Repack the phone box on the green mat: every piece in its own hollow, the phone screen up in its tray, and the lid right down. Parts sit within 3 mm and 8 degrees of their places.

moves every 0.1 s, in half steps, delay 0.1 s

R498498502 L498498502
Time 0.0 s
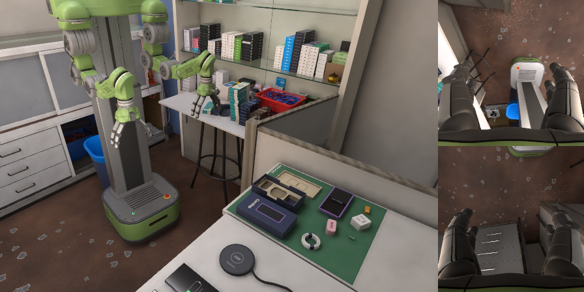C531 R408646506500600500575500566126t518426647i518574647m482574647r482426647e360608561 L484646580500600500425500434126t518574647i518426647m482426647r482574647e432609632

R498494502 L498494502
R498482502e502484498 L498482502e502484498
R498466502e502468498 L498464500e502468498
R498450500e502454498 L498450500e502456498
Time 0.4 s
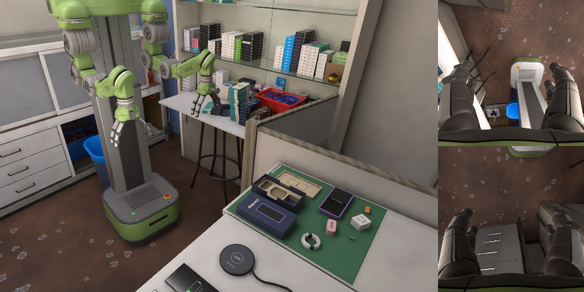C531 R408644506500600500575500566126t518426647i518574647m482574647r482426647e360607561 L484644580500600500425500434126t518574647i518426647m482426647r482574647e432608632

R498448502e502450498 L498448502e502454498
R498450502e502452498 L498452502e502454498
R498454502e502454498 L498454502e502454498
R498452500e502454498 L498452500e502454498
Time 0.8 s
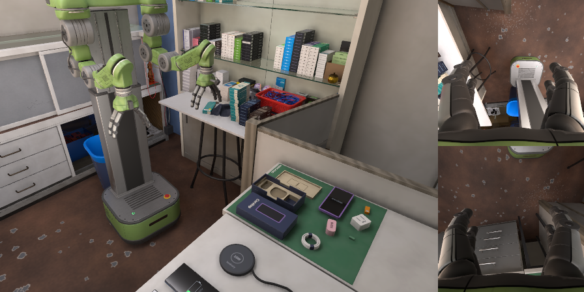C531 R408632506500600500575500566126t518426647i518574647m482574647r482426647e360594561 L484632580500600500425500434126t518574647i518426647m482426647r482574647e432596631

R498454500e502456498 L500454502e502456498
R498464502e500462500 L498462502e500458500
R498478502e500476500 L498478502e500472500
R498492502
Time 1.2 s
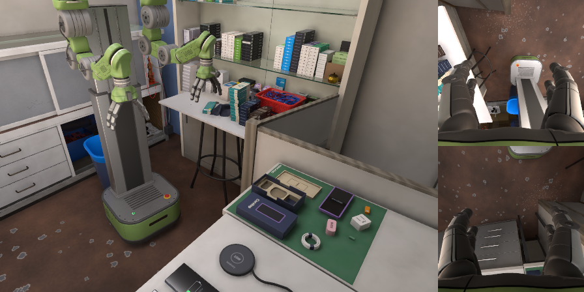C531 R408624506500600500575500566126t518426647i518574647m482574647r482426647e360587561 L484624580500600500425500434126t518574647i518426647m482426647r482574647e432587632

hold
hold
hold
R496498500 L500498500500504500500t500499500i500501500m500501500r500499500
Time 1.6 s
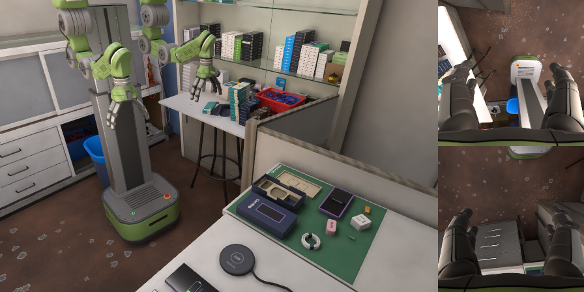C531 R408624506500600500575500566126t518426647i518574647m482574647r482426647e360587561 L484625580500600500425500434126t518574647i518426647m482426647r482574647e432587631

R475498494 L506496495500522500500t500498501i500504501m500504501r500496501
R452498485 L513494489500542500500t500493503i500511504m500511504r500489504
R429498473e474508501 L520494482500556500500t500496500i500503500m500503500r500497500e513498487
R416500468 L522494480500562500500t500494502i500509503m500509503r500491503
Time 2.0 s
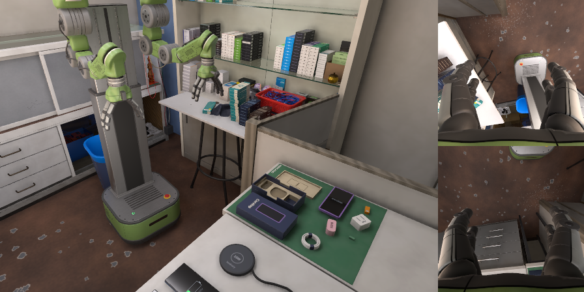C531 R402624504500600500575500566126t518426647i518574647m482574647r482426647e358587561 L486624578500600500413500451122t518570648i518432649m482432649r482568649e434587630

R425500471 L522492480500564500500t500503498i500496498m500496498r500504498
R444498479 L522492482500566498500t500499498i500500498m500500498r500500498
R471498491 L521494484498566498500t500499498
R490498499 L521494484498566500500t500495500i500501499m500501499r500499499
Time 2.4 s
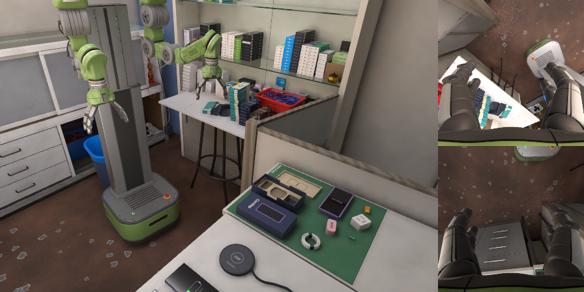C531 R388624498501600500575499566126t518426647i518574647m482574647r482426647e353587562 L491623574500600501400500496119t518568647i518433648m482433648r482567648e439587625

L519492488500566500500t500495500i500503499m500503499r500497499
L517492488500566500500t500495500i500504500m500504500r500496500
L513492491500566500500i500504500m500504500r500496500
L511492493500566500500t500498500i500505500m500505500r500495500
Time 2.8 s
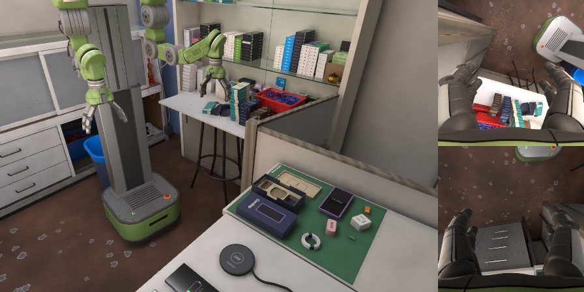C531 R388624498500600500575500566126t518426647i518574647m482574647r482426647e352587562 L496621570500600500413500549108t518562647i518437647m482437647r482563647e444587620

L508494495500564498500t500498500
L506494497498564498500t500498500i500504500m500504500r500496500
L504492500498566500500t500498500i500505500m500505500r500495500
L504492500500566500500t500497500i500505500m500505500r500495500
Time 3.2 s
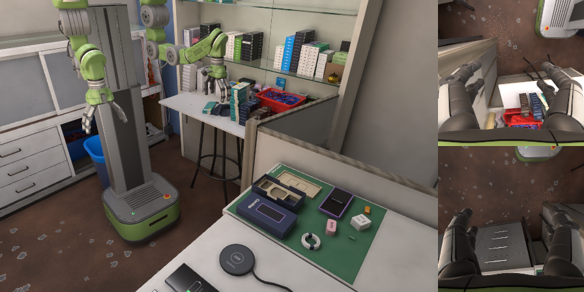C531 R388624498500600500575500566126t518426647i518574647m482574647r482426647e352587562 L497621569500600500440500580102t518559647i518442647m482442647r482558647e445586619

L502492502500566500500t500497500i500505500m500505500r500495500
L498494504500566500500t500494500i500505500m500505500r500495500
L497494506500566500500t500497500i500505500m500505500r500495500
L495492509500566500500t500495500i500505500m500505500r500495500
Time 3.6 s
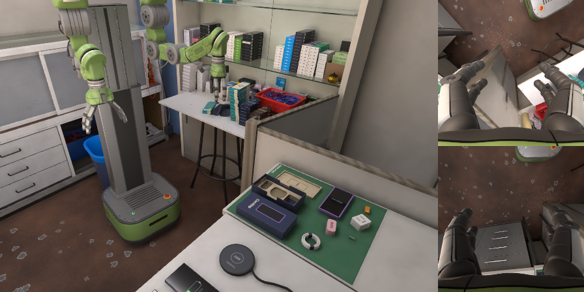C531 R388624498500600500575500566126t518426647i518574647m482574647r482426647e352587562 L498619570500600500490500599089t518554647i518449647m482448647r482551647e445585619

L493492511500566500500t500497500i500504500m500504500r500496500
L491494511500566500500t500495500i500505500m500505500r500495500
L491494511500566500500i500504500m500504500r500496500
L491494511500564500500t500497500i500505500m500505500r500495500
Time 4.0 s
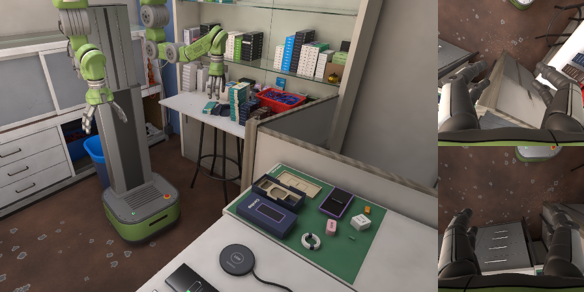C531 R388624498500600500575500566126t518426647i518574647m482574647r482426647e352587562 L496618572500600500537500593079t518549647i518454647m482454647r482546647e444583621

L491494511500556500500t500497500
L493494509500544500500t500496500
L494496505500526500500t500496500
Lt500499500i500503500m500503500r500497500
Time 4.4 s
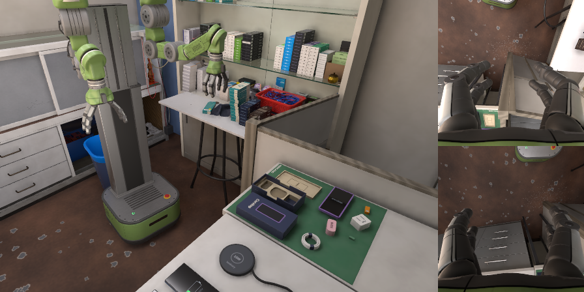C531 R388624498500600500575500566126t518426647i518574647m482574647r482426647e352587562 L495617573500600500564500577073t518545647i518457647m482457647r482543647e443583622

Lt500495499i500510499m500510499r500490499
Lt500499500i500499500m500499500r500501500
Li500497500m500497500r500503500
hold
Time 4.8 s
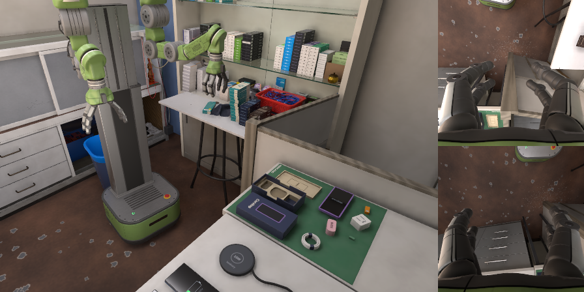C531 R388624498500600500575500566126t518426647i518574647m482574647r482426647e352587562 L495617573500600500565500576066t518542646i518461646m482461646r482539646e443583622

R498498504 L498498504
R496496504
L496498504
hold
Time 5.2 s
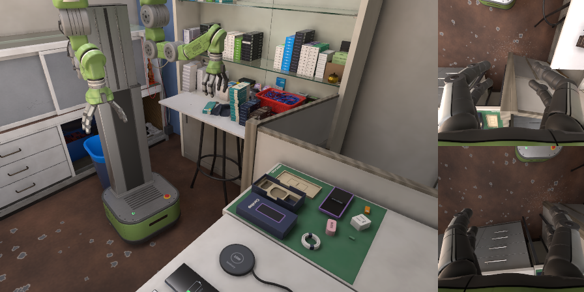C531 R388624498500600500575500566126t518426647i518574647m482574647r482426647e352587562 L495617573500600500565500576070t518543647i518457646m482457646r482543646e442583623

L498498502
hold
B501500500
B504499501
B509497502
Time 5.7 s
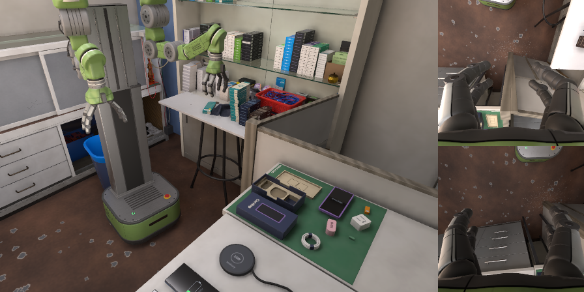C531 R388624498500600500575500566126t518426647i518574647m482574647r482426647e353587561 L495617573500600500565500576070t518543647i518457646m482457646r482543646e443582622

B514495502
B518494503
B523493504
B527491505
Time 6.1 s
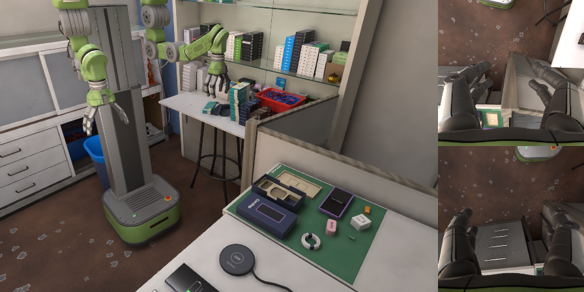C531 R391624492500600500575500567126t518426647i518574647m482574647r482426647e355587556 L498617568500600500564500576070t518543647i518457646m482457646r482543646e445582618

R500500500 B531490505
B535489506
B539488507
B542487508
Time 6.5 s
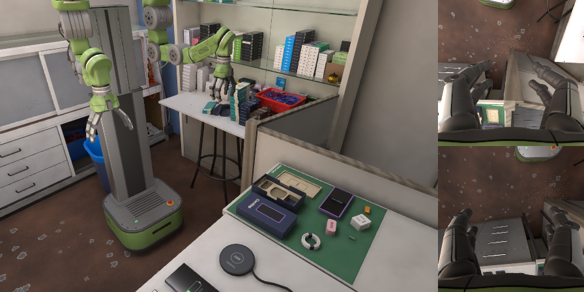C531 R399624480500600500574500568126t518426647i518574647m482574647r482426647e362587544 L505617557500600500563500577070t518543647i518457646m482457646r482543646e450582607

B546486508
B549484508
B552483509
B554483510
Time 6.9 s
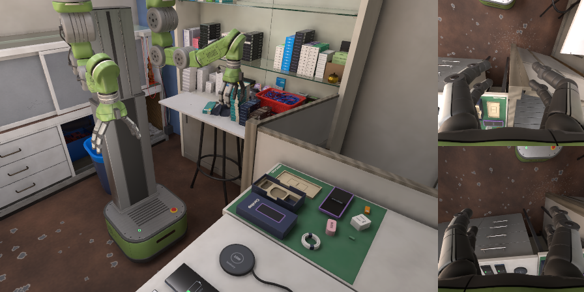C531 R412624462500600500572500570126t518426647i518574647m482574647r482426647e372587526 L515617542500600500561500579070t518543647i518457646m482457646r482543646e459582591

B556483510
B557482510
B559482510
B560481511
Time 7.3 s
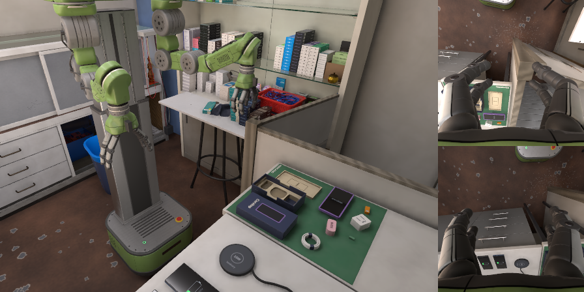C531 R427624440500600500570500572126t518426647i518574647m482574647r482426647e385587504 L528617524500600500559500581070t518543647i518457646m482457646r482543646e470582571

B560481511
B561481511
B561481510
B561481510
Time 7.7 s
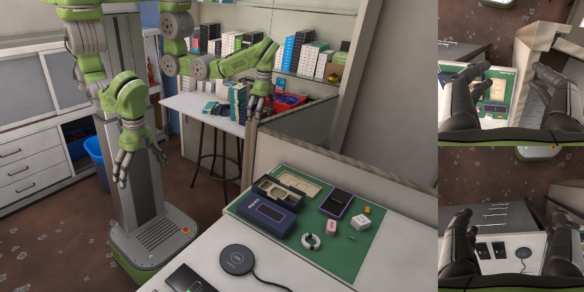C531 R446624415500600500567500574126t518426647i518574647m482574647r482426647e404587474 L544617502500600500556500583070t518543647i518457646m482457646r482543646e486582545

B560481511
B559482511
B557482510
B555483509
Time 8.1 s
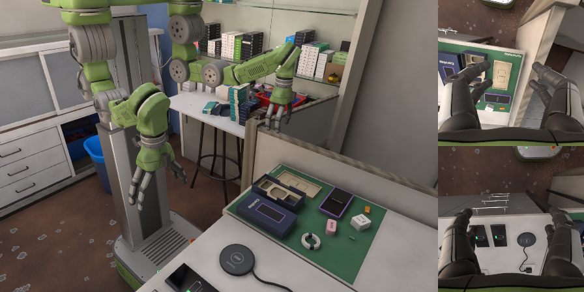C531 R463624394500600500565500576126t518426647i518574647m482574647r482426647e419587452 L558617484500600500554500584070t518543647i518457646m482457646r482543646e499582525

B552484509
B550485509
B547485509
B544486508
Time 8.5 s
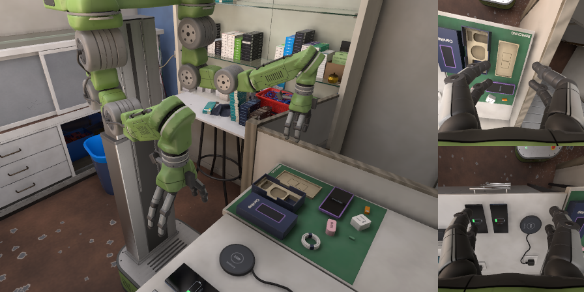C531 R477624378500600500563500578126t518426647i518574647m482574647r482426647e430587438 L570617470500600500552500586070t518543647i518457646m482457646r482543646e508582512

B540487507
B537488506
B533489506
B529491505
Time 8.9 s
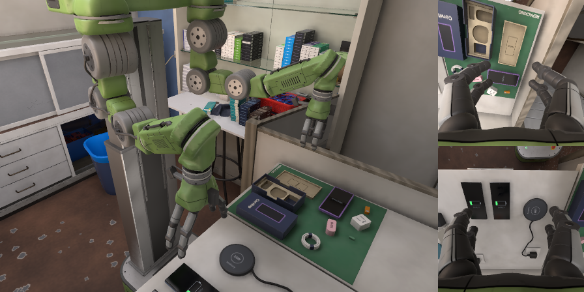C531 R490624363500600500561500579126t518426647i518574647m482574647r482426647e443587419 L581617457500600500550500587070t518543647i518457646m482457646r482543646e520582496

B525492504
B521494504
B516495503
B511497502
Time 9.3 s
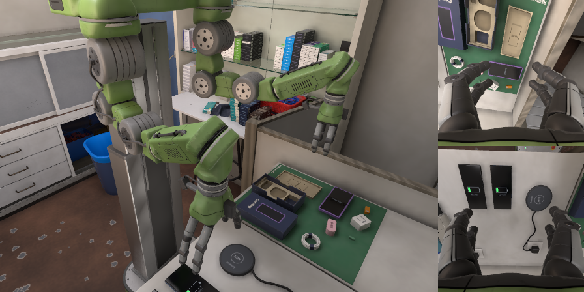C531 R497624356500600500560500580126t518426647i518574647m482574647r482426647e450587412 L587617451500600500549500587070t518543647i518457646m482457646r482543646e526582489

B506498501
hold
hold
hold
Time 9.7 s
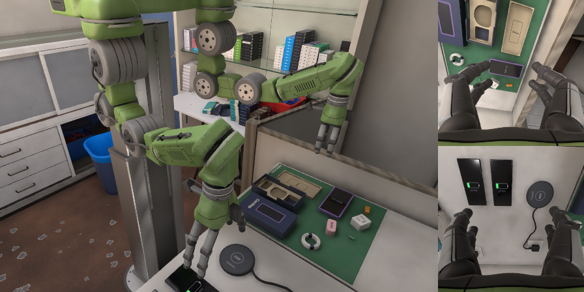C531 R498624355500600500560500580126t518426647i518574647m482574647r482426647e451587410 L588617450500600500548500587070t518543647i518457646m482457646r482543646e527582488

hold
hold
L525516485498500498500t500498500i500502500m500502500r500498500
L547532471497500494500t500496500i500505500m500505500r500495500e536522478
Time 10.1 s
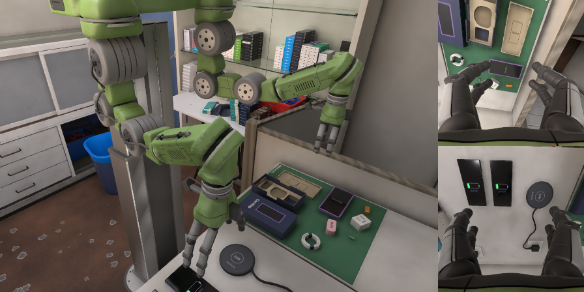C531 R498624355500600500560500580126t518426647i518574647m482574647r482426647e451587410 L590618449500600499549501587070t518543647i518457646m482457646r482543646e528584487

L568544459495500490500t500487499i500519498m500519498r500481498e543522472
L580552454495500488500t500496500i500504500m500504500r500496500
L586556451493500487500t500499500i500501500m500501500r500499500
L588554451492500485500t500494500i500506500m500506500r500494500
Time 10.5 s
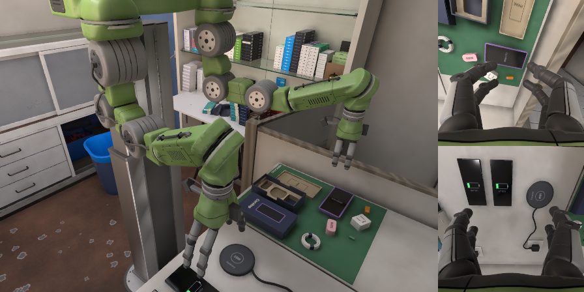C531 R498624355500600500560500580126t518426647i518574647m482574647r482426647e451588410 L606629440506600496549500587054t518536647i518466646m482466646r482534646e539588481

L586554451492500485500t500497500i500502500m500502500r500498500
L584556451493498487500t500497500i500504500m500504500r500496500
L576558454493498487500t500489498i500515497m500515497r500485497
L566556461495500486500t500497500i500503500m500503500r500497500
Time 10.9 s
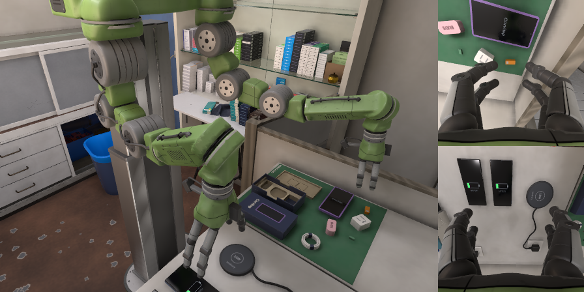C531 R498624355500600500560500580126t518426647i518574647m482574647r482426647e451588410 L622640430512599493548500588046t518532647i518470646m482470646r482530646e547589476

L542550476t500491498i500511498m500511498r500489498
L519538488497500494500t500504501i500493502m500493502r500507502
L506526497
L500514500498500496500
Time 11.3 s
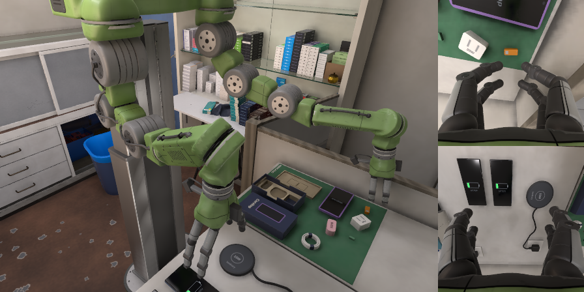C531 R499624355500600500560500580126t518426647i518574647m482574647r482426647e451588410 L630650425516598491548500588034t518526646i518476646m482476646r482524646e553587472

L500504500
L498502500
Li500499500m500499500r500501500
hold
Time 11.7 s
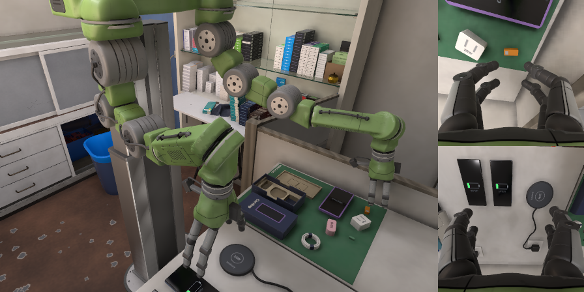C531 R498624355500600500560500580126t518426647i518574647m482574647r482426647e451588410 L630651425517598491548500588042t518529647i518471647m482471647r482529647e553588472

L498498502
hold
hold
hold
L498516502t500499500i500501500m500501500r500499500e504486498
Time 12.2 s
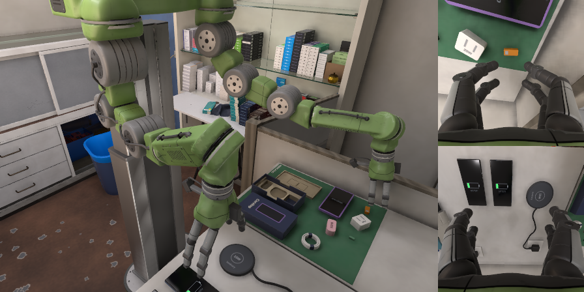C531 R498624355500600500560500580126t518426647i518574647m482574647r482426647e451588410 L630651425518598491548500588043t518529647i518471647m482471647r482529647e553588472

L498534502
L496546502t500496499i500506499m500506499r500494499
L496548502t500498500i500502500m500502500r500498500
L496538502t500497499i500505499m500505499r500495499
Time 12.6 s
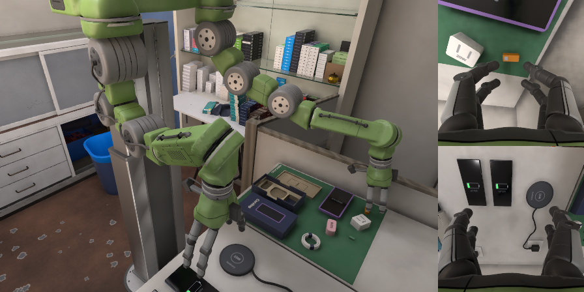C531 R498624355500600500560500580126t518426647i518574647m482574647r482426647e451588410 L630659425517598491548500588037t518527646i518474646m482474646r482526646e554587472

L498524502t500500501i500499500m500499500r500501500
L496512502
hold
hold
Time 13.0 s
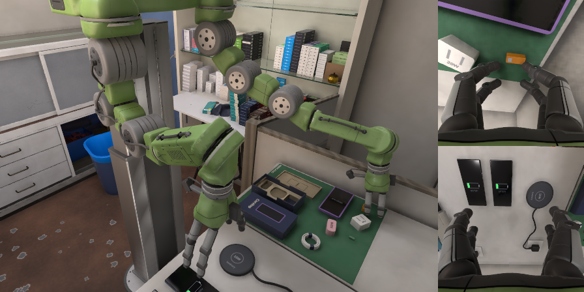C531 R498624355500600500560500580126t518426647i518574647m482574647r482426647e451588410 L630663426518598491548499588036t518526646i518474646m482474646r482526646e554587471

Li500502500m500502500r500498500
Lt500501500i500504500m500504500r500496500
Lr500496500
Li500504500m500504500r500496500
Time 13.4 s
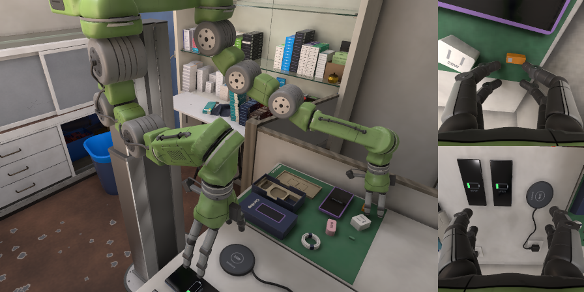C531 R498624355500600500560500580126t518426647i518574647m482574647r482426647e451588410 L630663425518598491548499588034t518526646i518476646m482476646r482524646e554587471

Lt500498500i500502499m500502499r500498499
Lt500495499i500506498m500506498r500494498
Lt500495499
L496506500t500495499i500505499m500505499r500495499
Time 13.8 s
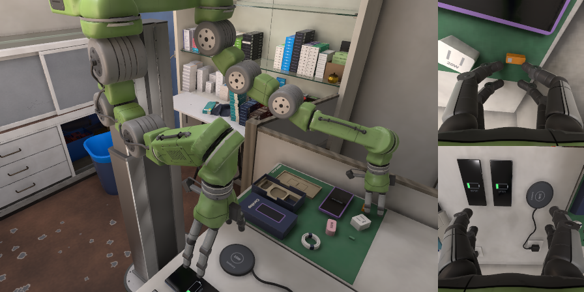C531 R498624355500600500560500580126t518426647i518574647m482574647r482426647e451588410 L630663426518598491548499588027t518524645i518482645m482482645r482518645e554587471

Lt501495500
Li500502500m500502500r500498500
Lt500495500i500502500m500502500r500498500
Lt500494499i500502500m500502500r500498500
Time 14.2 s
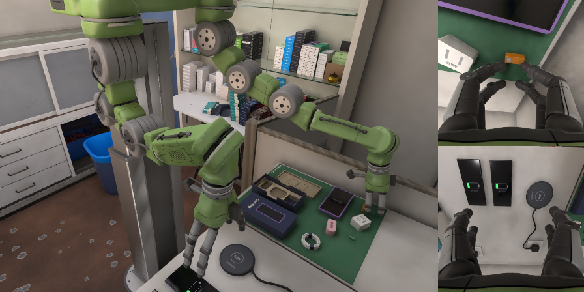C531 R498624355500600500560500580126t518426647i518574647m482574647r482426647e451588410 L631663426518598491548499588022t518523646i518485644m482485644r482515644e555587471

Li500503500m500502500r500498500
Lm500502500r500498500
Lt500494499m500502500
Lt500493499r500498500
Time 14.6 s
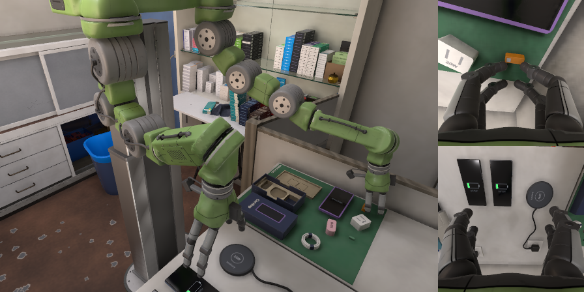C531 R498624355500600500560500580126t518426647i518574647m482574647r482426647e451588410 L631663426518598491548499588021t518522646i518486645m482487644r482513644e555587471

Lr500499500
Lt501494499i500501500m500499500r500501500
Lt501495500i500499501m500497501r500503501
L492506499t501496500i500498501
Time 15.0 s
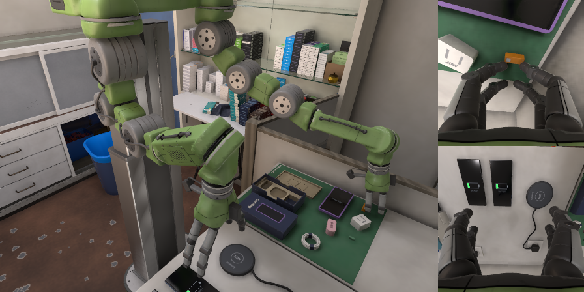C531 R498624355500600500560500580126t518426647i518574647m482574647r482426647e451588410 L631663426518598491548499588020t518522646i518486645m482487644r482513644e555587471

L492496499t500497500i500497501m500496501r500504501
L490488501t500499499i500494501m500494501r500506501
L492480503498504500500t500504500i500491501m500491501r500510501
L493476507498510500500t500502500i500495501m500495501r500505501
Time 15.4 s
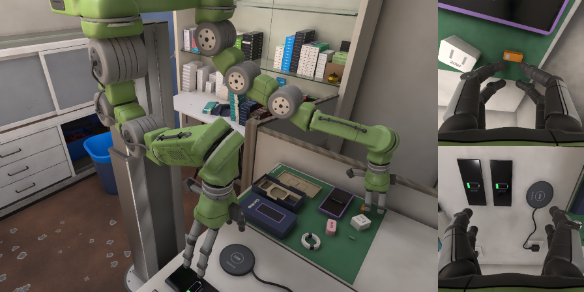C531 R498624355500600500560500580126t518426647i518574647m482574647r482426647e451588410 L630662425517598491549500587022t518520646i518482646m482482646r482518646e554587471

L493480511500514500500t500507501i500492501m500492501r500508501
L493486511500514500500t500503500i500496500m500496500r500503500
L495490507500510500500t500506500i500494500m500494500r500506500
L494496505500506500500t500503500
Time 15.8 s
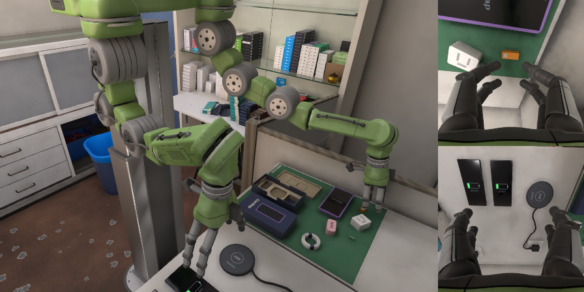C531 R498624355500600500560500580126t518426647i518574647m482574647r482426647e451588410 L629658427516598489557500582037t518527647i518474647m482474646r482526646e552589473

hold
hold
hold
hold
L492512503500506500500
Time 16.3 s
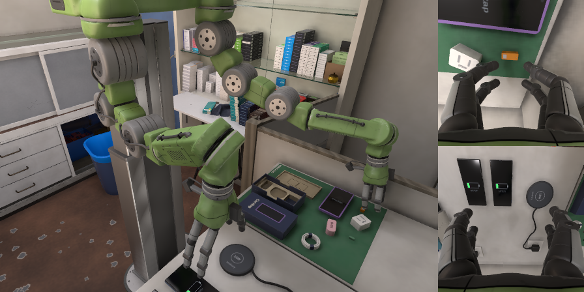C531 R498624355500600500560500580126t518426647i518574647m482574647r482426647e451588410 L629658427517598489558500582041t518529647i518471647m482471646r482529646e552590474

L488524503500510500500
L490528503
L496522500
L498514500
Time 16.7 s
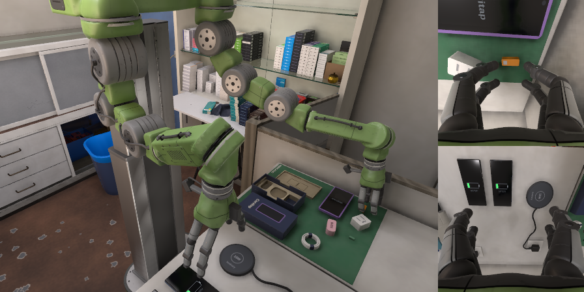C531 R498624355500600500560500580126t518426647i518574647m482574647r482426647e451588410 L628663427516598488561500579041t518529647i518471647m482471646r482529646e552591474

hold
hold
Lt500497500i500503500m500502500r500498500
Lt500495500i500505500m500505500r500495500
Lt500495500
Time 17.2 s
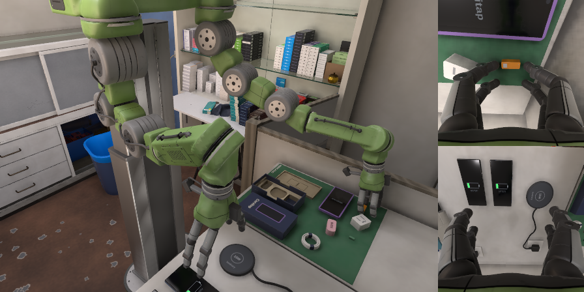C531 R498624355500600500560500580126t518426647i518574647m482574647r482426647e451588410 L628664427516598488561500579038t518526647i518473647m482473646r482527646e552591474

Lt500495500i500505500m500504500r500495500
Lt500496500i500505500m500504500r500495500
Lt500497499i500505499m500504499r500496499
Lt500495498i500509497m500508498r500493498
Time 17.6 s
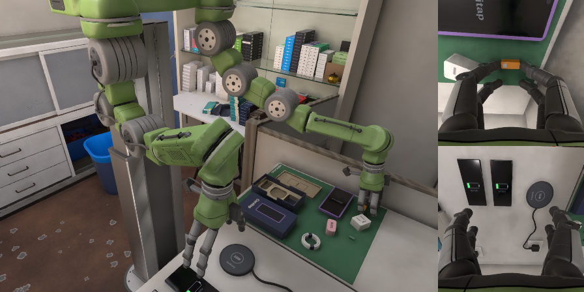C531 R498624355500600500560500580126t518426647i518574647m482574647r482426647e451588410 L628664427516598488561500579030t518522647i518475647m482478646r482522646e552591474

Lt500495498i500509497r500494498
Lt500494499i500509498m500506499r500494499
Lt500496499i500506499m500501500r500499500
L496498502i500505499m500498500r500502500
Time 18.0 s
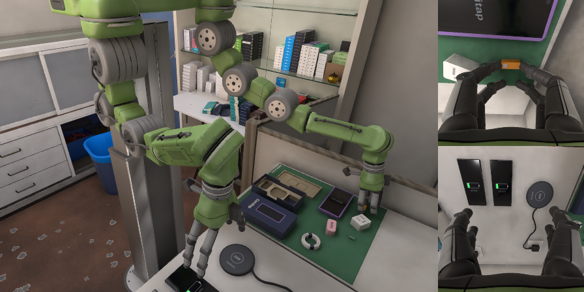C531 R498624355500600500560500580126t518426647i518574647m482574647r482426647e451588410 L628664427516598488561500579028t518521647i518477646m482485645r482515645e552591474

Lm500498501r500502501
hold
L496494502
L492472503500498500500
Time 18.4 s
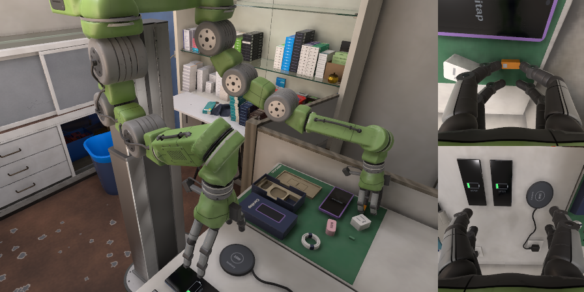C531 R498624355500600500560500580126t518426647i518574647m482574647r482426647e451588410 L628664427516598488561500579028t518521646i518477646m482483645r482517645e551591474

L482448504500492500500
L453442511500476500500
L420452520500460500500e432542521
L396470526500450500500e418554526
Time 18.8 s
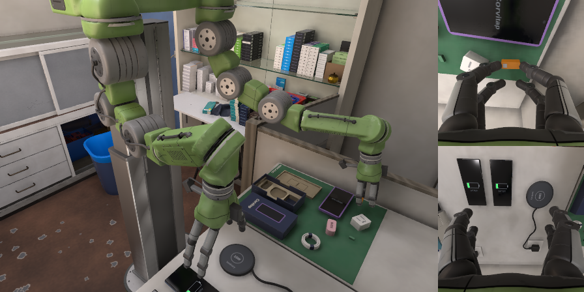C531 R499624355500600500560500580126t518426647i518574647m482574647r482426647e451588410 L619654429518598490548500588028t518521646i518477646m482483646r482517646e542597477

L386484527500444500500
L384494526500442502500t500495498i500507498m500502499r500498499
L386496525500440502500i500508498
L388496527500440502500
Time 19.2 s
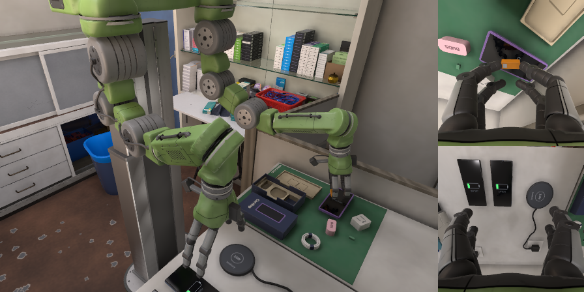C531 R498624355500600500560500580126t518426647i518574647m482574647r482426647e451588410 L598651434521598497514500599028t518521646i518477646m482484645r482517645e528604482

L386496527502442502500t500494498i500509498m500502499r500498499
L384496528502442502500
L386496527500442502500
L386496529500442502500
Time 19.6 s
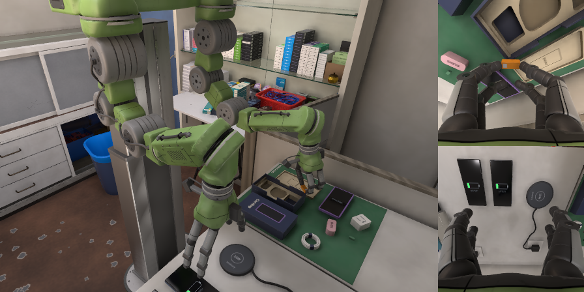C531 R498624355500600500560500580126t518426647i518574647m482574647r482426647e451588410 L572650441520598506468500595028t518521646i518477647m482485644r482515644e508606492

L388496527500442502500
L392498527500442502500
L398502526500446504500
L428510519502462504500
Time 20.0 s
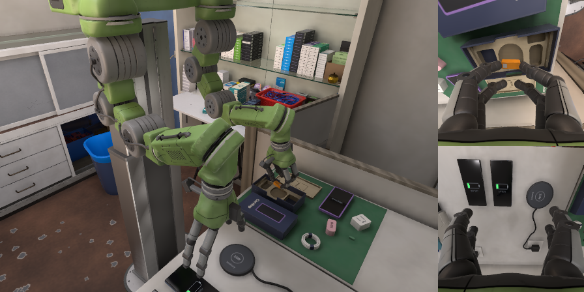C531 R498624355500600500560500580126t518426647i518574647m482574647r482426647e451588410 L549649446516598513433501575028t518521646i518477647m482486644r482514644e498601502

L457516510502478502500
L480514504500488502500t500495499i500507498m500499501r500501501
L490510505t500497499i500505498m500497501r500503501
L494504505500498502500i500505499
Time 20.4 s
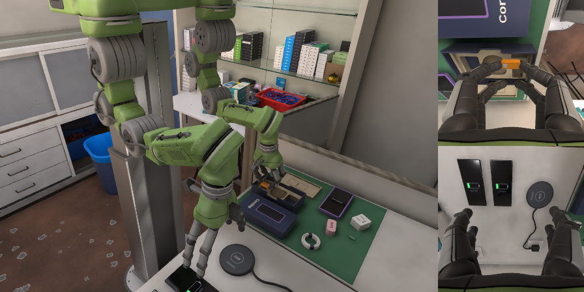C531 R498624355500600500560500580126t518426647i518574647m482574647r482426647e451588410 L544652447513598515426500567028t518521646i518477647m482485644r482515645e497600504

Lt500496499
hold
L498500502
hold
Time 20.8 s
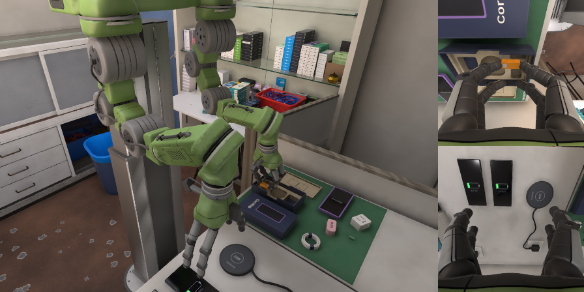C531 R498624355500600500560500580126t518426647i518574647m482574647r482426647e451588410 L543652448513598516425499567029t518521646i518477647m482483645r482517645e497600504

hold
L498510500500500498500
L498522500498500498500
L498524500498500498500
L500518502
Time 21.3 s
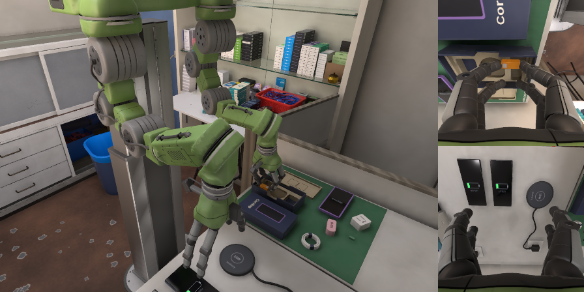C531 R498624355500600500560500580126t518426647i518574647m482574647r482426647e451588410 L543655447513598515425500567029t518521646i518477647m482483645r482517645e496602505

L498512502
L498508502t500497499i500505499
Lt500499500i500502500
Lt500501500i500499500
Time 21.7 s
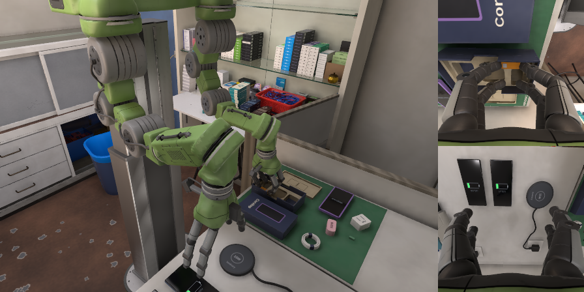C531 R498624355500600500560500580126t518426647i518574647m482574647r482426647e451588410 L543658447514598515425500567029t518521646i518476647m482483645r482517645e496603505

Lt500502500i500499500m500498500r500502500
Lt500502500i500498500m500497500r500503500
Lt500502500i500497500m500496500r500504500
Lt500503500m500495501r500505501
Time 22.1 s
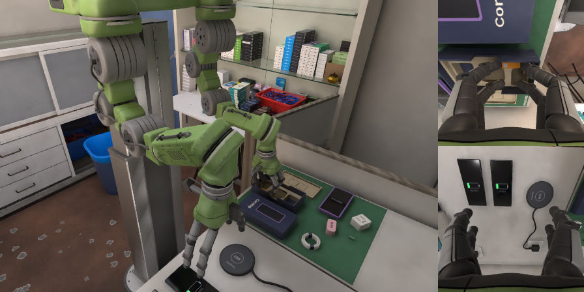C531 R498624355500600500560500580126t518426647i518574647m482574647r482426647e451588410 L543658447514598515425500567034t518524647i518474647m482480645r482520645e496603505

Li500499500m500495501r500505501
Lm500495501r500505501
Lt500501500
hold
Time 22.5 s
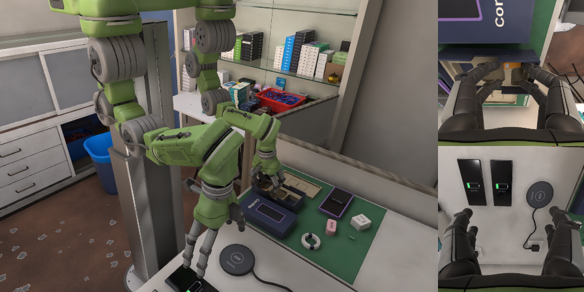C531 R498624355500600500560500580126t518426647i518574647m482574647r482426647e451588410 L543658447514598515425500567037t518526647i518473647m482476646r482525646e496603505

hold
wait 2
L498496502509500509500
L496494500518500520500t500497500i500504499m500502500r500498500
L500492498518500522500i500505499m500503500r500497500
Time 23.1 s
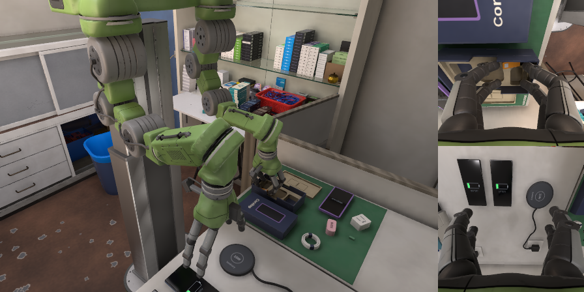C531 R498624355500600500560500580126t518426647i518574647m482574647r482426647e451588410 L543657448507597521426491566036t518526647i518474647m482475646r482526646e499601500

L502494498516500519500t500496499i500507498m500506499r500494499
L502496500514500515500t500496500i500504500m500503500r500497500
L500498502509500511500t500498500i500502500
Lt500496499i500505499m500504499r500496499
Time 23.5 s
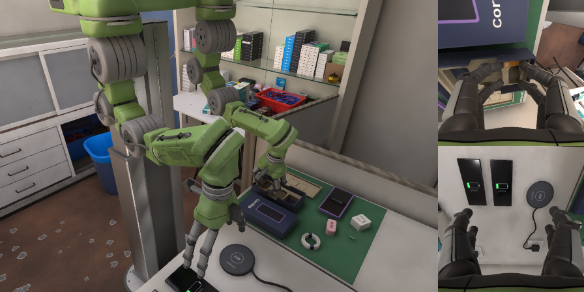C531 R498624355500600500560500580126t518426647i518574647m482574647r482426647e451588410 L543657447497595530427477565026t518521646i518479646m482479646r482521646e503597494

L496500504t500497501i500503501m500503501r500497501
Lt500496501i500503501m500503501r500497501
L496502502t500497501i500503501m500503501r500497501
L496502504t500498499i500503499m500503499r500497499
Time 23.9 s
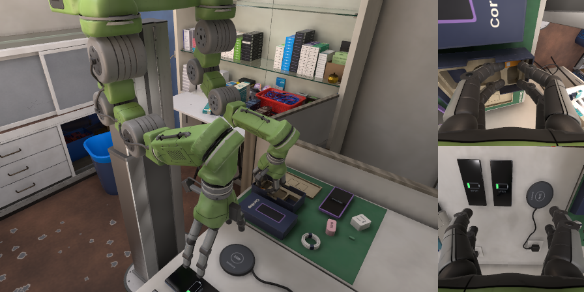C531 R498624355500600500560500580126t518426647i518574647m482574647r482426647e451588410 L543657448496595531428476565019t518518647i518482647m482482647r482519647e504596493

L496500504t500495498i500508498m500508498r500492498
Lt500499500i500501500m500501500r500499500
Lr500500501
Li500497501
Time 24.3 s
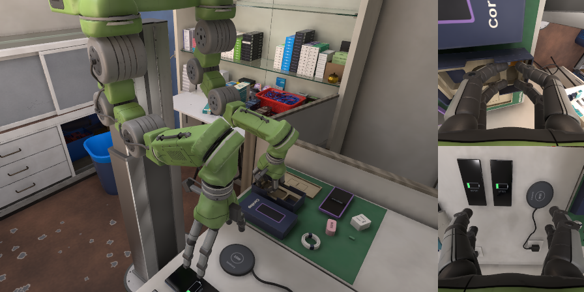C531 R498624355500600500560500580126t518426647i518574647m482574647r482426647e451588410 L542657448496595531428476565013t518515646i518486646m482486646r482515646e503596494

hold
L500496502498500500500t500503500i500496500m500497500r500503500
L508478495488500499500t500504500i500496500m500496500r500504500
L521462484478498496500t500502500i500498500m500498500r500503500e499502512
L545466463476492496500t500505500i500495500m500495500r500505500
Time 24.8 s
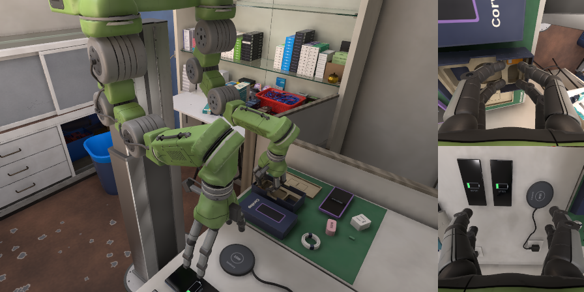C531 R498624355500600500560500580126t518426647i518574647m482574647r482426647e451588410 L543654447496597525427480566020t518518647i518482646m482482646r482518647e503596495

L565480445481486496500t500503500i500497500m500497500r500503500
L578490432488484497500t500507500i500493500m500493500r500507500
L579496428490482497500t500502500i500497500m500497500r500502500
L579498428490482497500t500505500i500494500m500494500r500506500
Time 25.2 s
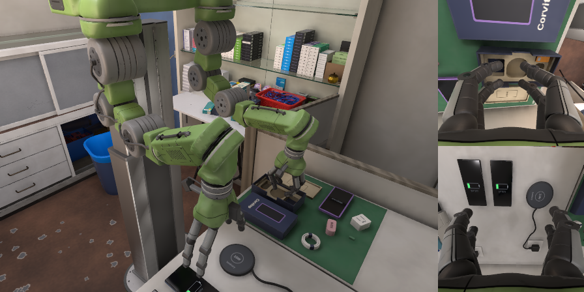C531 R498624355500600500560500580126t518426647i518574647m482574647r482426647e451588410 L557651435496599513421489560031t518524647i518477646m482477646r482523647e510596488

L577498430489482495500r500504500
L578498432489482495500
L578498432489482493500
L576500432489482493500
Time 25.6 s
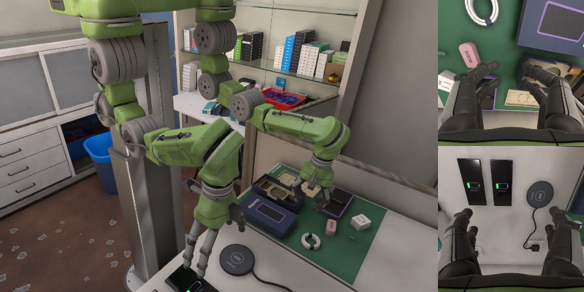C531 R498624355500600500560500580126t518426647i518574647m482574647r482426647e451588410 L574651419497600507413494550039t518527647i518473647m482473646r482527647e523592475

L572502437489484495500
L552510453491488495500
L529516473
L511516491498498496500
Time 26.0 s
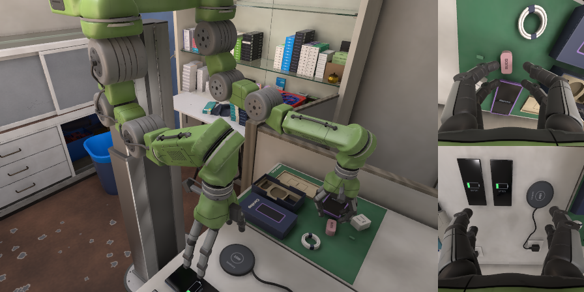C531 R499624355500600500560500580126t518426647i518574647m482574647r482426647e451588410 L588653407499600501409499541039t518527647i518472647m482472646r482528647e535587463

L504506498498498498500
hold
L498500500
hold
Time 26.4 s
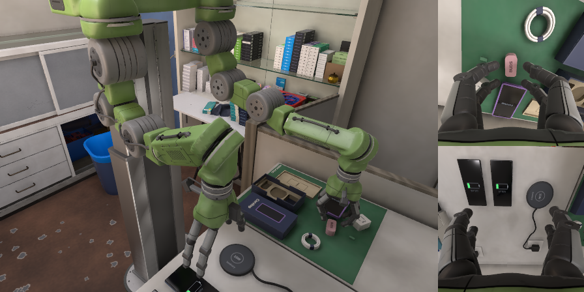C531 R498624355500600500560500580126t518426647i518574647m482574647r482426647e451588410 L588654406500600500408500540039t518527647i518472647m482472646r482528647e536587463

hold
L498518502t500499500r500499500
L498536502t500498500i500502500m500502500r500498500
L498538504t500496499i500505499m500504499r500495499
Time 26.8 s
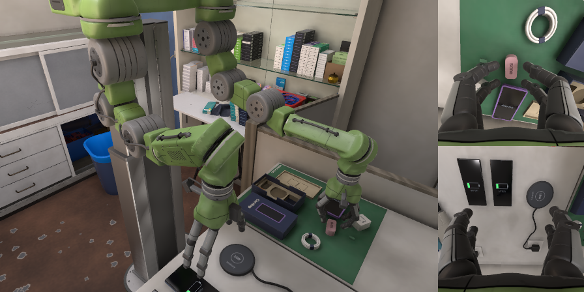C531 R498624355500600500560500580126t518426647i518574647m482574647r482426647e451588410 L588657406500600501408499540039t518527647i518472647m482472646r482527647e536587463

L498528504t500499500i500502500m500502500r500499500
L498516504
hold
L498500502
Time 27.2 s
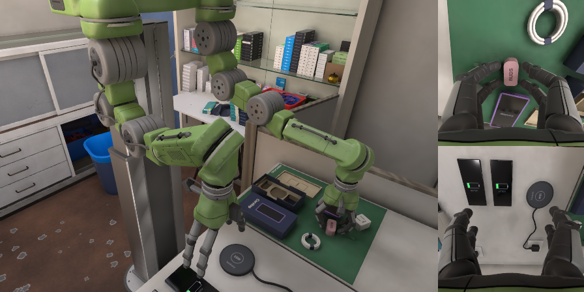C531 R498624355500600500560500580126t518426647i518574647m482574647r482426647e451588410 L588662406500600500408500540034t518525647i518475646m482474646r482525647e536590463

Lt500497500i500502500m500502500r500497500
Lt500495500i500505500m500504500r500495500
Lt500495500m500504500r500495500
Lt500495500i500505500m500504500r500495500
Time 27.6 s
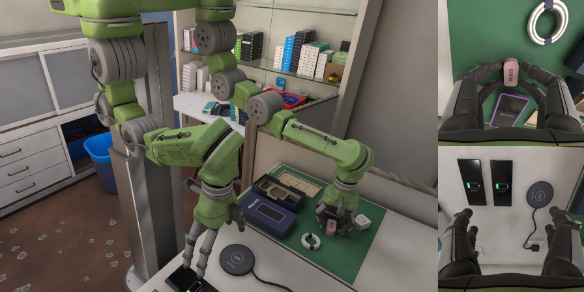C531 R498624355500600500560500580126t518426647i518574647m482574647r482426647e451588410 L588662406500600500408500540028t518522647i518478646m482477646r482522647e536590463

Li500504500m500504500r500496500
Lt500499500i500501500m500501500r500498500
Lt500496498i500506498m500505498r500494498
L498498502t500493497i500511496m500509497r500490496
hold
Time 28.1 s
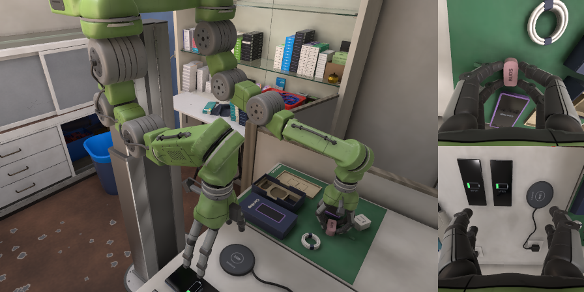C531 R498624355500600500560500580126t518426647i518574647m482574647r482426647e451588410 L588662406500600500408500540022t518519646i518480646m482480646r482518646e536590463

Li500510497r500492497
hold
hold
Re502498498 L496476504e498504502
L491452511500502500500
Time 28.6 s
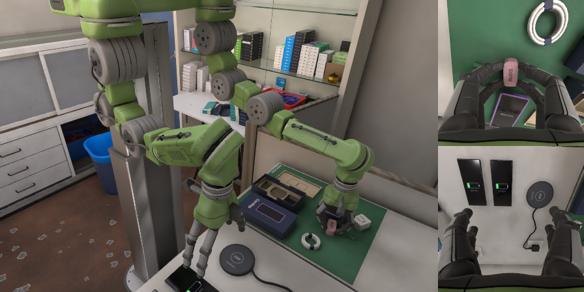C531 R498624355500600500560500580126t518426647i518574647m482574647r482426647e451588410 L588662406500600500408500540022t518518646i518481646m482480646r482518646e536590463

L475442529502506502500
L455446549504508504500
L440462564504512504500
L433480573507514505500
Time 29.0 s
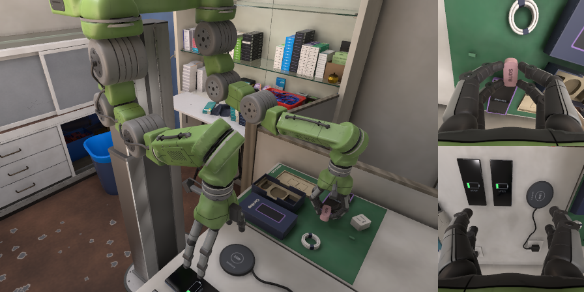C531 R498624355500600500560500580126t518426647i518574647m482574647r482426647e451587410 L580650415499600502411498545022t518518646i518481646m482480646r482518646e528592471

L429492577509514507500e449520553
L429492577509516507500e447518555
L429494577509516505500
L429494577509514505500
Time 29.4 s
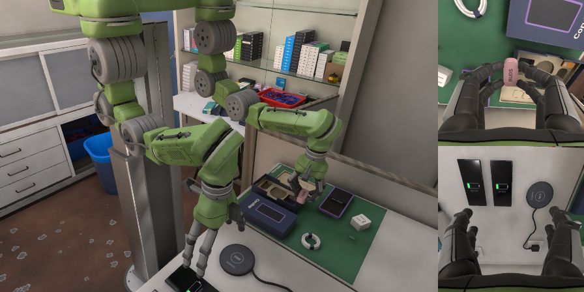C531 R498624355500600500560500580126t518426647i518574647m482574647r482426647e451587410 L567648429497600506416494553022t518518646i518481646m482480646r482518646e519595480

L427494578509514505500
L429492577509514505500
L433496573509514505500e449502555
L438500566509512505500e455508549
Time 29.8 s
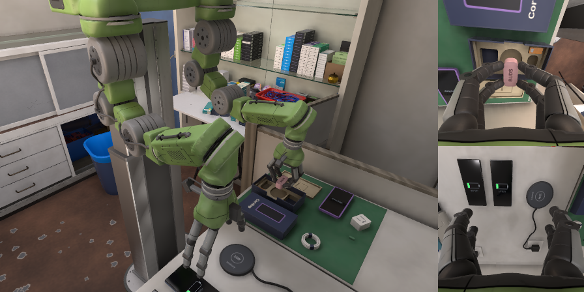C531 R498624355500600500560500580126t518426647i518574647m482574647r482426647e451587410 L551647446495599512422489562022t518518646i518481646m482480646r482518646e504596497

L456510547506508503500e469510533
Re502498500 L476514526504506504500e484510518
L489514513
L495508507
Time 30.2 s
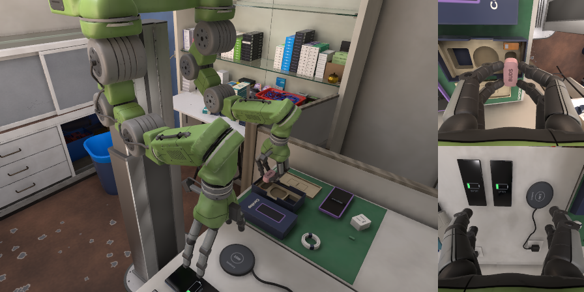C531 R498624355500600500560500580126t518426647i518574647m482574647r482426647e451587410 L545649453494599515426486565022t518518646i518481646m482480646r482518646e500598502

L496504504
L496502504
hold
hold
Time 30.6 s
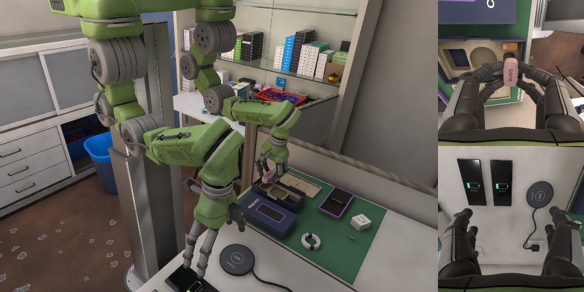C531 R498624355500600500560500580126t518426647i518574647m482574647r482426647e451587410 L545650454494599516426485565022t518518646i518481646m482480646r482518646e499599502

hold
hold
L500512500504500504500t500495499i500509497m500507498r500494498
L500526498509500507500t500496499i500508497
L502526498509500509500m500506499r500495499
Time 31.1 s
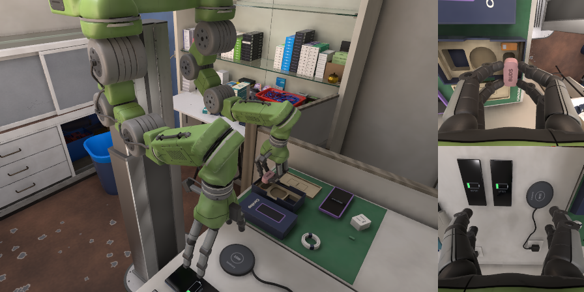C531 R498624355500600500560500580126t518426647i518574647m482574647r482426647e451587410 L545652454492598518426482565022t518519646i518481646m482480646r482518646e501599500

L502520498509500511500i500507498
L502514498507500507500m500505499
L500508500502500504500m500505498
L498504502498500502500t500496499
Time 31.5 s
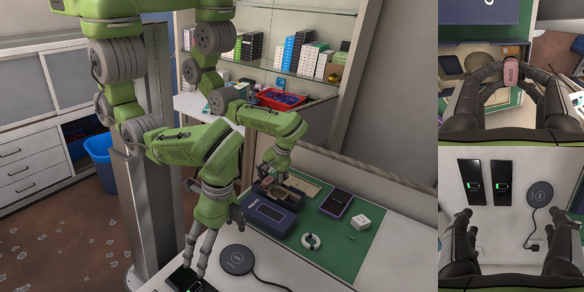C531 R498624355500600500560500580126t518426647i518574647m482574647r482426647e451587410 L545656453486596524427474564022t518519646i518481646m482480646r482519647e504598497

L496500500494498501500i500506498r500495498
L498500502492498501500
L500500504490498503500m500504499
L500502504492498503500
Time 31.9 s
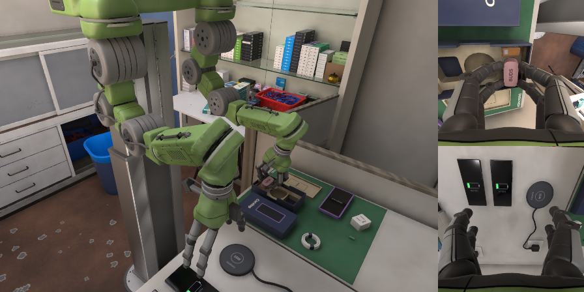C531 R498624355500600500560500580126t518426647i518574647m482574647r482426647e451587410 L545657453485597520427475564022t518519647i518481646m482480646r482519646e503599498

L500502504494498503500t500497499i500505499m500503499r500496499
L498500502496500500500t500499500i500502500m500501500r500499500
L498498502t500501500i500499500m500499500r500501500
Lt500502500i500499500m500499500r500501500
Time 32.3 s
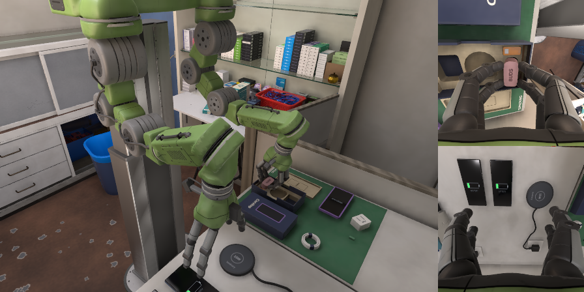C531 R498624355500600500560500580126t518426647i518574647m482574647r482426647e451587410 L545657453483597516427477564023t518519647i518480647m482480646r482519647e502600499

Lt500502500i500498500m500498500r500502500
hold
Lt500502500i500499500m500499500
Lt500501500r500501500
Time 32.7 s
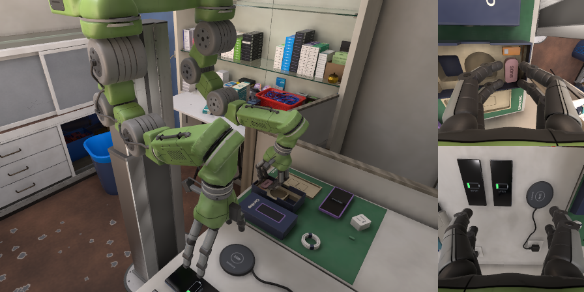C531 R498624355500600500560500580126t518426647i518574647m482574647r482426647e451587410 L545657453483597516427477564028t518522647i518478647m482478646r482521647e502600499

Lr500501500
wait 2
L503478490493496493500t500504500i500496500m500496500r500504500
L511460471489492487500t500502500i500497500m500497501r500503500
L522464442489484487500t500506500i500493500m500493501r500507500
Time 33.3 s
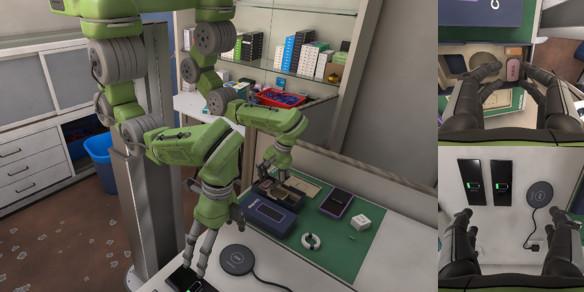C531 R498624355500600500560500580126t518426647i518574647m482574647r482426647e451587410 L546653450487599511424483563033t518525647i518476647m482475646r482524647e502599499

L532480414491476489500t500502500i500498500m500498500r500502500
L538492400493472491500t500507500i500493500m500494500r500507500
Re500498500 L540498396495472492500t500502500i500498500m500498500r500502500e549498427
L540498396495472492500t500506500i500493500m500493500r500507500
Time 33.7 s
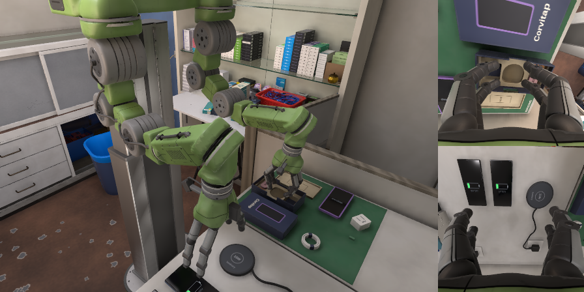C531 R498624355500600500560500580126t518426647i518574647m482574647r482426647e451587410 L554651430492600505413491548044t518530647i518470647m482470647r482530647e511597487

L540498398495472492500t500506500i500494500m500494500r500506500
L538498398495470492500
L538498398495472492500m500497500
L538502402495472492500
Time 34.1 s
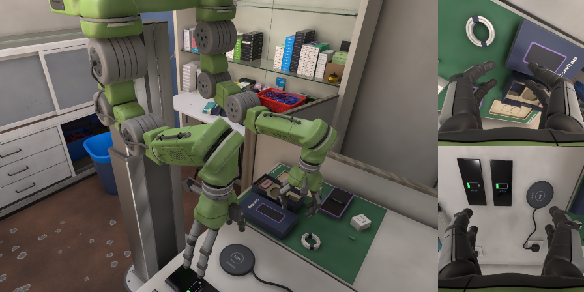C531 R498624355500600500560500580126t518426647i518574647m482574647r482426647e451587410 L562651411495600503405495532055t518536647i518465647m482465647r482535647e519594474

L535508408495474492500
L524518437495482492500
L513524467
L505520489498496498500
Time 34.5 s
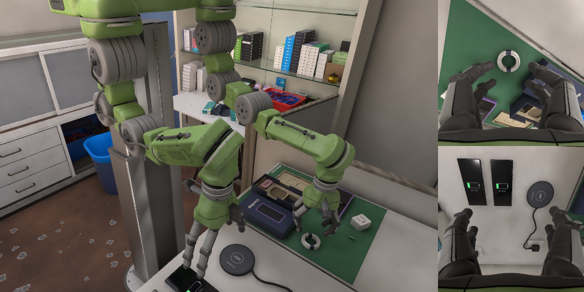C531 R498624354500600500560500580126t518426647i518574647m482574647r482426647e451587410 L569654394499600501401499517056t518536647i518464647m482464647r482536647e526588459

L502510498
hold
L498502502
hold
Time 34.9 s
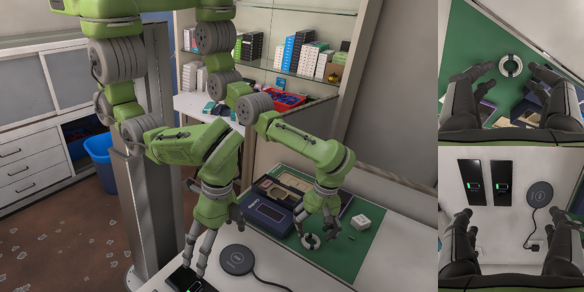C531 R498624355500600500560500580126t518426647i518574647m482574647r482426647e451587410 L569655393500600500401500516056t518536647i518464647m482464647r482536647e527588458

hold
L500518502t500498500i500502500m500502500r500498500
L500536504t500499500i500501500m500501500r500499500
L501538506t500495499i500506499m500506499r500494499
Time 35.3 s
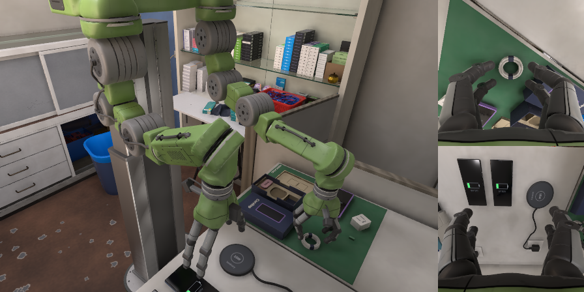C531 R498624355500600500560500580126t518426647i518574647m482574647r482426647e451587410 L569659393499600501401499516054t518535647i518465647m482465647r482535647e527589458

L500528504t500499500i500501500m500501500r500499500
L498516502
L498504502t500501500
hold
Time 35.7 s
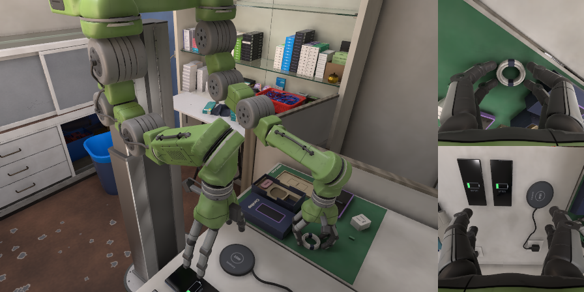C531 R498624355500600500560500580126t518426647i518574647m482574647r482426647e451587410 L569664393500600500401500516051t518534647i518467647m482467647r482533647e527591457

Lt500497500i500503500m500503500r500497500
Lt500495500i500505500m500505500r500495500
Lt500495500i500505500m500505500r500495500
Lt500495500i500505500m500505500r500495500
Lt500498499i500503499m500504499r500497499
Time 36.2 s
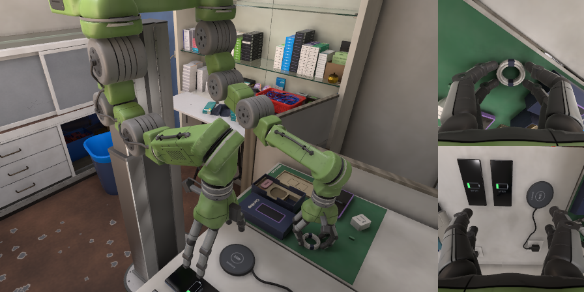C531 R498624355500600500560500580126t518426647i518574647m482574647r482426647e451587410 L569664393500600500401500516041t518529647i518471647m482471647r482529647e527591457

Lt500495499i500508498m500508498r500492498
Lt500494498i500510497m500511497r500489497
Li500509498m500510498r500490498
Lm500509498
hold
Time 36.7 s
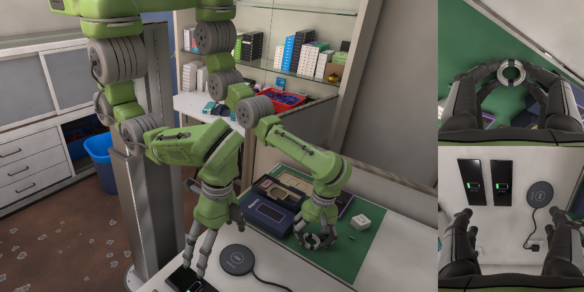C531 R498624355500600500560500580126t518426647i518574647m482574647r482426647e451587410 L569664393500600500401500516037t518527646i518474646m482473646r482527646e527591457

hold
L499476506
L495454513500504498500
L487442533502512498500
L478446560504518500500e478512542
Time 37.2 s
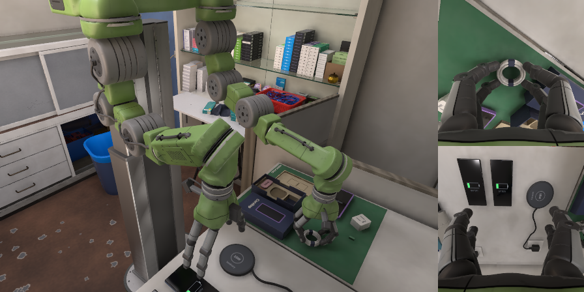C531 R498624355500600500560500580126t518426647i518574647m482574647r482426647e451587410 L569659394500600500401500517037t518527646i518474646m482473646r482527646e526590459

L474460581506524501500e472524557
Re502502498 L469480594508530499500e466526564
L467490598510532499500
L468492600508532499500
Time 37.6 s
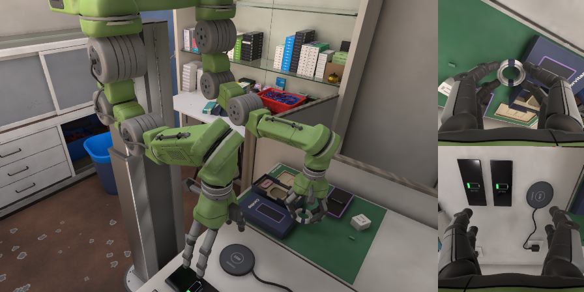C531 R498624355500600500560500580126t518426647i518574647m482574647r482426647e451587410 L564651409502600503406501533037t518527646i518474646m482473646r482527646e519595471

L468492600508532499500
L467492598508532497500
L469494592508530497500
L472500583508526497500
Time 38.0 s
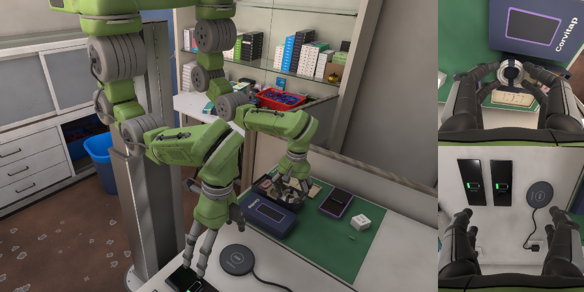C531 R498624355500600500560500580126t518426647i518574647m482574647r482426647e451587410 L556649431506600507417501556037t518527646i518474646m482473646r482527646e507600491

L480508558506518499500
L489514533504510500500
L495514515504504500500
L497508508
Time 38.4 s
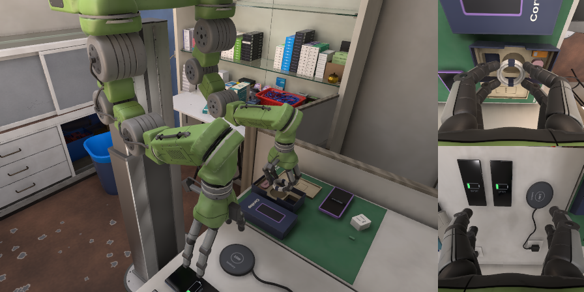C531 R498624355500600500560500580126t518426647i518574647m482574647r482426647e451587410 L553651442508599509424500565037t518527646i518474646m482473646r482527646e502602497

L496504504502502502500
hold
hold
hold
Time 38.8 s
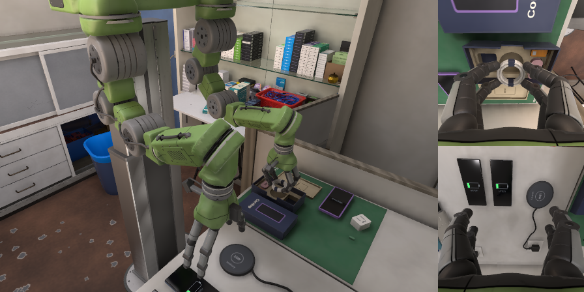C531 R498624355500600500560500580126t518426647i518574647m482574647r482426647e451587410 L553652442507599511425498566037t518527646i518474646m482473646r482527646e502602497

hold
hold
L498514502498500498500
L498528502t500496499i500506499m500507498r500492498e496522504
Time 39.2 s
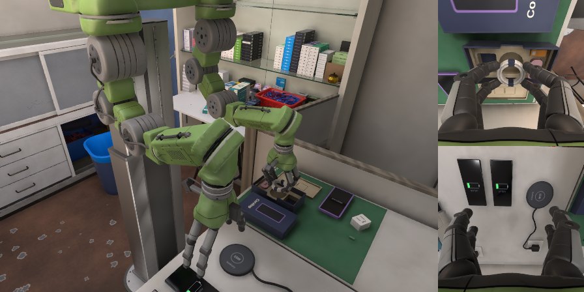C531 R498624355500600500560500580126t518426647i518574647m482574647r482426647e451587410 L553652442507599510425499566037t518527646i518474646m482473646r482527646e502602497

L498530502i500505499r500493498
L498520502t500497499m500506498
L498512502m500506499
L498508500i500505499r500494499
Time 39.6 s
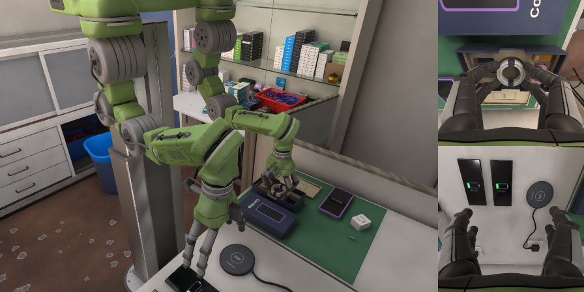C531 R498624355500600500560500580126t518426647i518574647m482574647r482426647e451587410 L553658443508599510425499566038t519527646i518473646m482473646r482528646e502605498

L498504500498500500500
L498502500496500502500t500497500
L498500502493500507500i500504499
L500500502489500509500m500505499
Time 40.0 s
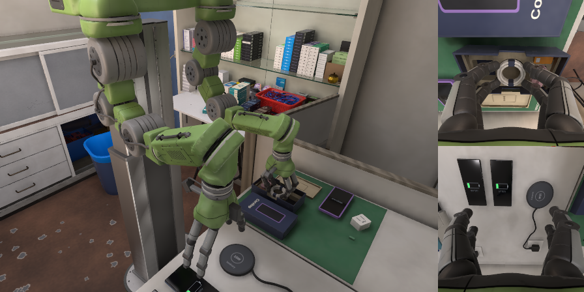C531 R498624355500600500560500580126t518426647i518574647m482574647r482426647e451587410 L552658442506600507425500566038t519527646i518473646m482473646r482528646e502606498

L500502504489500509500
L501502506491500507500t500498499i500503499m500504499r500495499
L501502506494500505500t500499500i500501500m500501500r500498500
Lt500501500i500499500m500499500r500501500
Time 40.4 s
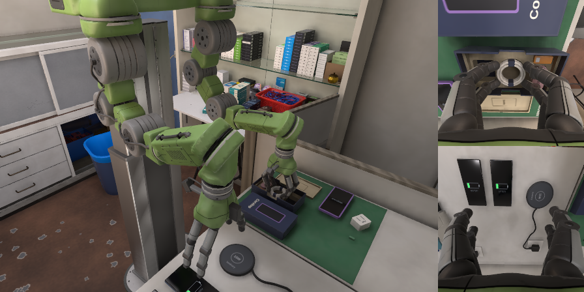C531 R498624355500600500560500580126t518426647i518574647m482574647r482426647e451587410 L553659443500600501425500566039t519527646i518473646m482472646r482528646e501606500

L500498500t500502500i500499500m500499500r500501500
Lt500502500i500498500m500498500r500502500
Lt500502500r500502500
hold
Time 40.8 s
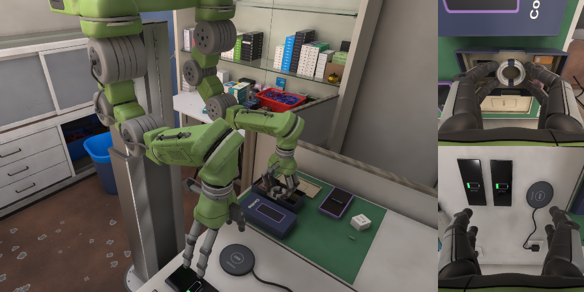C531 R498624355500600500560500580126t518426647i518574647m482574647r482426647e451587410 L553659443500600500425500566042t519530646i518471646m482471647r482530647e502606500

Li500499500m500499500
Li500499500
Li500499500
Li500499500
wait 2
L510474497500502500500t500503500i500497500m500497500r500503500
L527454487500506500500
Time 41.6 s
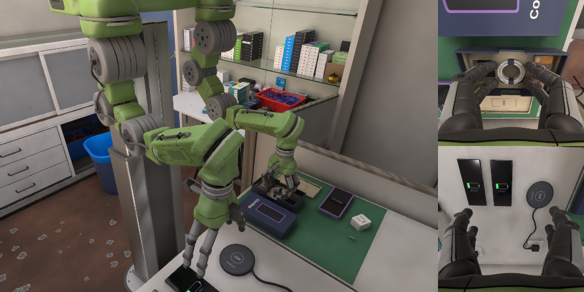C531 R498624355500600500560500580126t518426647i518574647m482574647r482426647e451587410 L553659443500600501425500566045t519530646i518470646m482470647r482531647e502606500

L558456472502512498500r500502500
L582474458502518498500
L599488448502520498500
L603496448502522498500
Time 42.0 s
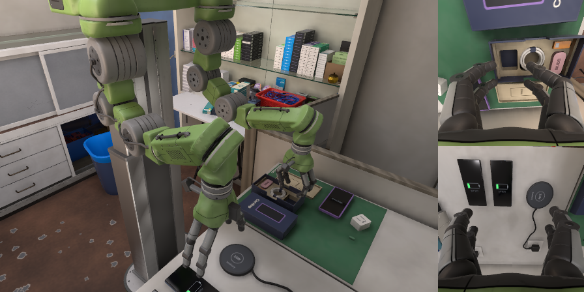C531 R498624355500600500560500580126t518426647i518574647m482574647r482426647e451587410 L566651436501600501432500573050t519533646i518467646m482467646r482533647e511602491

L603498448502522496500
Re500498500 L602496450499522494500e580480436
Re500496500 L602496450499522494500e580474438
L602496450499522494500e582458438
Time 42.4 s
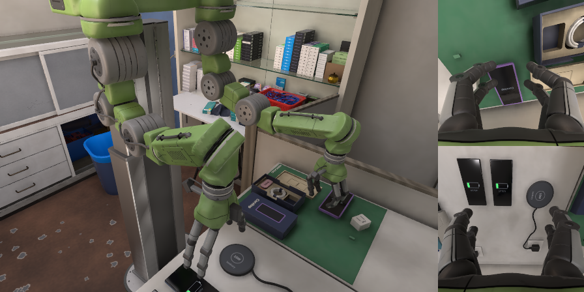C531 R498624355500600500560500580126t518426647i518574647m482574647r482426647e451587410 L591651423503600503446499584050t519533646i518467646m482467646r482533647e532596473

Re504500498 L601498448499522494500e584444437
Re504498498 L596502450500520496500e581436442
L573506465500516496500e562440456
L544510480500510496500
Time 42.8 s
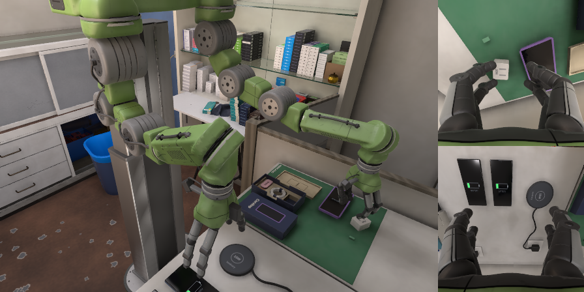C531 R499624355500600500560500580126t518426647i518574647m482574647r482426647e451587410 L610651413504600504458499591050t519533646i518467646m482467646r482533647e549582461

L519512492
L508504497498502496500
L500502500
hold
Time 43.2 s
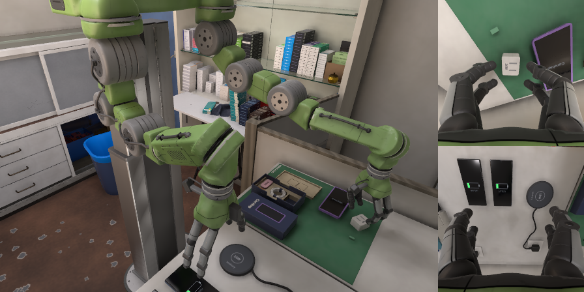C531 R498624355500600500560500580126t518426647i518574647m482574647r482426647e451587411 L614653412506600503460499592050t519533646i518467646m482467646r482533647e551579459

hold
hold
L498518502t500498500i500503500m500504500r500496500
L498536502t500494499i500509499m500509499r500491499
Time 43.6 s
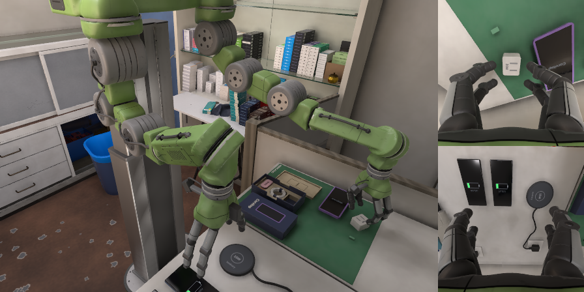C531 R498624355500600500560500580126t518426647i518574647m482574647r482426647e451587410 L614655411506600503460500592050t519533646i518467646m482467646r482533647e551579459

L496538504t500499500i500502500m500502500r500498500
L496528502i500499500m500498500r500502500
L496514502i500496501
hold
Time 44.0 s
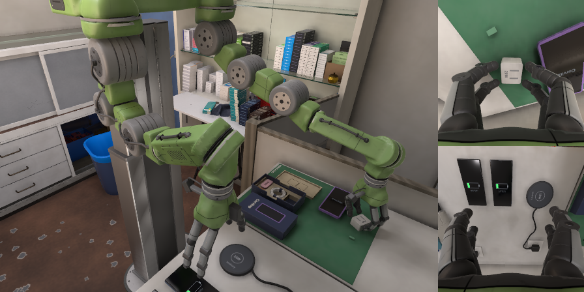C531 R498624355500600500560500580126t518426647i518574647m482574647r482426647e451587410 L614661411506600503460500592046t519531646i518470646m482469646r482531646e553578458

L496498504
Lt500495500i500505500m500504500r500495500
Lr500495500
Li500505500m500504500
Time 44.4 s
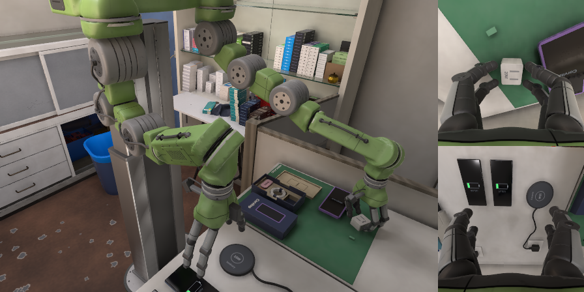C531 R498624355500600500560500580126t518426647i518574647m482574647r482426647e451587410 L614661411506600503460500592040t519528646i518472647m482471646r482528646e553578458

Lt500496500i500505500m500504500r500496500
Lt499500500i500501500m500501500r500499500
Lt500496499i500506498m500505499r500495499
Lt500493498i500511496m500510497r500490497
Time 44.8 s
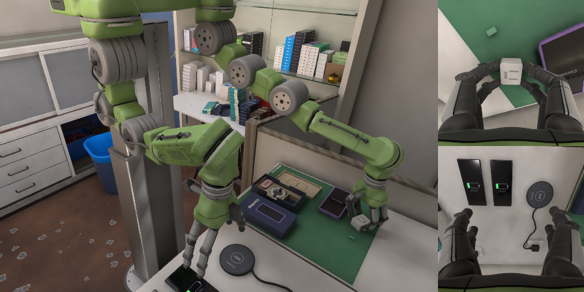C531 R498624355500600500560500580126t518426647i518574647m482574647r482426647e451587410 L614661411506600503460500592037t518527646i518474647m482473646r482526646e553578458

Lt500492498i500512497m500511497r500489497
Li500510497
Lm500509498
hold
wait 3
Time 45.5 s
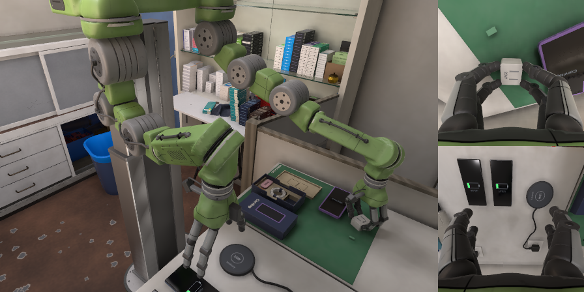C531 R498624355500600500560500580126t518426647i518574647m482574647r482426647e451587410 L614661411506600503460500592034t518525646i518476646m482475646r482525646e553579458

L494496505
hold
hold
L496496504
hold
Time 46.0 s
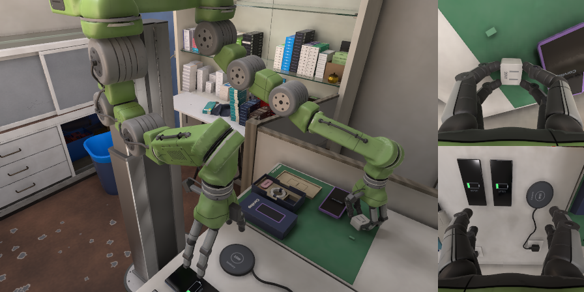C531 R498624355500600500560500580126t518426647i518574647m482574647r482426647e451587410 L614661411506600503460500592034t518525646i518476646m482475646r482525646e552579458

L496494504500504500500
L489476507500514500500
L477460512502528502500
L460460518502550502500
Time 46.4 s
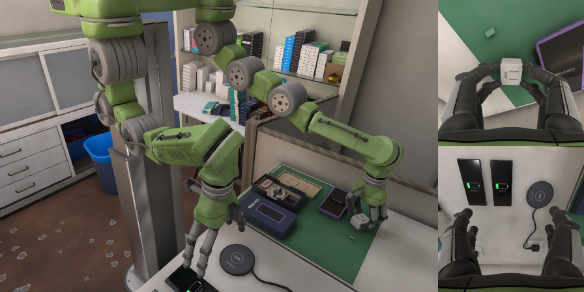C531 R498624355500600500560500580126t518426647i518574647m482574647r482426647e451587410 L613659412506600503464500593034t518525646i518476646m482475646r482525646e551581460

L450468523504566502500
L446480527506574503500
L448486525506576503500
L448490523506576501500e460542524
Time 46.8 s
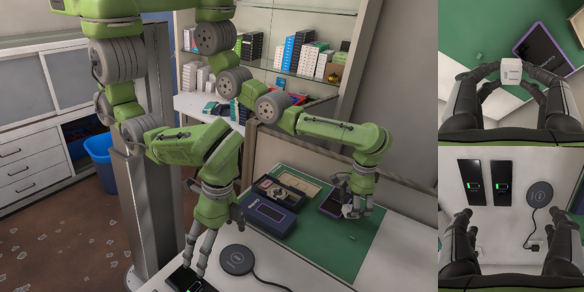C531 R498624355500600500560500580126t518426647i518574647m482574647r482426647e451587410 L604653416507600503506497600034t518525646i518476646m482475646r482525646e542590466

L448492523506576501500e460542524
L446492525506576501500
L446490525506574499500
L446490525506574499500
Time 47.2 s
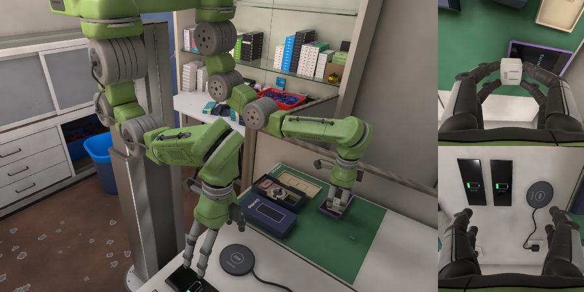C531 R498624355500600500560500580126t518426647i518574647m482574647r482426647e451587410 L592651421508600502563493578034t518525646i518476646m482475646r482525646e530601473

L448490525506576499500
L448492525506576497500
L448492523504574498500
L448490523504574498500
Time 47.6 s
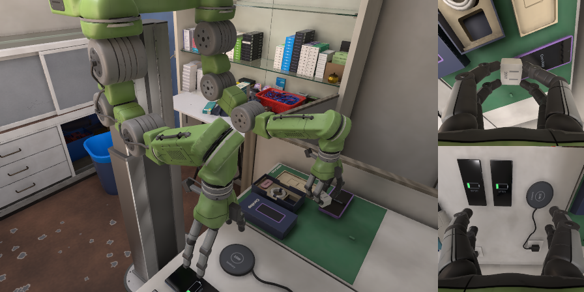C531 R498624355500600500560500580126t518426647i518574647m482574647r482426647e451587410 L583649425511599501591490540034t518525646i518476646m482475646r482525646e523606478

L448490525504574498500
L448492525504574496500
L448492525502574496500
L448494525502574496500
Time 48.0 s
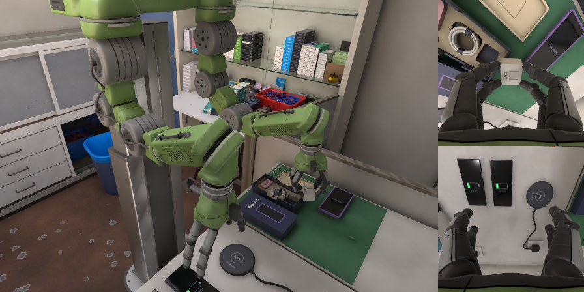C531 R498624355500600500560500580126t518426647i518574647m482574647r482426647e451587410 L572647430513599497598486487034t518525646i518476646m482475646r482525646e515611486

Re502498498 L452498523502570496500e469526533
L466506517500552498500
L479512510500532500500
L489512507500516500500
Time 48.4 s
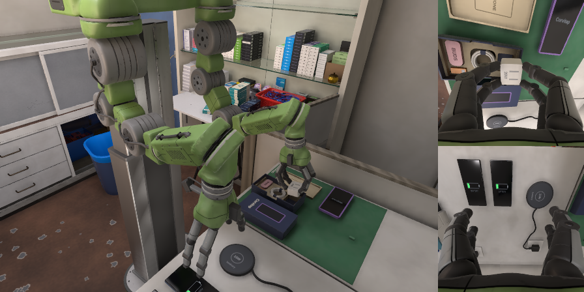C531 R498624355500600500560500580126t518426647i518574647m482574647r482426647e451587410 L562647434513599490579483441034t518525646i518476646m482475646r482525646e507616494

L492506505500510500500
L496502502
Li499509498m499509498r499490497
hold
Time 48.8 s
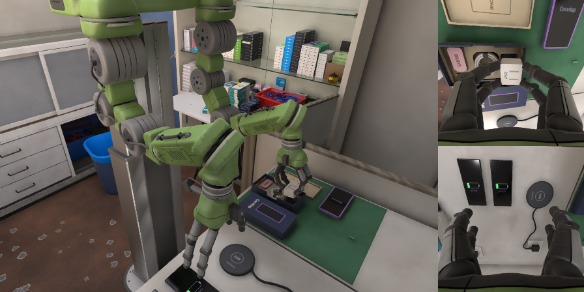C531 R498624355500600500560500580126t518426647i518574647m482574647r482426647e451587410 L561649435513599489575483436034t518525646i518476646m482475646r482525646e506617495

hold
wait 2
L500500502
L502500502
hold
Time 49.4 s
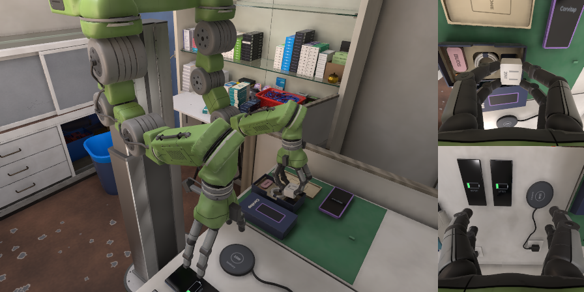C531 R498624355500600500560500580126t518426647i518574647m482574647r482426647e451587410 L561649435513599489575484436034t518525646i518475646m482475646r482525646e506617495

hold
Li499510498m499509498r499490498
L498502502i499509498m499509498r499491498
L496512502498502496500t501494498i499508498m499507498r499493498
L494524503495502492500t501495498i499507498m499507498r499493498
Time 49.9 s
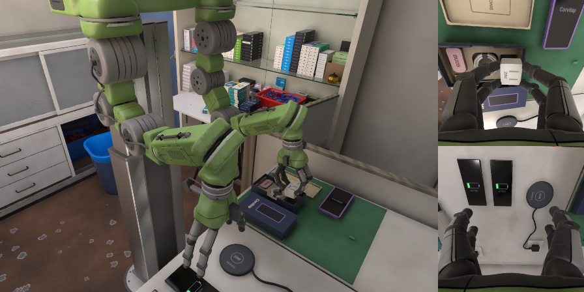C531 R498624355500600500560500580126t518426647i518574647m482574647r482426647e451587410 L561649435513599489575484436034t518525646i518475646m482475646r482524646e506617495

L494526505493500489500i499506499m499506499r499494499
L494520505493500489500t500496499i499506499m499506499r499494499
L496512504493500493500i499506499m499505499r499495499
L496508502i499506499m499505499r499495499
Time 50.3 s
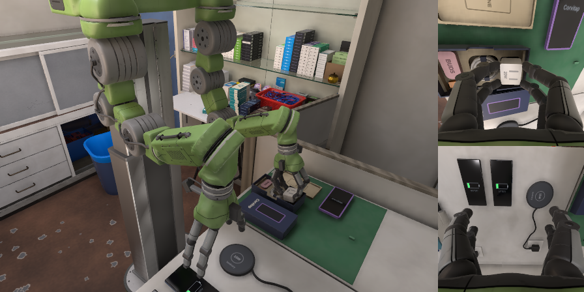C531 R498624355500600500560500580126t518426647i518574647m482574647r482426647e451587410 L561654435520597485573475436034t519525646i518475647m482474646r482525646e501621500

L498504500496500500500i499506499m499505499r499495499
L498502500496502504500i499506499m499505499r499495499
L498500500497502508500t500497499i499506498m499505498r499495498
L500500502497502508500i499506498m499505498r499495498
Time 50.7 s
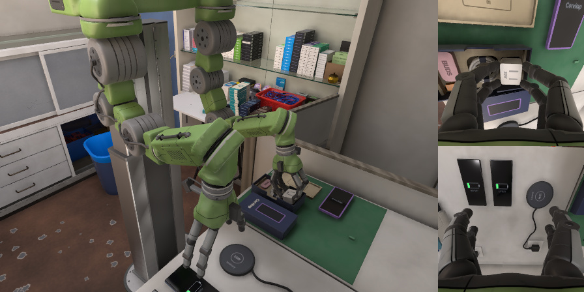C531 R498624355500600500560500580126t518426647i518574647m482574647r482426647e451587410 L561655435519597482573474437034t519525646i518475647m482474646r482525646e501621500

L502500504497502506500i499506499m499505499r499495499
L502500504497502506500i499504499m499504499r499496499
Lt500499500i500501500m500501500r500499500
Lt500501500i500499500m500499500r500501500
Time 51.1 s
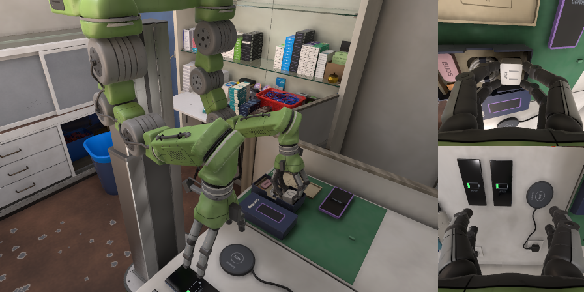C531 R498624355500600500560500580126t518426647i518574647m482574647r482426647e451587410 L561656435513597480574477436035t519525646i518475647m482474646r482525646e502621500

Li500499500m500499500
Lt500502500i500499500m500498500r500501500
Lt500501500m500499500r500501500
Li500498500
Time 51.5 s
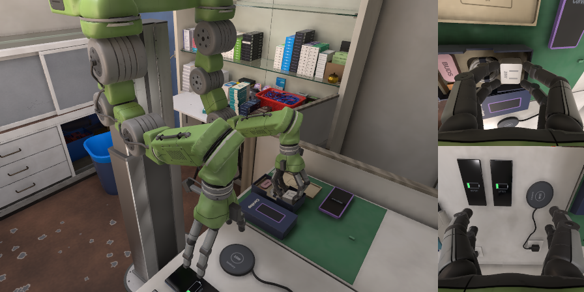C531 R498624355500600500560500580126t518426647i518574647m482574647r482426647e451587410 L561656435513597480574477436038t519527646i518473647m482473646r482526646e502621500

Lr500502500
Lt500501500m500499500
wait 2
L501484506516490498500t499504501i500497500m500497501r500503501
L503470514530478495500r500504501
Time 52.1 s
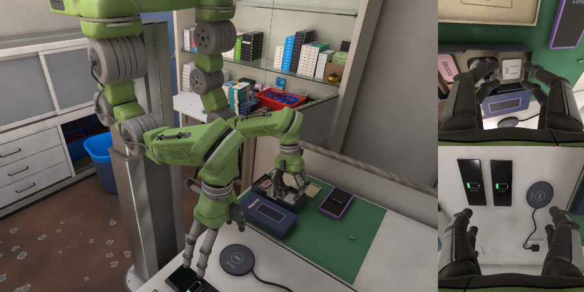C531 R498624355500600500560500580126t518426647i518574647m482574647r482426647e451587410 L561656435513597481574478436041t519528646i518471647m482472646r482528646e503620498

L508468523532460497500t500507500i500493499m500493500r500507500
L513478531528444499500t500502500i500498500m500497500r500502500
L516488539522436502500t500506500i500493500m500493500r500506500
L516494541516432502500t500502500i500497500m500497500r500503500
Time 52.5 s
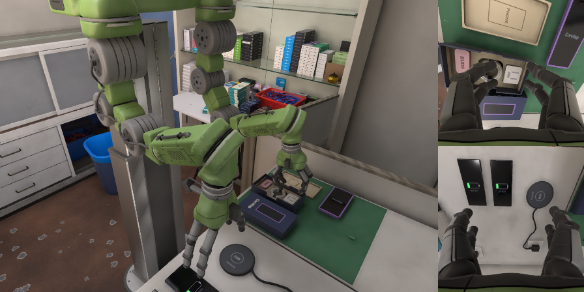C531 R498624355500600500560500580126t518426647i518574647m482574647r482426647e451587410 L563650441515599507591489459052t518534647i518466647m482466647r482534647e508614492

L518498542513430505500t500507500i500492500m500492500r500508500
L518498544513432505500t500502500i500498500m500498500r500503500
L518498544511432505500t500506500i500493500m500493500r500507500
L516498543509432507500t500502500i500498500m500498500r500502500
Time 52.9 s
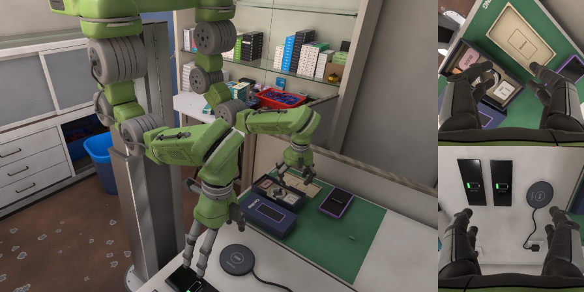C531 R498624355500600500560500580126t518426647i518574647m482574647r482426647e451587410 L567650450505597522600494507063t518539647i518461647m482461647r482539647e512605490

L516500543509430509500t500507500i500492500m500492500r500507500
L518500544509432509500t500502500i500498500m500498500r500502500
L518504544507432509500t500507500i500493500m500493500r500507500
L516510543505436508500t500503500i500497500m500497500r500503500
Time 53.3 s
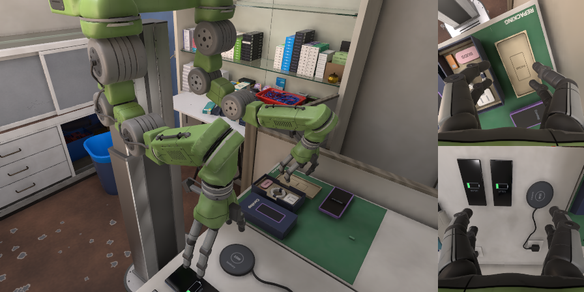C531 R498624355500600500560500580126t518426647i518574647m482574647r482426647e451587410 L570650459486596525584498554074t518545647i518455647m482455647r482544647e519595490

L511520529503456506500t500508500i500492500m500492500r500508500
L503524514500480502500t500507500i500493500m500493500r500507500
L499520506500494500500
L498512502500498500500
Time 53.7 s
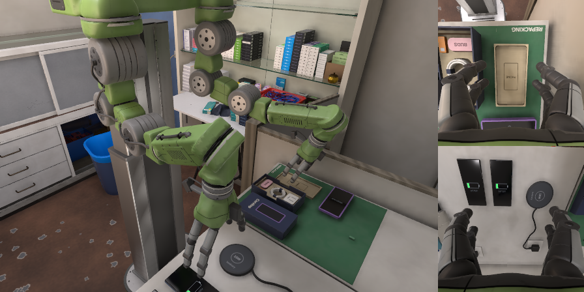C531 R498624355500600500560500580126t518426647i518574647m482574647r482426647e451587410 L572654464476595522567500574088t518552647i518449647m482448647r482551647e522595491

hold
hold
hold
hold
L498518502t500499500i500501500m500500499
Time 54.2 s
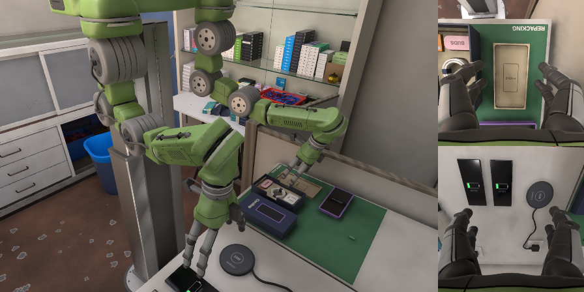C531 R498624355500600500560500580126t518426647i518574647m482574647r482426647e451587410 L572655464475595522566500575092t518554647i518446647m482446647r482554647e522596491

L500536502t500498500m500501500r500499500e502514498
L500538502t500495500i500505500m500504500r500496500
L500528502t500499500i500501500m500501500r500499500
L498516502t500497500i500504500m500505500r500496500
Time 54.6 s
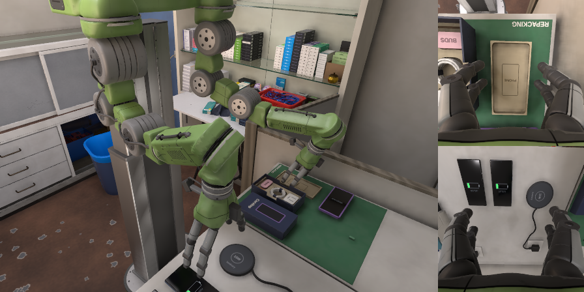C531 R498624355500600500560500580126t518426647i518574647m482574647r482426647e451587410 L573661464475594522566500575089t518552647i518447647m482447647r482553647e522598491

Lt500501500i500499500m500499500r500501500
hold
Lt500499500i500501500m500502500r500498500
L498500500i500504500m500504500r500496500
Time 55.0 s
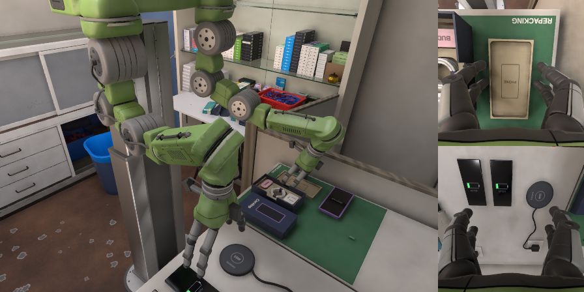C531 R498624355500600500560500580126t518426647i518574647m482574647r482426647e451587410 L573663464476595522566500575087t518552647i518449647m482448647r482552647e522599491

Lt500494500i500510500m500510500r500491500
Lt500493500i500512500m500512500r500488500
L498500500t500495500i500507500m500509500r500492500
Lt500496500i500506500m500509500r500491500
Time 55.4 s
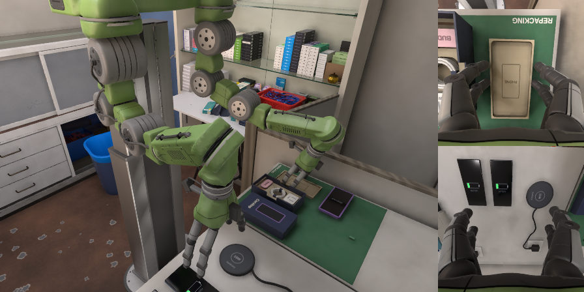C531 R498624355500600500560500580126t518426647i518574647m482574647r482426647e451587410 L572663464476595522566500575073t518546647i518457647m482453647r482547647e522599491

Lt500497500m500509500
hold
L498500502t500502500i500494500m500502500r500497500
hold
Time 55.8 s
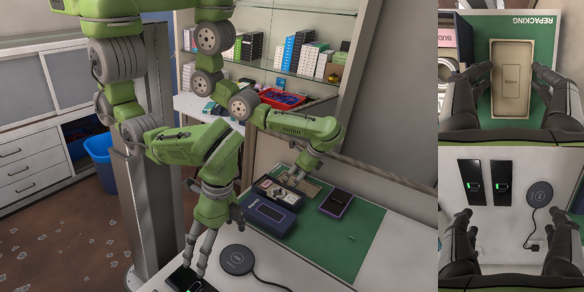C531 R498624355500600500560500580126t518426647i518574647m482574647r482426647e451587410 L572663464476595522566500575064t518542647i518462647m482454647r482547647e522599491

hold
Lr500496500
Lm500503500
L498496502
L498476502m500504500r500495500
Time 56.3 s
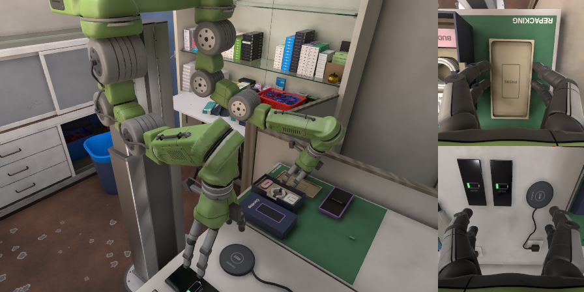C531 R498624355500600500560500580126t518426647i518574647m482574647r482426647e451587410 L572663464476595522566500575073t518545647i518456647m482454647r482547647e522599491

L496450498
L485430489m500505500
L470428479502500500500r500494500
L446446459506500501500r500494499
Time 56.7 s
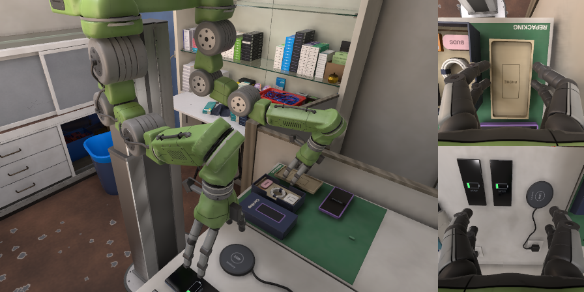C531 R499624355500600500560500580126t518426647i518574647m482574647r482426647e451587410 L571655463476595521566500575073t518545647i518456647m482454647r482546647e521594491

L426468441506502501500m500506500r500493499
L417484434506502501500
L424490439506500501500e480490480
L444502457m500507500r500493500e488502483
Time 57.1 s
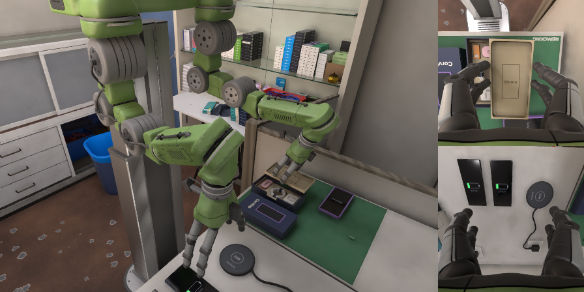C531 R498624355500600500560500580126t518426647i518574647m482574647r482426647e451587410 L558647452477594526567497574073t518545647i518456647m482454647r482546646e516586488

L468512477502500502500e495508490
L485512491m500508499e499506494
L494506497e502504496
Lm500508499r500492500e502502498
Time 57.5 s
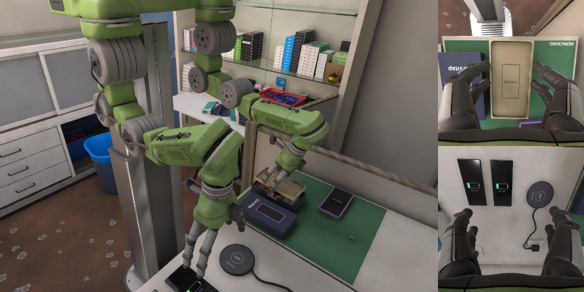C531 R498624355500600500560500580126t518426647i518574647m482574647r482426647e451587410 L550648446476593528567495574073t518545647i518456647m482454647r482546646e514587486

L498502500m500508500
L498500500m500509500
Lr500491500
hold
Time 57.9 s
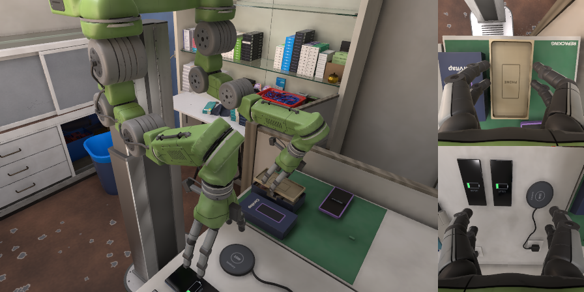C531 R498624355500600500560500580126t518426647i518574647m482574647r482426647e451587410 L550649445476593528567495574073t518545647i518456647m482454646r482546646e514587486

Lm500509500
L498500502
L498508502m500510500r500490500
L498514502502500500500
L498514502
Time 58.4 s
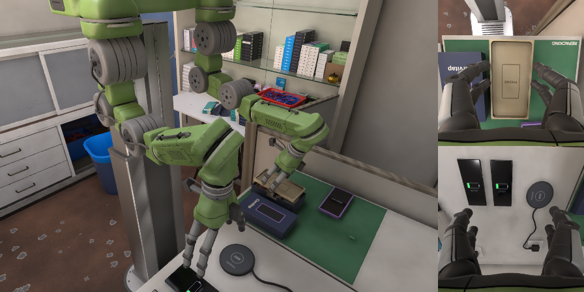C531 R498624355500600500560500580126t518426647i518574647m482574647r482426647e451587410 L549650445476593528567495574073t518545647i518456647m482454646r482546646e514587486

L498512502
L500508500m500511500r500489500
L500504498498500500500
L500504498496500502500
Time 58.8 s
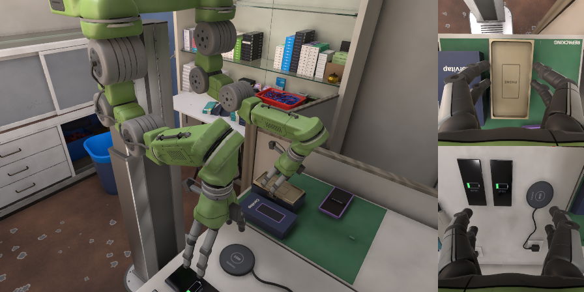C531 R498624355500600500560500580126t518426647i518574647m482574647r482426647e451587410 L550652445476593528567495574073t518545647i518456647m482454647r482546647e514589485

L500506500494500503500
L500508502492500501500
L498510504m500512500r500488500
L499512506494500499500
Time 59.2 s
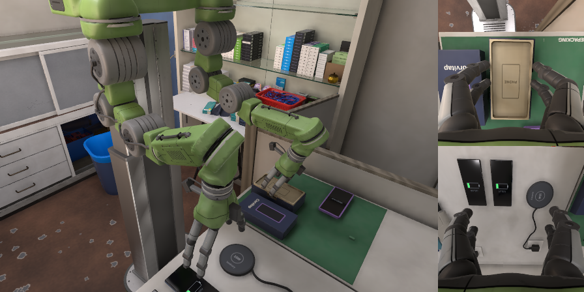C531 R498624355500600500560500580126t518426647i518574647m482574647r482426647e451587410 L550654445474593525567499574073t518545647i518456647m482454647r482546647e514591486

L498510504t500503500i500496500m500508500r500492500
L496506504498500498500t500506500i500494500m500505500r500495500
Li500494500m500504500r500496500
Lm500503500r500497500
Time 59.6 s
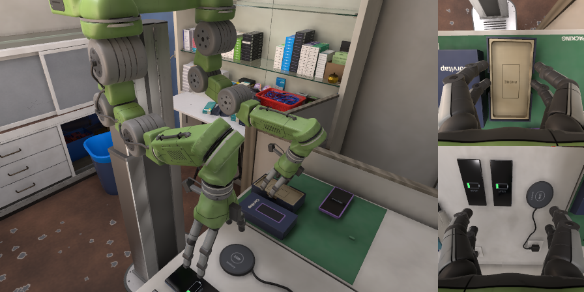C531 R498624355500600500560500580126t518426647i518574647m482574647r482426647e451587410 L550656445475594523567500574081t518549647i518452647m482454647r482546647e513593488

Lm500502500r500497500
Lm500502500r500498500
Lm500501500r500499500
Lm500501500
Lm500500501r500500501
Lm500499500r500501500
hold
Lm500499500r500502500
Lm500498500r500502500
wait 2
L506480501491492489500
L516462498482482478500
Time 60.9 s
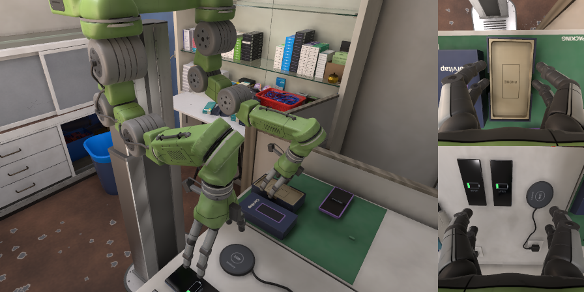C531 R498624355500600500560500580126t518426647i518574647m482574647r482426647e451587410 L550655445476595522567499575085t518550647i518450647m482451647r482549647e512593489

L535468492484462479500
L555484487490444485500
L570494481495434490500e536502482
L574500479497432490500
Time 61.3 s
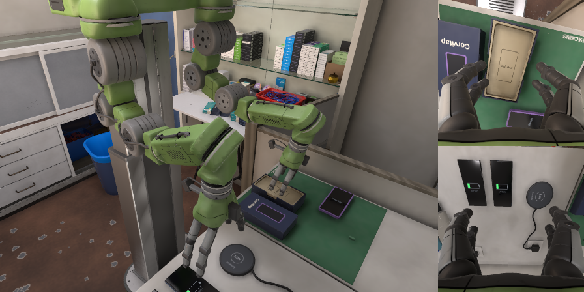C531 R498624355500600500560500580126t518426647i518574647m482574647r482426647e451587410 L557650443485598508546499589085t518550647i518450647m482450647r482549647e511593491

L572500479497432490500
L568498481499434490500
L566496481499434490500
L566498481501432490500
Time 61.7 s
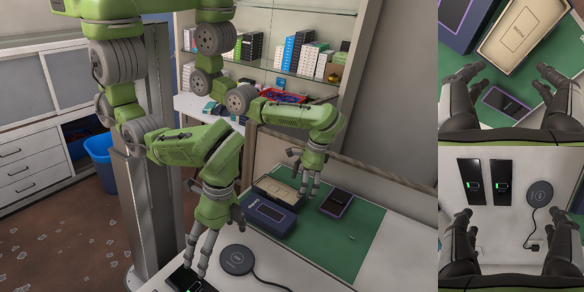C531 R499624355500600500560500580126t518426647i518574647m482574647r482426647e451588410 L574650438489599500492499600085t518550647i518450647m482450647r482550647e522592486

L568498479501432490500
L568500479503432490500
L570504479505432489500
L564512480505436491500
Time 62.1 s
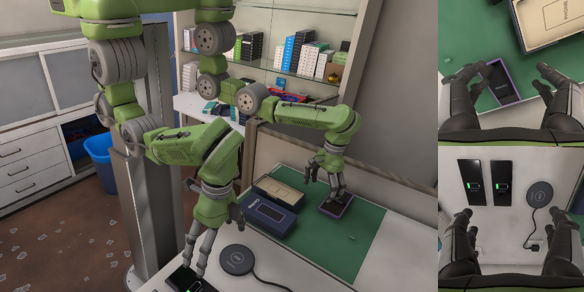C531 R498624355500600500560500580126t518426647i518574647m482574647r482426647e451588410 L587650434495600498451499587085t518550647i518450647m482450647r482550647e529589481

L545518486501456494500
L521524494502476496500
L506520499500490496500m500499500
L500510500500496498500
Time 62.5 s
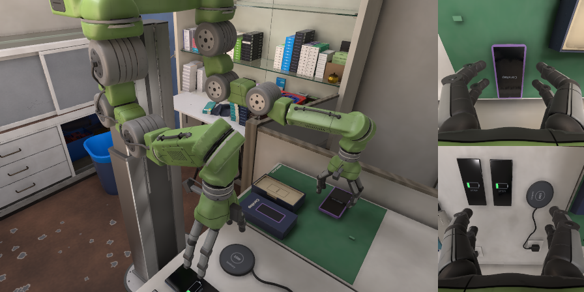C531 R499624355500600500560500580126t518426647i518574647m482574647r482426647e451588410 L598654430499600500425499566085t518550647i518450647m482450647r482550647e536587477

L498504500
hold
hold
hold
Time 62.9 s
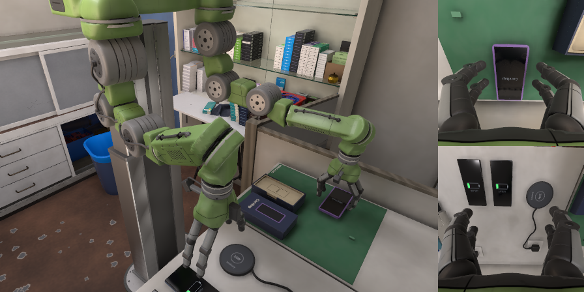C531 R498624355500600500560500580126t518426647i518574647m482574647r482426647e451588410 L598656430500600500423500564085t518550647i518450647m482450647r482550647e537588476

L498518502t500499500i500501500m500501500
L498534502t500496500i500505500m500505500r500496500
L498538502t500498500i500501500m500501500r500499500
L500528500t500496500i500505500m500504500r500495500
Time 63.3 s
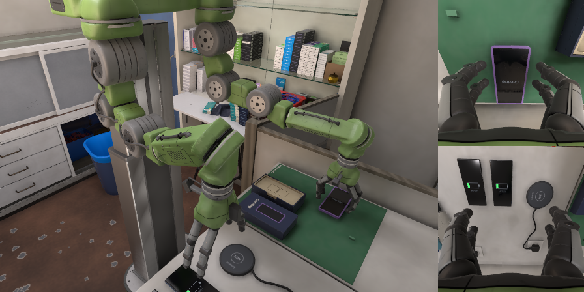C531 R498624355500600500560500580126t518426647i518574647m482574647r482426647e451588410 L598660430500600500423499564080t518548647i518452647m482452647r482548647e537590476

L498516500t500501500i500499500m500499500r500501500
hold
hold
L498498502t500498500i500503500m500502500r500498500
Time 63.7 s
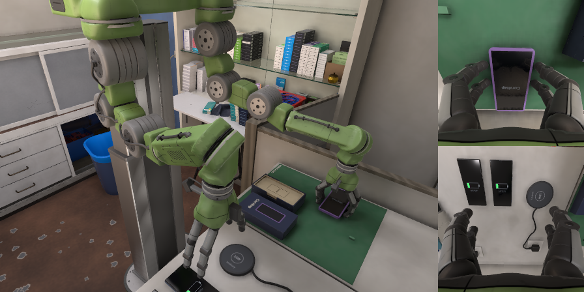C531 R498624355500600500560500580126t518426647i518574647m482574647r482426647e451588410 L598663430500600500423500564081t518548647i518452647m482452647r482548647e537590476

Lt500495500i500504500m500506500r500492500
Li500504500m500504500r500491500
Li500504500m500504500r500496500
Lt500497500i500505500m500504500r500501500
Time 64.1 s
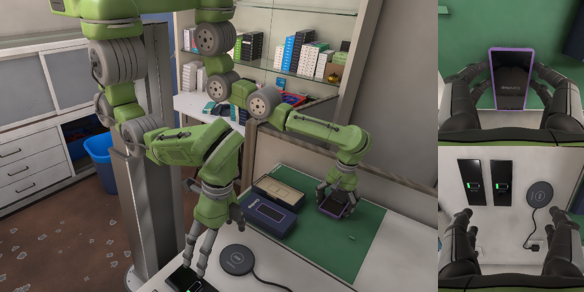C531 R498624355500600500560500580126t518426647i518574647m482574647r482426647e451588410 L598663430500600500423500564072t518544647i518456647m482456647r482543647e537590476

Lt500496500
Lt500496500i500499500m500499500
Lt500493499i500510499m500510499r500489499
Lt500486498i500521497m500521497r500478497
Lt500481497i500531494m500530494r500470494
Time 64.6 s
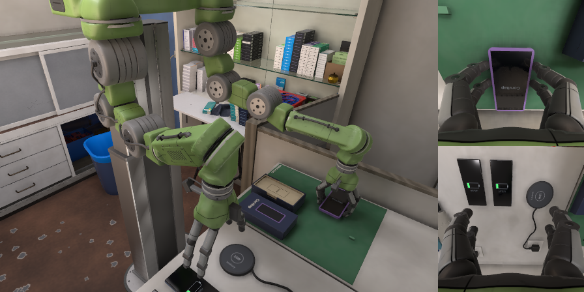C531 R498624355500600500560500580126t518426647i518574647m482574647r482426647e451588410 L599663430500600500423500564069t518542647i518457647m482457647r482543647e537590476

Li500529494r500473494
Lt500483497i500526495m500526495r500475495
Lt500485498i500523496m500523496r500477496
Lt500486498i500522496m500521496r500479496
Lt500487498i500521497m500520497r500480497
L498494502i500520497m500519497r500481497
L492476503500504500500t500488498i500519497
L484454506500512500500
L463446514500532502500t500487498
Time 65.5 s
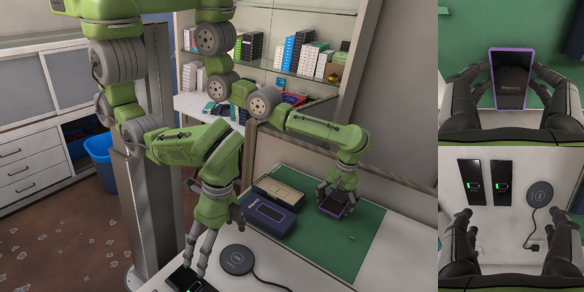C531 R498624355500600500560500580126t518426647i518574647m482574647r482426647e451588410 L598662430499600500424499565067t518541647i518459647m482459647r482541647e537590476

L440450522500552504500i500520497r500480497e456506526
L424464528500566504500e449514529
L422476528501570506500e449516529
L422486528503570506500
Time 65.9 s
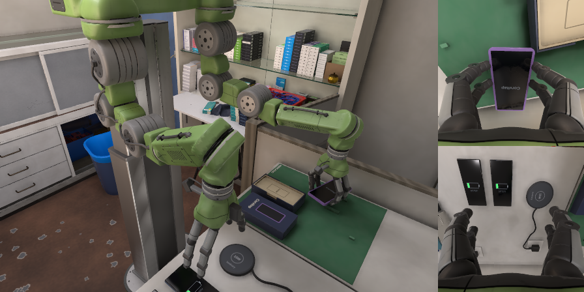C531 R498624355500600500560500580126t518426647i518574647m482574647r482426647e451587410 L585652434498600500455499589067t518541646i518459647m482459647r482541647e525592483

L422488526505570506500
L422488528505570506500
L422488526505570506500
L420488528505570506500
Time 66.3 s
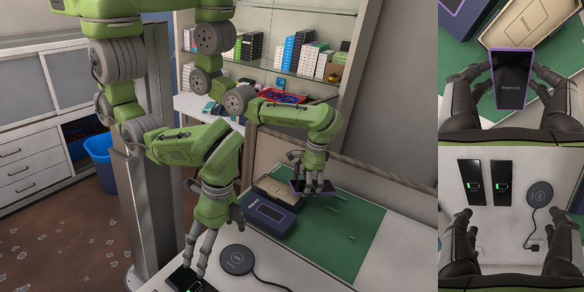C531 R498624355500600500560500580126t518426647i518574647m482574647r482426647e451587410 L572650439496600503497496600067t518541646i518459647m482459647r482541647e516594488

L420488528504570504500e453516531
Re502500498 L420490528506570503500e453522533
L426494525506564503500
L448502519504548504500
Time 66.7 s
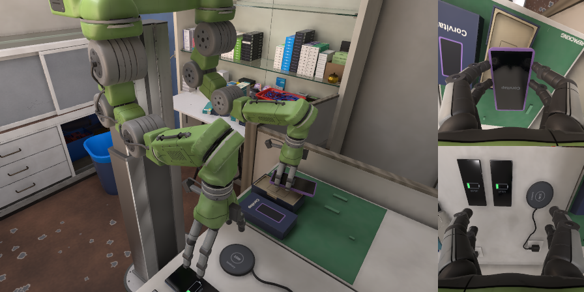C531 R498624355500600500560500580126t518426647i518574647m482574647r482426647e451587410 L553647445498600509551493586067t518541646i518459647m482459647r482541647e503597498

L469512511502528502500
L484514506502514502500
L490508503
L494502505500502502500
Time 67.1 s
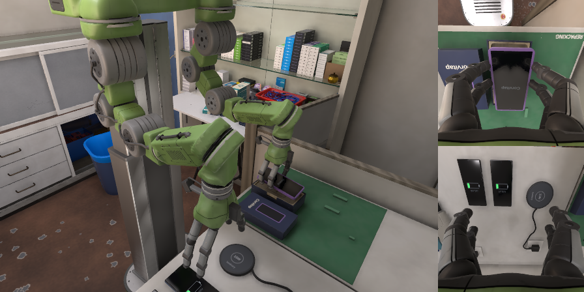C531 R498624355500600500560500580126t518426647i518574647m482574647r482426647e451587410 L548649447499599511566493575067t518541646i518459647m482459647r482541647e501599500

L496500504500502500500
hold
hold
hold
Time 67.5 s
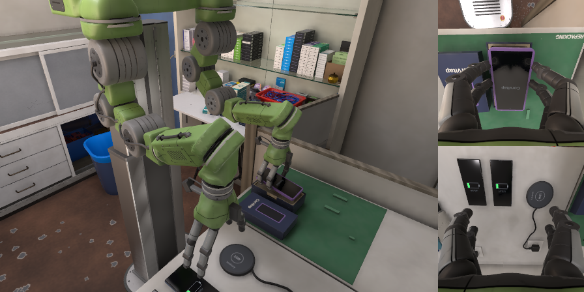C531 R498624355500600500560500580126t518426647i518574647m482574647r482426647e451587410 L547649448498599512567493573067t518541646i518459647m482459647r482541647e501599500

hold
L498506500
L498512500
L498512502
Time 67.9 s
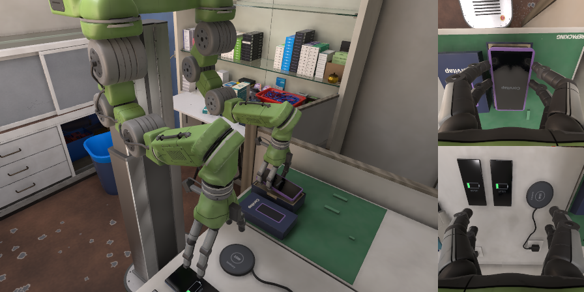C531 R498624355500600500560500580126t518426647i518574647m482574647r482426647e451587410 L547651447498599512567493573067t518541646i518459647m482459647r482541647e501599500

L498510502
L498506500498500500500
L498502498
L500502498496498502500
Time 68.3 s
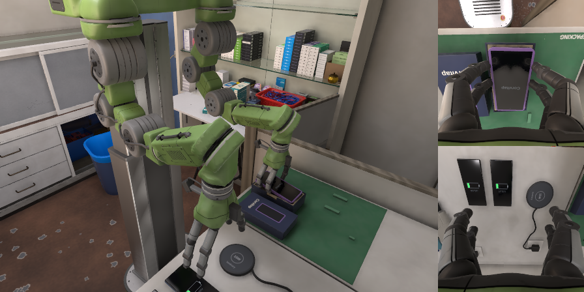C531 R498624355500600500560500580126t518426647i518574647m482574647r482426647e451587410 L547653447498599511568493573067t518541646i518459647m482459647r482541647e500601500

L500506500492498505500
L502506502493500507500
L502504504494500505500t500490499i500515498m500515498r500485498
L500502502496500502500t500497500i500505500m500505500r500495500
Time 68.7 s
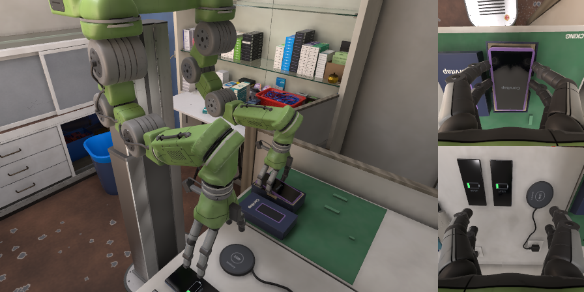C531 R498624355500600500560500580126t518426647i518574647m482574647r482426647e451587410 L547654447494600507567498574067t518541646i518459647m482459647r482541647e501601500

Lt500501500i500499500m500499500r500501500
Lt500501500i500499500m500499500r500501500
Lt500502500i500498500m500498500r500501500
Lt500502500i500498500m500498500r500502500
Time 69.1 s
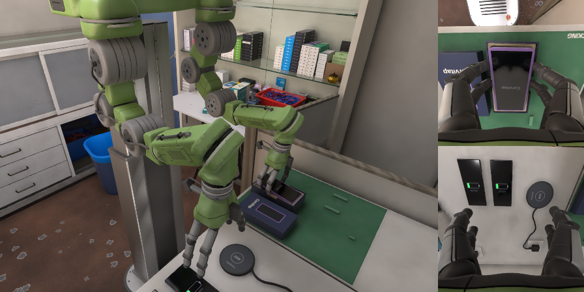C531 R498624355500600500560500580126t518426647i518574647m482574647r482426647e451587410 L547655447493600506567500574071t518543647i518457647m482457647r482544647e501602501

Lt500503500i500497500m500497500r500503500
Lt500502500r500502500
hold
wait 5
L489486489502500498500t500503500i500496500m500496500r500504500
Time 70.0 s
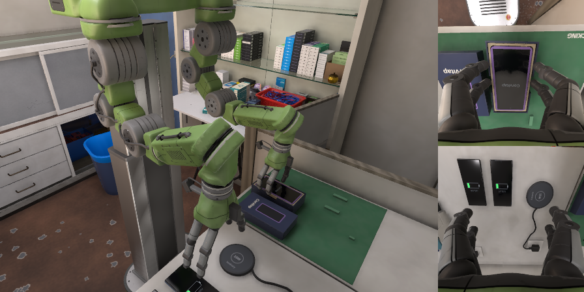C531 R498624355500600500560500580126t518426647i518574647m482574647r482426647e451587410 L547654447494600506567500574076t518546647i518454647m482454647r482546647e501602501

L479474470501498494500i500497500m500497500r500503500
L462478445503498490500t500506500i500494500m500494500r500507500
L449492427503498486500t500502500i500498500m500498500r500503500
L442502417505498485500t500507500i500493500m500493500r500507500
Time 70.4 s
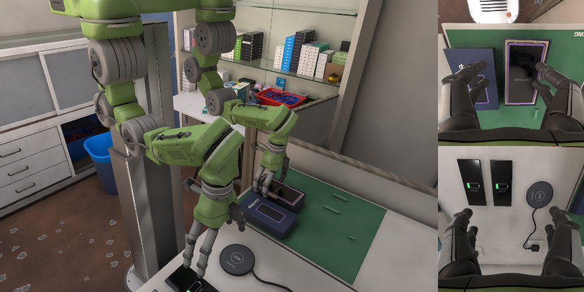C531 R498624355500600500560500580126t518426647i518574647m482574647r482426647e451587410 L541651436501600508566493575086t518551647i518449647m482449647r482551647e501599497

L444504421503496486500t500502500i500498500m500498500r500502500
L458508442501498490500t500507500i500493500m500493500r500506500
L475512466499498494500t500501500i500498500m500498500r500501500
L489510487500500498500t500506500i500493500m500493500r500507500
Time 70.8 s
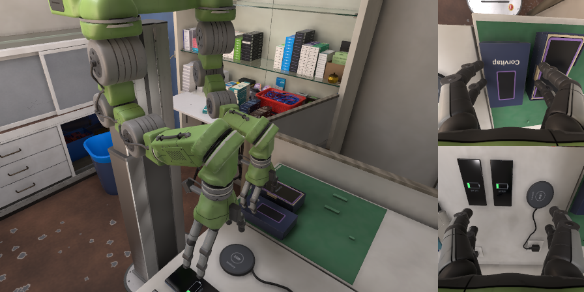C531 R498624355500600500560500580126t518426647i518574647m482574647r482426647e451587410 L532652424508599511564486576096t518556647i518444647m482445647r482555647e501599490

L496504496t500505500i500494500m500494500
L498502500m500495499r500506499
hold
Lt500501500
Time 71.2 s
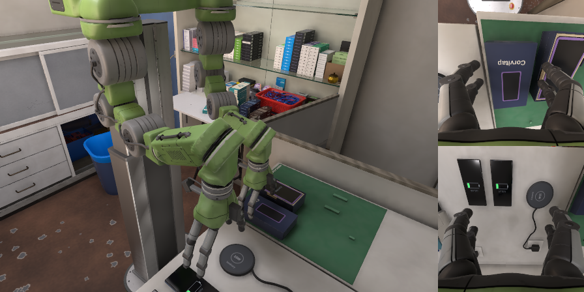C531 R498624355500600500560500580126t518426647i518574647m482574647r482426647e451587410 L531654423509599511564486576107t518561647i518438647m482439647r482562647e501599488

hold
L498502502t500499500i500501499m500501500r500499500
L498518504t500499500
L500534504t500498500r500498500
L500536504t500497500i500504501m500505501r500495501
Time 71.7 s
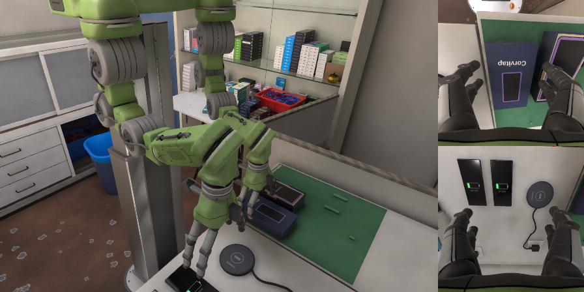C531 R498624355500600500560500580126t518426647i518574647m482574647r482426647e451587410 L531656423508599511564486576106t518561647i518439646m482439646r482562646e501601489

L500528502t500493501i500510502m500511502r500489502e500518500
Re502500498 L500516504t500497500i500504500m500504500r500496500e500516502
L503504506i500504500m500504500r500496500
Lt500495500i500509500m500509500r500490500
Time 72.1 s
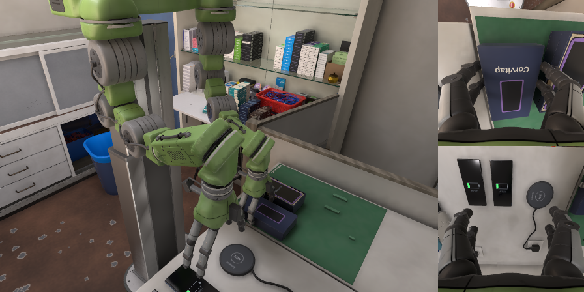C531 R498624355500600500560500580126t518426647i518574647m482574647r482426647e451588410 L532662423508599511564486576095t518556647i518445648m482446648r482556647e501604489

Lt500490501i500516501m500516501r500483501
hold
hold
hold
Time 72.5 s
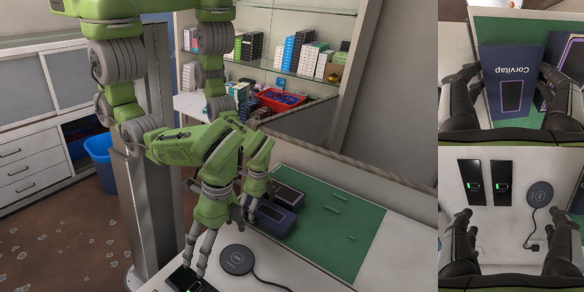C531 R498624355500600500560500580126t518426647i518574647m482574647r482426647e451588410 L532661423508599511564486576091t518554647i518447647m482447647r482554647e501604489

hold
L498476502
L500448504
L503426512500500498500
L511420525502500498500
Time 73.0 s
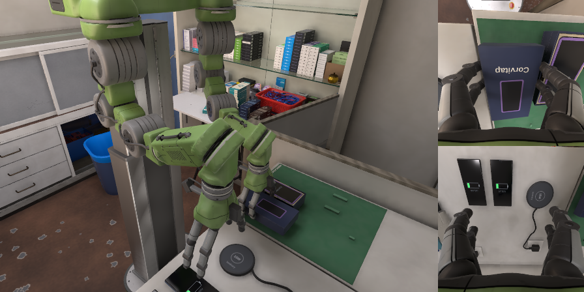C531 R498624355500600500560500580126t518426647i518574647m482574647r482426647e451588410 L532655424509599510564487576091t518554647i518447647m482447648r482554647e501602489

L526442556502502496500
L540470582503502494500
L544488596503502492500
L541494590503504492500
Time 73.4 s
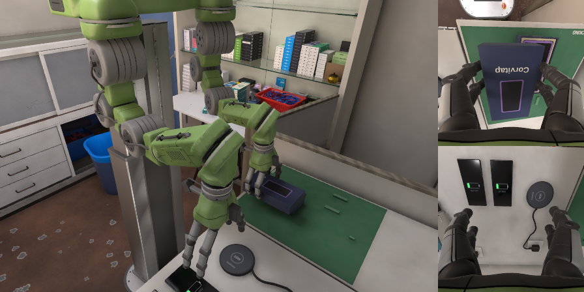C531 R498624355500600500560500580126t518426647i518574647m482574647r482426647e451588410 L538644436512599511564483575091t518554647i518447647m482447648r482554647e499597496

L531504565
L518512536
L508512515502500498500
L503508508502500498500
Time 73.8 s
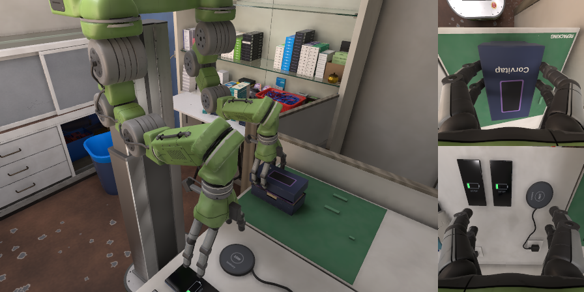C531 R498624355500600500560500580126t518426647i518574647m482574647r482426647e451588410 L544646448515598512565481574091t518554647i518447647m482447648r482554647e496600505

L501504506
hold
hold
hold
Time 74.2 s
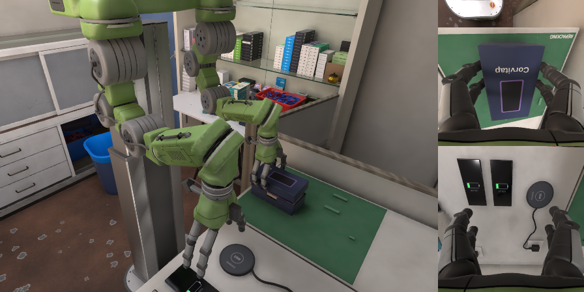C531 R498624355500600500560500580126t518426647i518574647m482574647r482426647e451588410 L544647448516598513565480574091t518554647i518447647m482447648r482554647e496600505

hold
hold
L498508500
L500516500
L500516500
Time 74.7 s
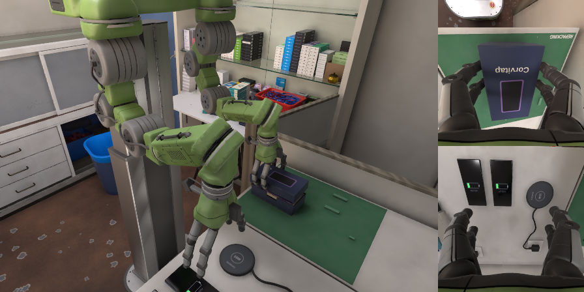C531 R498624355500600500560500580126t518426647i518574647m482574647r482426647e451588410 L544648448516598513565480573091t518554647i518447647m482447648r482554647e496601505

Re500498500 L500512502e500514500
L502508502
L504506504
L504504504496500502500
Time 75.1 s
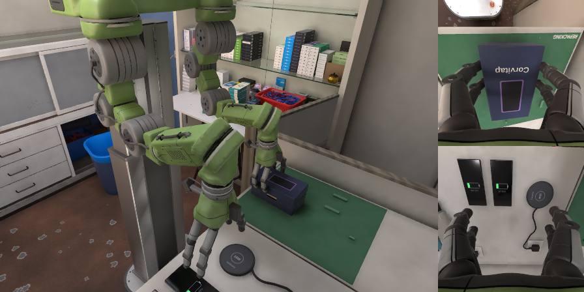C531 R498624355500600500560500580126t518426647i518574647m482574647r482426647e451587410 L545650448516598513565480574091t518554647i518447647m482447648r482554647e496603505

L504504504494500505500
L502506502495500507500
L502506502497500508500
L500508502501500506500
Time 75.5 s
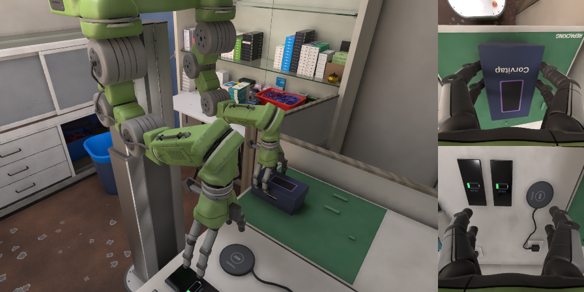C531 R498624355500600500560500580126t518426647i518574647m482574647r482426647e451587410 L546652448512599510566485574091t518554647i518447647m482447648r482554647e496604505

L498510500503500506500
L498514500
L498516502
L498516502
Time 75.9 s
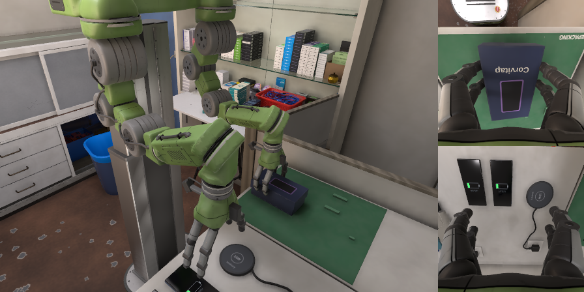C531 R498624355500600500560500580126t518426647i518574647m482574647r482426647e451587410 L546655448508599511566487574091t518554647i518447647m482447648r482554647e497604504

L498514502
L498512502
L498510502
L500508502
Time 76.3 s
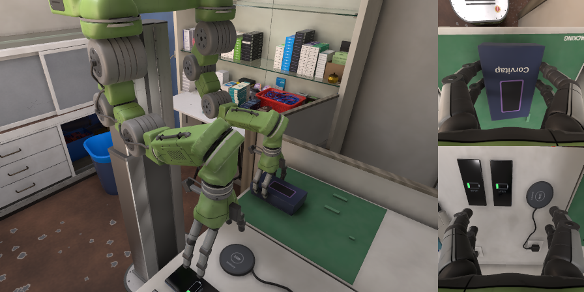C531 R498624355500600500560500580126t518426647i518574647m482574647r482426647e451587410 L546658448508599511566486574091t518554647i518447648m482447648r482554647e497605504

L500506502
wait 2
L498502502t500496501i500507501m500507501r500492501
L498500502t500499500i500500501m500500501r500500501
Lt500501500i500499500m500499500r500501500
Lt500501500i500499500m500499500r500501500
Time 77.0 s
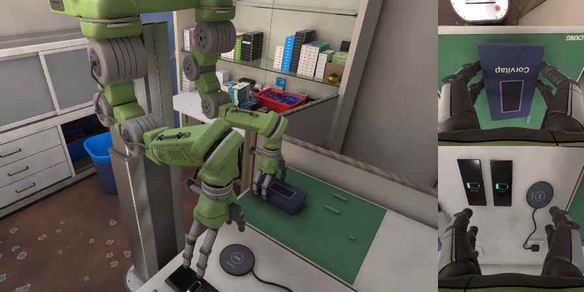C531 R498624355500600500560500580126t518426647i518574647m482574647r482426647e451587410 L546658448508599510566487574094t518555647i518446648m482446648r482555648e497606504

Lt500502500i500498500m500498500r500502500
Lt500503500i500497500m500497500r500503500
Lt500506500i500494500m500494500r500506500
Lt500505499i500495499m500495499r500504499
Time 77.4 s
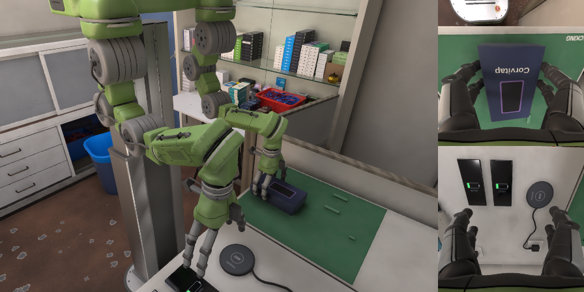C531 R498624355500600500560500580126t518426647i518574647m482574647r482426647e451587410 L546659448508599511566487574101t518559648i518442648m482442648r482559648e497606505

Lt500503499
L500494502i500498499m500498499
L500476502
L498454502r500501500
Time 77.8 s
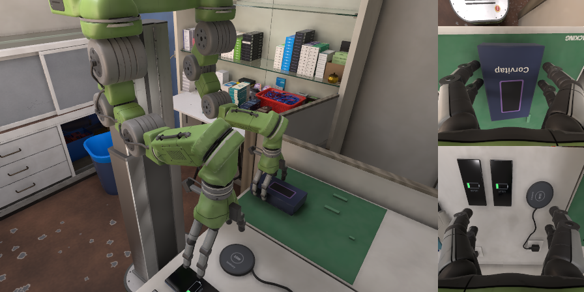C531 R498624355500600500560500580126t518426647i518574647m482574647r482426647e451587410 L546657448508599511566486574108t518562647i518439647m482439647r482561647e497605504

L493434507
L487422513
L482420520e493468509
L478422524e493474511
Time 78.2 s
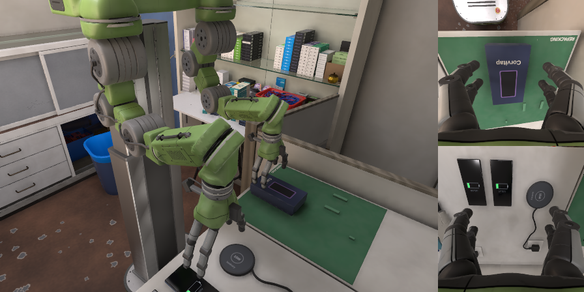C531 R498624355500600500560500580126t518426647i518574647m482574647r482426647e451587410 L544642450509599510566487574108t518562647i518438647m482438647r482562647e496598506

L482434522
L486452518e495480507
L491476511
hold
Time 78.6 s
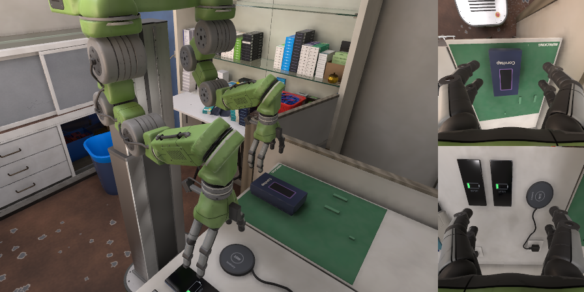C531 R498624355500600500560500580126t518426647i518574647m482574647r482426647e451587410 L541631454509599510566487574108t518562647i518438647m482438647r482562647e494595508

hold
hold
L498498502
hold
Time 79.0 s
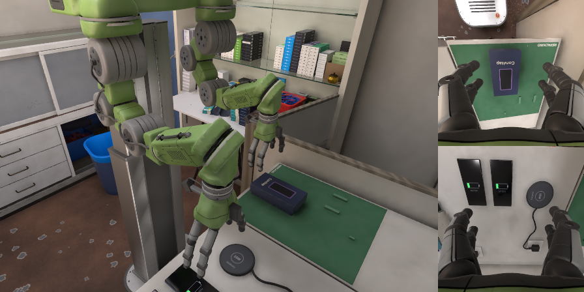C531 R498624355500600500560500580126t518426647i518574647m482574647r482426647e451587410 L541631454508599511566487574108t518562647i518438647m482438647r482562647e495594508

hold
hold
hold
hold
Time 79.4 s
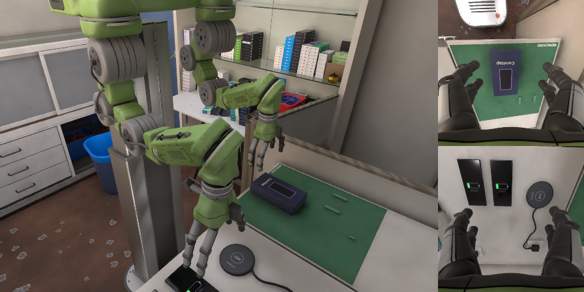C531 R498624355500600500560500580126t518426647i518574647m482574647r482426647e451587410 L541631454508599511566486574108t518562647i518438647m482438647r482562647e495594508

hold
hold
hold
hold
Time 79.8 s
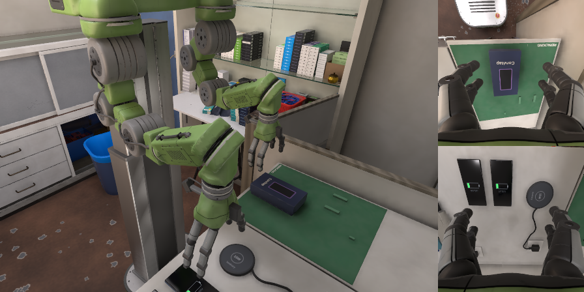C531 R498624355500600500560500580126t518426647i518574647m482574647r482426647e451587410 L541631454508599511566486574108t518562647i518438647m482438647r482562647e495594508

done
